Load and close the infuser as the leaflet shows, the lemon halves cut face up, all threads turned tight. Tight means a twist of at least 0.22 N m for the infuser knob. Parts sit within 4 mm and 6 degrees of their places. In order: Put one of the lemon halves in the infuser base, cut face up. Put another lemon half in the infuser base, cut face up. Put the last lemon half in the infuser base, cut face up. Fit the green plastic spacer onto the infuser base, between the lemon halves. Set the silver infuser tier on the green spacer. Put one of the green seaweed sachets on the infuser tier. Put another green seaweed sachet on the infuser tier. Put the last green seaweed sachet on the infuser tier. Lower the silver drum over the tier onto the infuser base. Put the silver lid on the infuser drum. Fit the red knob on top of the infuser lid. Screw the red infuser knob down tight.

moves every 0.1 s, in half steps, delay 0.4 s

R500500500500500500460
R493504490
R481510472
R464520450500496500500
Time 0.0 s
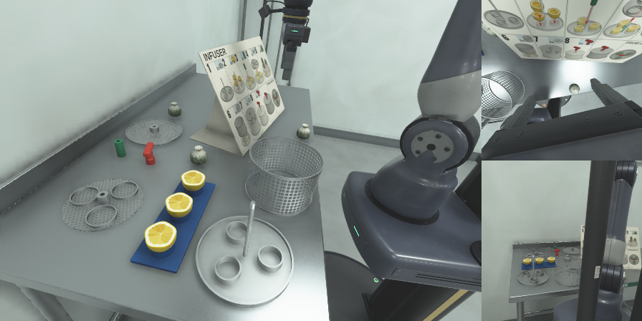C535 R538547434500600500510500599110e593463375

R450530429500492500500
R439536416500490500500
R435538408499488502500
R432538405499486502500
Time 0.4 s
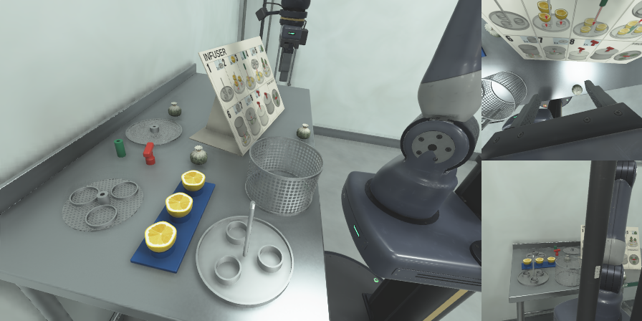C535 R535549430500600500510500599084e593463374

R432540405500484500500
R431540407500484500500
R432540405498486501500
R433538408498486501500
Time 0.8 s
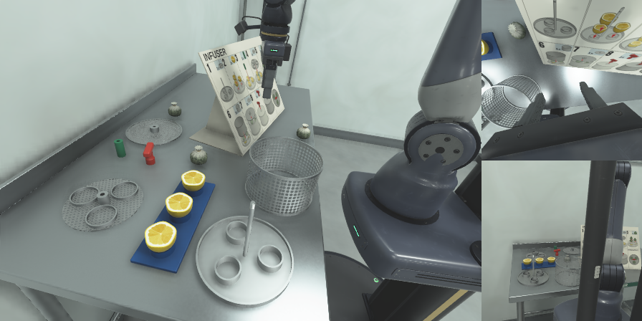C535 R521556411500600500502500600070e589463372

R433538408499486502500
R430538405499484502500
R434538406498484501500
R436538411498488501500
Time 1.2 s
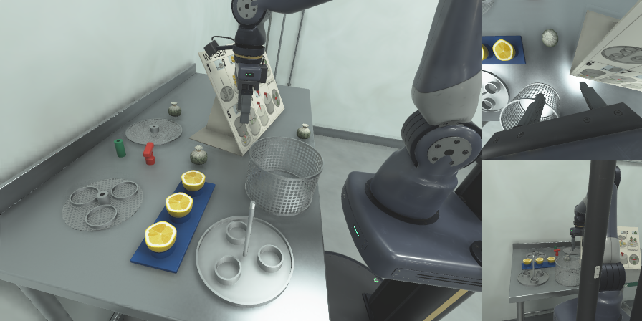C535 R507565391501600500491500600070e579466369

R442534421500490500500
R454526437500494500500
R469516456
R482508476
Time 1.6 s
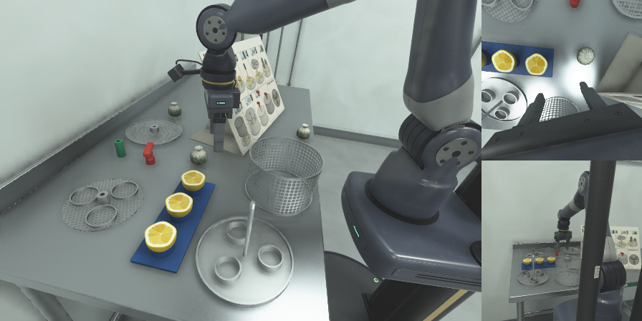C535 R492574370500600500479500598070e566471365

R494504492
hold
hold
hold
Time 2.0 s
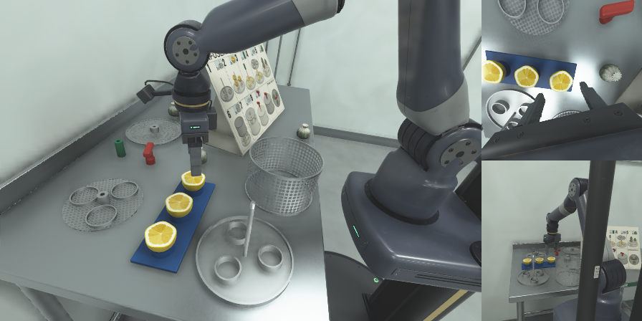C535 R483579358501600500476500597070e556477359

hold
hold
R503496503
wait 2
R502502501500500500497
R501516502
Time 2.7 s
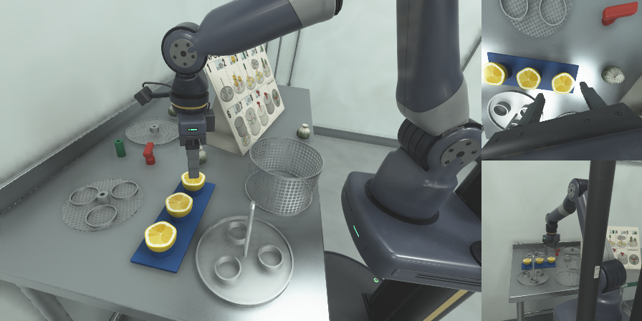C535 R482580358500600500476500597070e555477359

R501534502
R501546502500498500497
R501550502
R501540502499500502497
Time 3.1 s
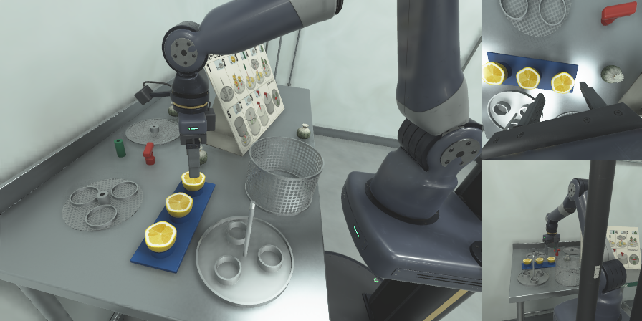C535 R482579358500600500476500597070e555477359

R501528502
R502514501500500500497
hold
R502498501500500500497
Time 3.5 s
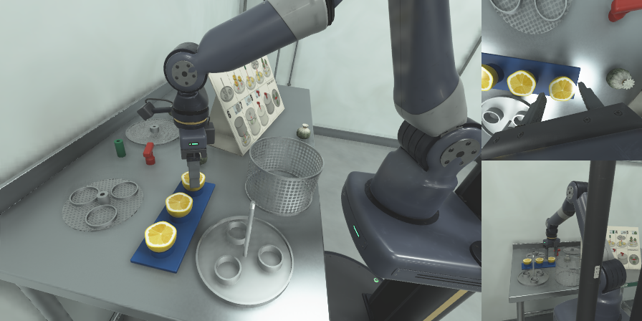C535 R482588358501600500475500597064e551480359

hold
R501498502500500500497
hold
R502500501500500500497
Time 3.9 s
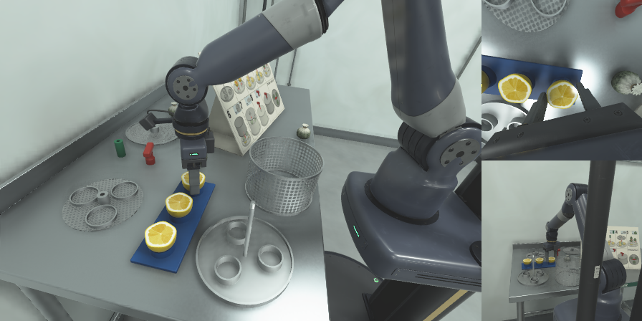C535 R482593358500600500475500597058e549482359

R502496501
R502478501499500502497
R502456501
R501434490500498500497
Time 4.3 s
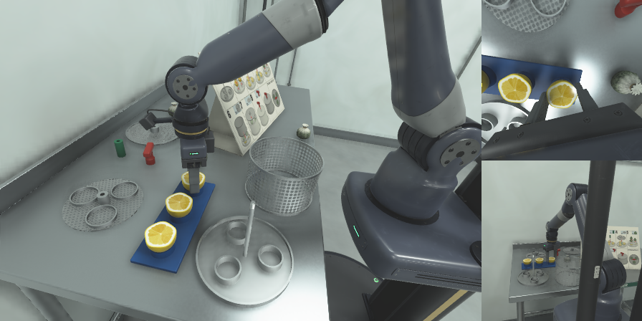C535 R482592358500600500475500597052e549482359

R497424474500492500500
R494442442500482500500
R491468410500474500497
R495484388500470500500
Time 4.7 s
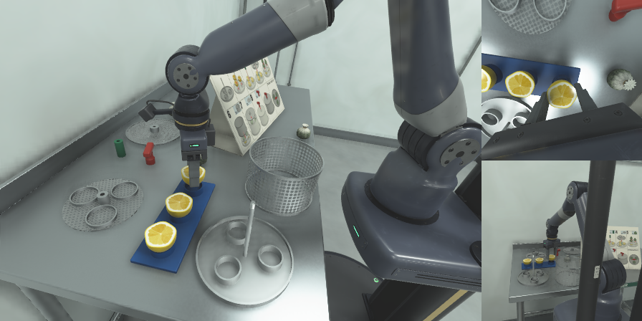C535 R482586358500600500475500597051e552480359

R506492385500468500500
R531494392500466500500
R560496401498466499500
R584496418498466499500
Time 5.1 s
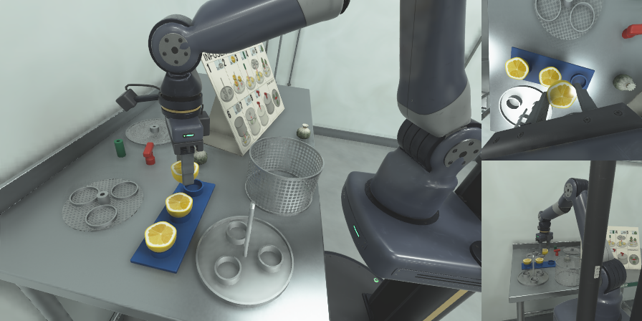C535 R480576343500600500461500592051e555477354

R595502432500466500500
R579526450500472500500
R556550466498480499500
R530556484498488499500
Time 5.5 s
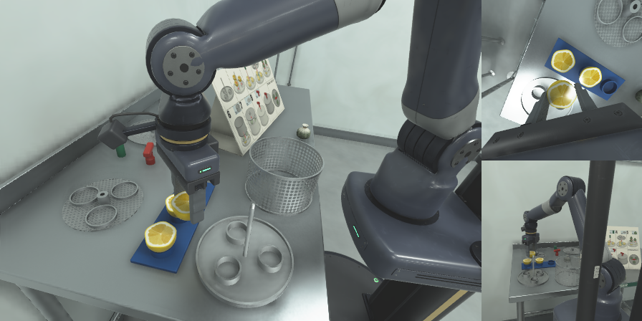C535 R489575320500600500439500579050e558476345

R512544495
R504524501
R501508502
hold
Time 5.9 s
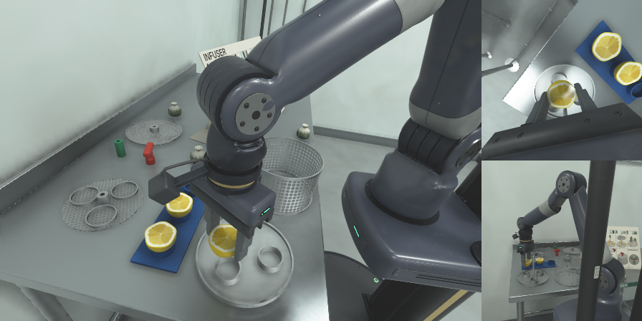C535 R504582310500600500425500567050e566473340

hold
R501514502
R502530501
R502530501
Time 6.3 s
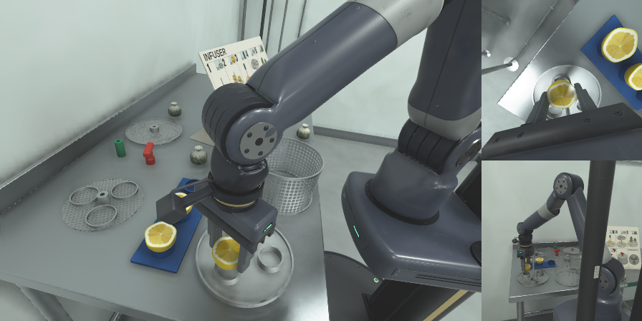C535 R504587310500600500425500566050e564475338

R502518501
R501510502
R501502502
hold
hold
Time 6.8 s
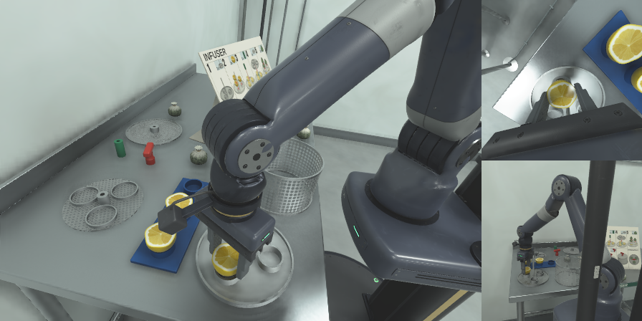C535 R504592309500600500425500566050e561476337

R501500502500500500519
hold
hold
hold
R502486501
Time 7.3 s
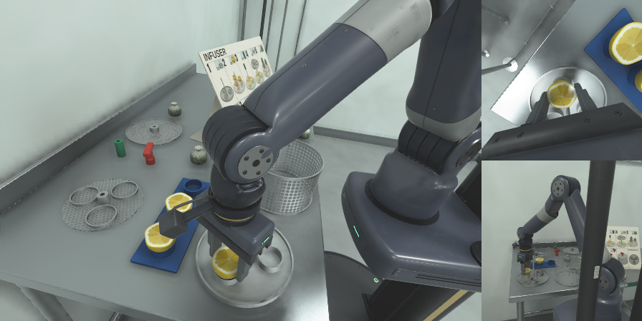C535 R504593309500600500425500566050e561477337

R502464501
R490450505500506500500
R471450513500518500500
R446460520500536500500
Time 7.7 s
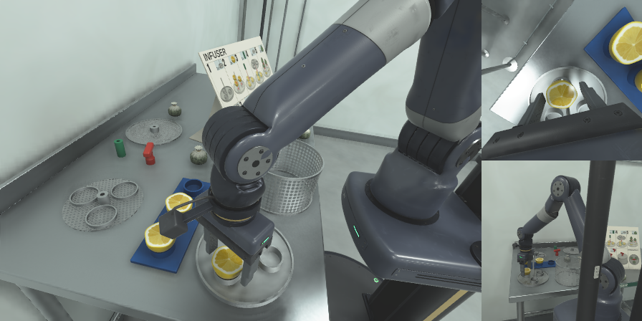C535 R504594310500600500425500566069e561477337

R417470528500552500500
R403480532500560500500
R405484533500560500500
R423486528500546500500
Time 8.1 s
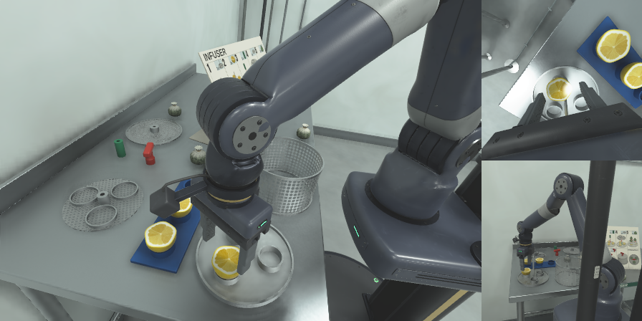C535 R502585310500600500429500570069e563475339

R444488519499526502500
R469492512499510502500
R490496505
hold
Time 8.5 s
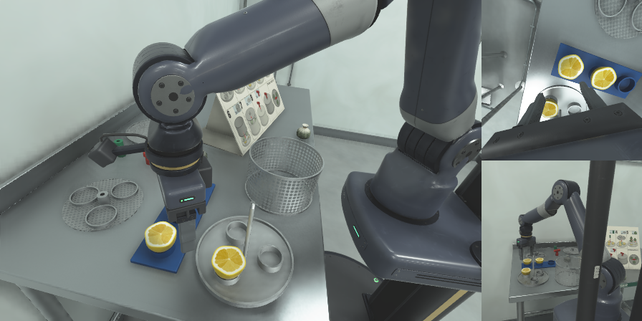C535 R482580316500600500464500593069e553481341

R502498501500500500500
hold
hold
R504518501500500500497
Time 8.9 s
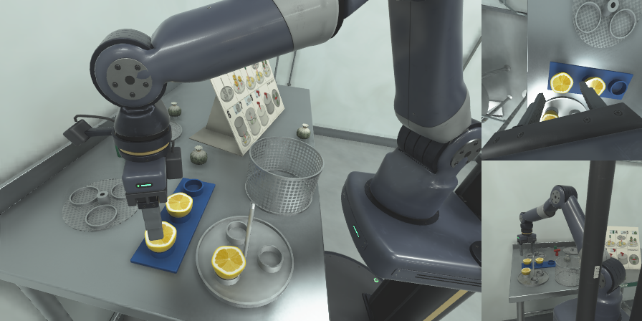C535 R474578319500600500476500597069e548485342

R504538501
R502550501
R502548501499500502497
R502542501
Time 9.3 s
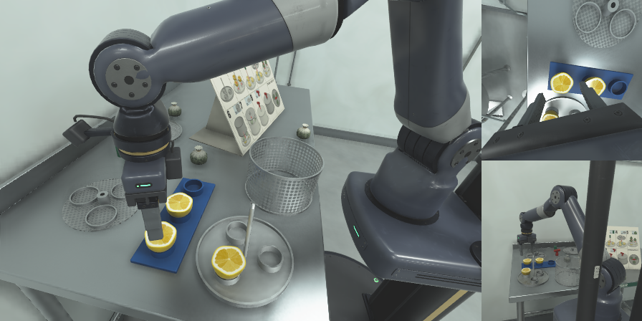C535 R474579319500600500476500597069e548485342

R501530502500500500497
R501516502
R501504502500500500497
hold
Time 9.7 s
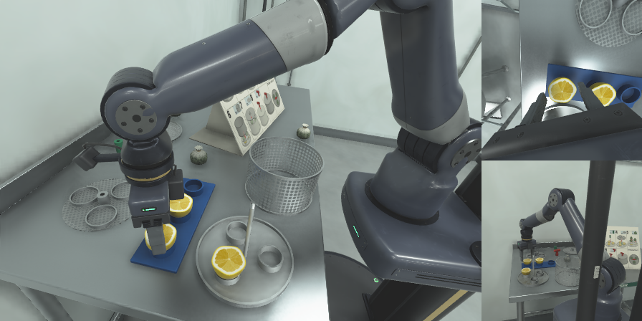C535 R474589319500600500476500597063e545488341

R504496501500500500497
hold
R502498501500500500497
hold
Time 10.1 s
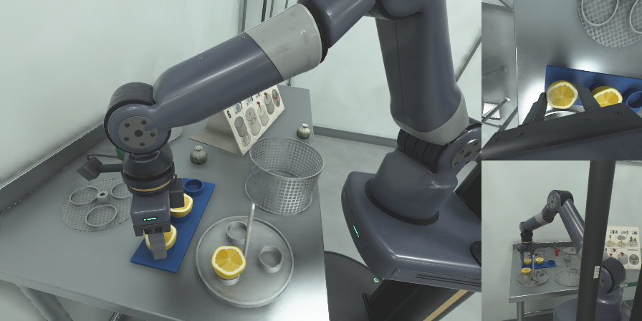C535 R474593319500600500476500597057e544490340

R501498502499500502497
hold
R501496502500500500497
R502478501
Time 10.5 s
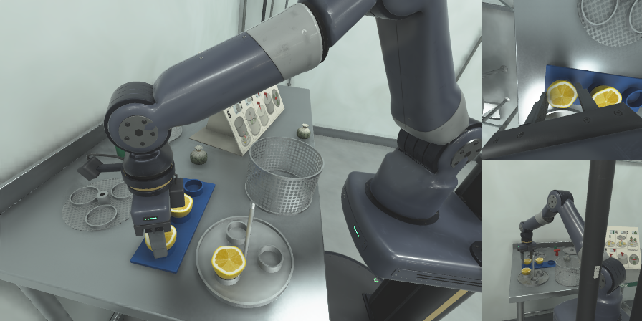C535 R474592319500600500476500597053e544490340

R504454501500502500497
R513434504500520500500
R526428510500542500500
R547448516500562500497
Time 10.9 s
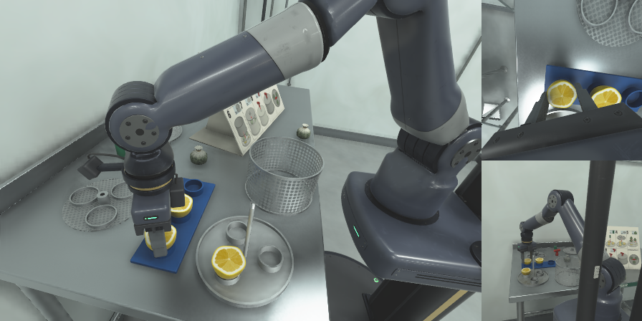C535 R474592319500600500476500597051e544489340

R565476521500578500500
R572496523498586499500
R573504521498586499500
R574506524500586500500
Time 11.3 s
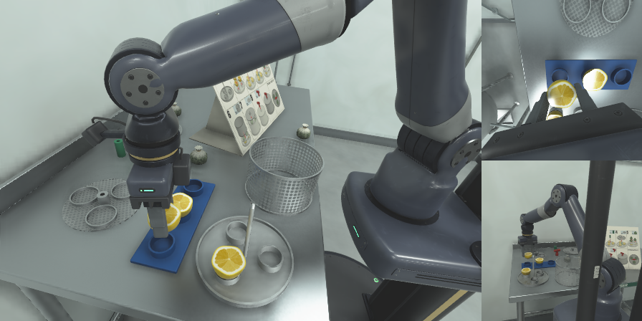C535 R478579320500600500497500600051e550484342

R572508523500586500500
R571512522500582500500
R567520519500578500500
R544530513500552500500
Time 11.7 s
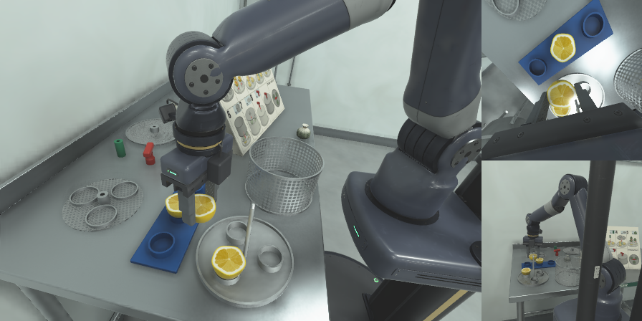C535 R493578325500600500557500582050e561475345

R519536507501524498500
R505526504501508498500
hold
hold
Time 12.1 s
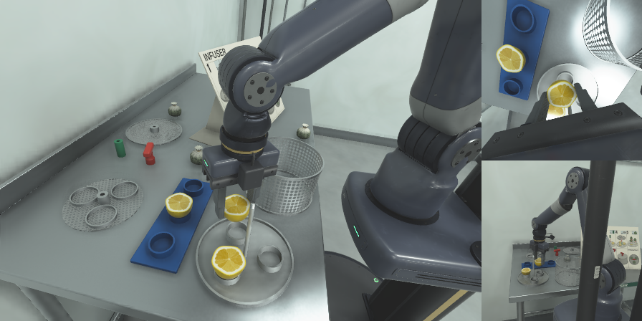C535 R508582329499600500593501538050e570469348

hold
R500512500
R500526500
R500528500
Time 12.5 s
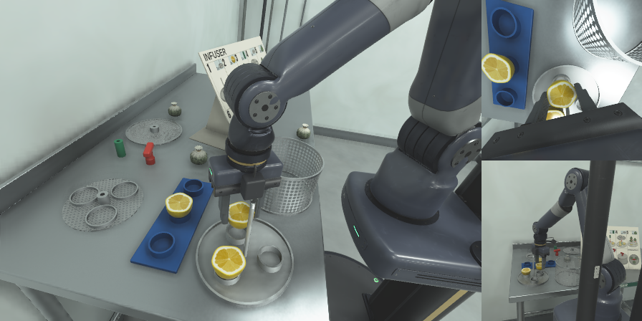C535 R509586329500600500595500532050e569470348

R499520502
R501516502
R501512502
R500506500
hold
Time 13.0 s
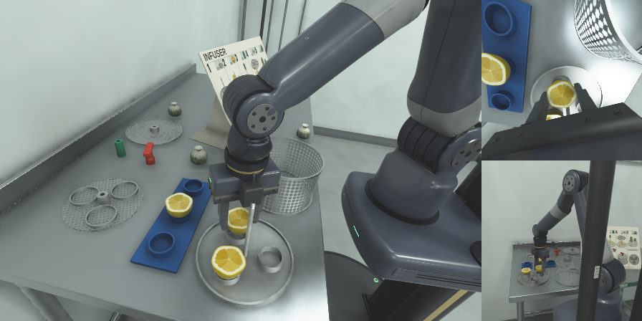C535 R508591329500600500595500532050e566472347

hold
hold
R501502502500500500519
hold
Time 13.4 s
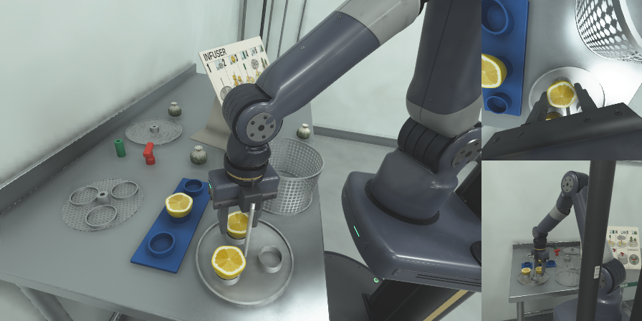C535 R508593329500600500595500532051e564473346

hold
hold
hold
hold
R501486502
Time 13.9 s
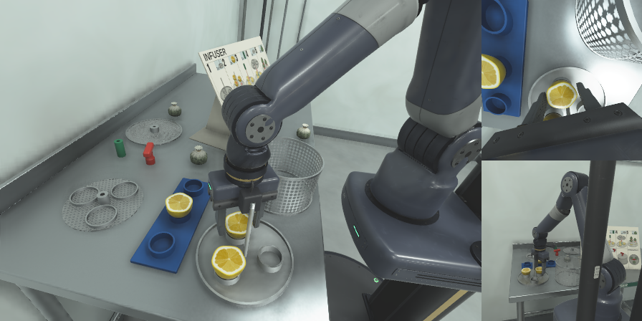C535 R508594329500600500595500532064e564473346

R501464502
R493450504499484502500
R477452508500458500500
R463462514500436500500
R456480516500422500500
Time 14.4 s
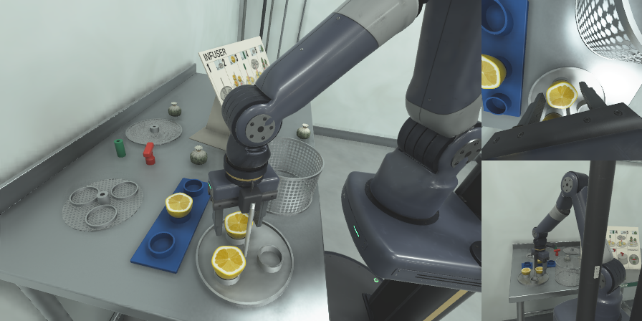C535 R508593329500600500595499532069e565472346

R453488518500416500500
R451490517500414500500
R451490519500412500500
R451490517500412500500
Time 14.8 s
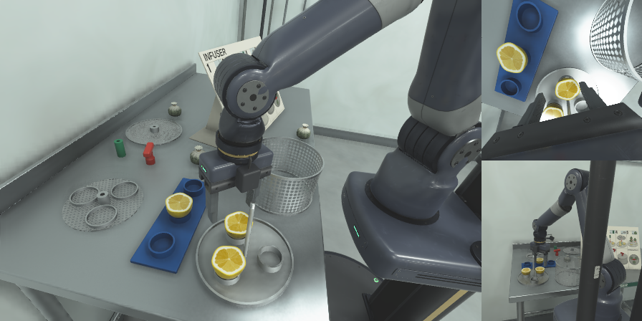C535 R504583330500600500582500557069e567471348

R451490517500414500500
R451490517500412500500
R453490518499426502500
R458490515499448502500
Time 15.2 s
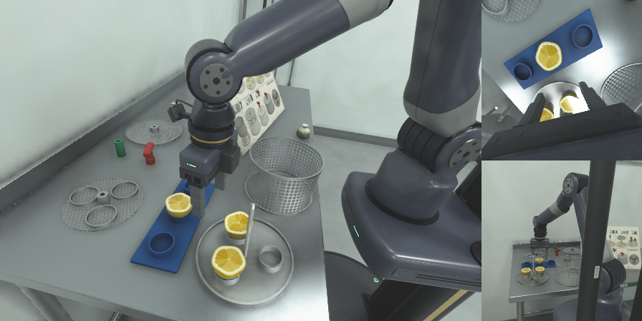C535 R493581334500600500531500595069e561474349

R470494510502470501500
R488496507
hold
hold
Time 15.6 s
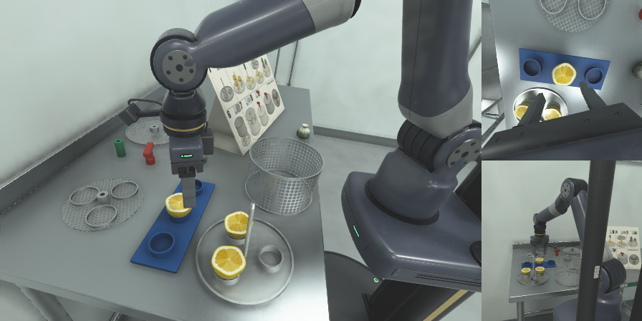C535 R482579338500600499472501596069e555478351

hold
R502518501499500502497
R502538499
R502550499498500499497
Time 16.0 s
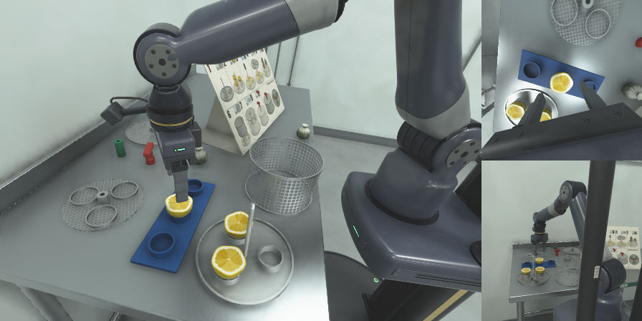C535 R478578339500600500459500591069e552480351

R502550501
R501542502500500500497
R502530501
R502516501500500500497
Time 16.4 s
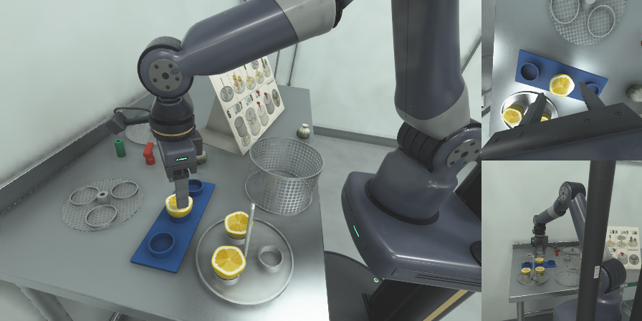C535 R478584339500600500459500591063e551481351

hold
R502498501499500502497
R502498501
R502498501500500500497
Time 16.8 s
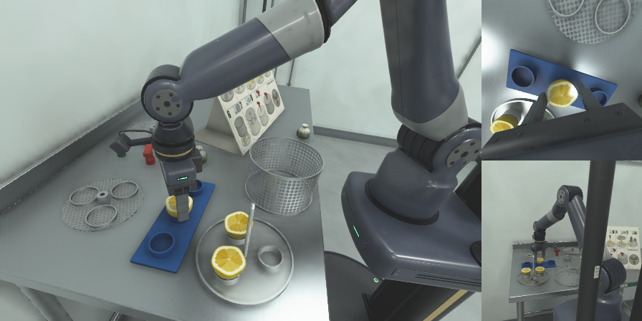C535 R478592339500600500459500591057e547484350

hold
R502498501500500500497
R501494502
R501474502500500500497
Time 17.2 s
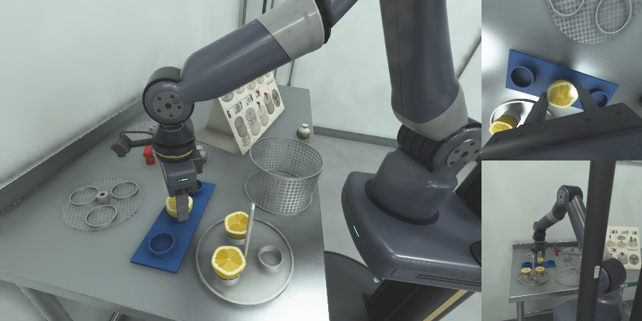C535 R478593339500600500459500591054e547484350

R504448499
R519422493500492500497
R535406485500478500500
R555398474500456500500
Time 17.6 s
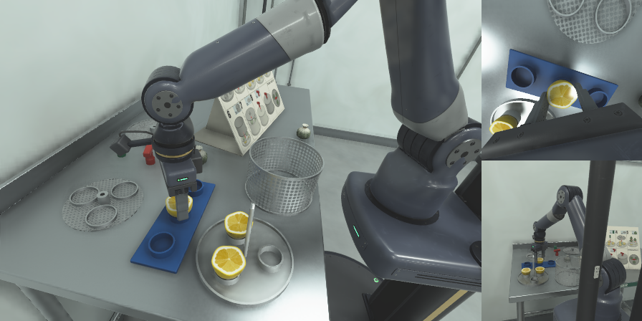C535 R478592339500600500459500591052e547484350

R570398468500436500500
R576400466500426500497
R579406465500424500500
R587416459500422500500
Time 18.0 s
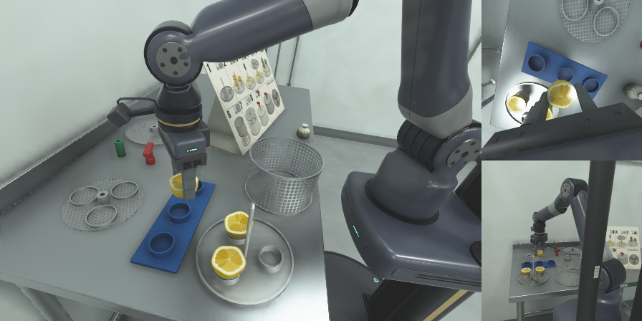C535 R483575336500600500449500586051e555478350

R595432452501422498500
R599456452501424498500
R597486453500428500500
R573534465500432500500
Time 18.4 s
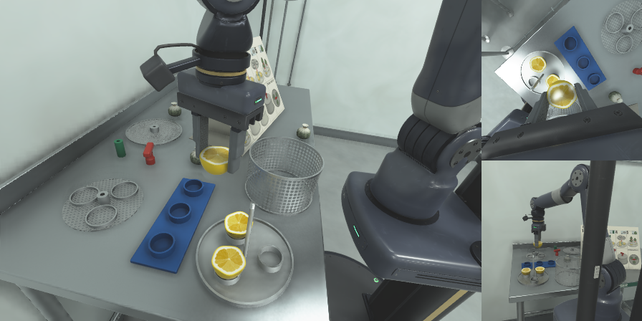C535 R497556329499600500415500553051e574467351

R546576478501432498500
R519608491501430498500
R505620497498428499500
R500618500498440499500
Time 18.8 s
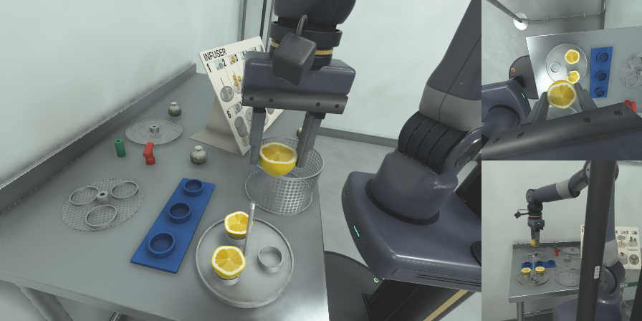C535 R520547318499600500400499493051e592462352

R499604502500458500500
R499578502500476500500
R499550502
R501524502
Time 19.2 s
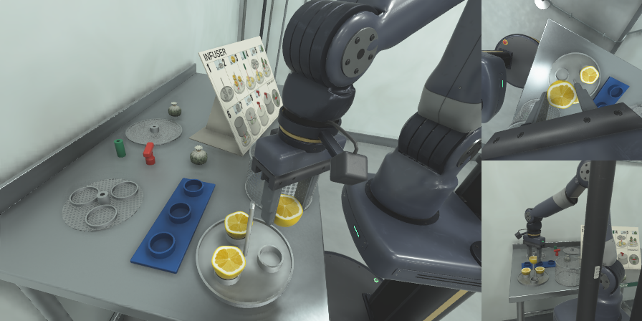C535 R524571315500600500417500444051e587463349

hold
hold
R499516502
R499534502
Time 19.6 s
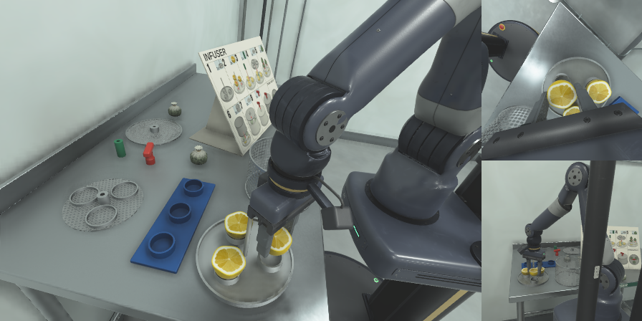C535 R524586316501600500427501432051e577467344

R499534502
R499522502
R502512501
R502502501
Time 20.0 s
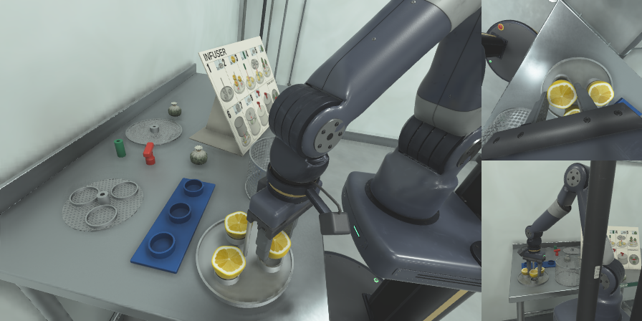C535 R523588316500600500427500432051e576468343

hold
hold
R501500502499500502519
hold
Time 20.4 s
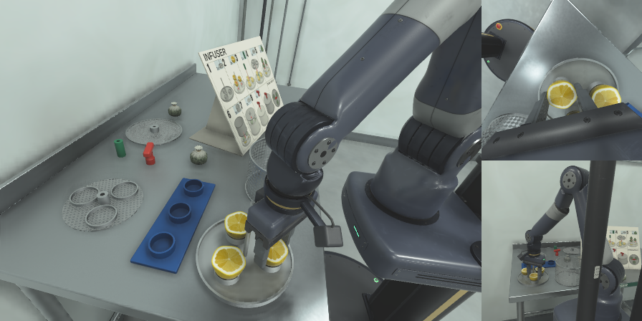C535 R523593316500600500427500432051e572470341

R499500502500500500500
hold
hold
R502498501
R502484501
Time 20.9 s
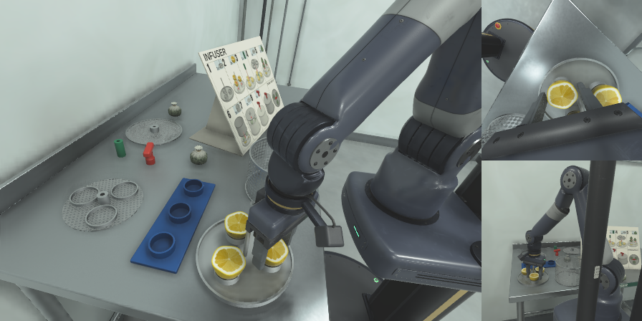C535 R523593316500600500427500432066e573470341

R502460501
R490440507
R468432516502498501500
R435442529505498504500
R404470543506496508500
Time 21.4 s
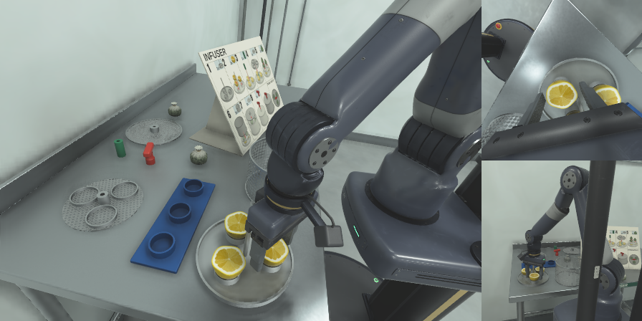C535 R523592316500600500427500432070e573469342

R383492552510494509500
R376500554512494510500
R378500556511494512500
R378500561511492513500
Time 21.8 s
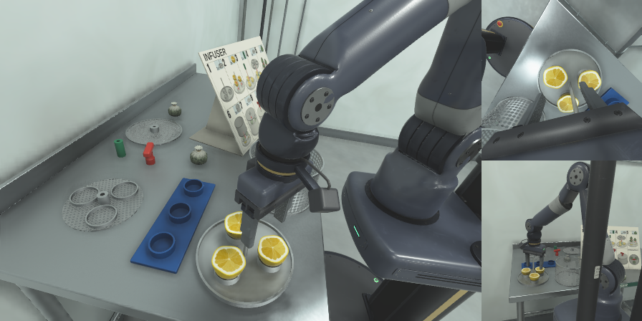C535 R516579319498600502427500432070e577467346

R381498567511492513500
R384498577511494513500
R388498584511494513500
R395500590511492513500
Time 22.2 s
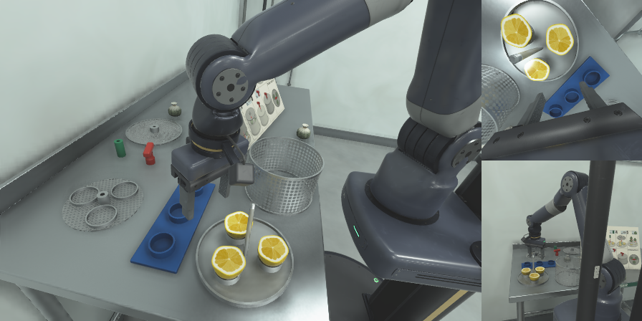C535 R490578330492599508430500428070e563473346

R401500596511492513500
R408498601511494513500
R416498605511494513500
R419498608509492513500
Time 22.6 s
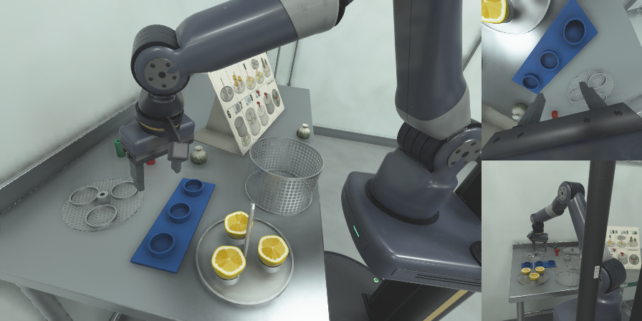C535 R465578346483597515434500425070e550482350

R421498608509492513500
R429498602507496510500
R443498581504498507500
R460498559
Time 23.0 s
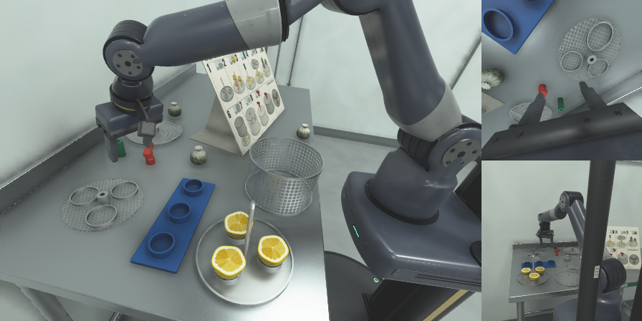C535 R445578367474594521438500422070e539491357

R478498533501498502500
R492498514
hold
hold
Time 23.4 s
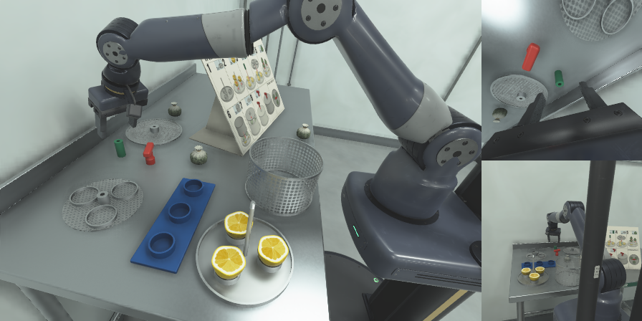C535 R429578388467591524441500419070e531503367

hold
hold
R501498498
hold
hold
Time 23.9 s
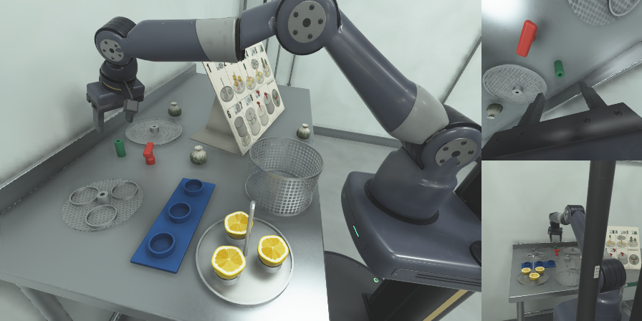C535 R426578392466591525441500419070e529506369

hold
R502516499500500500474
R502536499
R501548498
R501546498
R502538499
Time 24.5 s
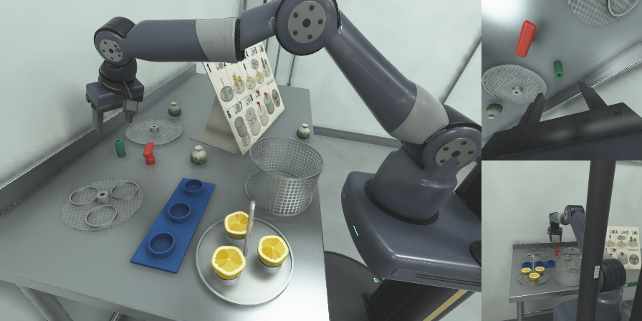C535 R426578392466591525441500419070e529506369

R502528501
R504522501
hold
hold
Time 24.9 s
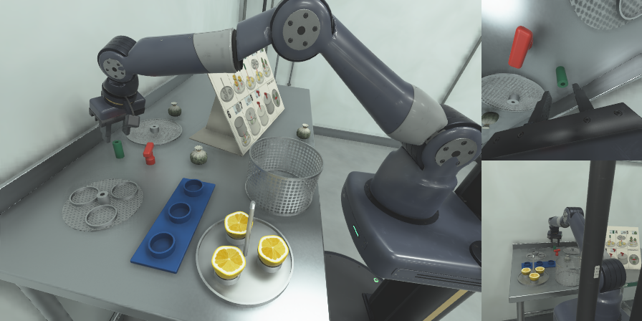C535 R426587392466591525441500419044e527509368

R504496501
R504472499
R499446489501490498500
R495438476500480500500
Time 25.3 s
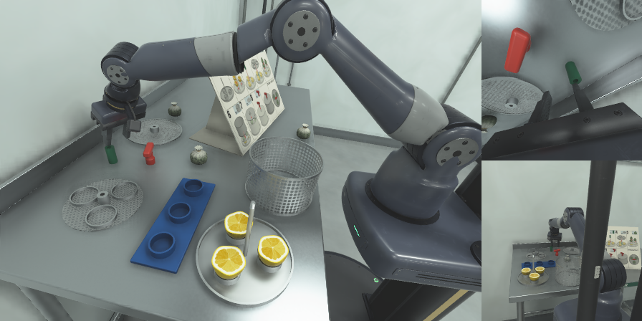C535 R426588392464590524441499419043e527510369

R492462464500478500500
R491490460500480500500
R493498473500486500500
hold
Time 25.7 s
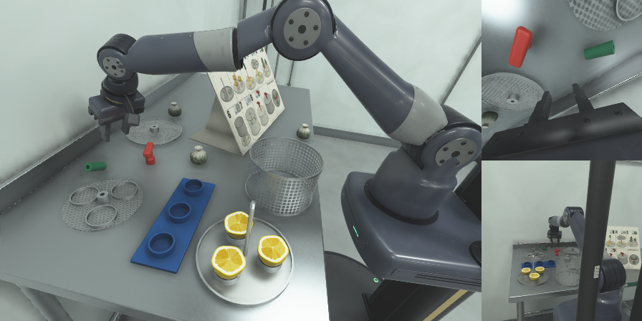C535 R426583391465591523444499417044e528508368

hold
hold
hold
R505498474
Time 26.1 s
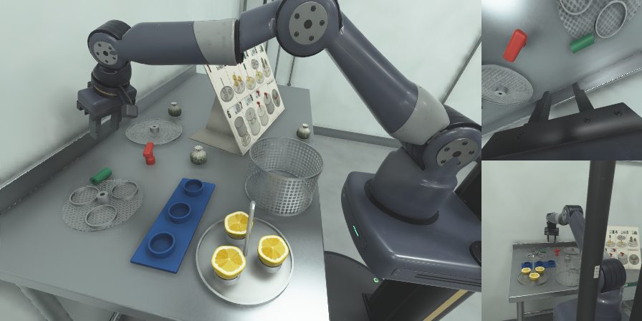C535 R423579383462591518456500410044e529507366

R509498446
R512498437
R511500449
R508500473
R503498490
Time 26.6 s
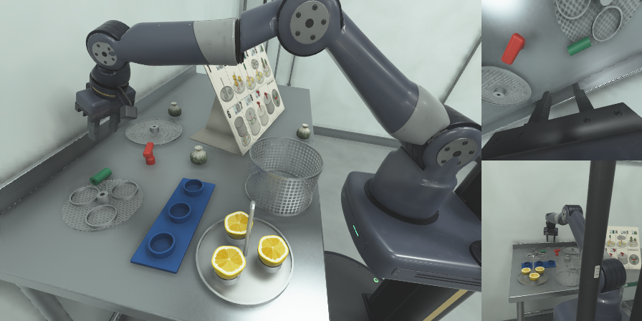C535 R424579380462591518456499410044e529506365

hold
hold
B501501500
B507507500
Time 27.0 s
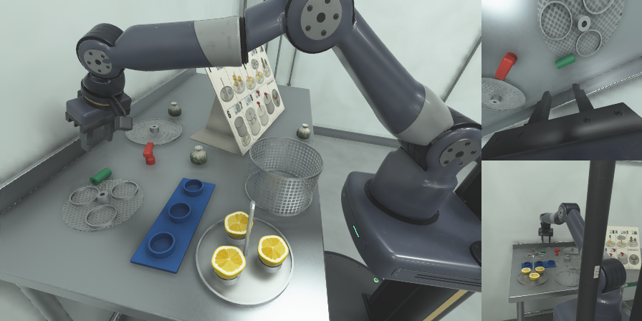C535 R425579371462591518456500410044e530504360

B517518500
B527528500
B530531500
R501500498 B525526500
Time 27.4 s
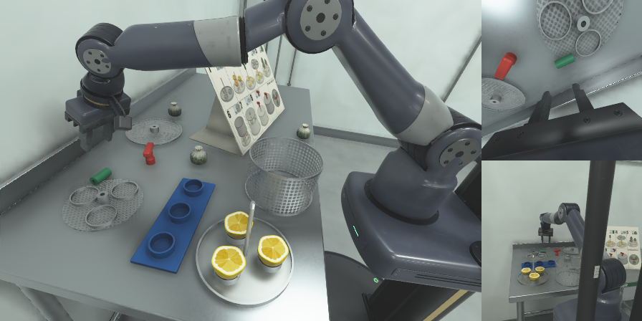C535 R425579371462591518456500410044e530504360

B515516500
hold
hold
hold
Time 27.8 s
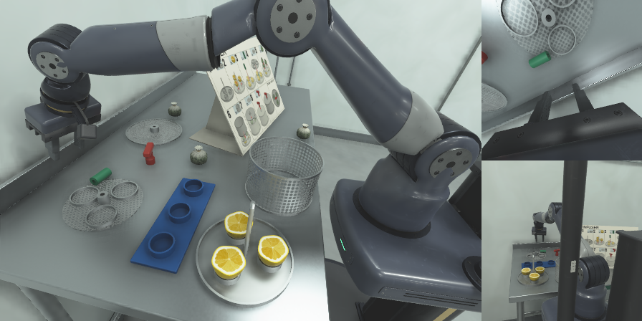C535 R414579361462591518456500410044e519504351

hold
hold
hold
hold
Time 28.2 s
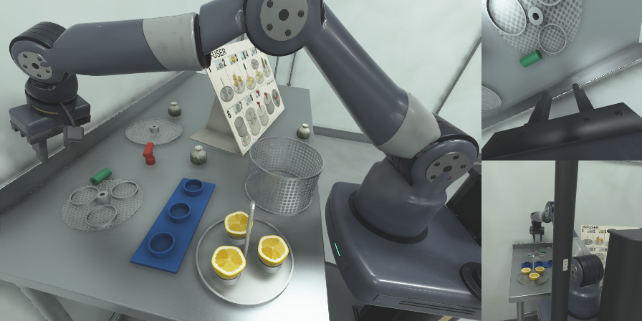C535 R410578358462591518456500410044e515503347

R513506504499526504494
R523514507496554505500
R529516506498572508500
R529516508499580510500
R529516508499586510500
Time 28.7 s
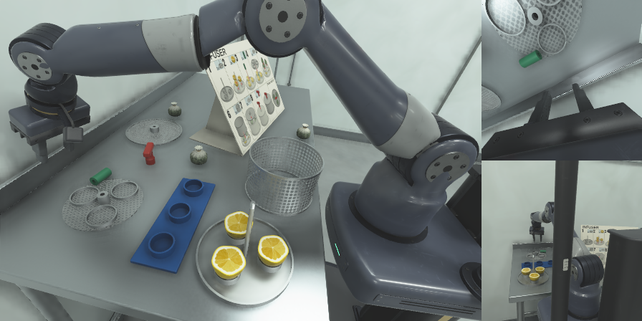C535 R410579358462591518456500410044e515504347

R529516508499588510500
R532516505504588509500
R532514505504584509500
R530514503504568507500
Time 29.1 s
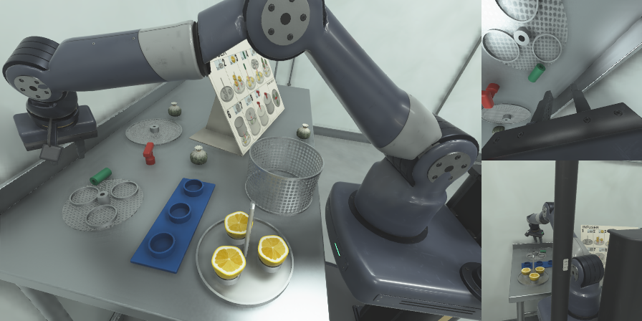C535 R415582359470589534419495441038e515505343

R528512504503550505500
R518508503501528502500
hold
hold
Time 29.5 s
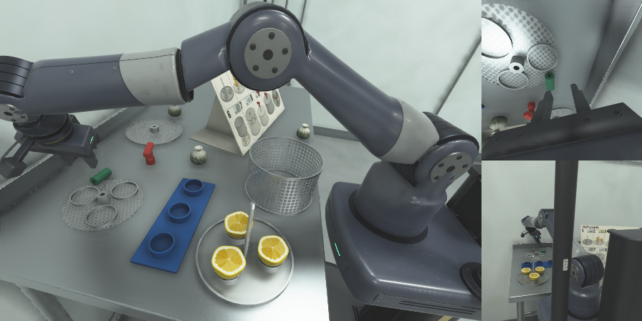C535 R422586360491587548401488502038e510515340

R502498501500500500500
hold
R502502501
R503514503
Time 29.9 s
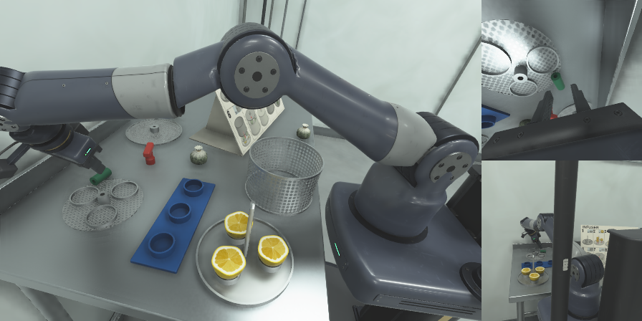C535 R425588361500586551404486525038e508519339

R503528503
R503532503
R503530503
R503526503
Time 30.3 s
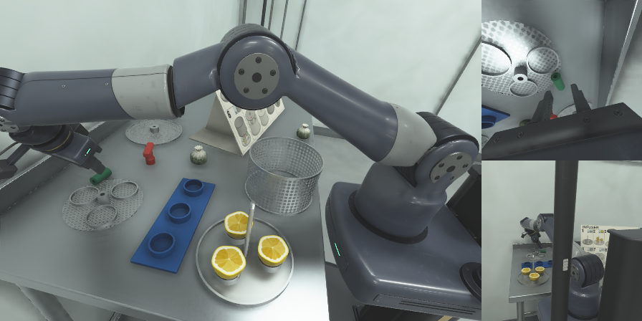C535 R425588361500586551404486525038e508520339

R502520501
R502510501500502500500
hold
R502498501
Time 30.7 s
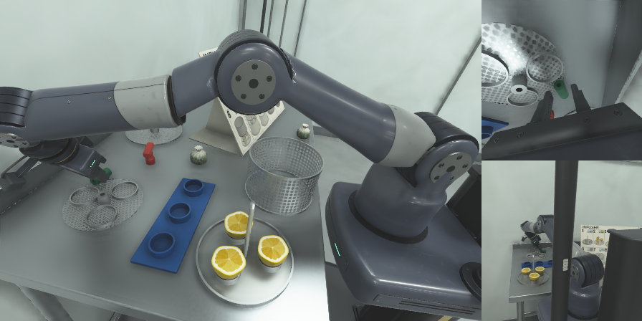C535 R425595361501586551404486525038e507522339

hold
R502498501500498500462
hold
R502498501500500500500
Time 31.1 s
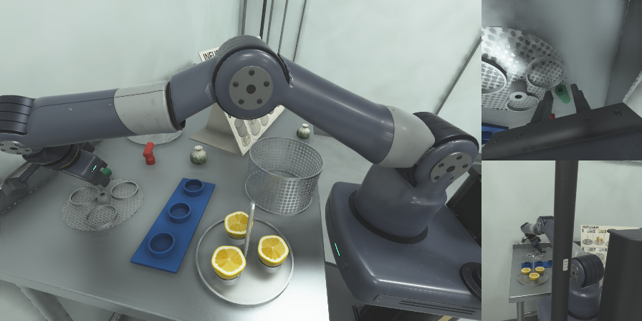C535 R425597361501586551404486526038e506523339

hold
hold
hold
R502494501
R502476501
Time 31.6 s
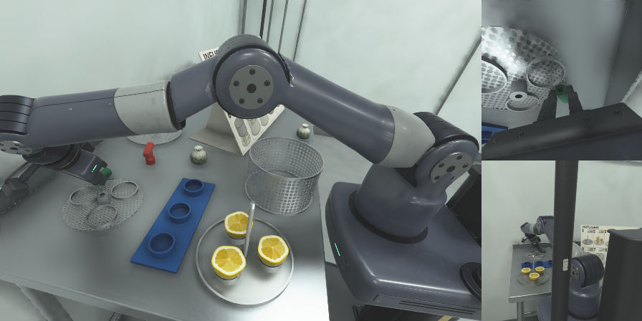C535 R425597361501586551404486525022e506523339

R502454499494498500500
R506436485472492504500
R515430471448484508500
R528446446429480509500
R543470425419476506500
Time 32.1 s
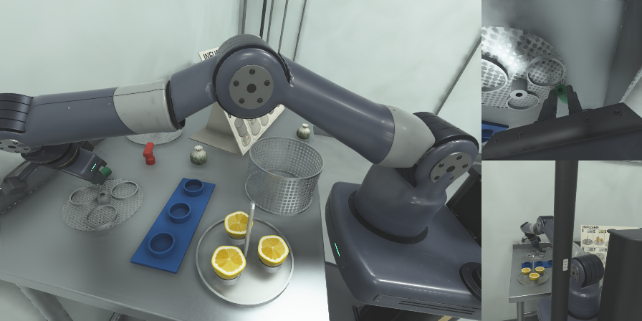C535 R425597361501586551404486525021e507523339

R550488414415476505500
R553496411414476502500
R553498411415476498500
R555496412416476496500
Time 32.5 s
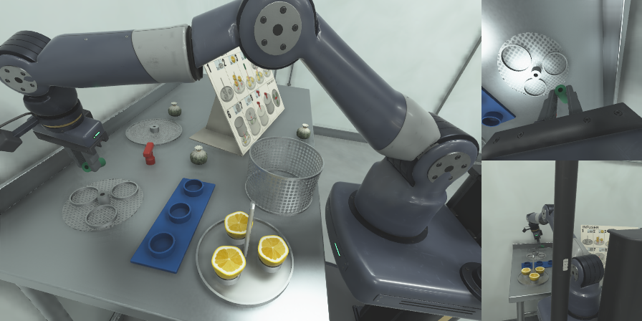C535 R428583354493598519403490520021e515504345

R555502418418476495500
R550510427427478493500
R534522454452486494500
R519530478476494497500
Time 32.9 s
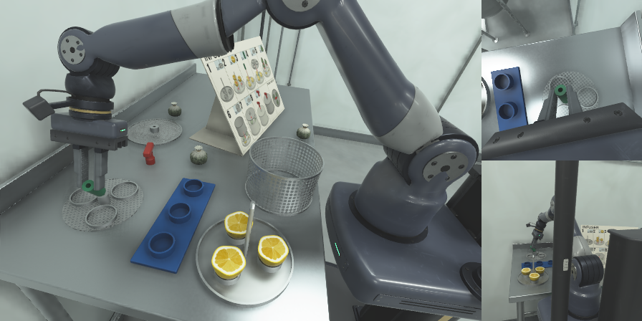C535 R439582335494590458400496507021e521496353

R509522492
hold
R502500501
hold
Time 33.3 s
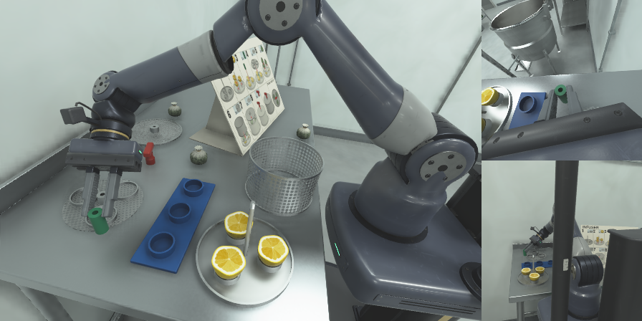C535 R448584321505560420400500494021e516503358

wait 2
R502512501
R502526501
R502524501
R502514501
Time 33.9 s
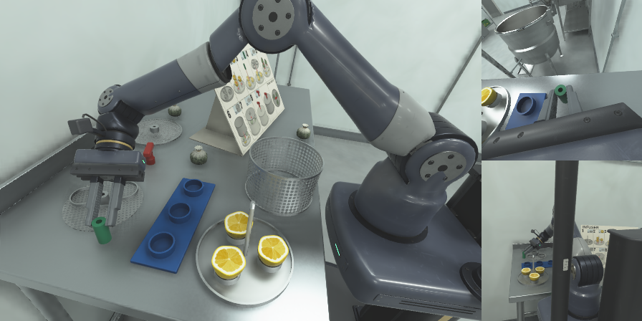C535 R449587320506557418400500493021e515505358

hold
hold
hold
hold
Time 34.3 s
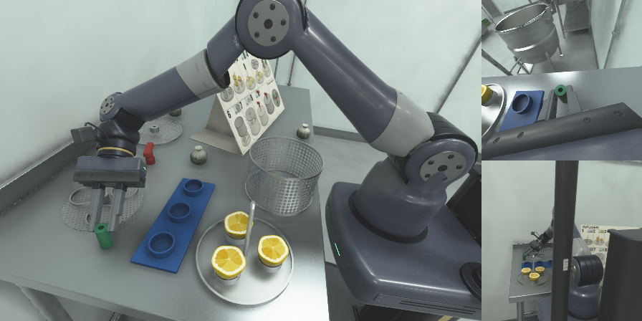C535 R449591320506557418400500493021e514507358

R502500501500500500523
hold
hold
hold
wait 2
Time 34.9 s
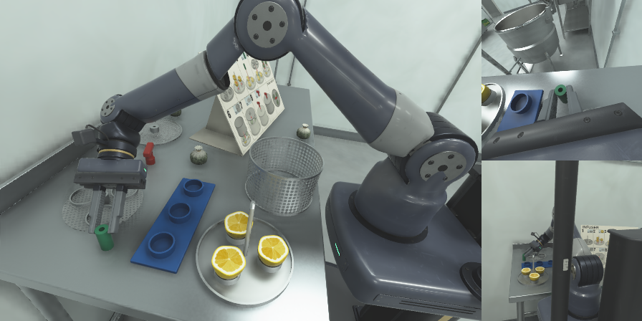C535 R449592320506557418400500493023e513508358

R502498501502500501500
R502498501512500501500
R502498501524500503500
R502498499539500503500
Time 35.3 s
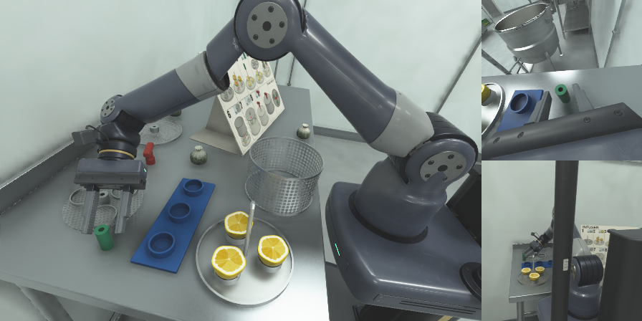C535 R449592320506557418400500493044e513508358

R502498501549500504500
R500498500557500504500
R501498502563500506500
R502498501565500504500
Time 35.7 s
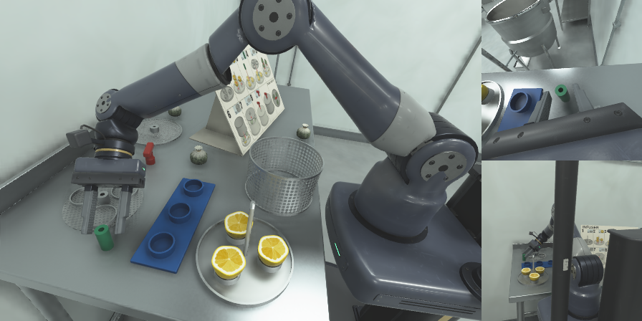C535 R449592320505567426400500493044e515505356

R502498501567500505500
R501498502567502505500
R501494502569500505500
R501496504565500506500
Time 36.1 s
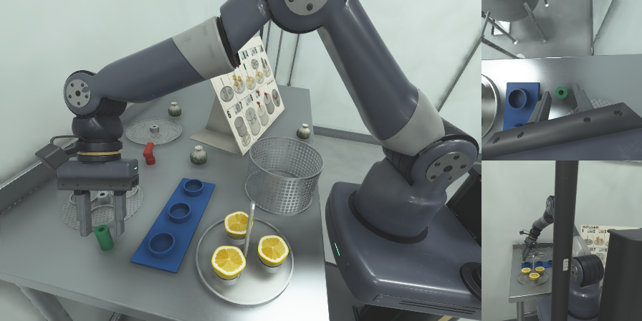C535 R449592320503592461400500493044e520496347

R501498502559500505500
R501496502549500504500
R501496502538500505500
R501496502522500502500
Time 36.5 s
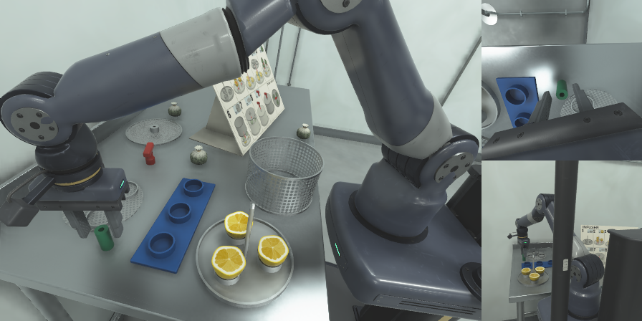C535 R449591320500600509400500493044e523494333

hold
hold
hold
hold
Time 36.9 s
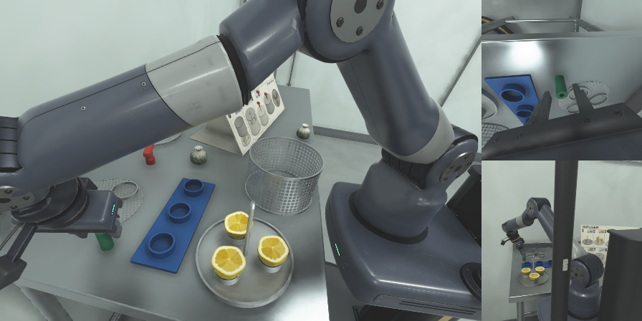C535 R449591320497591541400500493044e522499322

hold
R503500503
R505500506
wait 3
R502498501500500500460
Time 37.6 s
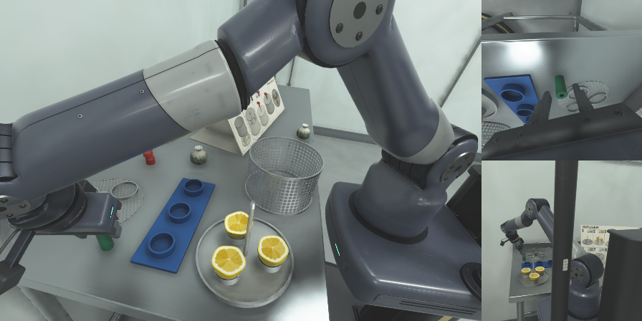C535 R449591320497591542400500493044e522500321

R502498501500500500460
R501498502500500500460
R501498502500500500467
hold
hold
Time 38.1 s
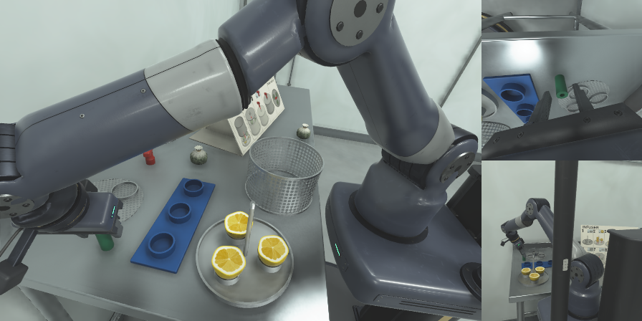C535 R449591320497591542400500493042e522500321

R504486501
R508464502499502502500
R527446500499510502500
R561438497500520500500
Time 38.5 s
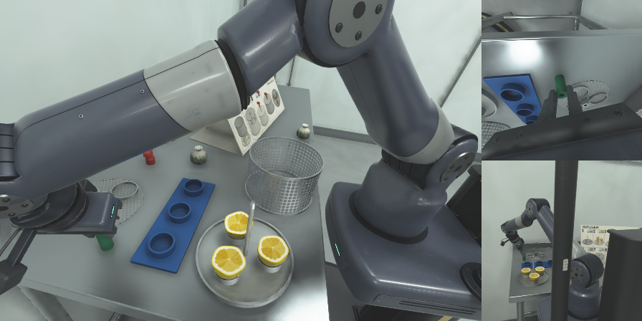C535 R449591320497591542400500493021e522500321

R589436495500532500500
R608434494498542499500
R612436493499546498500
R615436492501548498500
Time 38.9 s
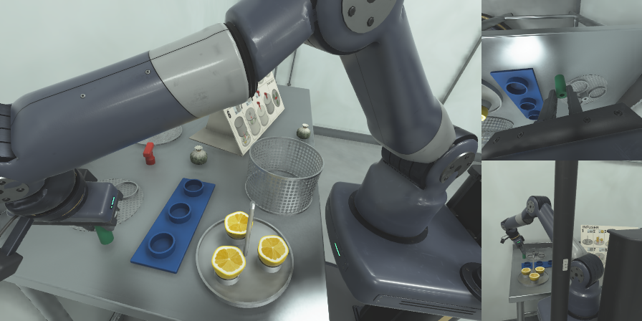C535 R451585320498591542400500496021e525496322

R615436492501548498500
R617434492501548498500
R610438492499544498500
R602444492499540498500
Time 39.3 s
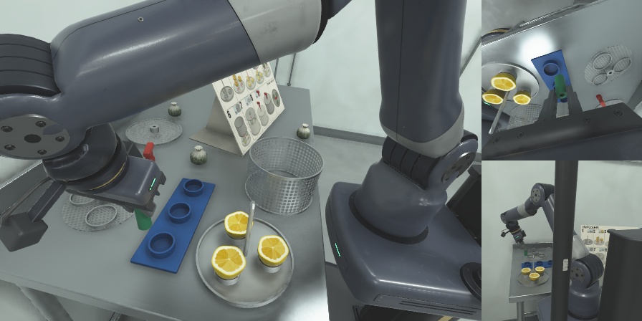C535 R469573319507591541402499519021e538482324

R583454495501528498500
R559466496501516498500
R534480497
R515490500
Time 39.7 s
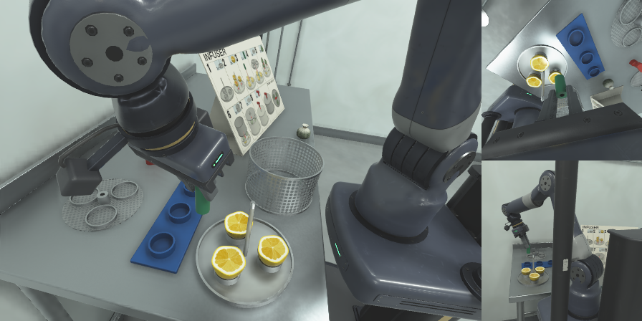C535 R496558316523591535416499555021e554471329

R504498501
hold
hold
hold
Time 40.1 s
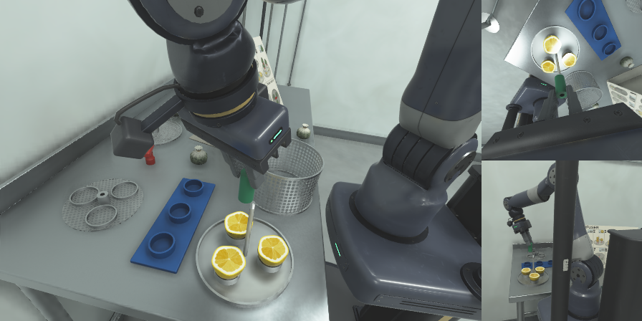C535 R509550315528591532425500566021e563467332

R511506513499500502500
R518516524
R515522521
R505526510
R501524502
R502522501
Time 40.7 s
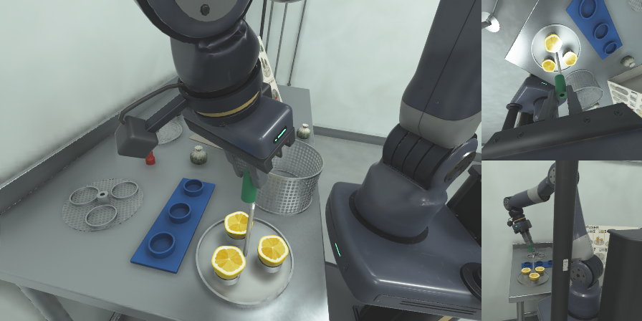C535 R510551316528591532425500566021e564466333

R502520501
R501516502
R501510502
hold
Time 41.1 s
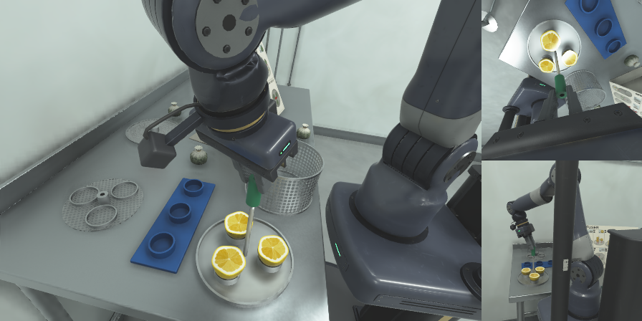C535 R512556318528591532425500566021e565466333

hold
hold
hold
hold
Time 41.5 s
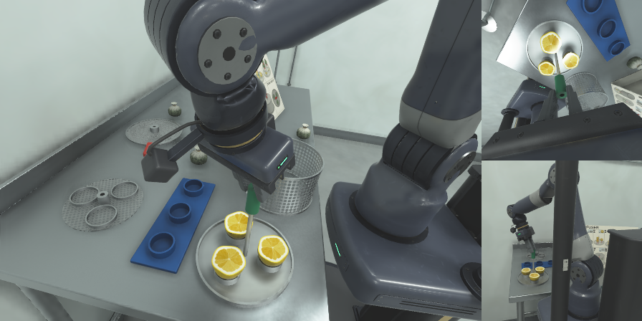C535 R512560318528591532425500566021e563466333

R499498502
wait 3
R500520500
R500542500
R499558502
R499566502
R499570502
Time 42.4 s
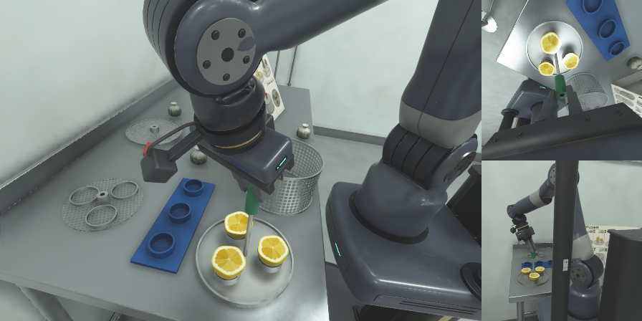C535 R512560318528591532425500566021e563467333

R500570500
R500564500
R499556502
R499540502
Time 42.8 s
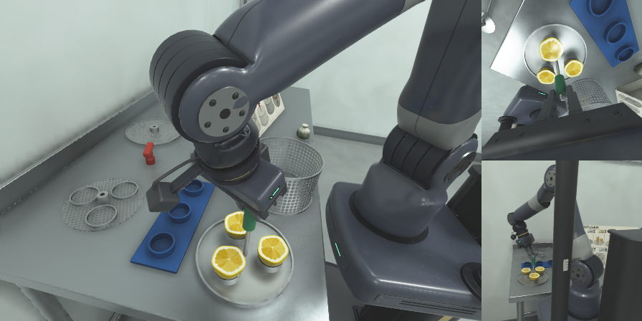C535 R512571318528591532425500566021e558469330

R499524502
R500508500
hold
hold
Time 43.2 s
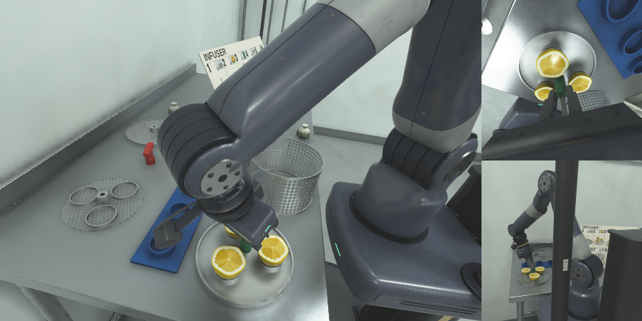C535 R512586318528591532425500566021e551473327

R499498502500500500510
R499498502500500500505
hold
hold
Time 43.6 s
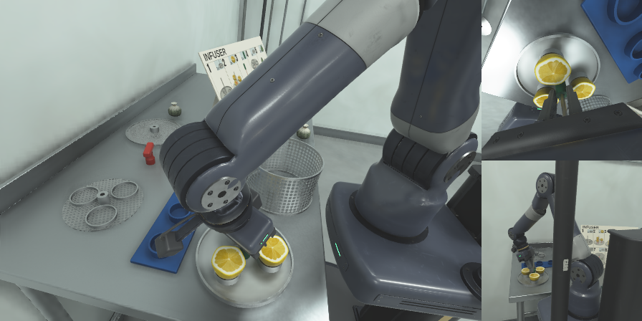C535 R512589318528591532425500566021e549475326

R502486501
R502464501
R501436502
R501408502
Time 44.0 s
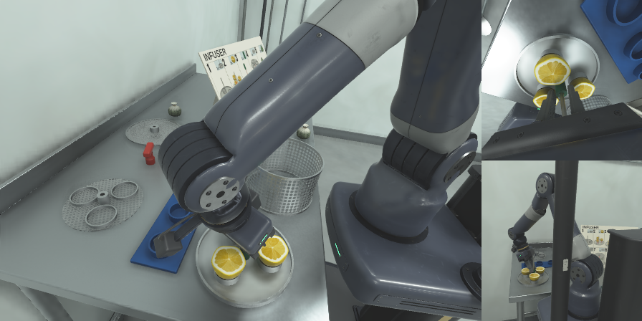C535 R512589318528591532425500566026e549475326

R501400502
R500406500
R485434496500502500500
R458468486498508501500
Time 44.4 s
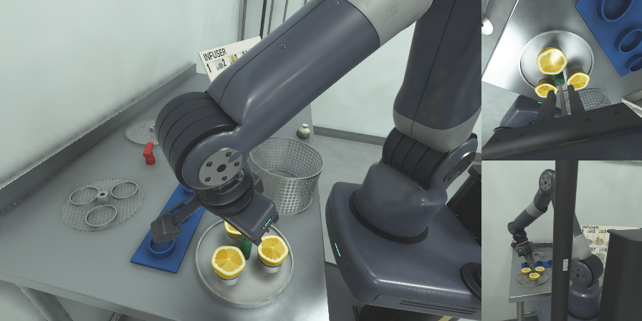C535 R512579318528591532425500566026e553472328

R429500478494518505500
R404518470491530510500
R389528480490538514500
R384532504489542518500
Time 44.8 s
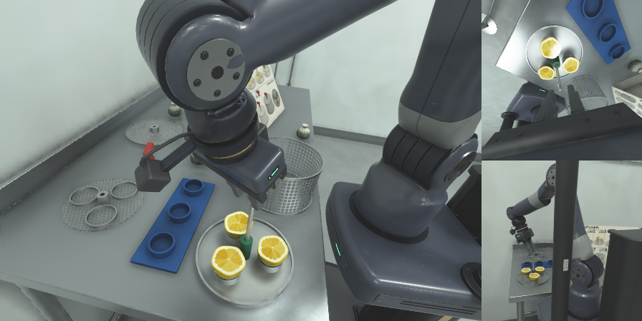C535 R509562317527591531426499567026e561468332

R387534530488544519500
R395532553488544519500
R401532567490544520500
R404532574494544521500
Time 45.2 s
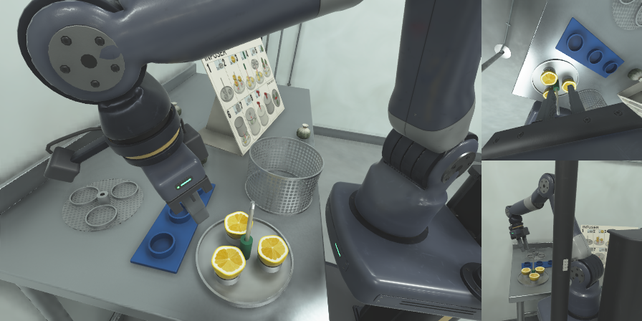C535 R488566312526595519443499582026e547475329

R404532574496544520500
R401532576498544522500
R406530575498540520500
R416526567499530516500
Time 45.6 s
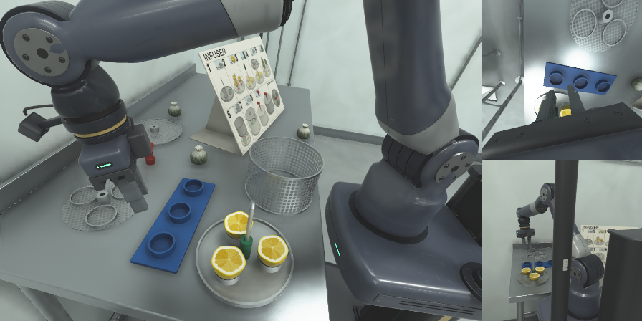C535 R465573324517598505473500596026e534483335

R430522555501522513500
R453516539
R474508524
hold
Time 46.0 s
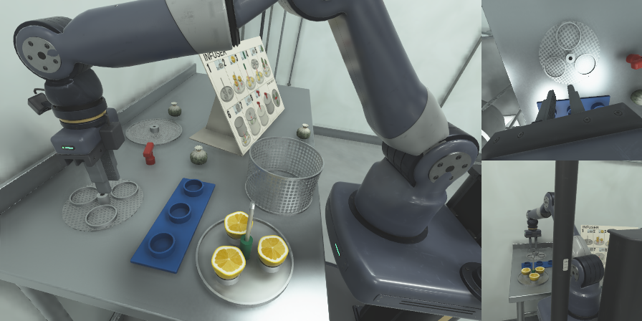C535 R445580339504600500503500600026e524492343

hold
R502498501
R502498501500502500500
hold
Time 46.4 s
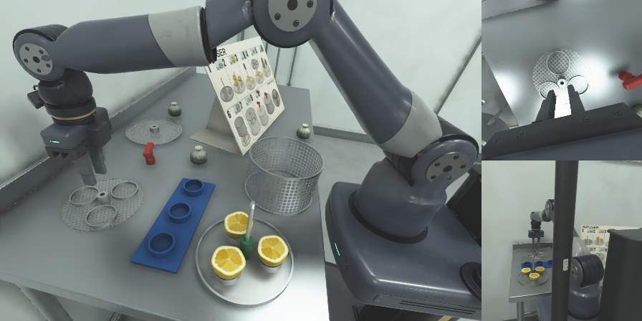C535 R435583346500600500510500600026e517500347

hold
R502518501500500500521
R504538501
R504552499
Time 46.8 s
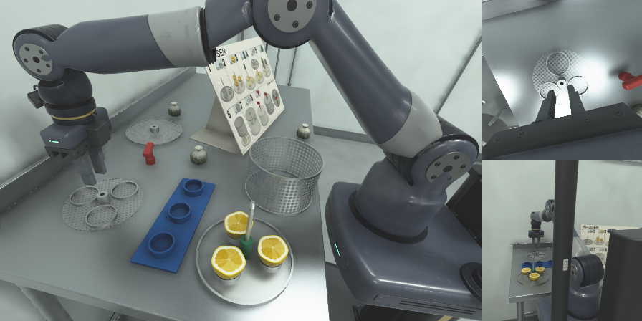C535 R435583346500600500511500599026e517501347

R504550499
R504544501
R501530502
R501514502499500502500
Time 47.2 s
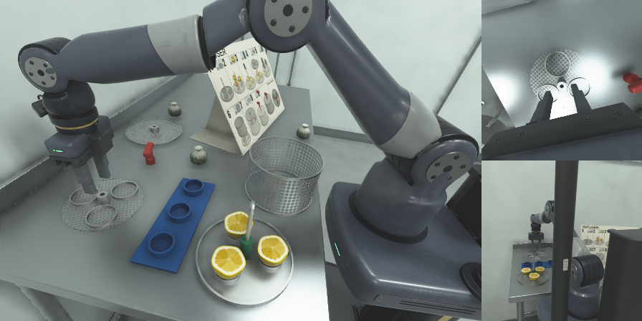C535 R435589346501600500511500599043e516502347

R502504501
hold
hold
R502498501500500500460
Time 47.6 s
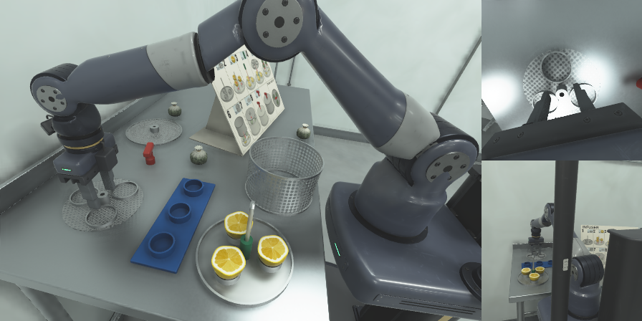C535 R436597346500600500511500599047e514505347

R502498501500500500460
R502498501500500500460
R502498501500500500464
hold
hold
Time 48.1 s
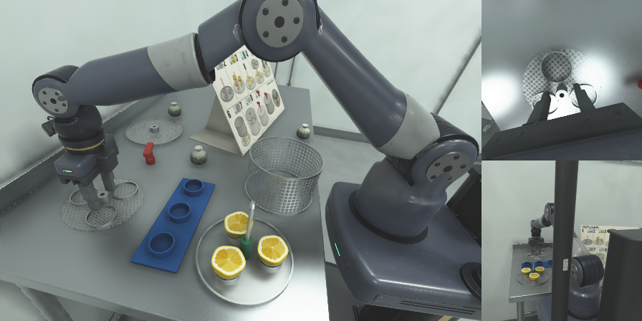C535 R436598346500600500511500599045e514505347

R502494501
R504476499
R512452493500504500500
R538438476500520500500
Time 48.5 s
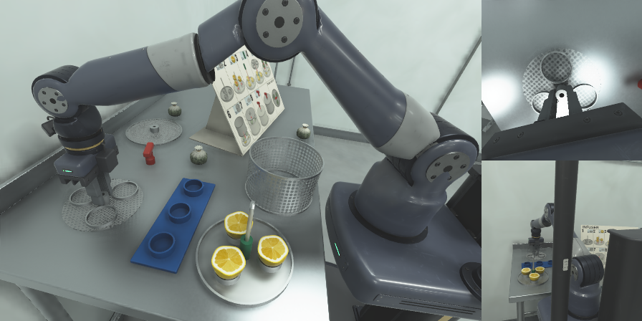C535 R436598346500600500511500599021e514505347

R564434458500536500500
R583434445500550500500
R588436440500558500500
R591434437500562500500
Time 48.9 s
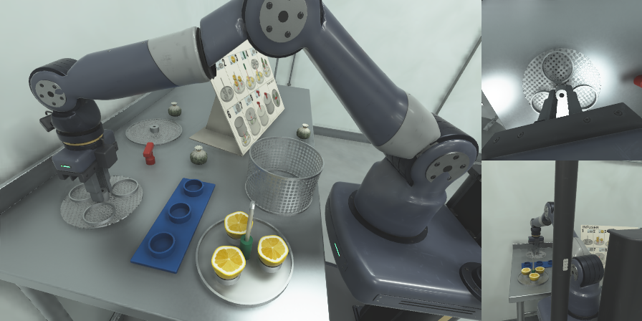C535 R437593346500600500512500599020e516503346

R591434439498562499500
R591436439498562499500
R591436439498560499500
R585440443500554500500
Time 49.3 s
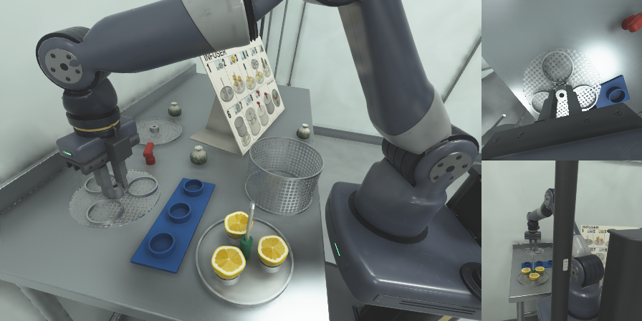C535 R452580335500600500545500589020e530486341

R575446451500544500500
R557458462499528498500
R538470476499512498500
R520484489
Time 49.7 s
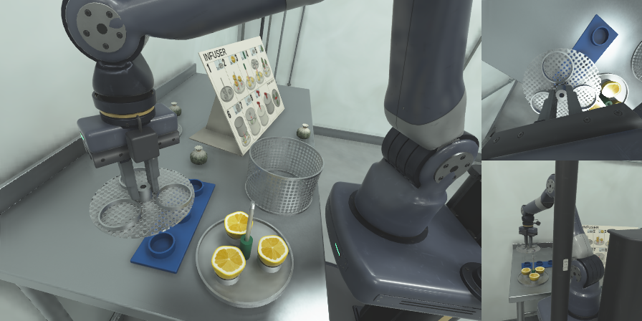C535 R471567321500600500580500560020e548473337

hold
hold
hold
R523498507
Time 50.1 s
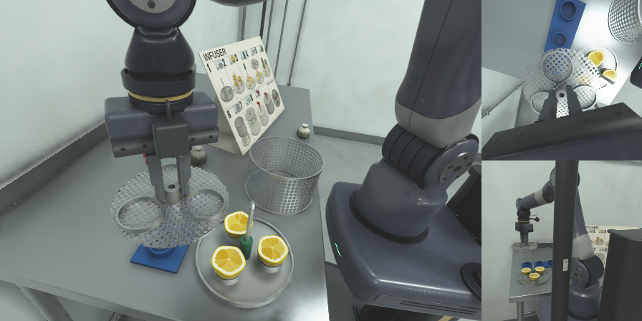C535 R484558313500600500591500541020e559468336

R549500512499498502500
R572500517
R582500519500496500500
R586502521
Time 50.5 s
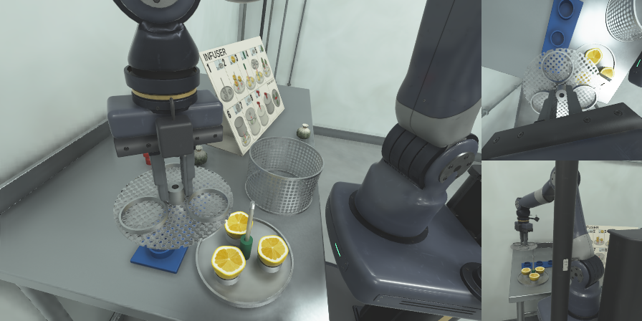C535 R484557312501600500591499541020e560467336

R580504519500496500500
R561510513
R537516509501498498500
R515522504
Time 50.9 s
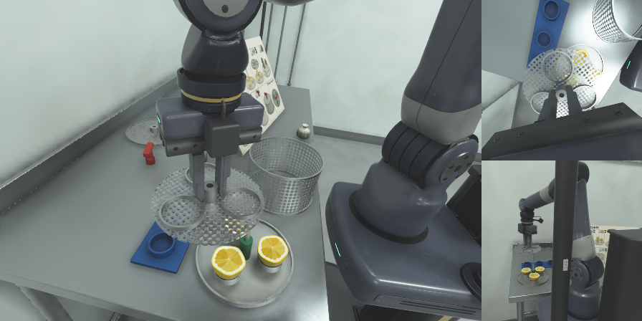C535 R498558315500600500591500543020e571463340

R503522503
R501520502
R499516502
R500510500
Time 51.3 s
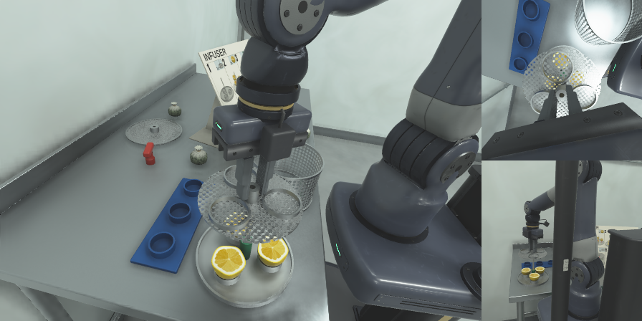C535 R511561318500600500590500544020e582461343

hold
hold
hold
R499516502
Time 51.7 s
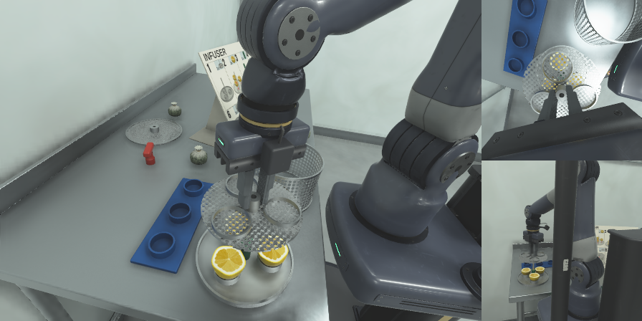C535 R512565318500600500590500544020e579462342

R499536502
R499552502
R500556500
R500554500
R500546500
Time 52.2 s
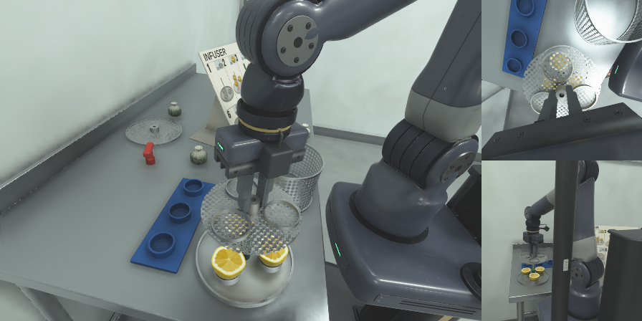C535 R512567318500600500590500544020e578462342

R499534502
R501518502
R501506502
hold
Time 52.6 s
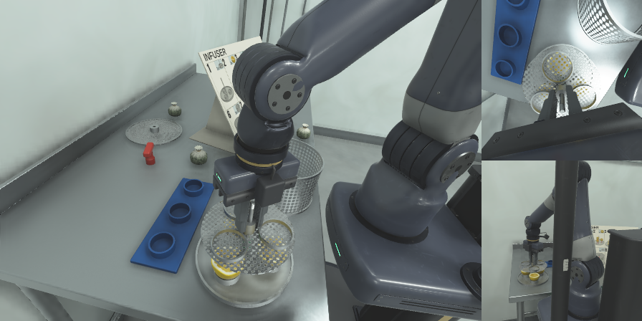C535 R512579318500600500590500544020e571464339

hold
R502502501500500500539
hold
hold
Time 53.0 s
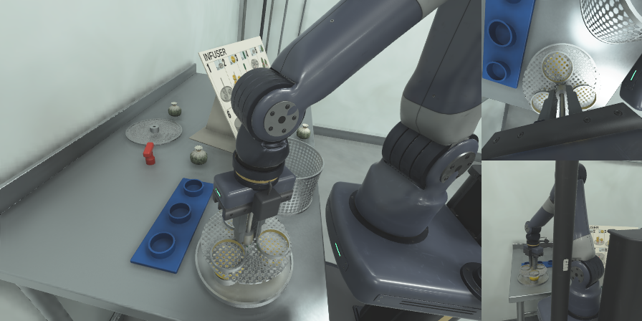C535 R512585318500600500590500544020e567465338

hold
R499498502
hold
hold
hold
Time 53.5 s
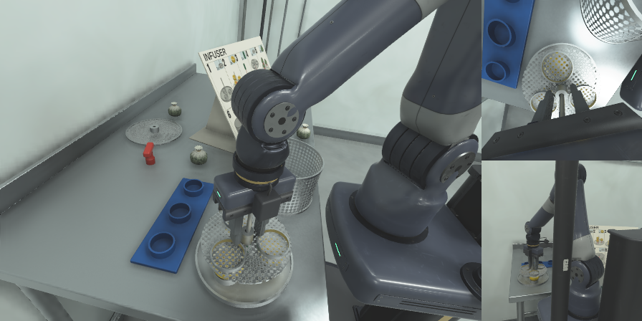C535 R512585318500600500590500544040e567465338

R502486501
R502462501
R501430502
R501404502
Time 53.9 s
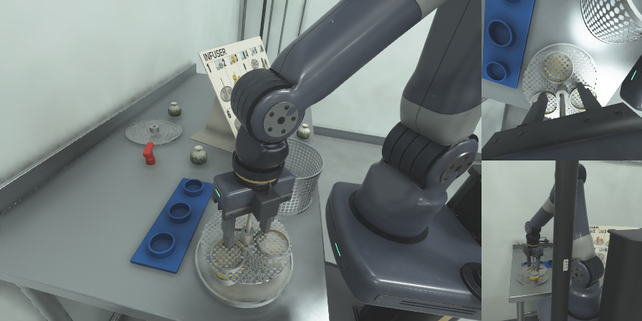C535 R512585318500600500590500544059e567465338

R505402510
R512422524
R522452552
R538480584
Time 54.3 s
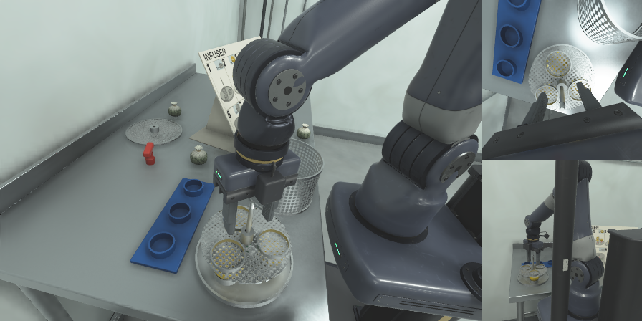C535 R511574318500600500590500544059e572463340

R548496608
R551498619500502500500
R552500623
R553502626502502501500
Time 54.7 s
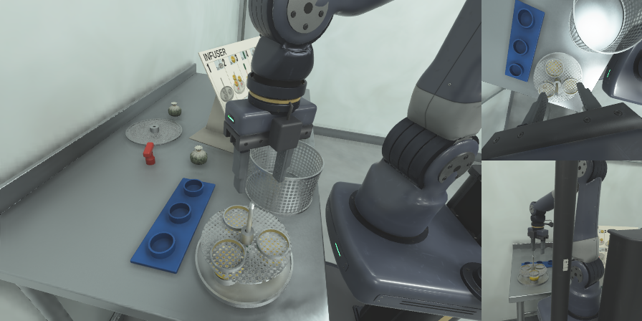C535 R515560326500600500590500545059e586461345

R554506624
R554510624
R553516626502502499500
R552520623
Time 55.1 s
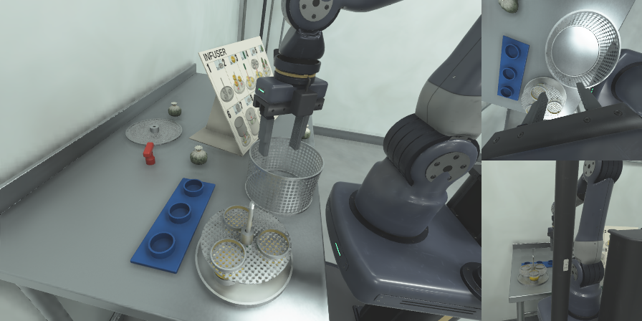C535 R526560351500600499590501544059e600461347

R550526621
R550532621
R550536621502502499500
R550540621
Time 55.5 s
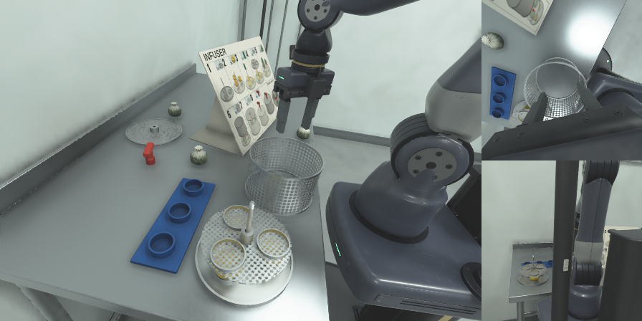C535 R538562377499600499591501542059e603461342

R549544618
R550546616
R550546616502502499500
R546544609
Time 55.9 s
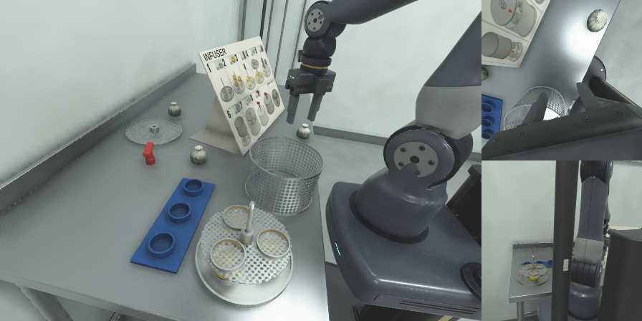C535 R549569403499600499591501541059e593461347

R537536588
R526526562
R516516538
R508506517
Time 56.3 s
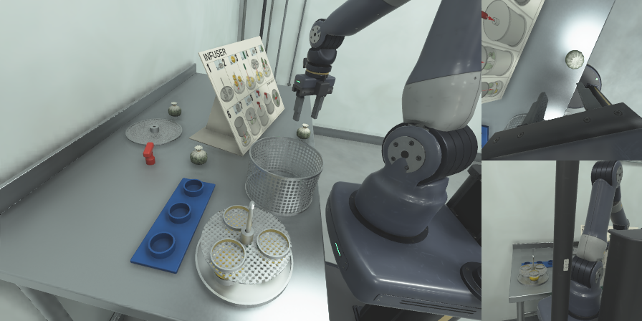C535 R559578427500600499591501541059e584463366

hold
hold
R498500499
hold
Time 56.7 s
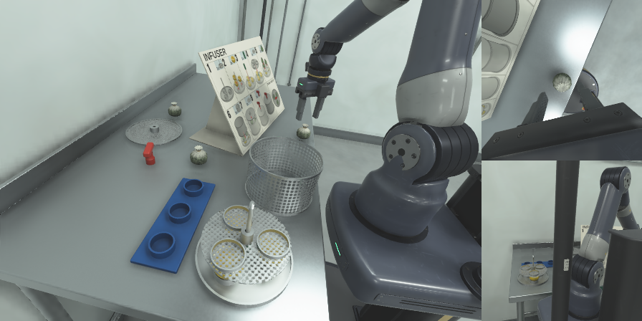C535 R564583439500600499591501541059e583467379

R498500499
R497500497
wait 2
R500500500
hold
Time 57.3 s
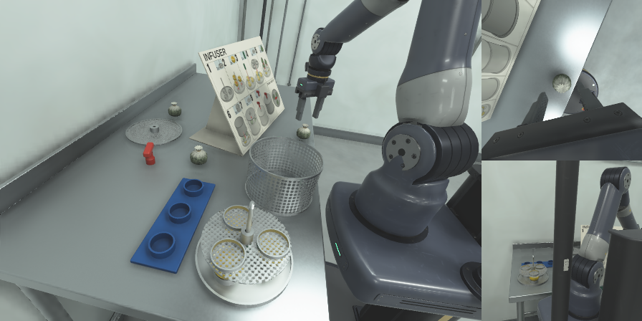C535 R564583439500600500591500541059e583467379

R501510498500500500497
R504530495
R504546495500500500497
R501554498
R500550500502500501497
R500538500
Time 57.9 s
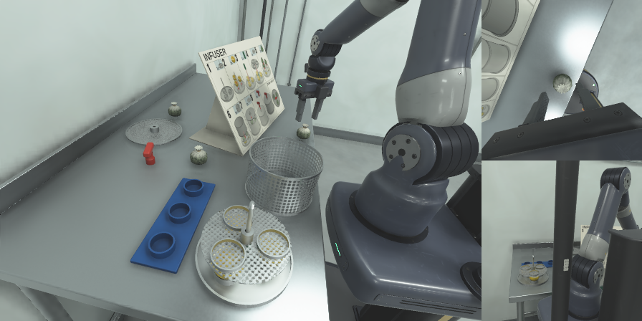C535 R564585438500600500591500541056e582467379

R501524498500500500497
R500510500
R500502500500500500497
hold
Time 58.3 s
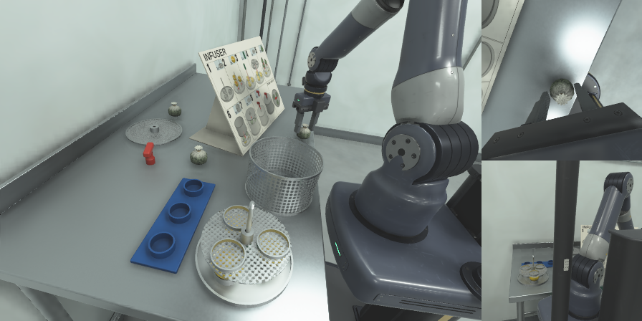C535 R564596438500600500591500541050e580470386

R501498498500500500497
hold
hold
R500486500500500500497
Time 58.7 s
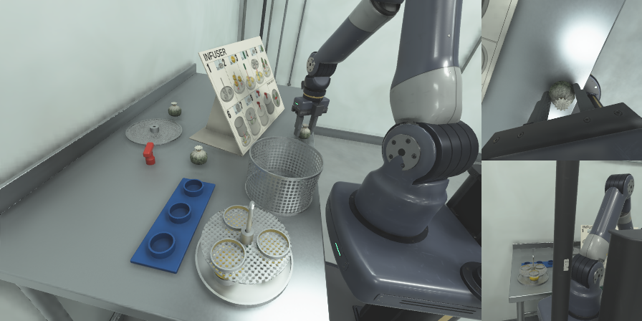C535 R564598438500600500591500541045e580472389

R499462498
R493434488
R486412469500500500497
R472410444500502500500
R457426417
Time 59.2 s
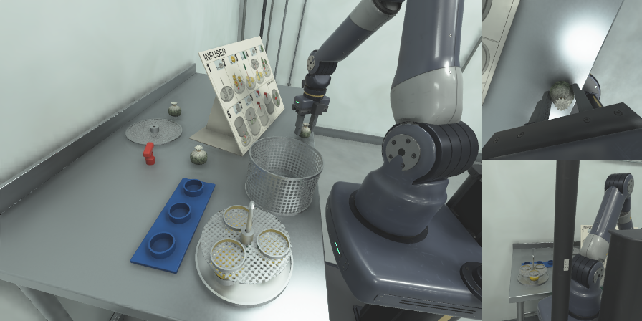C535 R565596438500600500591500541042e580471388

R448446398500502500500
R444456390500504500497
R445462388
R443466388498502501500
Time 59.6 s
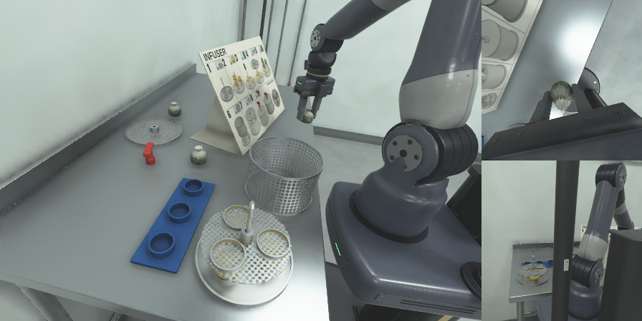C535 R560578429500600500592500540041e583465372

R443472388498502501500
R442476385498504501500
R442480385498504501497
R441486387
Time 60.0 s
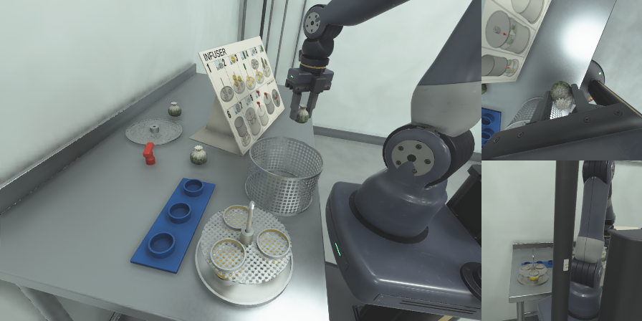C535 R548569406500600501592499538039e589461352

R440494385498502499500
R438500384498504499500
R437504386
R440508385498502501500
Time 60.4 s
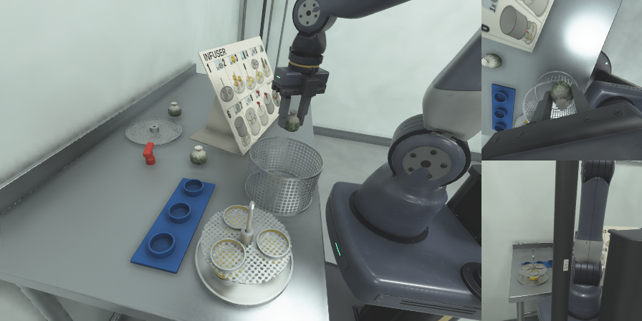C535 R535563381500600501593500536038e597461344

R440512385498502501500
R440516385498504501500
R445530397
R455554416
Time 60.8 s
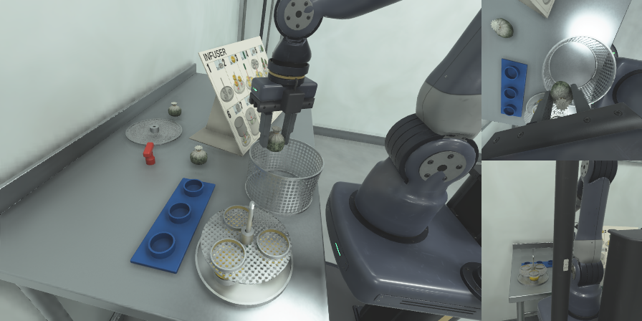C535 R524563360501600501594499534038e595461346

R471566448
R486560477
R495538494
R500518500
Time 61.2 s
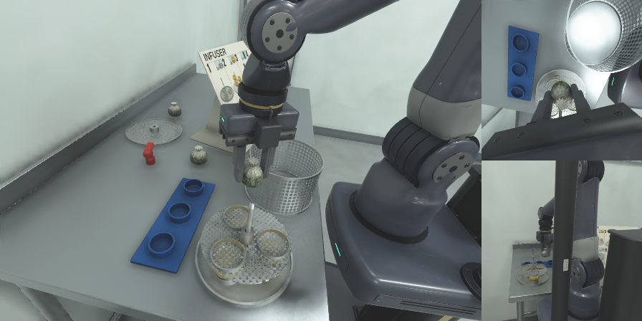C535 R511568333500600501595499533038e582461345

hold
hold
hold
hold
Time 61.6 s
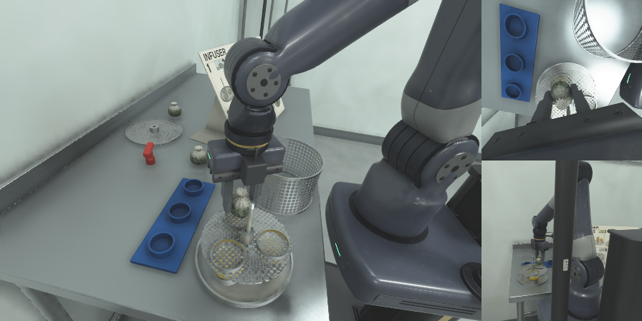C535 R508579329500600500595500532038e570463342

hold
R501498502
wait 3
R501514502
R499526502
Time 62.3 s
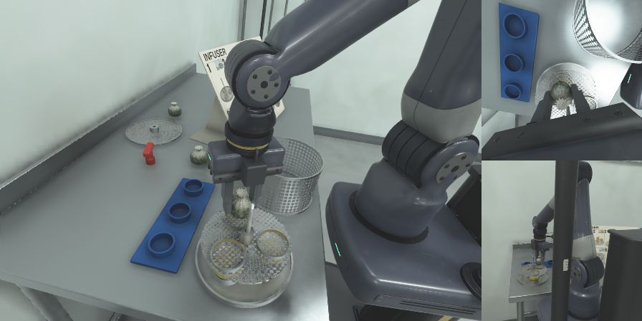C535 R508579329500600500595500532038e570464342

R499526502
R499518502
R501510502
hold
hold
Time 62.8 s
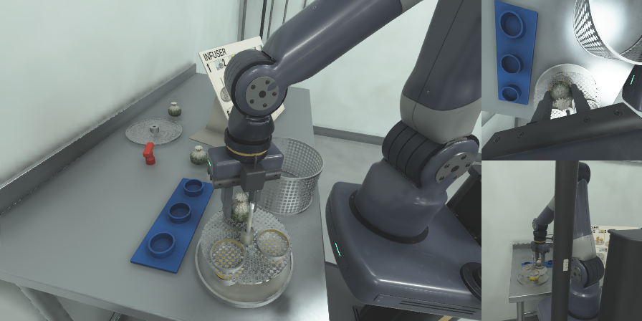C535 R508583329500600500595500532038e568464342

hold
R500498500500500500522
hold
hold
hold
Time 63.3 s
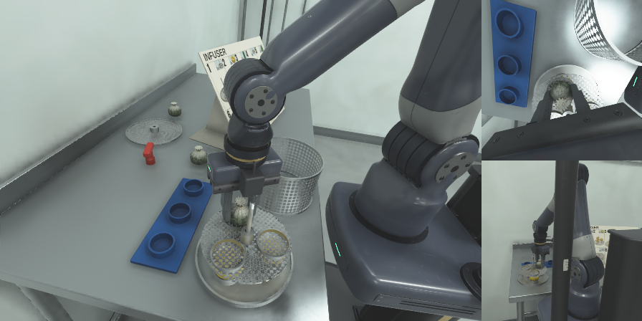C535 R508585329500600500595500532038e566465341

hold
hold
R502488501
R502466501
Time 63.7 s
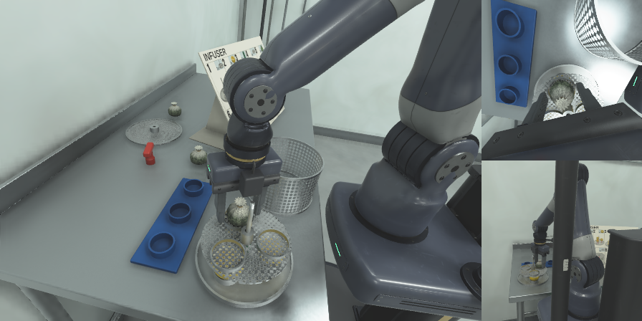C535 R508585329500600500595500532060e566465341

R499440502
R494416507500496500500
R476414518500482500500
R447428533500464500500
R420450546500450500500
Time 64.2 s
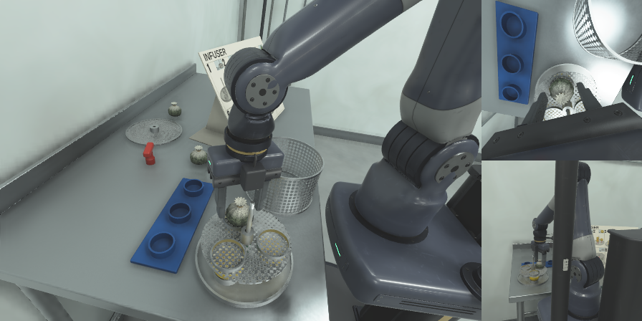C535 R508580329500600500595500532060e568464342

R405468554500444500500
R400486558500442500500
R395502559502440501500
R400520557502440501500
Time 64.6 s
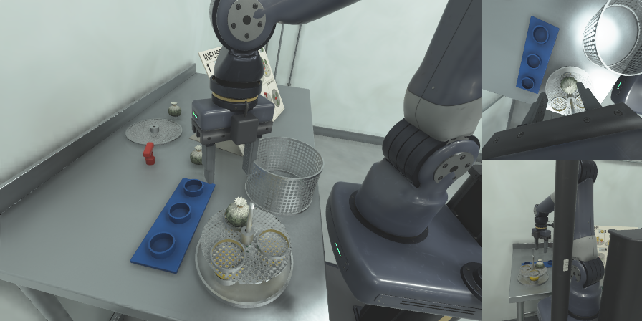C535 R500563334500600500587500550060e574462344

R405536556500440500500
R410546551500444500500
R420548546501452502500
R438540536501466502500
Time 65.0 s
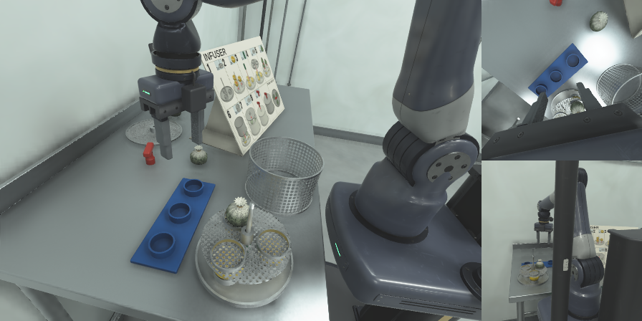C535 R477561346500600500557500582060e558467346

R457528527501482502500
R475516516
hold
hold
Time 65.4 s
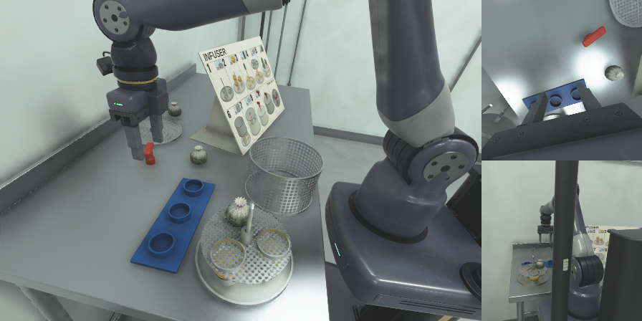C535 R461570355501600500525500597060e539478351

hold
hold
hold
R502498499
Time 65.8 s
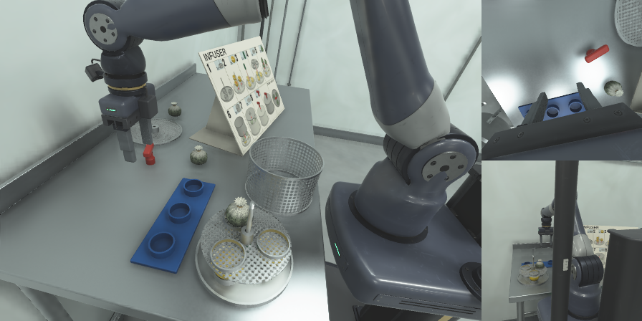C535 R454574359500600500517500598060e533483352

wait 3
R502496501
R502484501e499486502
R502468501e498470501
R502454501e500458500
R504448501e502456501
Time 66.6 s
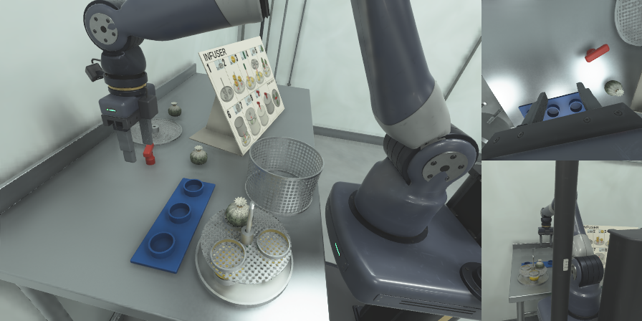C535 R454574359500600500518500598060e533483352

R504448501e502458501
R502458501e499462502
R502460501e498462501
R502460501e498460501
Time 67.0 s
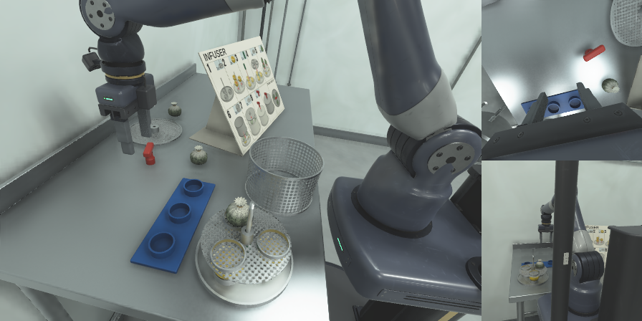C535 R454568359500600500518500598060e533477352

R502460501e498460501
R502460501e498460501
R502458501e498460501
R502464501e498460501
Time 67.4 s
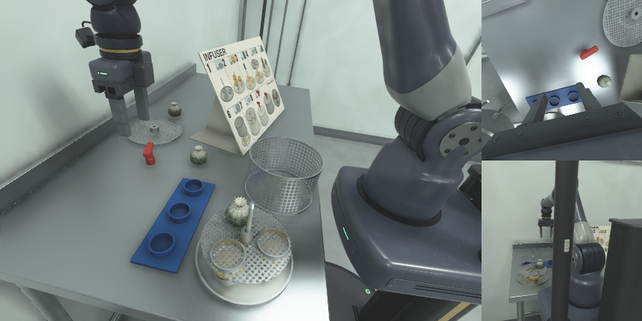C535 R454558359500600500518500598060e534468352

R502478501e496470501
hold
hold
hold
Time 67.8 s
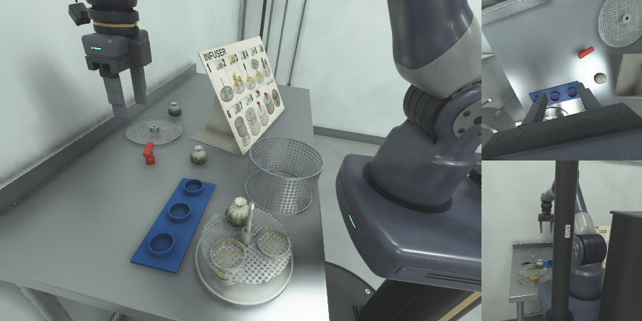C535 R454549359500600500518500598060e533459352

hold
hold
B500497500
B500487498
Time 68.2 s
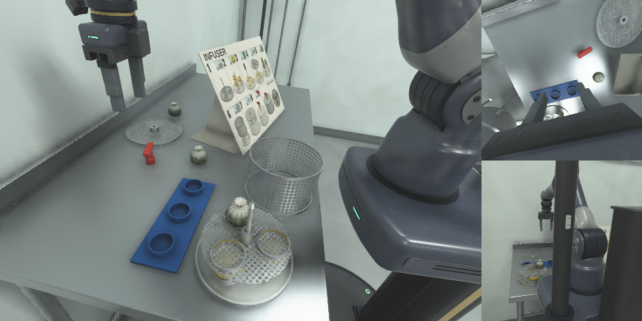C535 R454547359500600500518500598060e533456352

R503498503 B500472495
R504498507498500499500 B499458492
B499448491
B499443490
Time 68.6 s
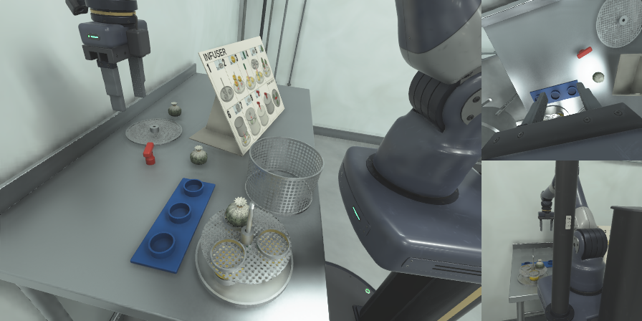C535 R454547360500600501518500598060e533456352

B500443490
B500448490
B499458492
B499470495
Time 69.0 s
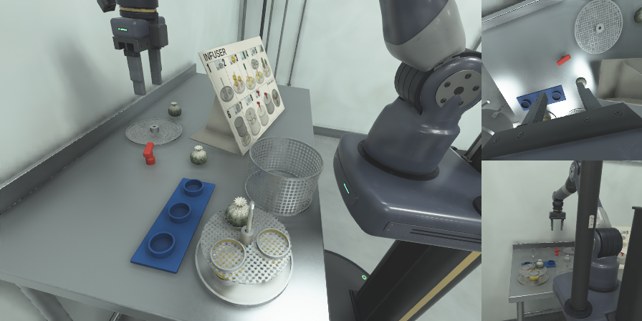C535 R457547382500600500520500598060e535456370

B500485498
B502492498
B507486497
B514473495
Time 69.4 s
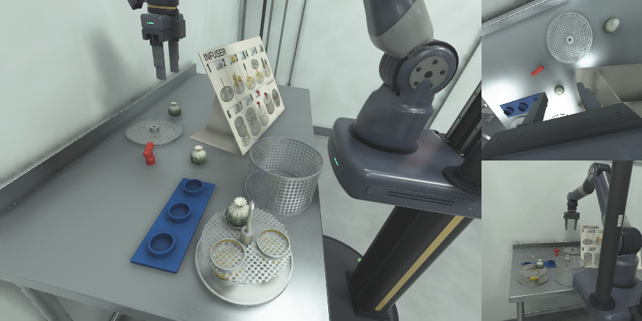C535 R460547406500600500522500597060e538456395

B520460493
B524452491
B525447490
B526447490
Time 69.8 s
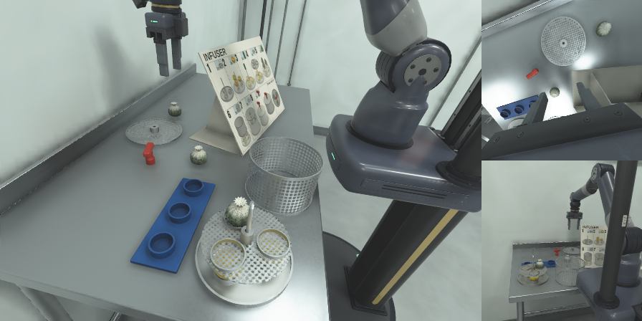C535 R460547413500600500523500597060e538456401

B525450491
B521456492
B517465493
B511477495
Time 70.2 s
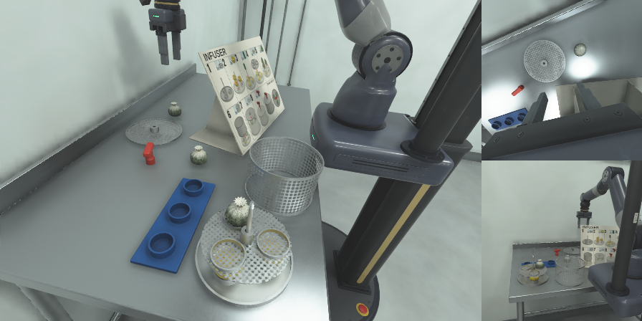C535 R454547441500600500526500597060e532456424

B505490498
hold
hold
hold
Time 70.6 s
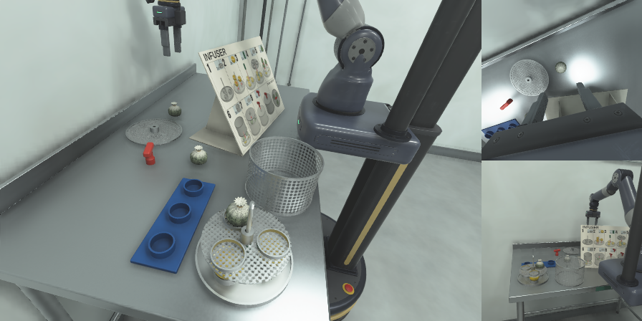C535 R449547464500600500528500596060e527456447

hold
hold
hold
R501522498
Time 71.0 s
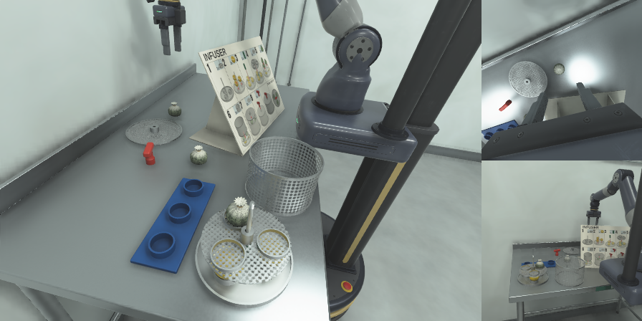C535 R449547465500600500528500596060e527456450

R500552494
R498584493
R496602493
R498610493
R499604496501498502500
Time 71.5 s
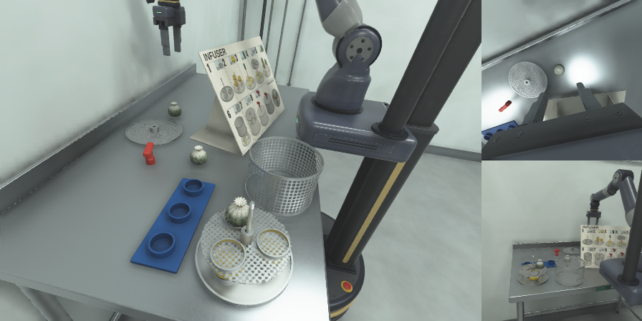C535 R449548465500600500528500596060e526456450

R500580500
R502552501
R502524501500500500500
R502506501
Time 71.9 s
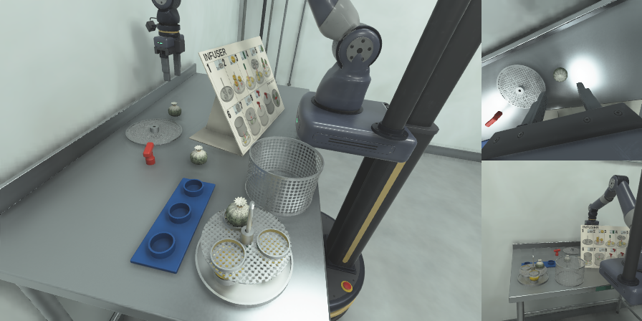C535 R448570464500600500528500596060e518464451

hold
hold
R502518499500500500497
R501540496
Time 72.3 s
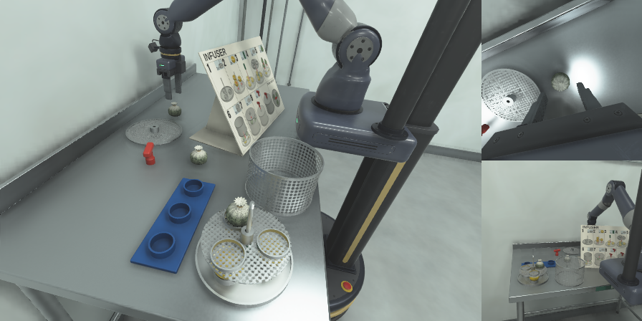C535 R448583463500600500528500596060e513470451

R501554496500500500497
R501554498
R502546501499500502497
R502532501
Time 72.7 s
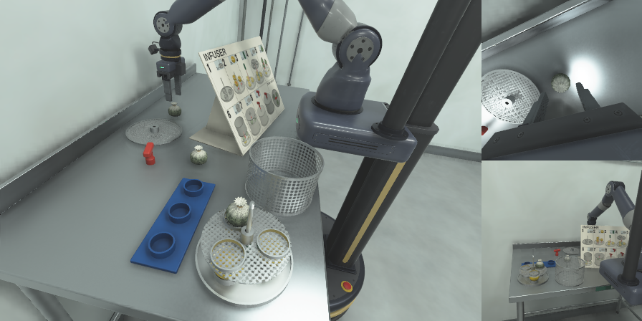C535 R448586463500600500528500596057e513471451

R504516501500500500497
hold
R502498501500500500497
hold
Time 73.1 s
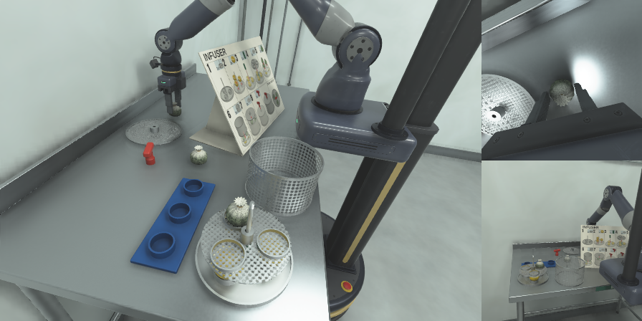C535 R448597463499600500528500596051e508477452

hold
R502498501500500500497
hold
hold
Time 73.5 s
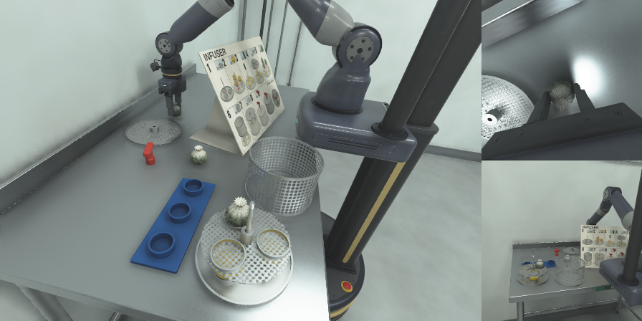C535 R448598463500600500528500596046e508479452

R500494500500500500497
R501472498
R498448491
R490440464499496502497
R476444431500492500500
R464460400500486500500
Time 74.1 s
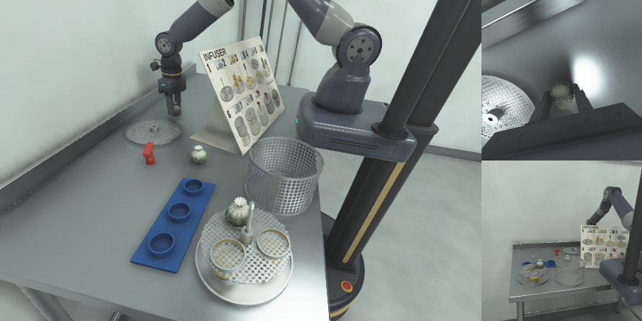C535 R448597463500600500528500596042e508479452

R459478382500482500497
R463486377500478500500
R466484372500474500500
R483484372498472499500
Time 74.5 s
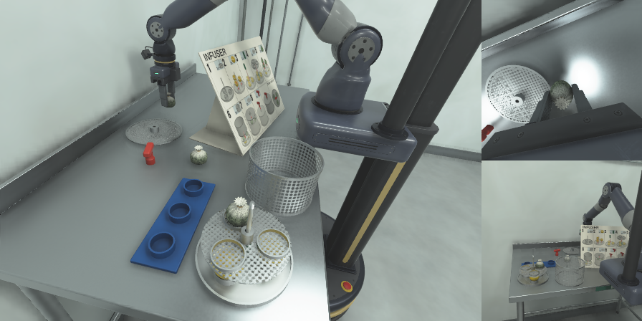C535 R444585452500600501523500597040e510473447

R498484368498472501500
R522484373499474502497
R540482376500474500500
R557480383498474499500
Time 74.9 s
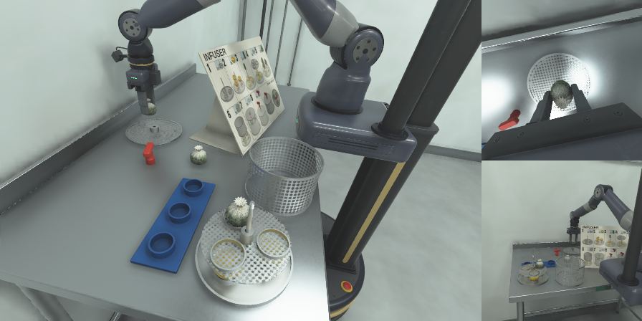C535 R436582425500600501506499600039e508477433

R570482389498474499500
R577482391500472500500
R581482394500472500500
R581482394498474499500
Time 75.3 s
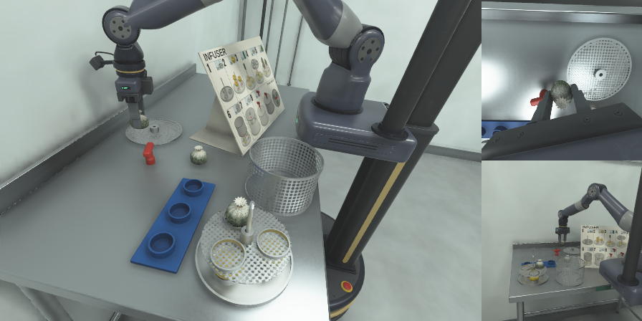C535 R441579397500600501486499599038e510476419

R580484396498474499500
R580484396500474500500
R581482394500474500500
R581480392498472499500
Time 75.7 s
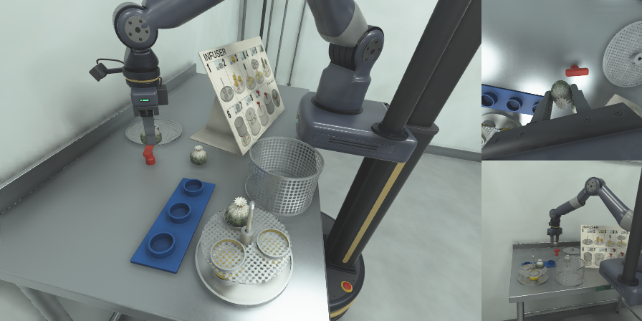C535 R457575373500600501466499594038e519470407

R578482396498472499500
R578484396500474500500
R579484398500474500500
R580484396498476499500
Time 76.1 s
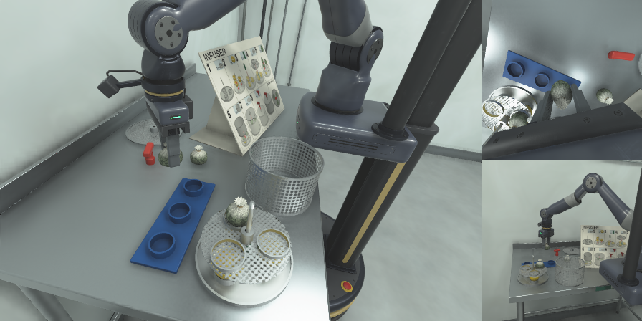C535 R474572350499600501448499585038e529466395

R578488397498480499500
R564514414501486498500
R547542439500490500500
R524552467
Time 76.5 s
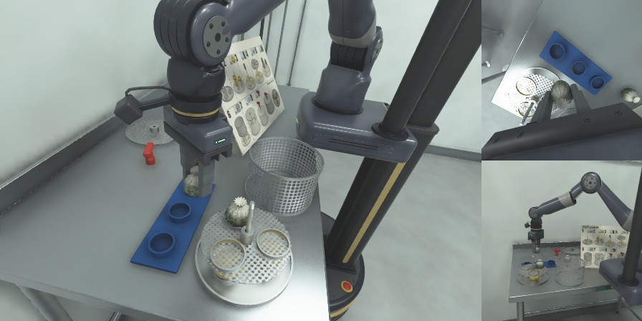C535 R491569327499600500432499573038e538467385

R509546490
R502528499
hold
hold
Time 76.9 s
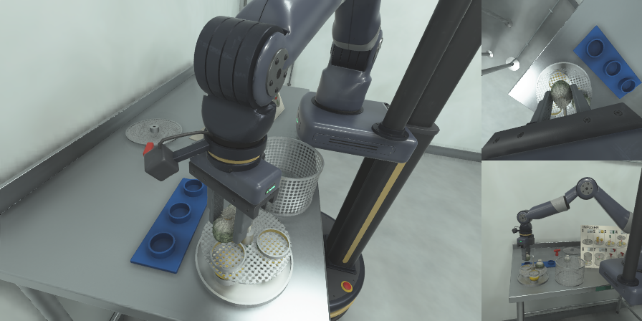C535 R504574310499600501425499566038e544474374

hold
hold
hold
R499498504
hold
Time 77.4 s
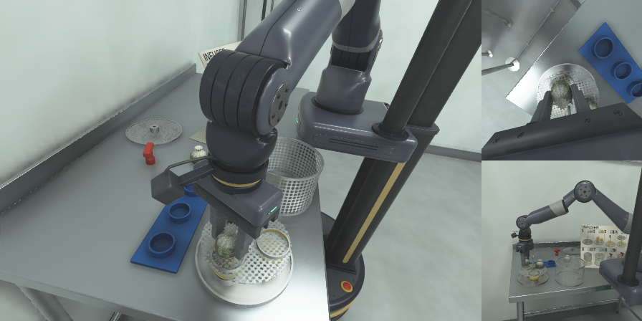C535 R504579309499600500425499566038e544478372

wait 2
R501514504
R503526505
R503528505
R501518502
R501510502
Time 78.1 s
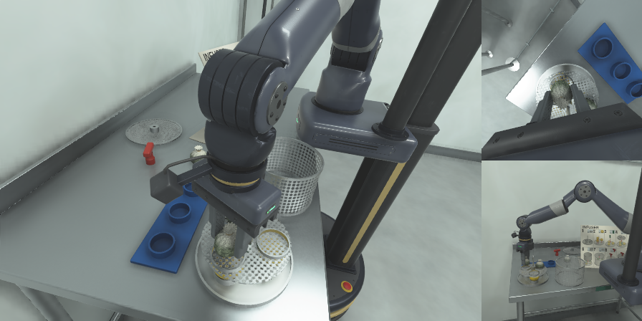C535 R504579309499600500425499566038e544478372

hold
hold
hold
R500498500500500500522
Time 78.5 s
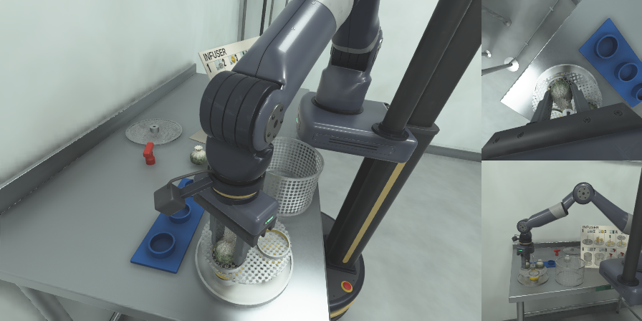C535 R504584310499600500425499566038e543480371

hold
R501498502
hold
hold
hold
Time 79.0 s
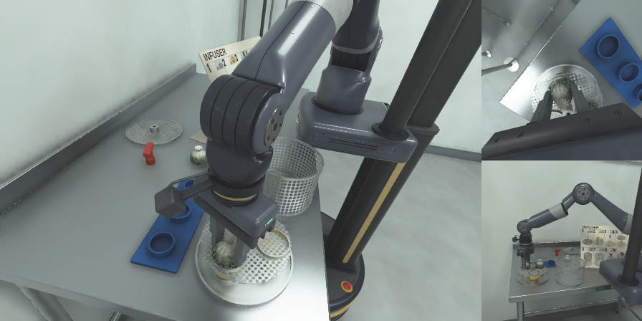C535 R504585310499600500425499566041e543480371

R501486502
R501464502
R499440504
R494420507
R476426518500502500500
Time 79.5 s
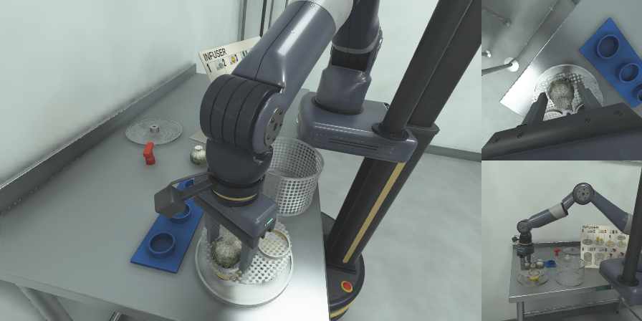C535 R504585310499600500425499566060e543480371

R450456536500504500500
R428488556501508498500
R415508571501510498500
R425518587500510500500
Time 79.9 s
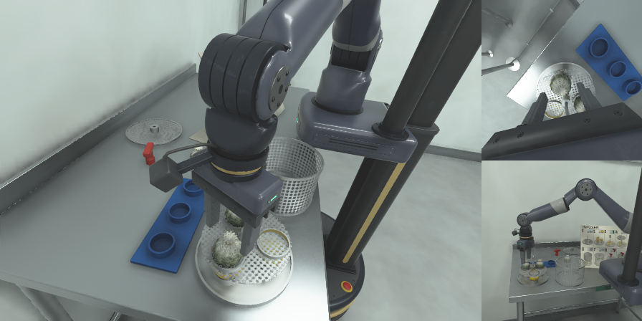C535 R503573310499600500425499566060e544474374

R445522603499510502500
R467522615499510502500
R484522620500512500500
R495522619500512500500
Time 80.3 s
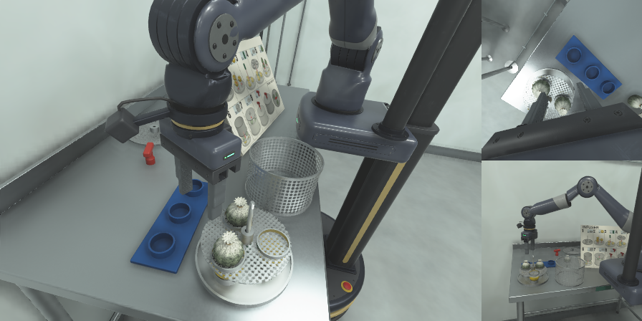C535 R489569321500600500428500570060e538472380

R500524621500510500500
R500524623500510500500
R499522620502512501500
R498520614502510501500
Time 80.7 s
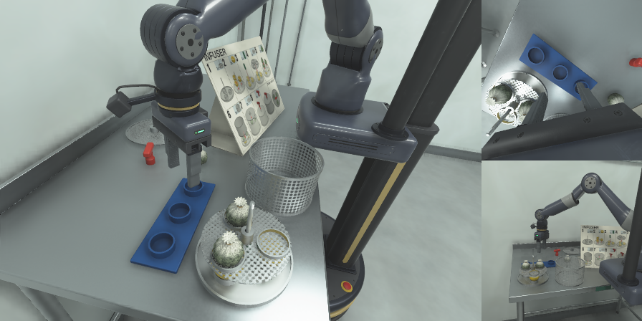C535 R481573341500600500433500574060e533466391

R499520604500508500500
R500516585
R501510563502502501500
R500506535
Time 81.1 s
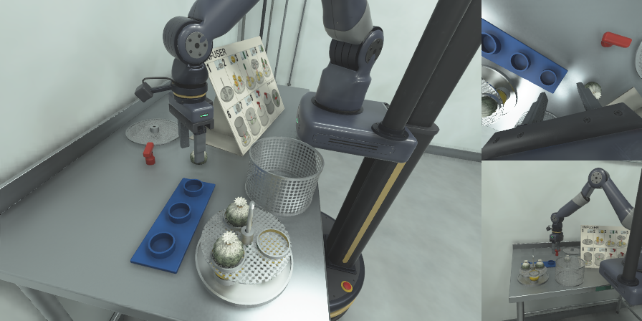C535 R480579371500600500441500581060e531460403

R502502515
hold
R501498502
hold
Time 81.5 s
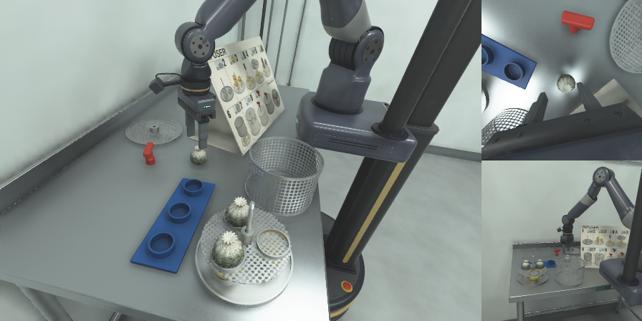C535 R480583389500600500444500583060e529458412

R501510502500500500497
R504530501
R504546501500500500497
R504552501
R501548502500500500497
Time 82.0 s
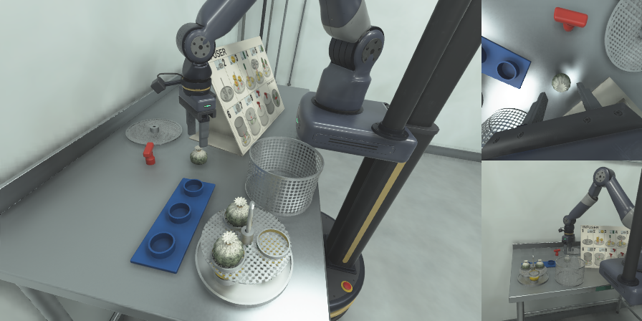C535 R480583391500600500444500583060e529458413

R501540502
R501524502498500499497
hold
R502500501499500502497
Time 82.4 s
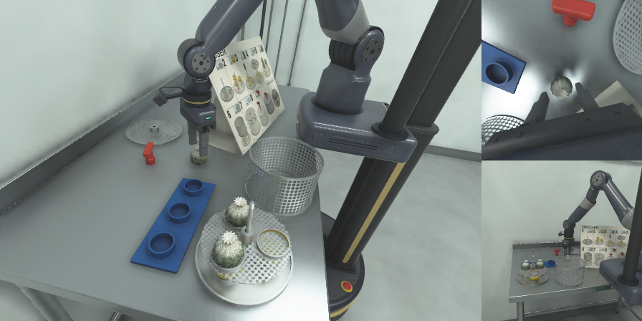C535 R480592391500600500444500583054e524463411

R502498501
R502498501500500500497
hold
hold
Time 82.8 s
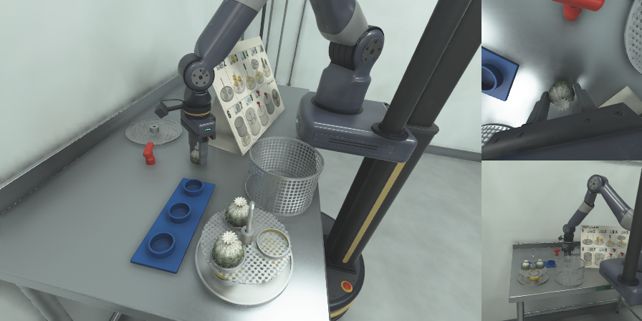C535 R480598391501600500444500583048e521466410

R501498502500500500497
hold
R502484501
R505460497500498500497
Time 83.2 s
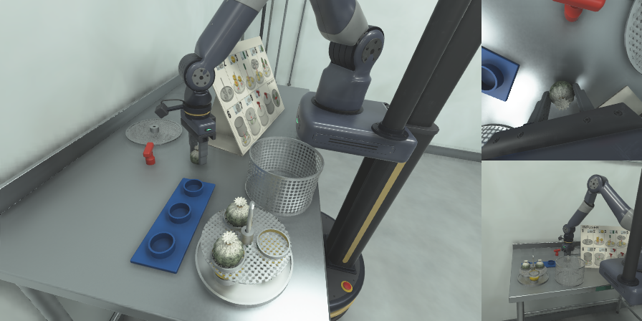C535 R481598391500600500444500583044e521466409

R517436478500488500500
R534422447500470500500
R547418422500446500497
R553416411500426500500
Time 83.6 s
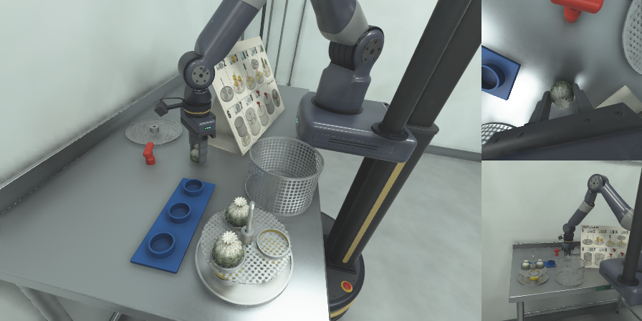C535 R480596391500600500444500583042e522466410

R556416408500414500500
R556416408500410500500
R556422406498412499497
R560430401498412499500
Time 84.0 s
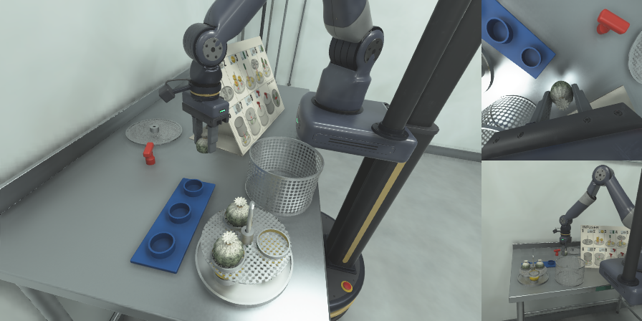C535 R488580378500600500422500563040e533457408

R561440397500412500500
R562450393500412500500
R565462390501410498500
R568478388501410498500
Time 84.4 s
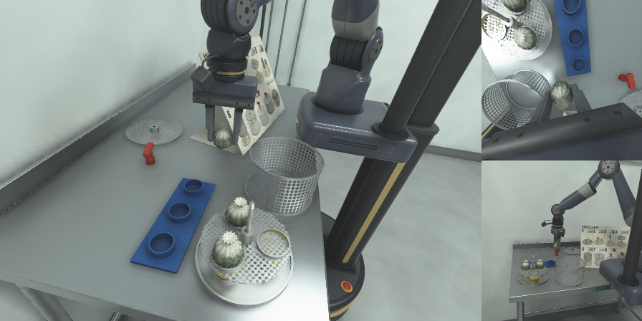C535 R499562357500600500400500502039e546450403

R562508395498410499500
R550550413498414499497
R537586436498424499500
R518606468498444499500
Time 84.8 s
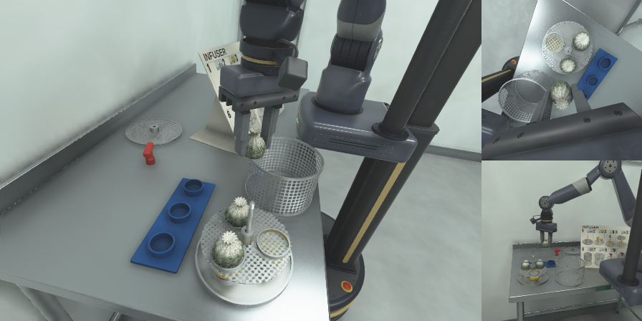C535 R513553333500600501421500439039e554450395

R505600491498464499500
R499574502500482500500
R499542504
hold
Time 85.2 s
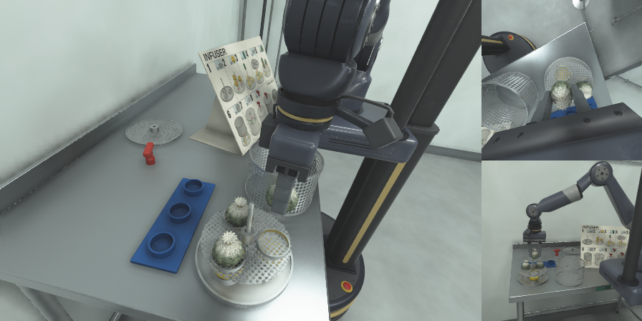C535 R523565316500600501469501405038e556459382

hold
hold
hold
R501514502
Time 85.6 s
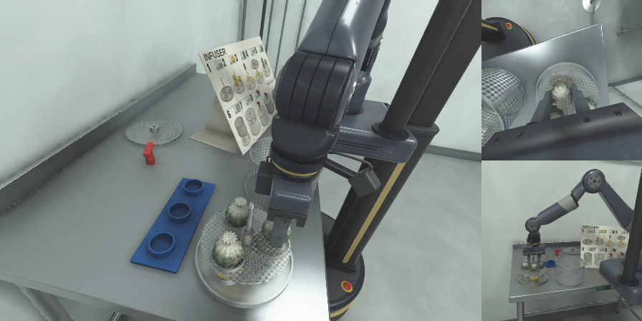C535 R523579316500600501481501402037e553467375

R501526502
R502526501
R500518500
R499508502
R499502502
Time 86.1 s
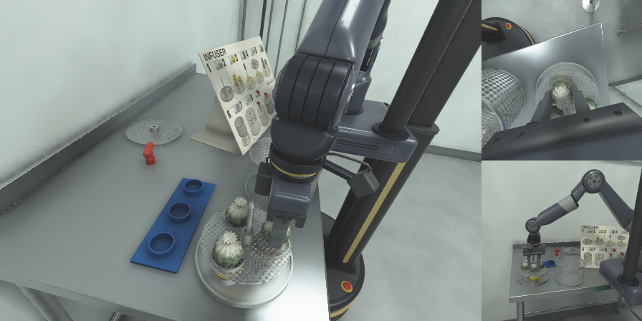C535 R523580316500600501481501402037e553467375

hold
hold
R501498502498500499522
hold
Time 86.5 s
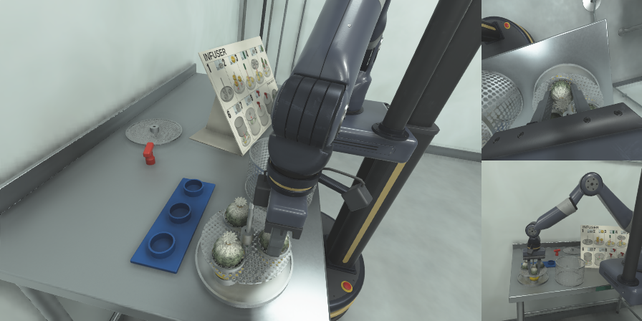C535 R523585316500600501481501402037e552470373

hold
hold
hold
hold
R499486502
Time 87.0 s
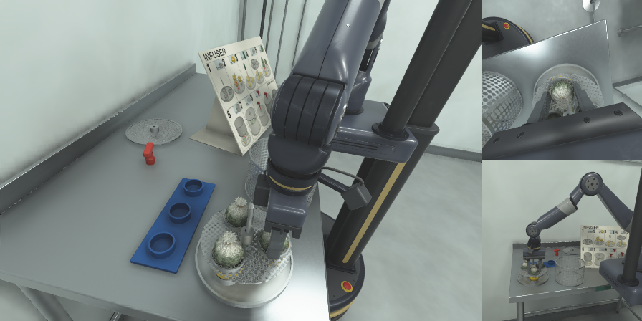C535 R523585316500600500480500402051e552470373

R501466502
R503440505500502500500
R505414510500506500500
R515406527500522500500
R534416554500546500500
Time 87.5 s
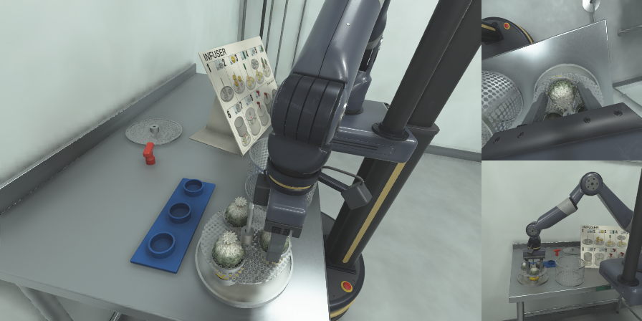C535 R523584316500600500481500402059e552469373

R549434577500562500500
R555446589500570500500
R560462596502572501500
R560480601502572499500
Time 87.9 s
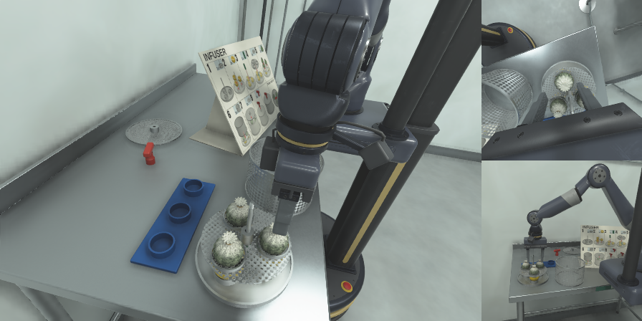C535 R524568318500600500473500404059e556460381

R562502603501574498500
R562522601501574498500
R557534591500566500500
R551540583500556500500
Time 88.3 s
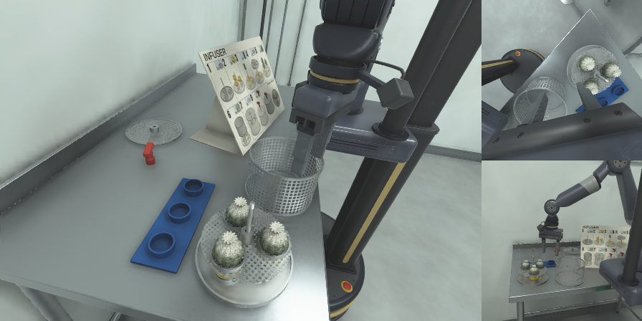C535 R534556334500600499435499424059e566445398

R536540562501540498500
R519538535501520498500
R507530512502508499500
R503514505
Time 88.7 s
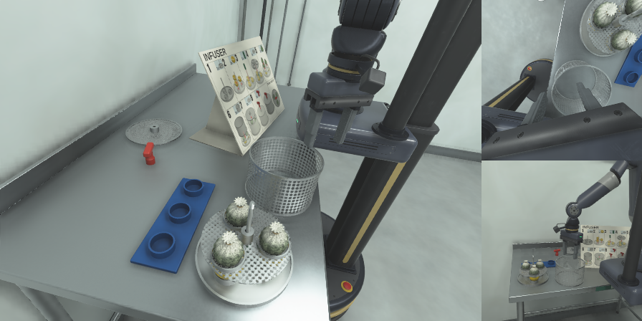C535 R549559357499600500403499474059e573438411

R501502502500500500500
hold
hold
R499520504500500500473
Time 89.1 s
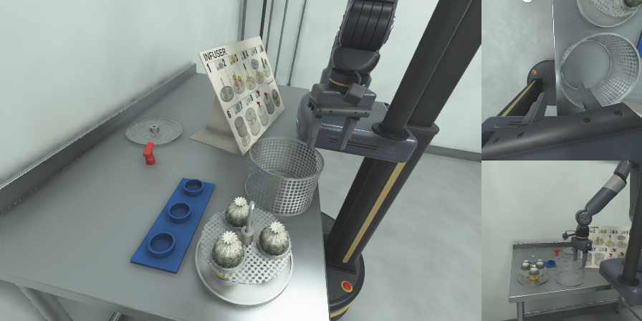C535 R554566366500600500400500493059e573438410

R498540508
R498550508
R499550504
R501544502
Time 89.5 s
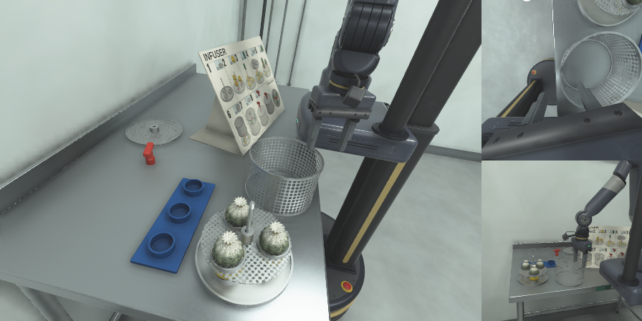C535 R554567366500600500400500493059e573438410

R501532502
R499516502
R499504502
hold
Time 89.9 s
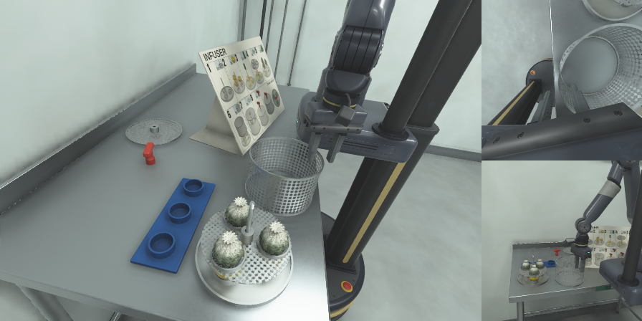C535 R554577367500600500400500493032e569442401

hold
R499498502500500500468
hold
hold
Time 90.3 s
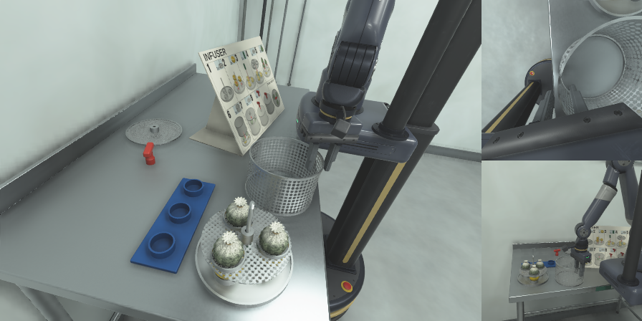C535 R554582367500600500400500493032e567445397

hold
R502500501
hold
R499486502
R499464502498498499500
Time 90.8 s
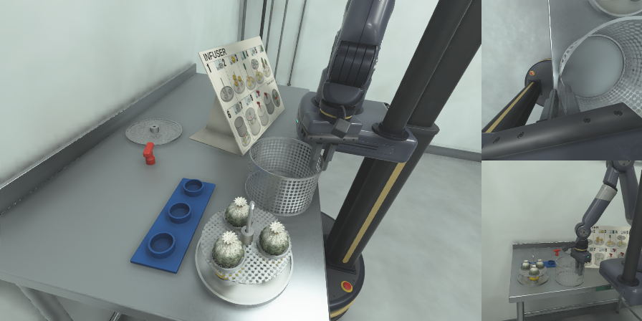C535 R554582367500600500400500493011e567445397

R493434494498490501500
R482404482499478502500
R470392468499468502500
R458390457499460502500
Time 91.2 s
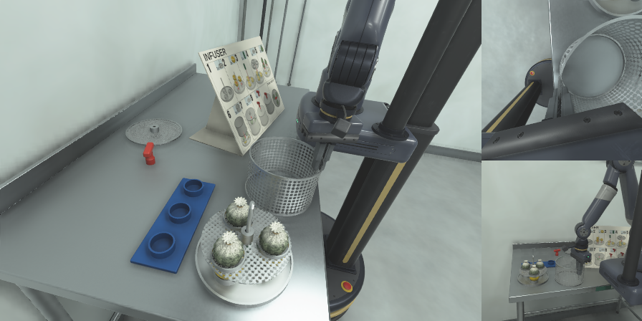C535 R554581367500600501400500493003e568444398

R451392446499454502500
R448396443499454504500
R441406437499456504500
R435424429499456502500
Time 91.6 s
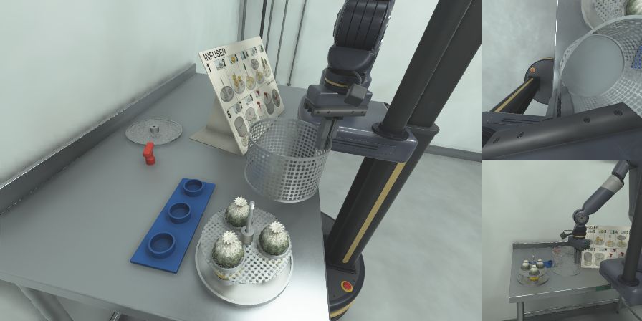C535 R551563363501600500402501479003e573438411

R432454424498458501500
R437488430497466503500
R451530446497476503500
R473576469498486501500
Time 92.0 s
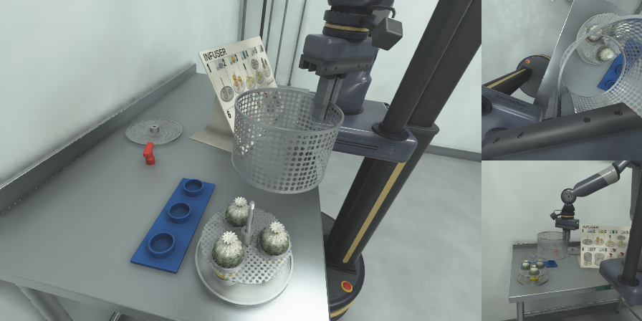C535 R539541350501600501415501447003e572437414

R491604489498494501500
R498610499
R499592502
R501562502
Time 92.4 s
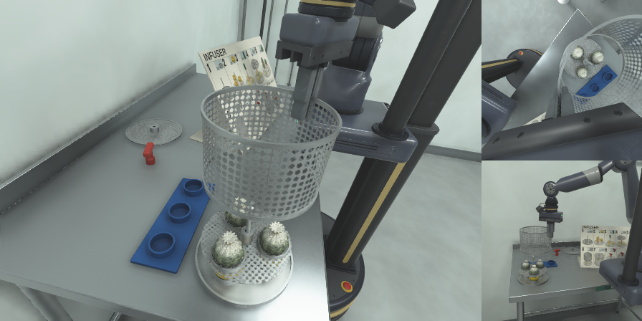C535 R526539335501600501432501427003e564443402

R501534502
R501512502
hold
R502496501
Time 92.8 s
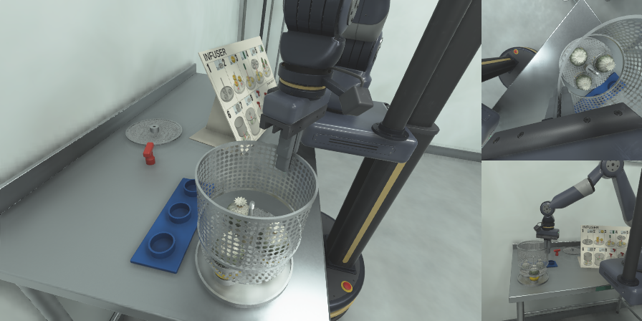C535 R525561334501600501434501425003e558450392

hold
hold
R499514502
R500534500
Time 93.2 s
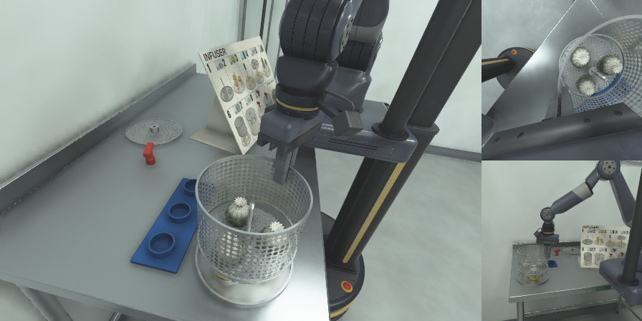C535 R525566334501600500434501425003e557452390

R500544500
R500544500
R501538502
R501530502
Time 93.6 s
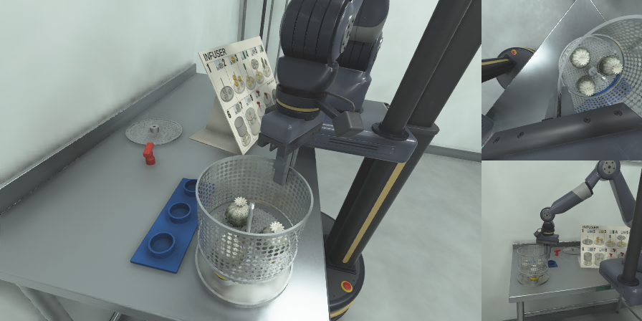C535 R525567334501600500434501425003e557453389

R500520500
R500514500
hold
R501498502
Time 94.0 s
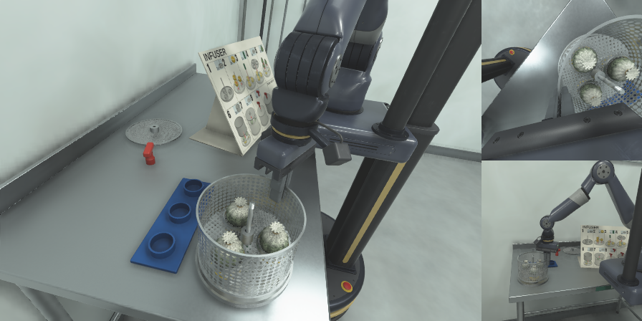C535 R525577334501600500434501425003e554457385

hold
hold
R499500502500500500525
hold
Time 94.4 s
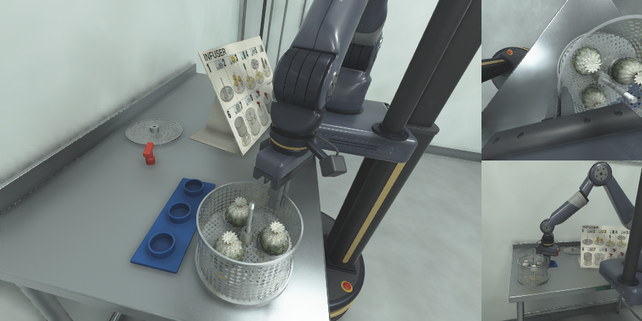C535 R525581333500600500434500425003e554459383

hold
hold
hold
hold
R501486502
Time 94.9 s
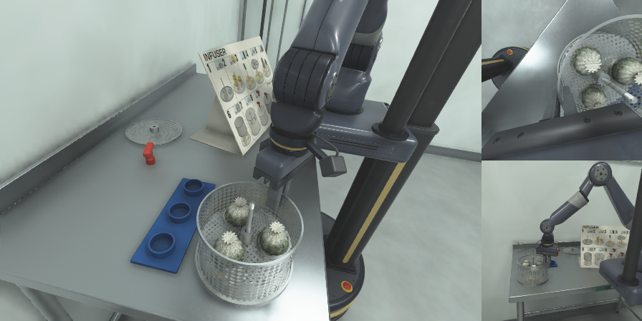C535 R525581333500600500434500425014e553459383

R501462502
R499434504
R496408505
R480408519
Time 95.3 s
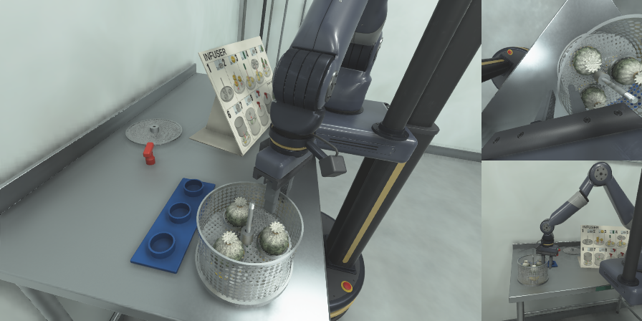C535 R525581334500600500434500425028e553459383

R453426539
R428460556500502500500
R410494566
R402514574500502500500
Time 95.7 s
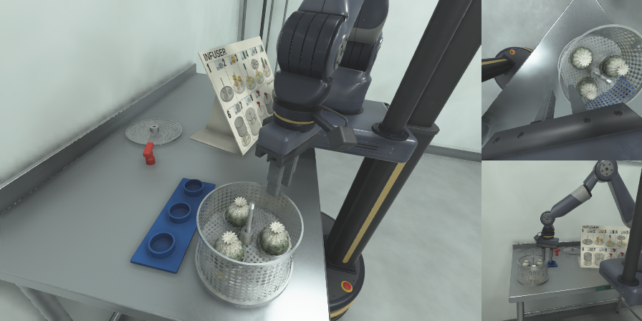C535 R525568334500600500434500425028e557453389

R401522576500502500500
R401522577500504500500
R401522577
R401522576501502502500
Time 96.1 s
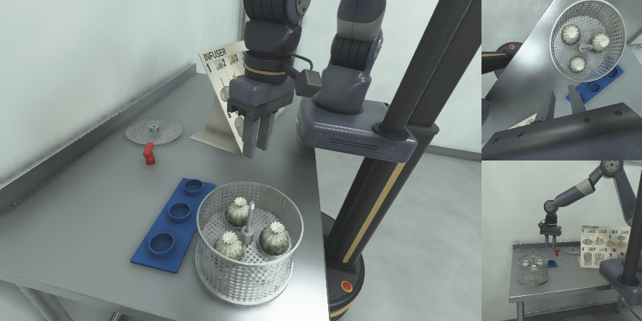C535 R510558344500600500433500425028e553449398

R401522576501502502500
R404520574
R401520576499502502500
R404522579499504502500
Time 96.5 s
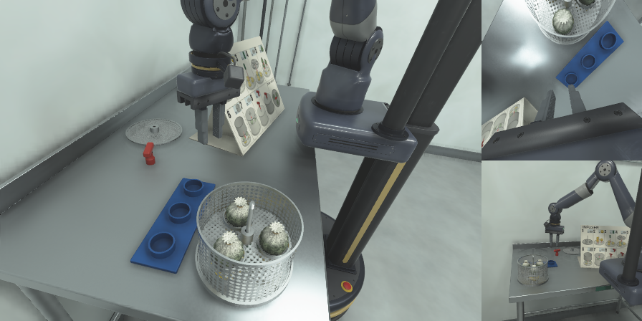C535 R489563361501600499432500427028e541453403

R410522580
R418520589502502501500
R432520599502502501500
R444520609499504502500
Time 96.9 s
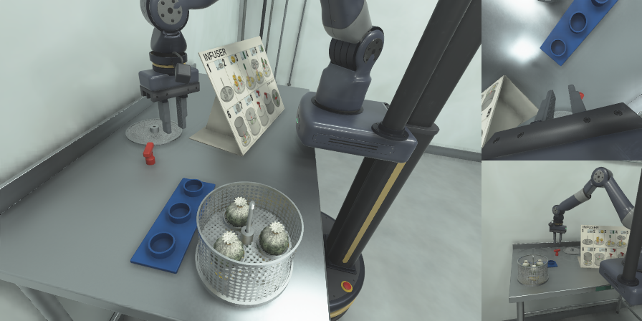C535 R467568377501600500431500428028e528460409

R459520613
R469520614
R475520607
R481526580502502501500
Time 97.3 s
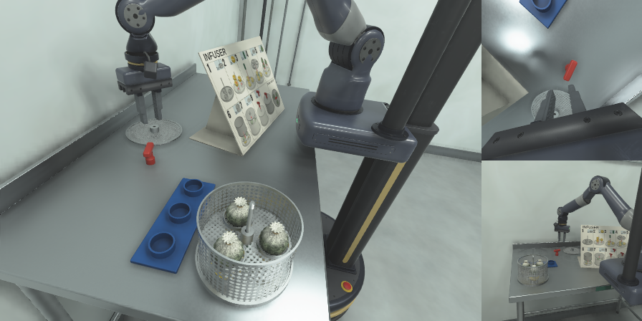C535 R449573396501600500430501429028e517468417

R491532545
R499528516
R501512504
R501502502
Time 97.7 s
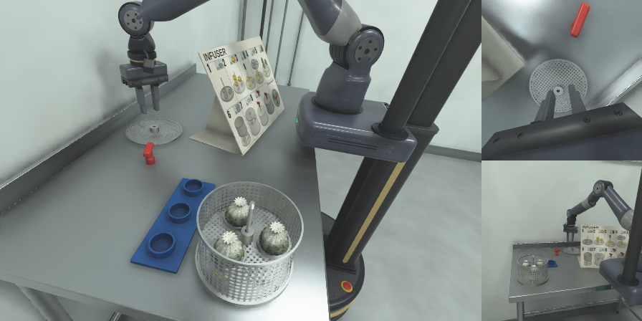C535 R441578420500600499429500430028e511472429

hold
hold
hold
hold
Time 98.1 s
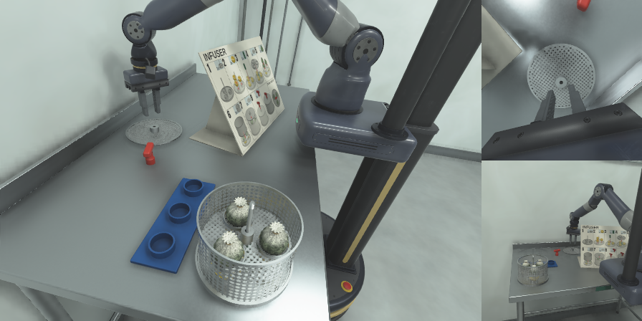C535 R440584426500600500428500431028e509475432

R504498499
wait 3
R504516501499500502520
R504536501
R504548501
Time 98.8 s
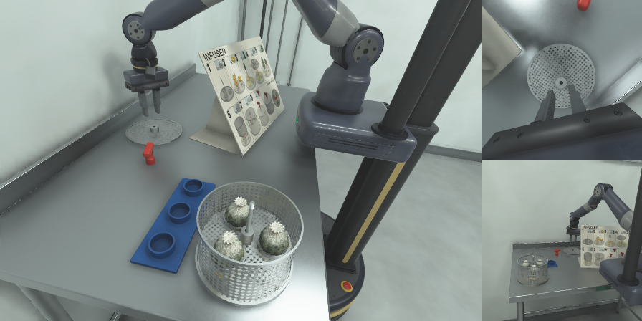C535 R440584426500600500428500431028e509475432

R502548501
R504540501
R504528501
R504514501
R502504501
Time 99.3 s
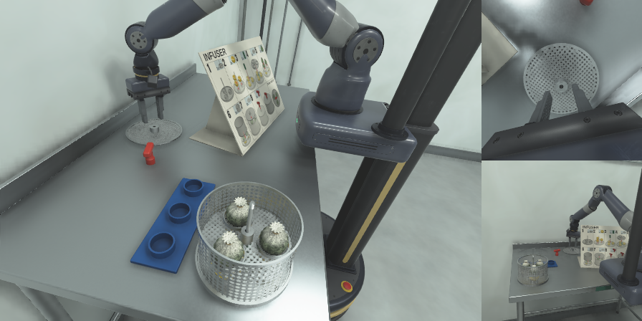C535 R440591426500600500428500431046e507479432

hold
hold
R502498501500500500460
R502498501500500500460
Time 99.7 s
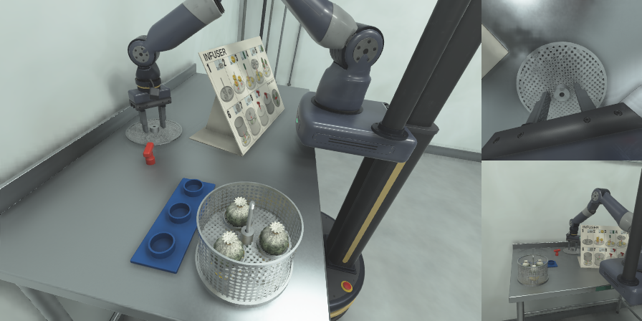C535 R440597426500600500428500431048e505482431

R502498501500500500460
R502498501500500500463
hold
hold
R502494501
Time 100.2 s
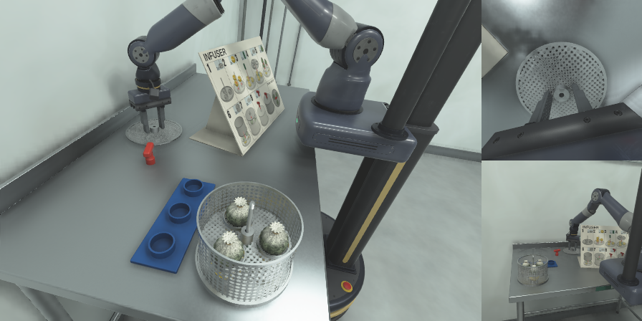C535 R440598426500600500428500431037e504483431

R502472501
R502442501500498500500
R507410492500494500500
R511390476500490500500
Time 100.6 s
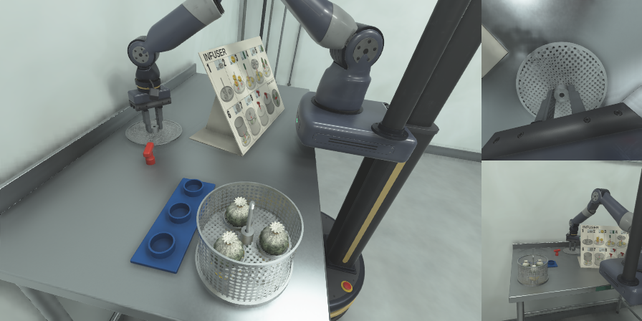C535 R440597426500600500428500431027e504483431

R517396442500484500500
R526420410500480500500
R539452388500478500500
R548472385500478500500
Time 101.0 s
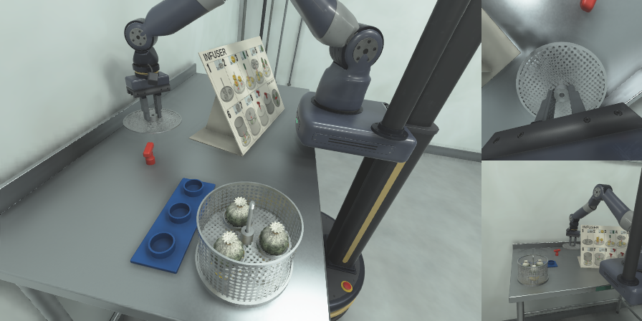C535 R441584424500600500430500428027e508476431

R566480388498476499500
R585480400498476499500
R599478416500478500500
R608478427500478500500
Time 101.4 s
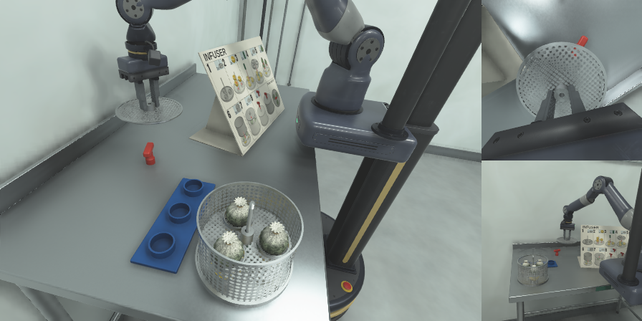C535 R447570404500600501442500419027e516466423

R613480433498476499500
R613480435498476499500
R613480433500478500500
R613480433500478500500
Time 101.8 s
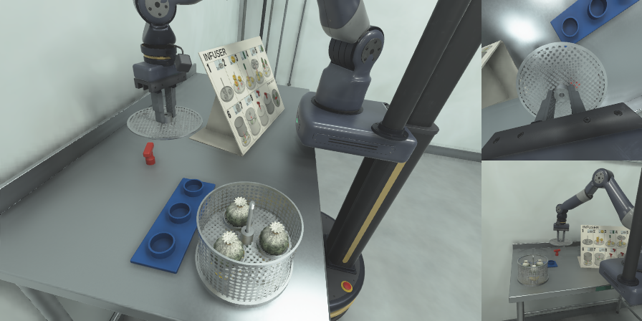C535 R465566383500600501457501410027e527459413

R611480432500478500500
R611480432499478498500
R608480437499482498500
R597482445500486500500
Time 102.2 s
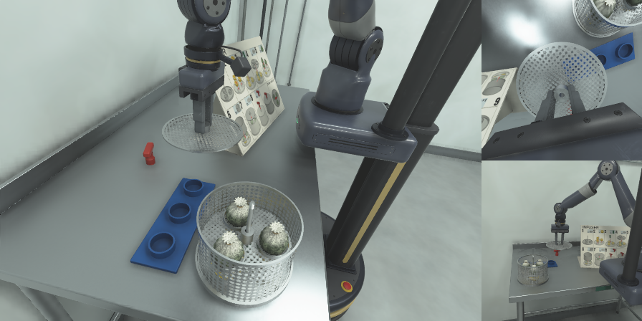C535 R490562368499600500473500404027e541450408

R572486458
R548490472
R522494488
R507496496
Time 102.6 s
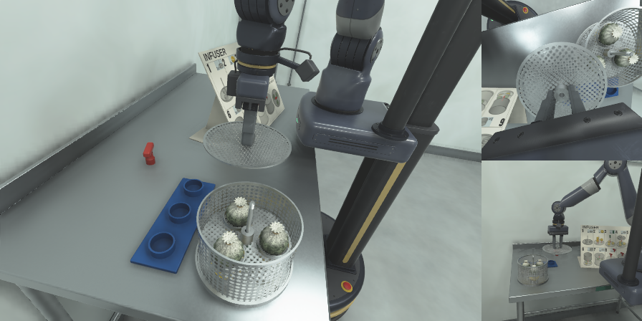C535 R513559354500600500488500401027e554446404

hold
hold
hold
hold
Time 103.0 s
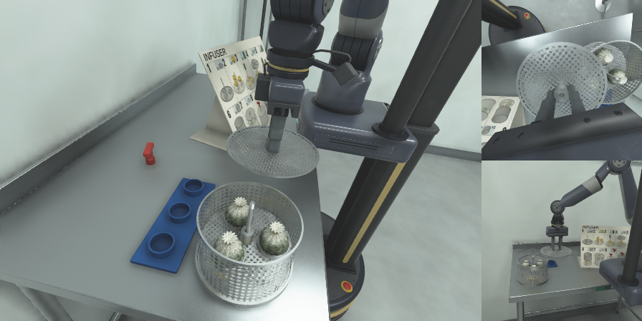C535 R522558348500600500489500401027e560445402

R499496504
R497498503
hold
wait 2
R495496482
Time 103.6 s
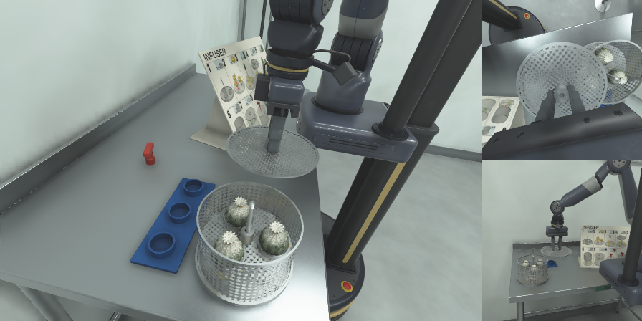C535 R521558348500600500489500401027e560445402

R489498459
R482500439
R479500429
R476500424
R478500425
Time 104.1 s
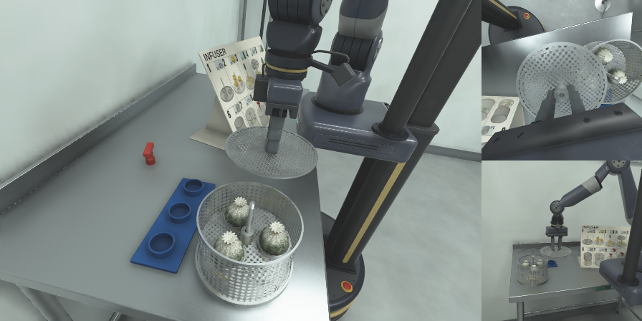C535 R521558347500600500489500401027e559445401

R480502432499500502500
R482504441
R488512461
R494520484
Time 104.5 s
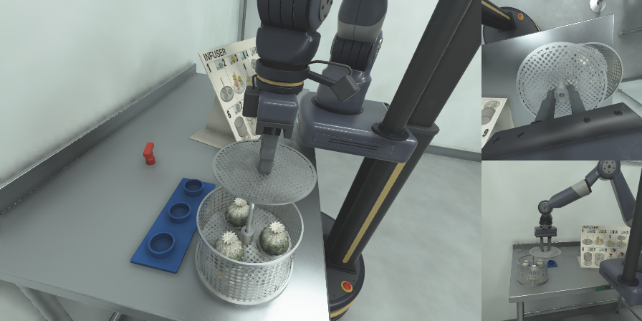C535 R516559332500600501489501401027e555452391

R499524498
R500520500
R501518502
R501514502
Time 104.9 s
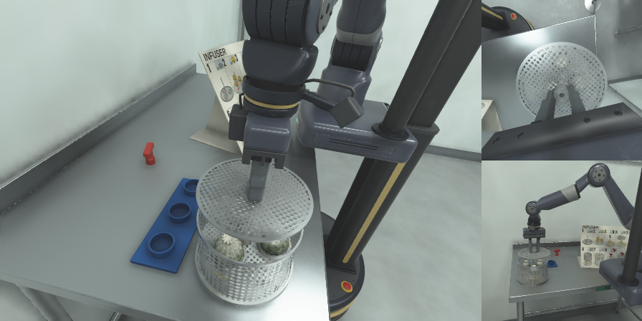C535 R512561319499600501489501401027e551461382

R501508502
hold
hold
R501502498
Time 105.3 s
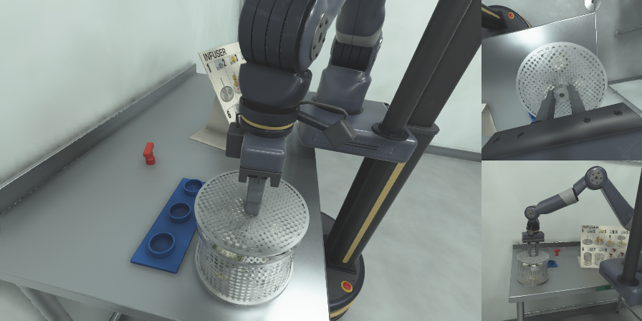C535 R512566318499600501489500401027e550463380

R501500496
hold
R502494499498498501500
hold
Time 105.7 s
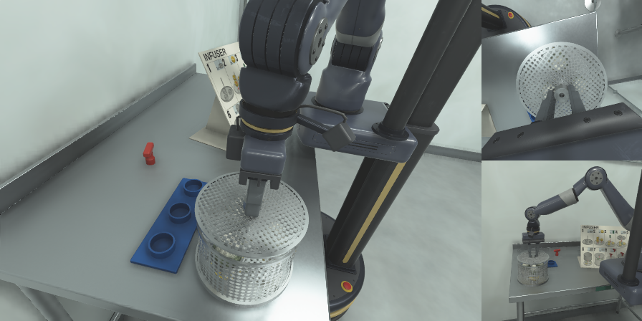C535 R512567318499600501489500401027e550463380

hold
R500502500
R502512501
R502514501
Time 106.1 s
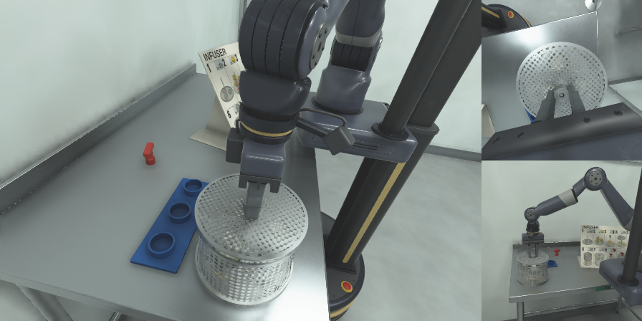C535 R512568318499600501490501401027e550464380

R501510502
hold
hold
hold
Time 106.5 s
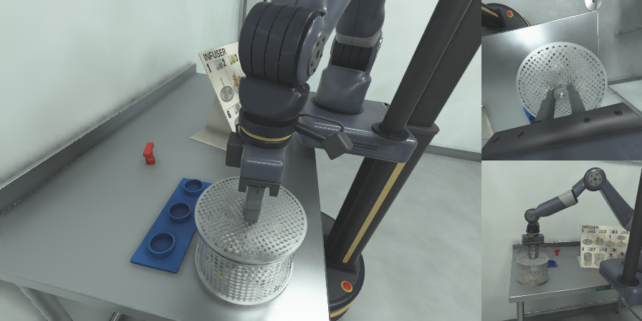C535 R512570318499600500490500400027e550464379

R500498500500500500517
hold
R501498502
hold
R501488502
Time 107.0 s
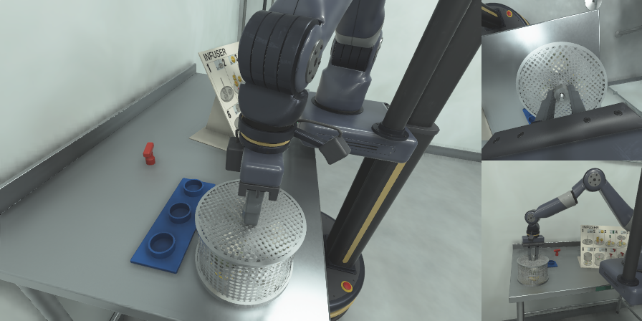C535 R512571318499600500490500400027e549465379

R501466502
R496448507500502500500
R489442518500504500500
R469454537500512500500
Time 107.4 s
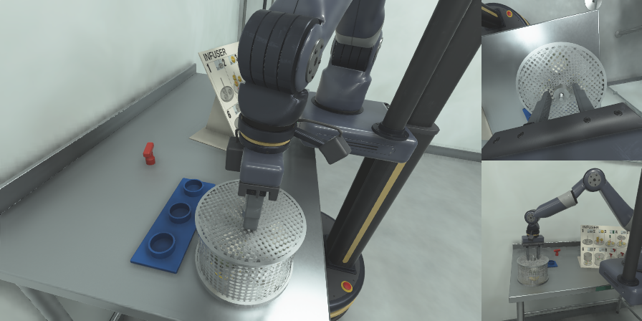C535 R512571318499600500490500400044e549465379

R445474561500526500500
R429490579500540500500
R421494587500550500500
R418498591500556500500
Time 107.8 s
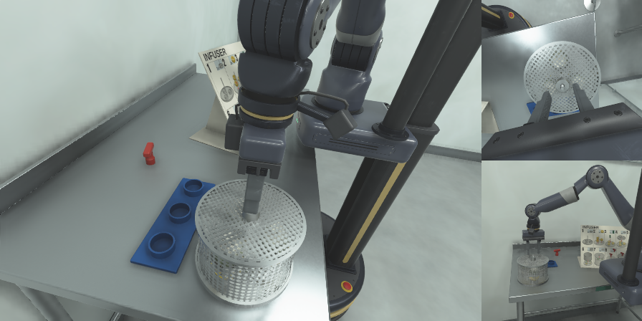C535 R511562319499600500489500401044e551461382

R418504591500556500500
R418512591500556500500
R421520587500556500500
R421530587500556500500
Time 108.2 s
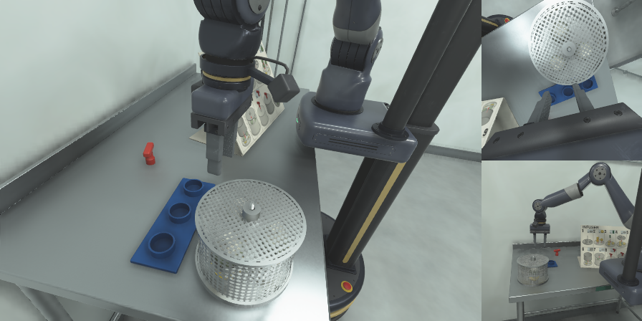C535 R496558334499600500462500407044e545457391

R421538585500556500500
R424544582500556500500
R424550582500556500500
R430550578499550502500
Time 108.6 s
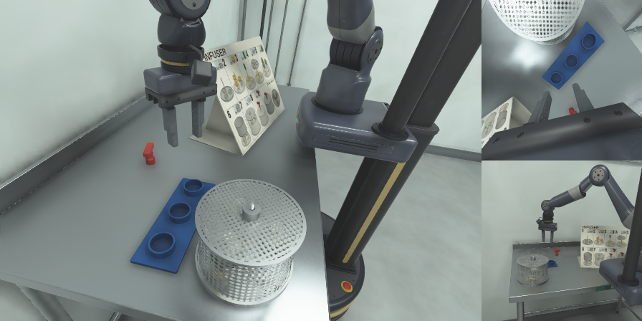C535 R478561354500600500427500432044e536458399

R436546571499540502500
R448536558499526502500
R463526543500514500500
R480514525
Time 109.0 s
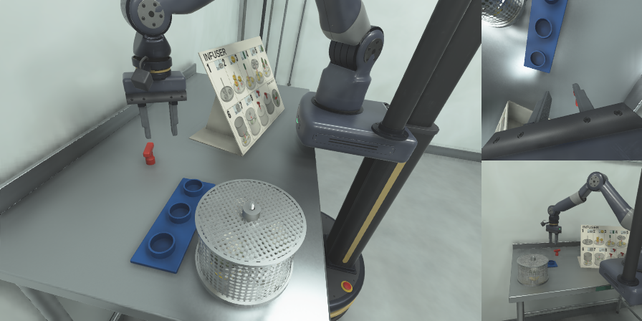C535 R461570372501600500405501468044e524465405

hold
R501498502
hold
hold
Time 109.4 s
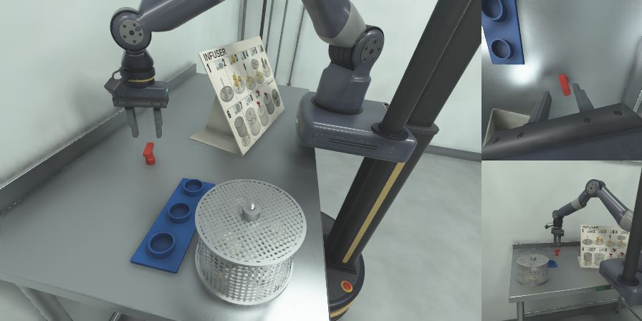C535 R450579384500600500401500489044e515473411

hold
hold
R504498501
hold
R504496501
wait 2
R502518501500502500496
R502536501
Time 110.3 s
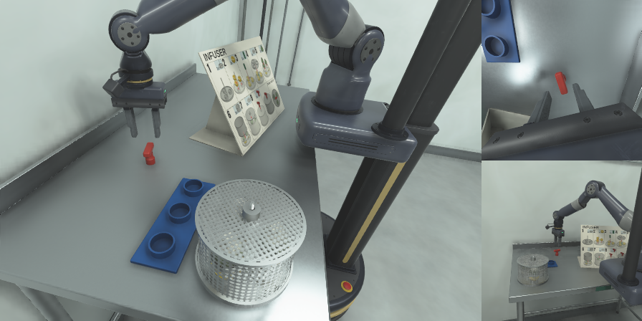C535 R449580385500600500401500489044e515473411

R502546501
R502544501
R502538501499502502500
R502528501
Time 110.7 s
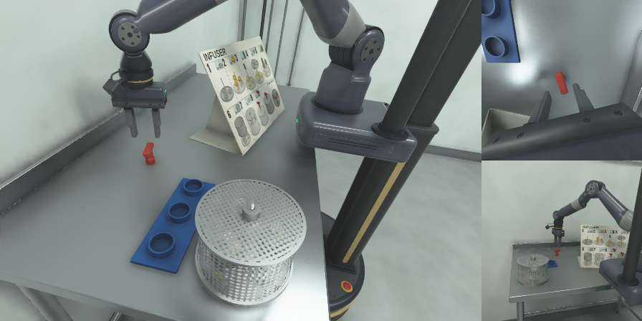C535 R449581385500600500401500490044e514474411

R502514501
hold
hold
hold
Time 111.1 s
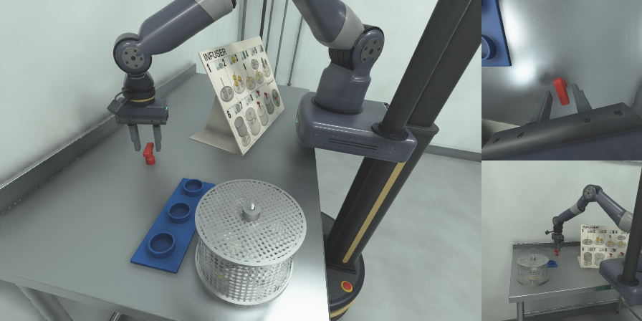C535 R449591385500600500400500490040e511479410

R501498502500500500460
hold
hold
hold
hold
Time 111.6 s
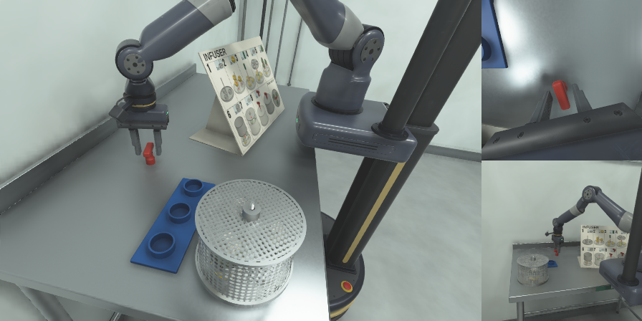C535 R449593385500600500400500491040e511480409

hold
R504484499500498500500
R507460496
R525438480500484500500
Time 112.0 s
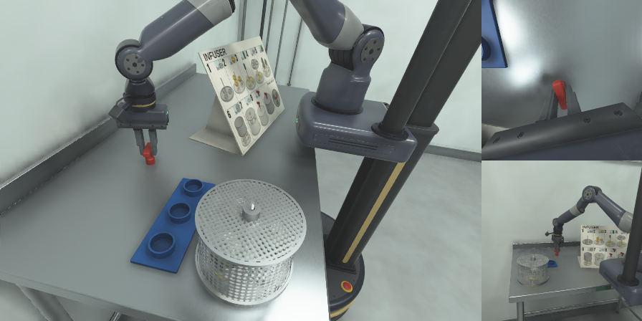C535 R449593385500600500400500491018e511480409

R553428455500462500500
R573424436500440500500
R581424430500422500500
R584424426500410500500
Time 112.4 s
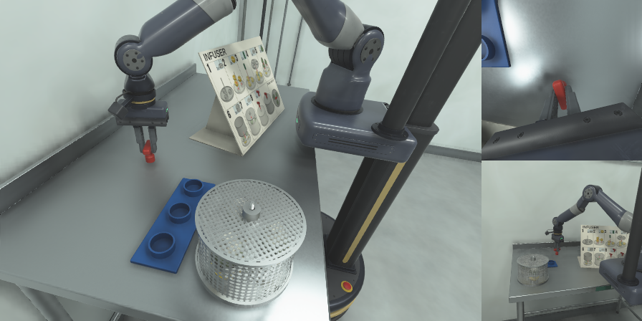C535 R449589385500600500401500490017e512478409

R585424423501406498500
R587430423501406498500
R590438420500406500500
R592448418498408499500
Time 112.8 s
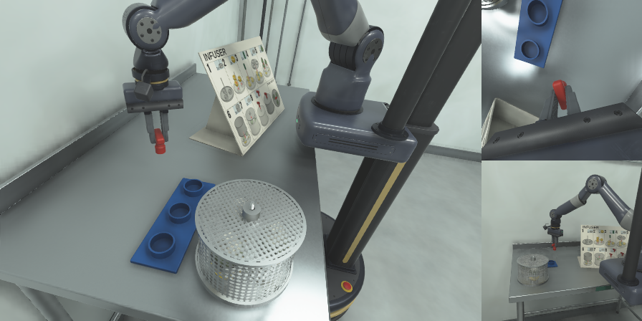C535 R463574372499600500413500451017e524465405

R596456413499406498500
R594466413500408500500
R594474413500410500500
R593478417500418500500
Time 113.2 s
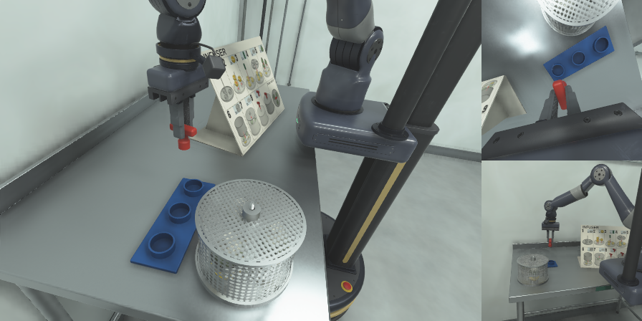C535 R481559355499600500466500406017e538456400

R587484421498432499500
R565498440498456499500
R539520467501478498500
R517526486
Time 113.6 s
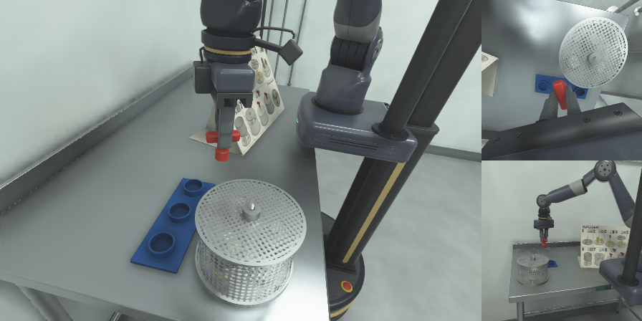C535 R501551336500600500534501406017e549453394

R505514497498498499500
hold
hold
hold
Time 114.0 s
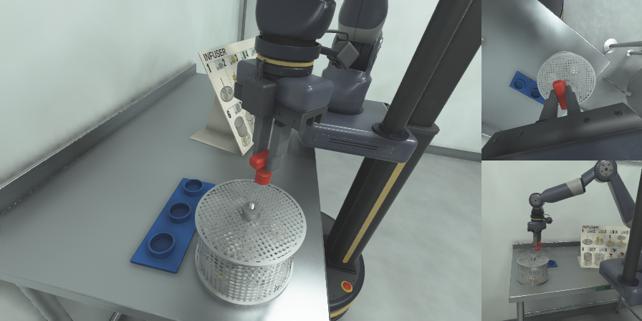C535 R515551322500600501565501424017e555455388

hold
hold
R499500502
hold
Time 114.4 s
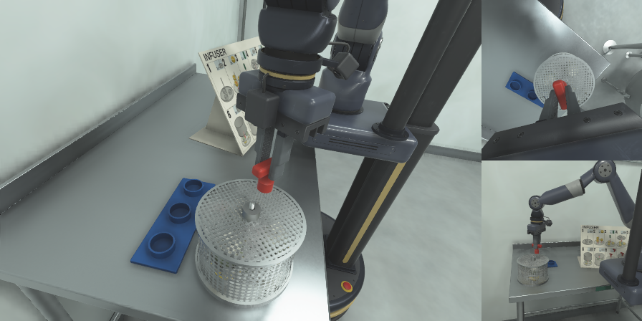C535 R516553322500600500566500425017e555455387

hold
R499498502
hold
R498500501
R488502492500492500500
R476508481501486498500
R480518484501486498500
R490524493500490500500
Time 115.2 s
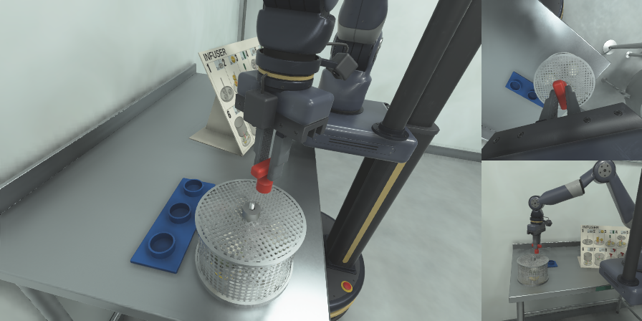C535 R516553322500600500566500425017e555455387

R498522499
R501520502
R502516501
R501516502
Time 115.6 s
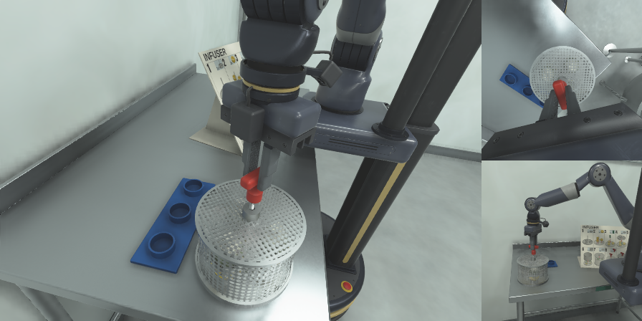C535 R512556318501600500572499431017e552459384

hold
hold
R501504504500546500500
R501504504500594500500
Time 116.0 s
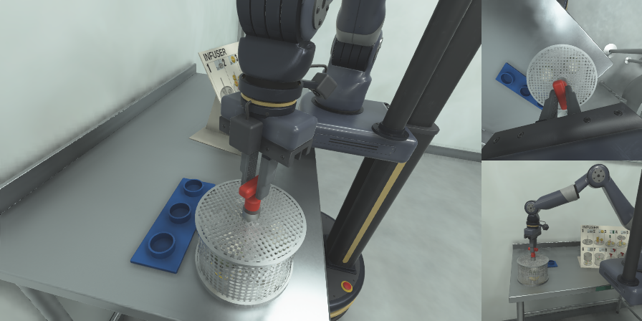C535 R512559318501600500573500432017e551461382

R501504504502614501500
R501504504502614501500
R501504504500616500500
R501504504501614498500
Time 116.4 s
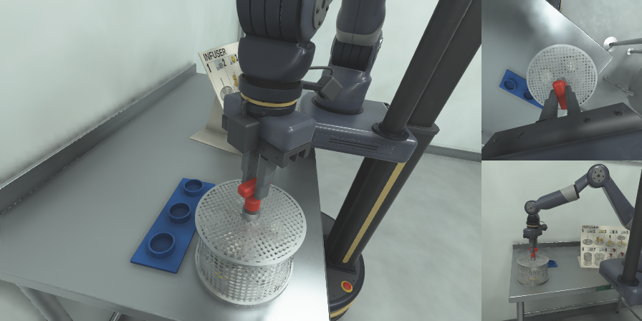C535 R512559318501600500555499417017e551461382

R501504504502612499500
R501504504502614499500
R501504504501616498500
R501504504501614498500
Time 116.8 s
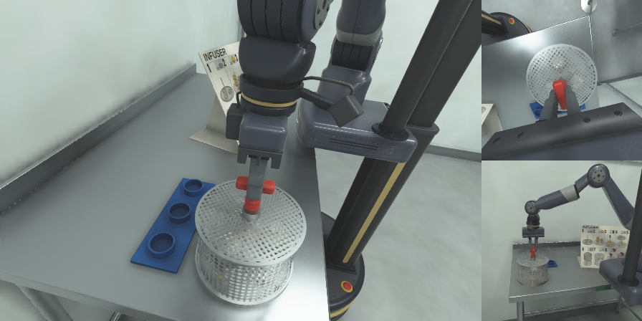C535 R512560318500600500475500403017e551461383

R501504504501616498500
R501504504501616498500
R501504504501614498500
R501504504501614498500
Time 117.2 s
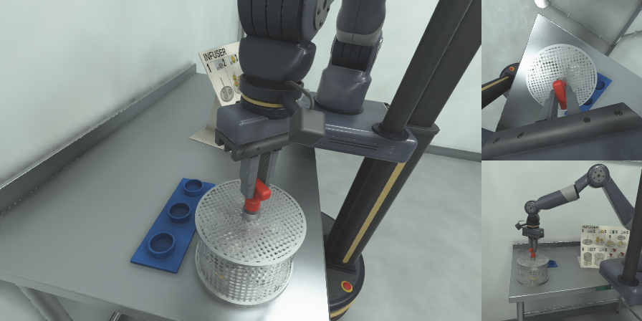C535 R512560318500600500411500454017e551461382

R501504504501614498500
R501504504501614498500
R501504504501614498500
R501504504501616498500
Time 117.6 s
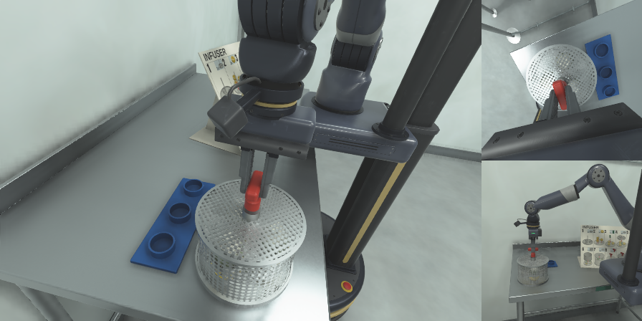C535 R512560318500600500407500536017e551461382

R503504505501616498500
R503504505501616498500
R501504504501616498500
R501504504501614498500
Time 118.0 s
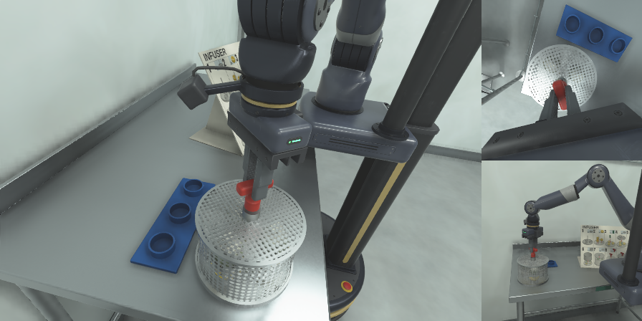C535 R512560318500600500464500593017e551461382

R501504502500614500500
R501504502500614500500
R501504502498612499500
R501504502500614500500
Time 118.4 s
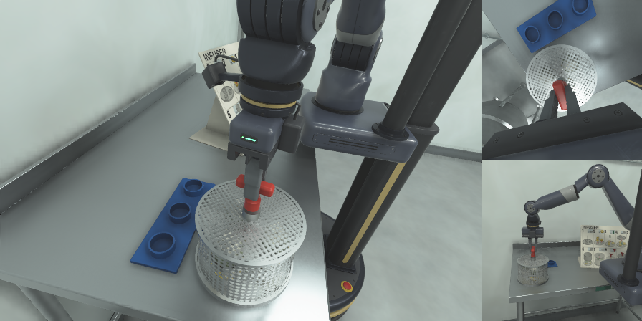C535 R512560318500600501547499588017e551461382

R501504502500616500500
R501504502500606500500
R501504502500566500500
R501502504500526500500
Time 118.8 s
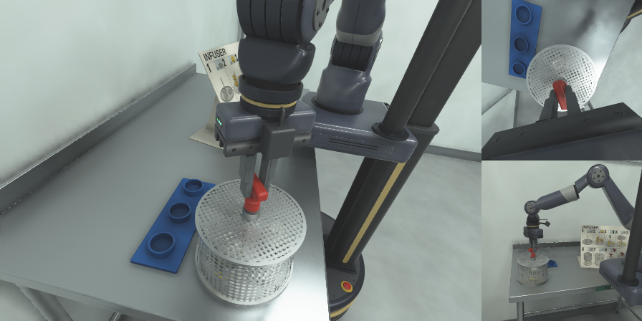C535 R512560318500600500597500524017e551461382

R501502502500506500500
hold
hold
R501504502500484500540
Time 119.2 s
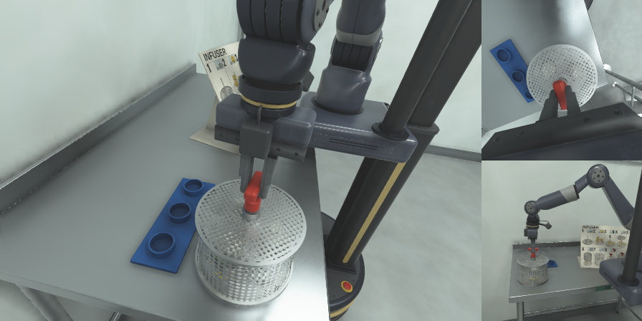C535 R512560318500600500594500465017e551461382

R501502502500464500540
R501500502498430499540
R501498504498400499532
R499498504500386500500
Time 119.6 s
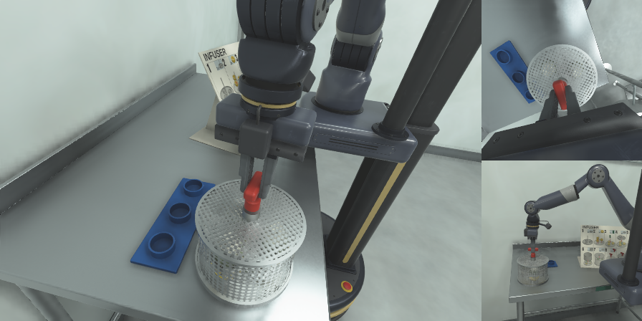C535 R512560318500600500594500465018e551461382

R499498502500382500500
R502498501498380499500
R502498501498380499500
R501498502500382500500
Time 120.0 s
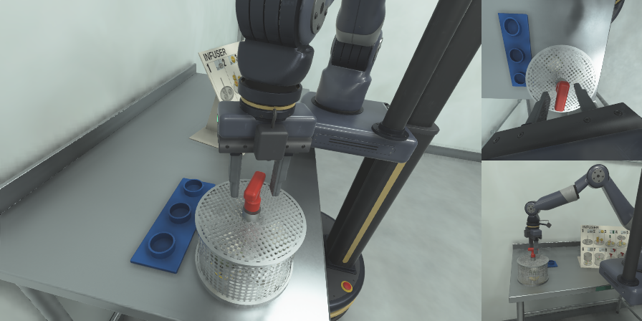C535 R512560318501600500597499523054e551461382

R501498502500382500500
R501498502498382499500
R499498502498382499500
R499498502500382500500
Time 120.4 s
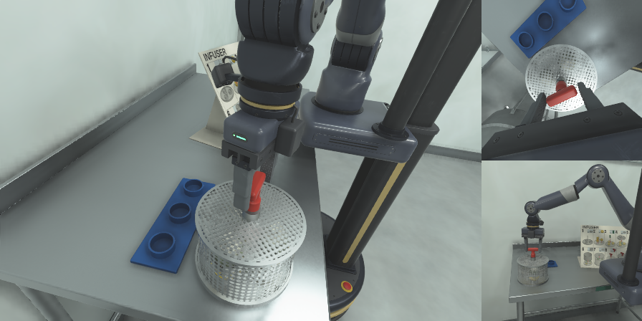C535 R512560318501600500543500590063e551461382

R501498502499380502500
R501498502498382499500
R501498502500380500500
R499498502500380500500
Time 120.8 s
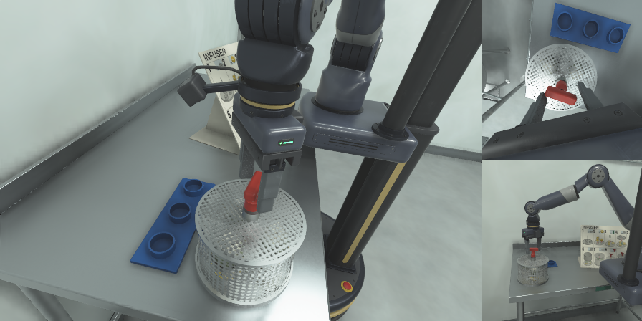C535 R512560318501600500458500591063e551461382

R502498501500380500500
R501498502498382499500
R501500502498382499500
R499498502500380500500
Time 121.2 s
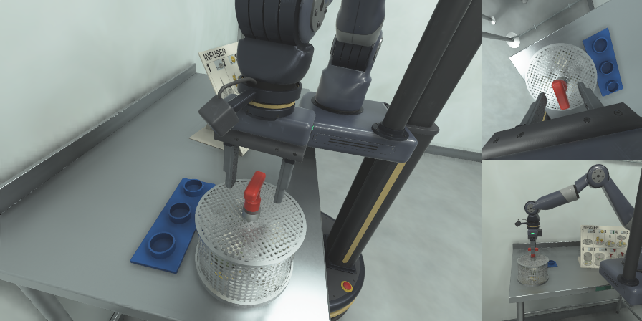C535 R512560318501600500403501524063e551461382

R499498502499380502500
R501498502498382499500
R501498502498382499500
R501498502500382500500
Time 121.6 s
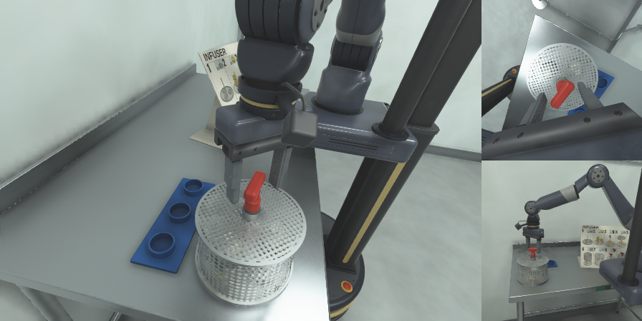C535 R512560318501600500420501440063e551461382

R501498502499382502500
R502498501498380499500
R499498502498388499500
R499500502500430500500
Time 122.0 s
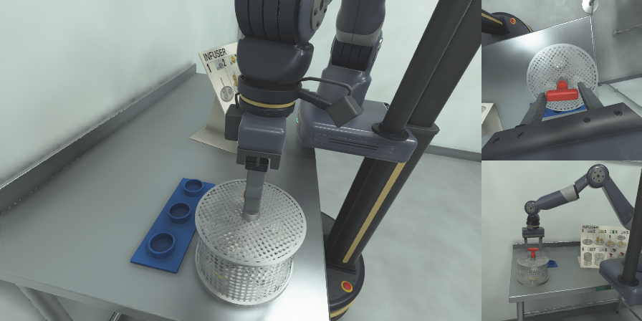C535 R512560318501600500496500400063e551461382

R501500502500474500500
hold
hold
R499498502500516500460
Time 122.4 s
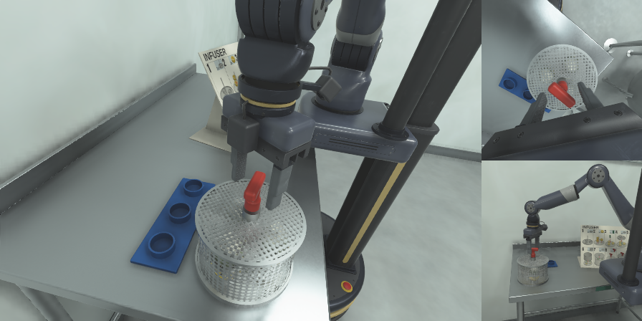C535 R512560318501600500570500429063e551461382

R499498502500534500460
R501498502500558500460
R501498502500580500460
R501498502500596500460
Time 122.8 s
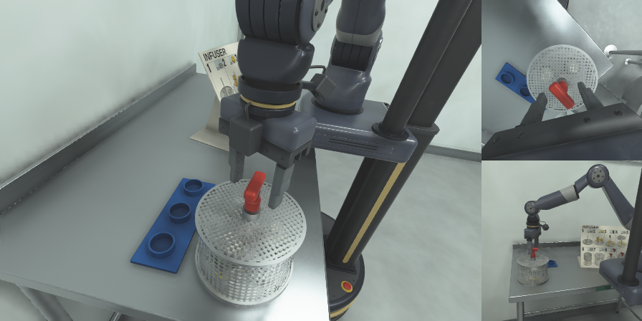C535 R512560318501600500573500431063e551461382

R499500502502608501466
R501500504502612501500
R501500504500610500500
R501500504500612500500
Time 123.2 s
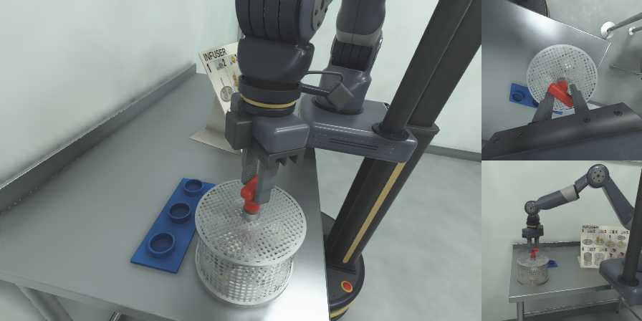C535 R512560318501600500532500405029e551461382

R501500502502612501500
R501500502502612501500
R501500504502612501500
R501500504502614501500
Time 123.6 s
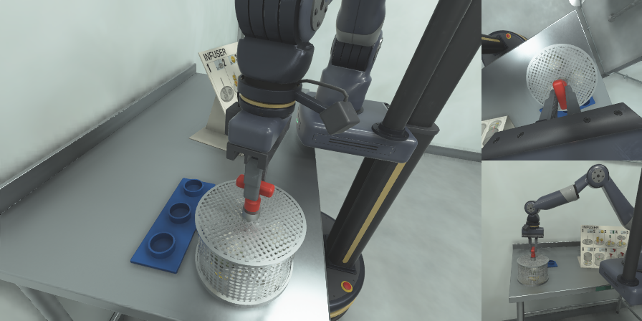C535 R512560318501600500452500412017e551461382

R501500504502612499500
R501500504502612499500
R501500504502612499500
R501500504502614499500
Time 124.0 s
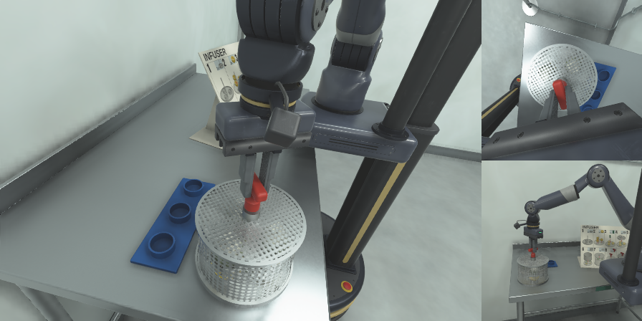C535 R512560318500600500403500477017e551461382

R501500504502612499500
R501500504501610498500
R501500504501610498500
R501500504501614498500
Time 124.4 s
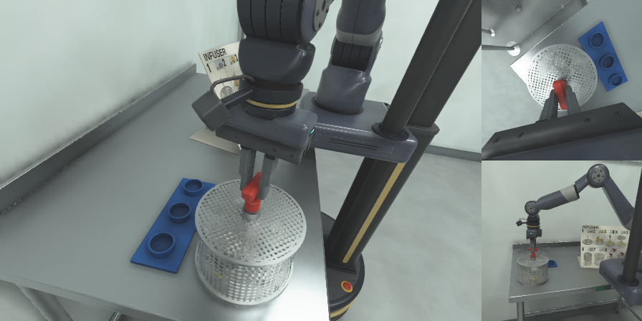C535 R512560318500600500418500557017e551461382

R501500504501612498500
R501500504501612498500
R501500504501614498500
R501500504501612498500
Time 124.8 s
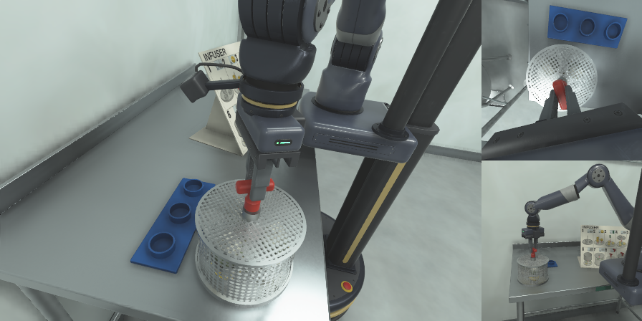C535 R512560318500600500487500599017e551461382

R501500504501612498500
R501500504501610498500
R501500504501612498500
R501500504501614498500
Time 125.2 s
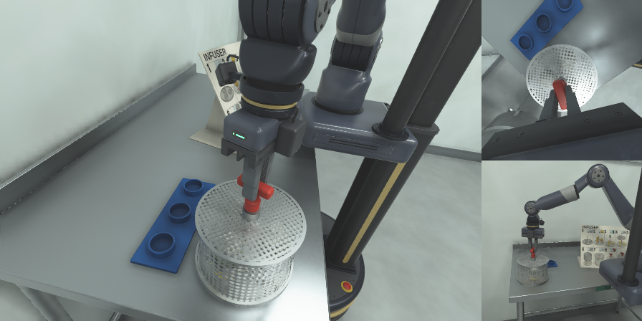C535 R512560318500600500566500575017e551461382

R501500504499606498500
R501500504498564499500
R501500504500524500500
hold
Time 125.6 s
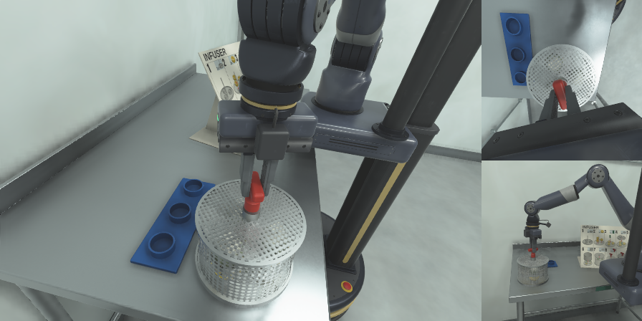C535 R512560318500600501600500502017e551461382

hold
R501500504500484500540
R501500504500464500540
R501498502500428500540
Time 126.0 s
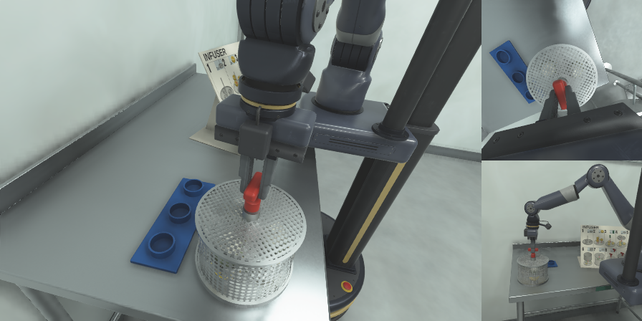C535 R512560318500600500593500463017e551461382

R500498500498398499534
R500498500498384499500
R501498502500382500500
R501498502500382500500
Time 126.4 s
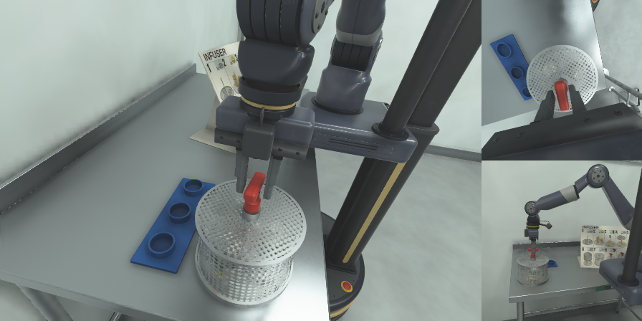C535 R512560318500600500598500482034e551461382

R501500502500382500500
R499500502498380499500
R501498502498378499500
R501498502500380500500
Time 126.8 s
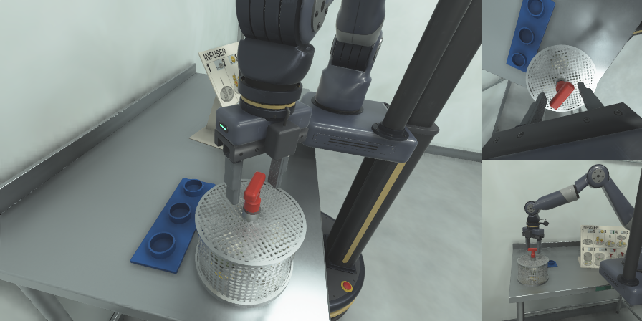C535 R512560318501600500578499562063e551461382

R501498502500382500500
R500498500500382500500
R499498502498380499500
R501500502498380499500
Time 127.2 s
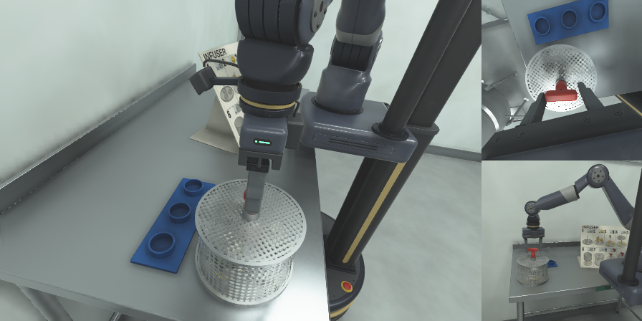C535 R512560318501600500512500599063e551461382

R501500502500382500500
R501498502499382502500
R501498502500380500500
R501498502500380500500
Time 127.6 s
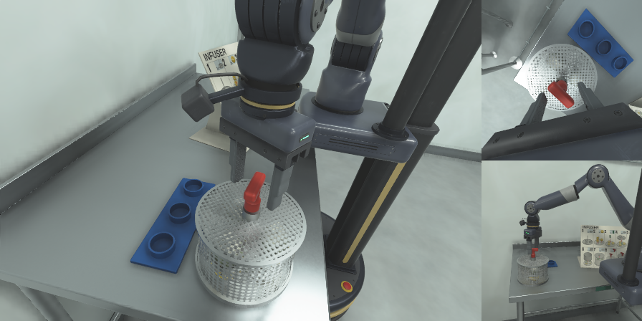C535 R512560318501600500422501563063e551461382

R500500500498382499500
R501498502498382499500
R501498502500380500500
R501498502500382500500
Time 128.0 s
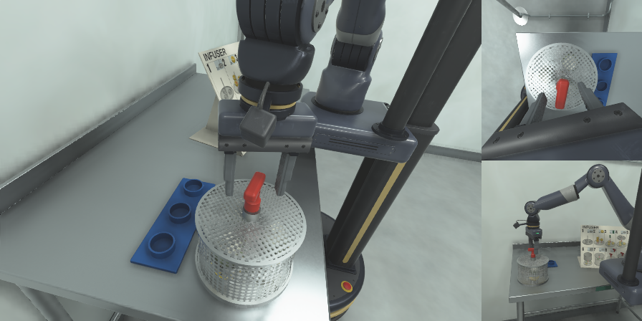C535 R512560318501600500400501491063e551461382

R499500502498382499500
R499498502498382499500
R501498502498380501500
R501498502499380502500
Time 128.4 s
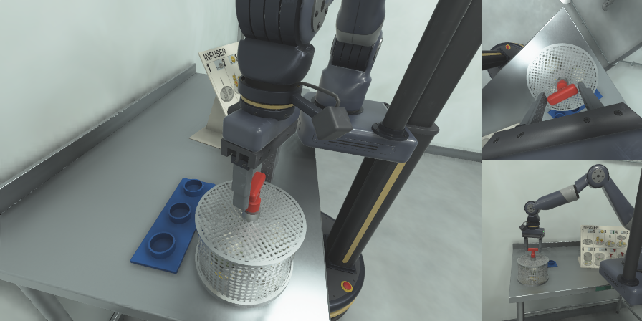C535 R512560318501600501454501411063e551461382

R501498502500390500500
R500498500500430500500
R499500502500474500500
hold
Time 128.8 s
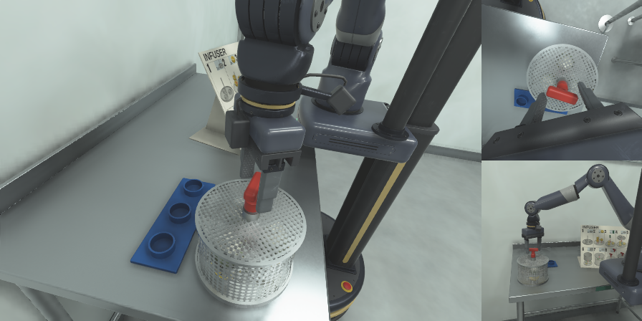C535 R512560318501600500540500408063e551461382

R501498502
hold
hold
R501500502498516499460
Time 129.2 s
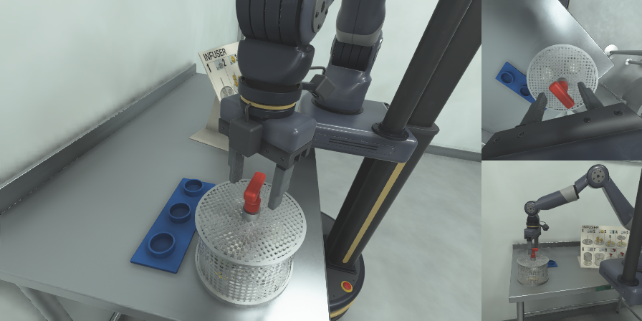C535 R512560318501600501574500433063e551461382

R501500502500534500460
R499498502500558500460
R500498500500578500460
R501498502500596500460
R501498502502606501463
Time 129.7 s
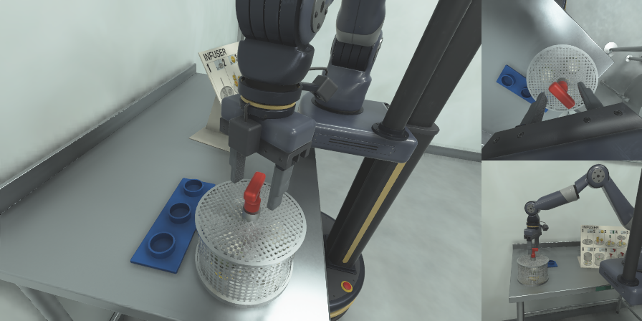C535 R512560318501600500568499427058e551461382

R501498504502612501500
R501500504500612500500
R501500504500612500500
R501500504500614500500
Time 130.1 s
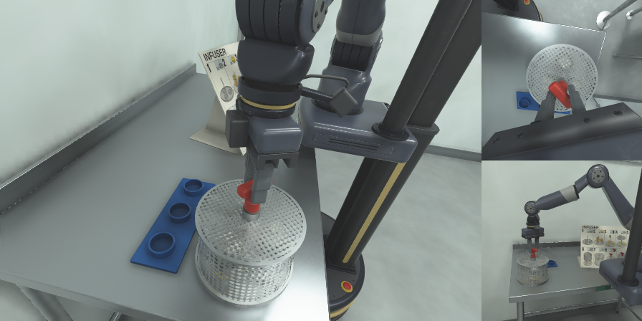C535 R512560318501600500513500401024e551461382

R501500504500612500500
R501500504502614501500
R501500504502612499500
R501500504502612499500
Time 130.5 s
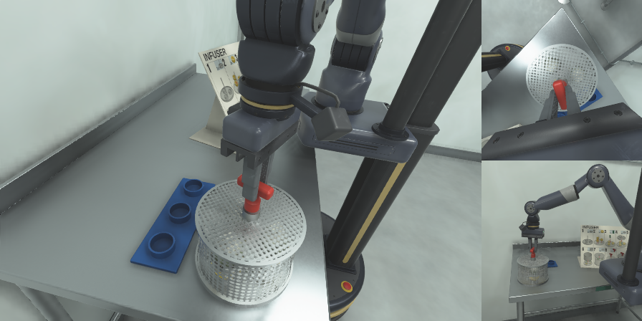C535 R512560318501600500435500424017e551461382

R501500504502612499500
R501500504502614499500
R501500504502612499500
R501500504501612498500
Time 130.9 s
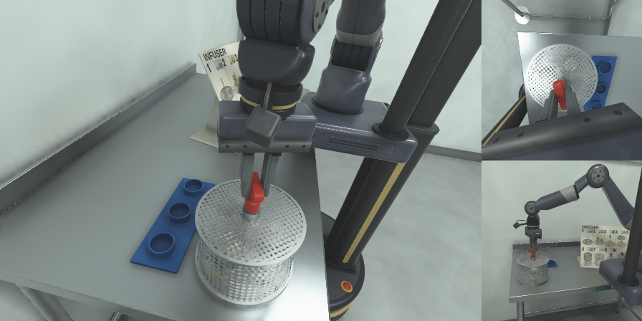C535 R512560318500600500400500497017e551461382

R501500504501610498500
R503500505501612498500
R503500505501614498500
R503500505501612498500
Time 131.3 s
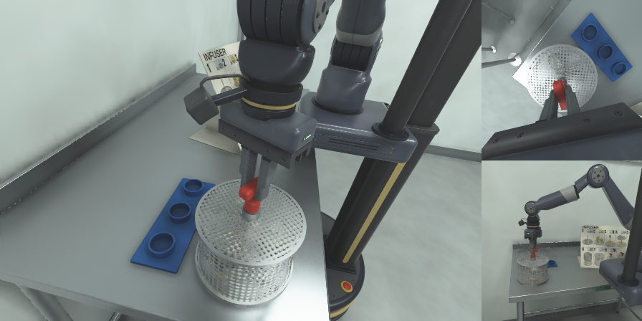C535 R512560318500600500431500573017e551461382

R503500505501612498500
R501500502501612498500
R501500502501614498500
R501500502501612498500
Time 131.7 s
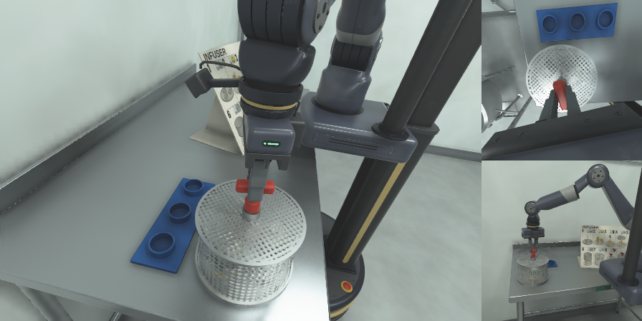C535 R512560318500600500508500600017e551461382

R501500502501610498500
R501500502501614498500
R501500502501614498500
R501500502500604500500
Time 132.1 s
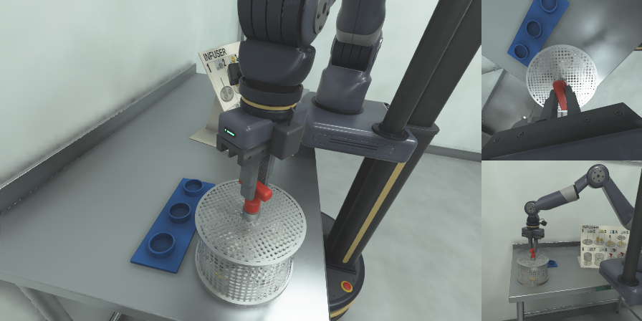C535 R512560318500600500579500561017e551461382

R501500502498564499500
R501500502498524499500
hold
hold
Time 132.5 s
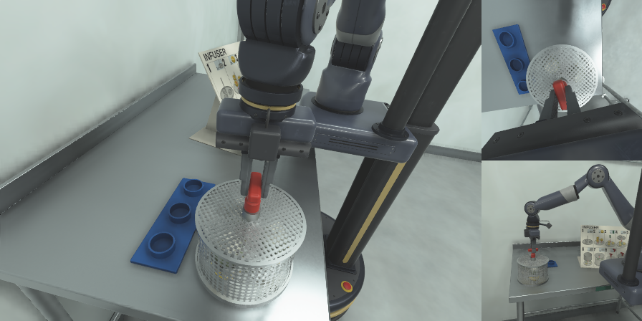C535 R512560318500600501598500482017e551461382

R501500502500484500540
R501500502498462499540
R499498502498428499540
R499496502498398499534
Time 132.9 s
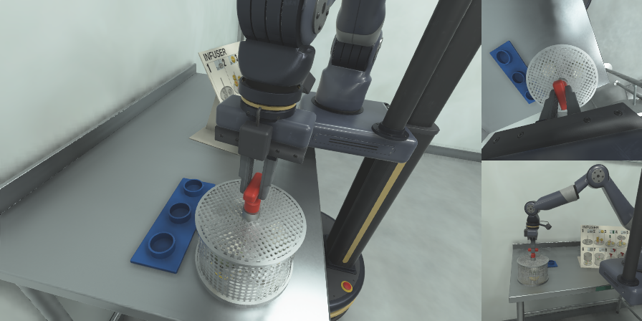C535 R512560318500600500593500463017e551461382

R500498500500384500500
R501498502500384500500
R501498502500380500500
R501498502498380499500
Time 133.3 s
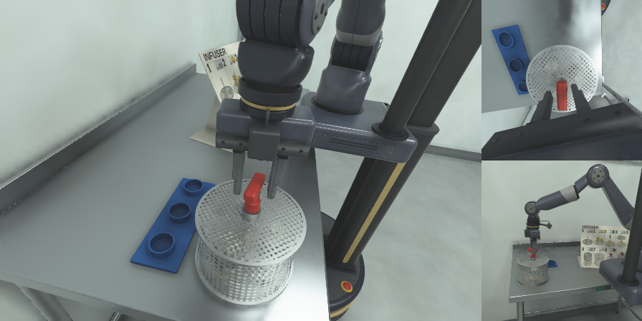C535 R512560318501600500600499502043e551461382

R502500501498382499500
R499500502500380500500
R499498502500380500500
R501498502498380499500
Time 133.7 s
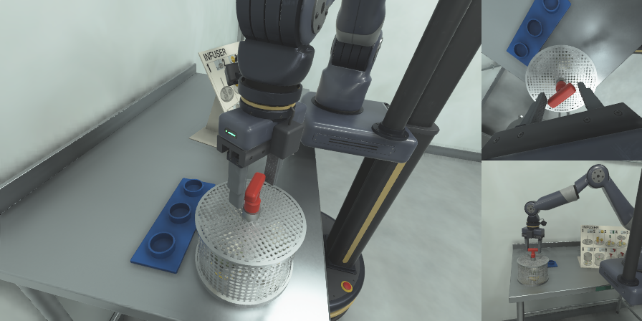C535 R512560318500600501570499571063e551461382

R501498502498382499500
R501498502500380500500
R500498500500382500500
R502500501500380500500
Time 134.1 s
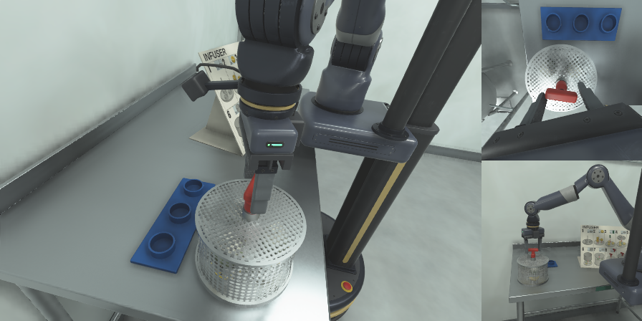C535 R512560318501600500478500598063e551461382

R501500502498380499500
R501498502498382499500
R499498502499382502500
R499498502499382502500
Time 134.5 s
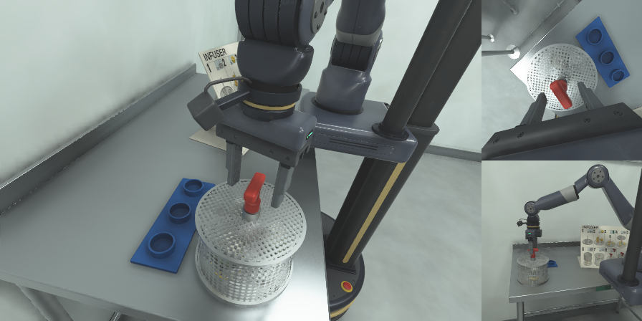C535 R512560318501600500411501545063e551461382

R501498502500382500500
R501498502498382499500
R501500502498380499500
R501500502500382500500
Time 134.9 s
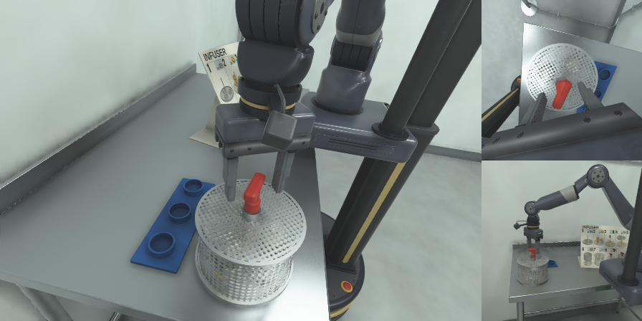C535 R512560318500600500409501458063e551461382

R499498502500380500500
R499498502498382499500
R501498502498382499500
R501498502499390502500
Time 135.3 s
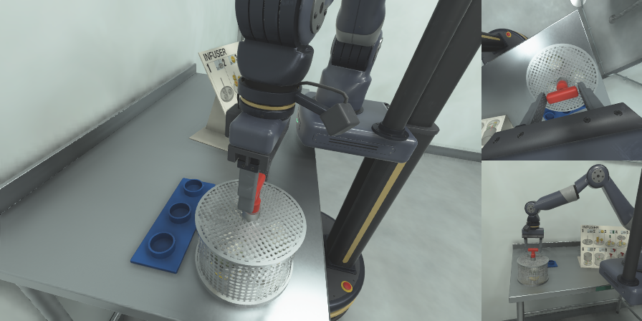C535 R512560318501600500475500403063e551461382

R501498502499430502500
R501500502500474500500
hold
hold
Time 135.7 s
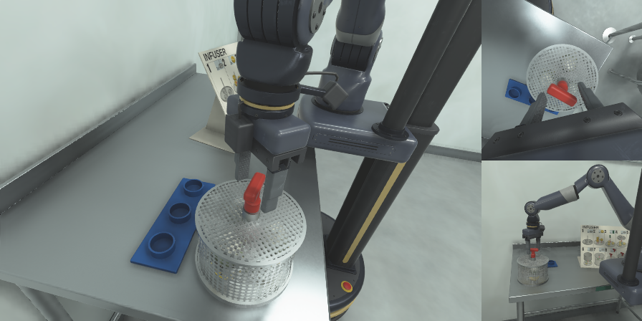C535 R512560318501600500558500419063e551461382

R499498502500516500460
R501498502500534500460
R501498502500558500460
R502498501500578500460
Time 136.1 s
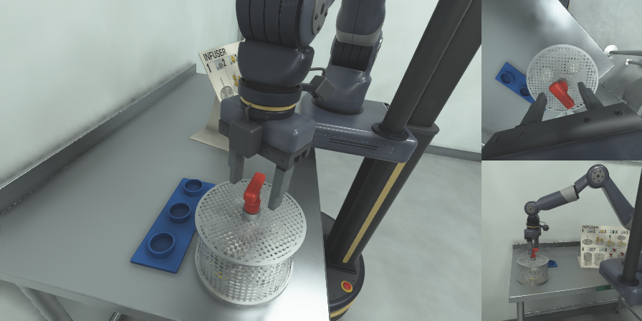C535 R512560318501600501574500433063e551461382

R500498500500596500460
R499500502500608500463
R501500504500612500500
R501500504500610500500
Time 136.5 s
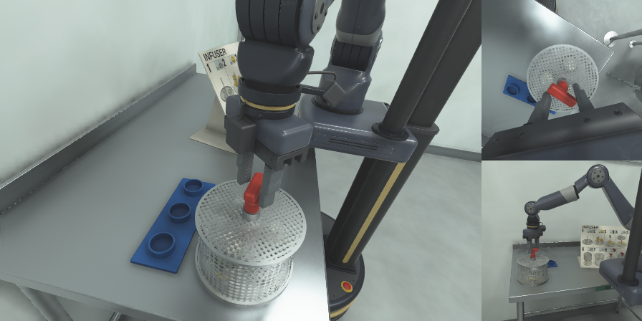C535 R512560318501600501549500413041e551461382

R501500502502612501500
R501500502502614501500
R501500502500612500500
R501500502500614500500
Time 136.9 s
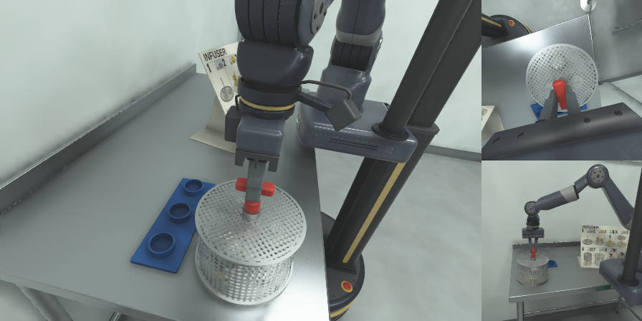C535 R512560318501600500472500404017e551461382

R501500502502612501500
R501500502502614501500
R501500502502612499500
R501500504502612499500
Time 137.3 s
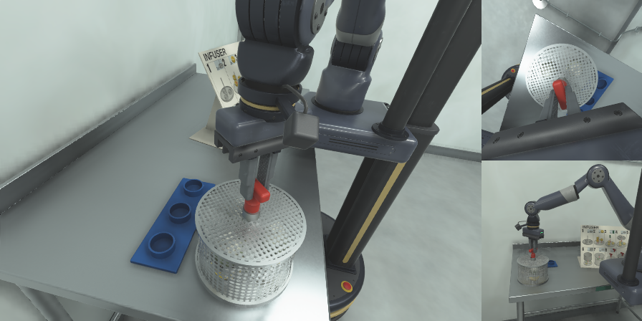C535 R512560318501600500410500456017e551461382

R501500504502612499500
R501500504502612499500
R501500502501612498500
R501500502501614498500
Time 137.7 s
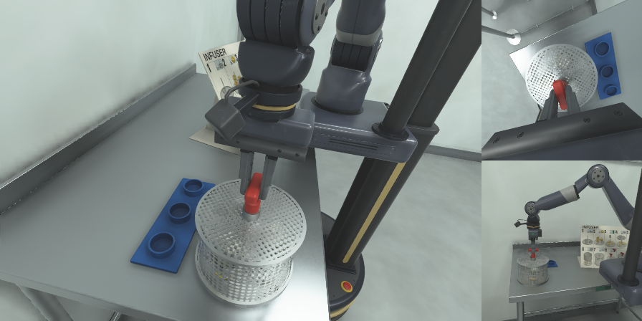C535 R512560318500600500407500538017e551461382

R501500504501612498500
R501500504501612498500
R501500504501612498500
R501500504501614498500
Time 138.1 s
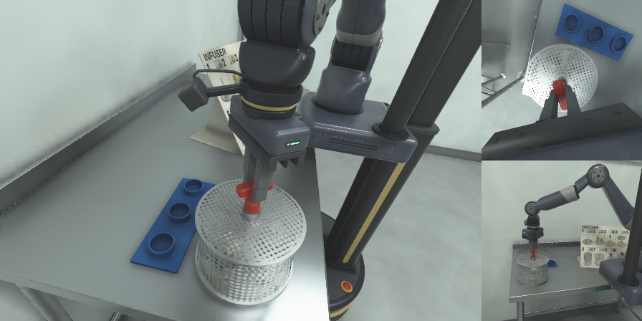C535 R512561318500600500466500594017e551461382

R501500504501614498500
R501500504501612498500
R501500504501612498500
R501500504501612498500
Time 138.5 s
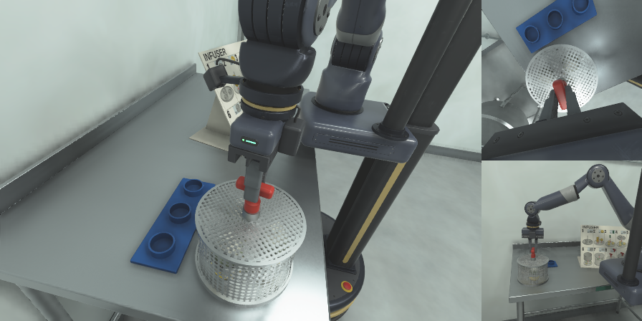C535 R512561318500600500547500588017e551461382

R501500504501614498500
R501500504499606498500
R501498504499564498500
R501498504500524500500
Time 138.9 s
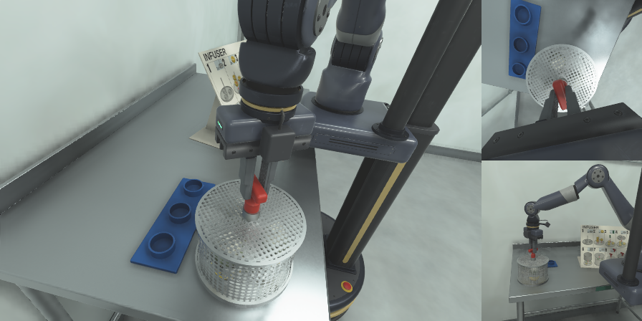C535 R512561318500600500594500534017e551461382

R501498504500504500500
hold
R501498504500496500540
R501498504500484500540
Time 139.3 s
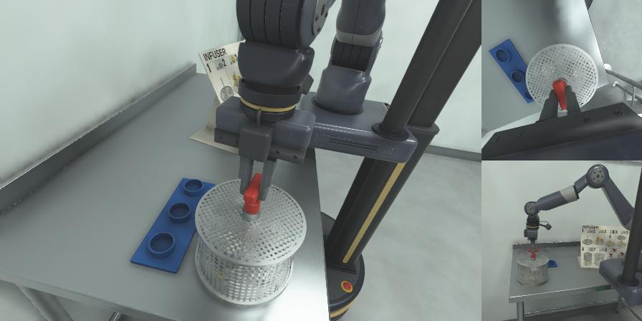C535 R512561318500600500593500464017e551461382

R501498504500466500540
R500498500498434499537
R500500500498408499500
R501500502500396500500
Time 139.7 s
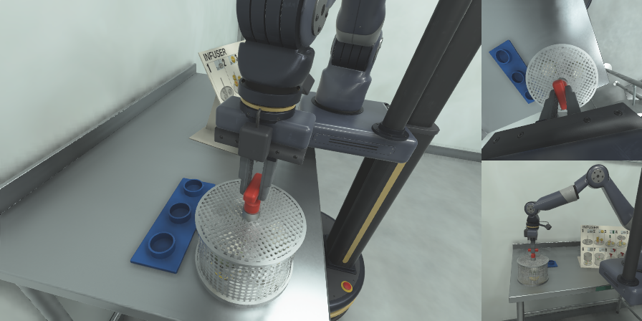C535 R512561318500600500594500466021e551461382

R501498502500394500500
R502498501500396500500
R501498502500396500500
R501498502498394499500
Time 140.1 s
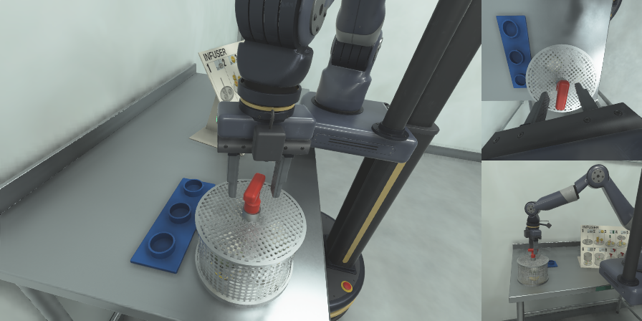C535 R512561318501600500598499518057e551461382

R499498502498396499500
R499500502500394500500
R501500502500394500500
R501498502500396500500
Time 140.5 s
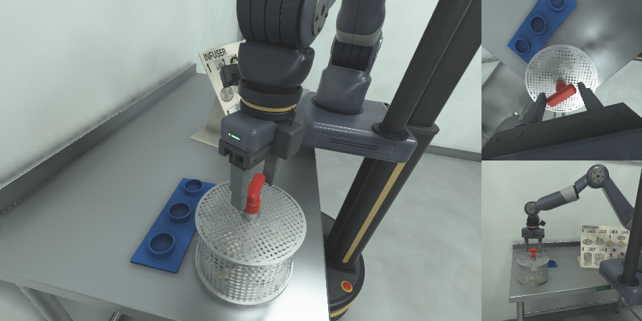C535 R512561318501600501557499583063e551461382

R501498502498394499500
R502498501498394499500
R499498502500402500500
R499498502500438500500
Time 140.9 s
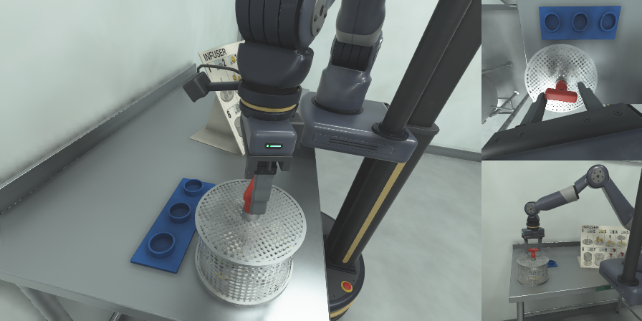C535 R512561318501600500481500598063e551461382

R501500502500478500500
hold
hold
R499498502500500500460
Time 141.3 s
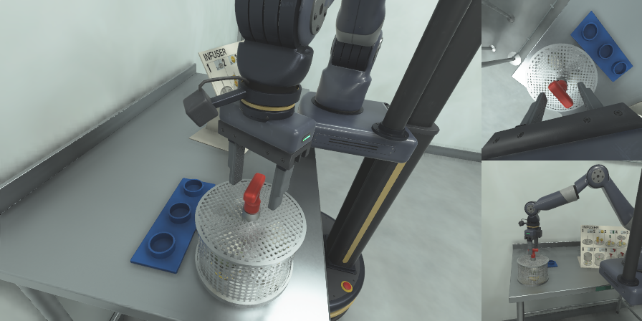C535 R512561318501600500421500561063e551461382

R499498502500500500460
R501498502500500500460
R501498502500500500460
R502498501500500500460
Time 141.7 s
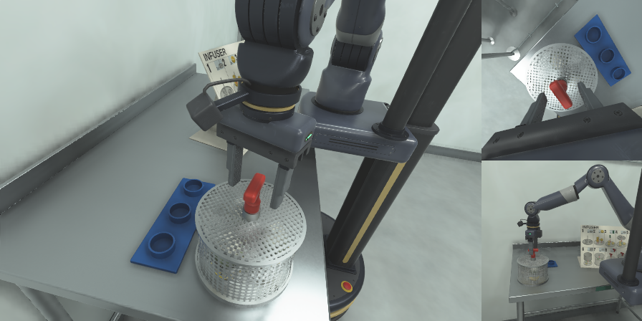C535 R512561318501600500418501558063e551461382

hold
R501500502
hold
R501500502500502500500
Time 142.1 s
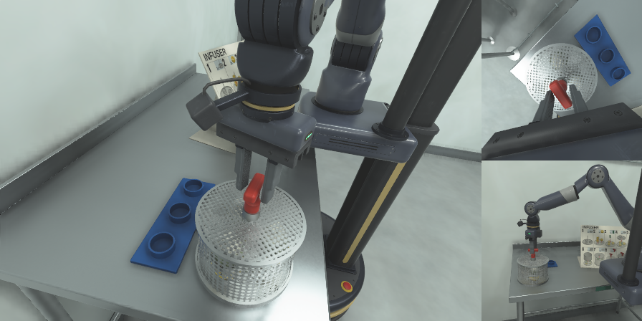C535 R512561318501600500418500558028e551461382

R501500502500512500500
R501500502500524500500
R501502502500534500500
R501502502500540500500
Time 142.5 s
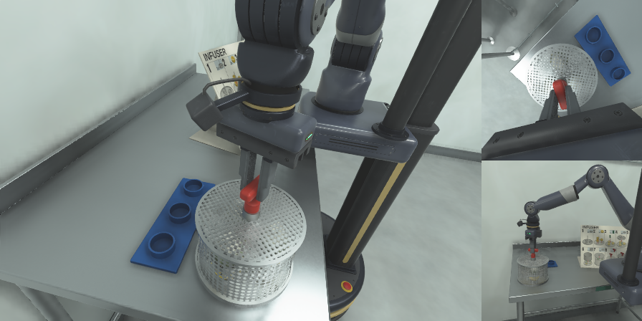C535 R512561318501600501418500558017e551461382

R501502502500538500500
R501504502500530500500
R501504502500520500500
hold
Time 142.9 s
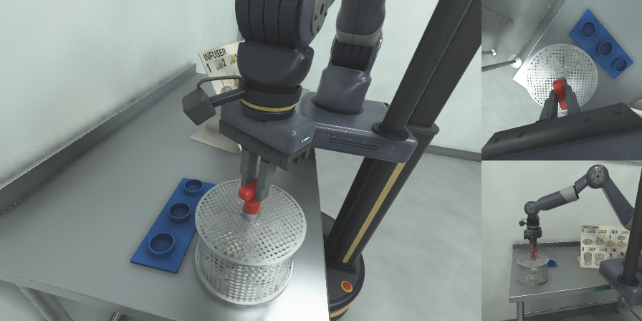C535 R512561318501600500431500572017e551461382

R501504502500506500500
hold
hold
R501504502500504500527
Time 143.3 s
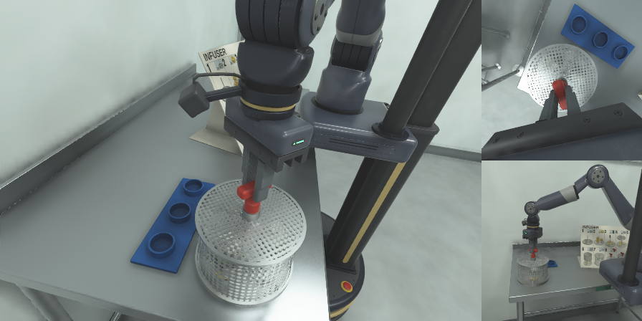C535 R512561318501600500444500583017e551461382

hold
hold
hold
hold
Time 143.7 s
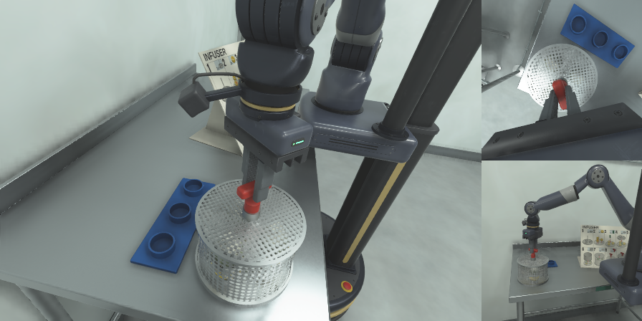C535 R512561318501600500445500583017e551461382

R499498502
R499494502
R501474502
R503450505
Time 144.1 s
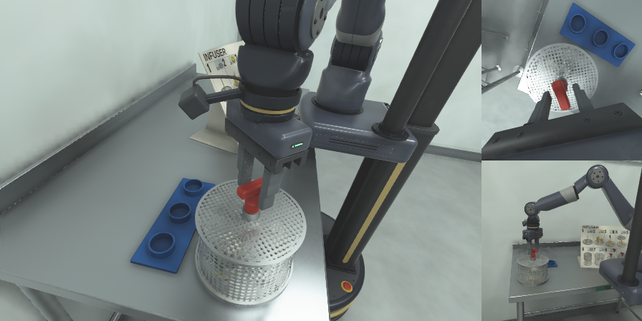C535 R512561318501600500446500584044e551462382

R513432518
R525424536
R537424552
R545432559
R538450548
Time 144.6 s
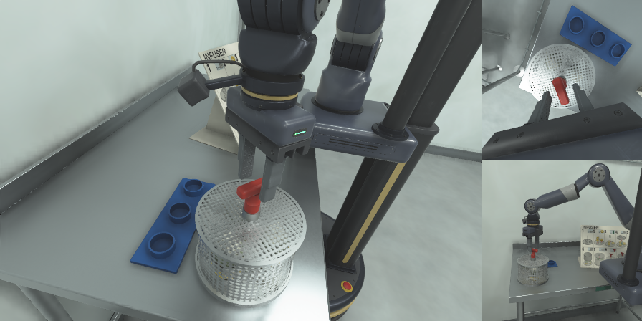C535 R512556318501600500446500584044e552459384

R525468534
R511486518
hold
R501498502
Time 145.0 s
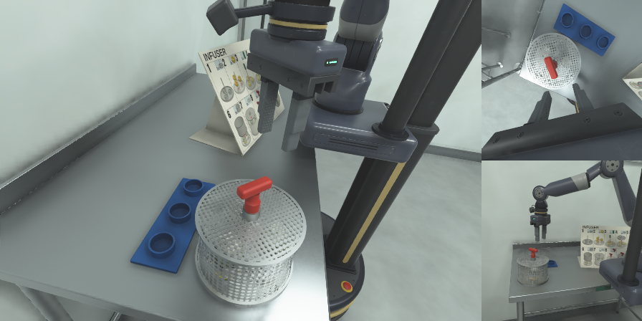C535 R519540328501600500446500584044e559448395

hold
hold
hold
hold
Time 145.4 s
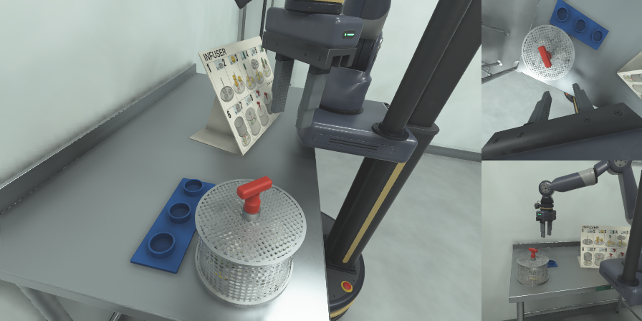C535 R522536332501600500446500584044e562445400

hold
hold
hold
hold
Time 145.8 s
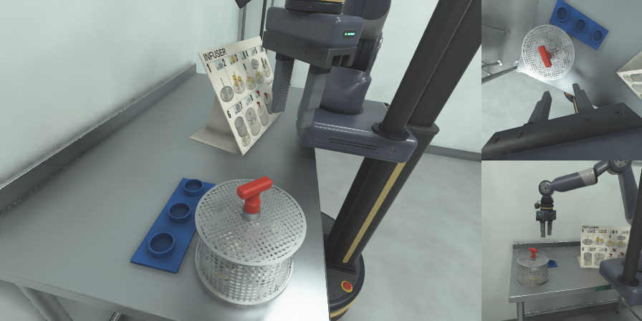C535 R522536332501600500446500584044e562445400

hold
hold
hold
hold
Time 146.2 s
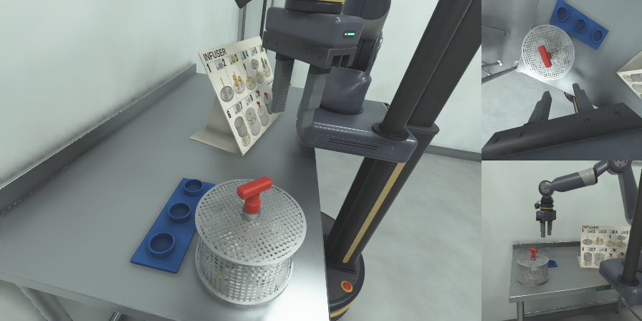C535 R522536332501600500446500584044e562445400

done
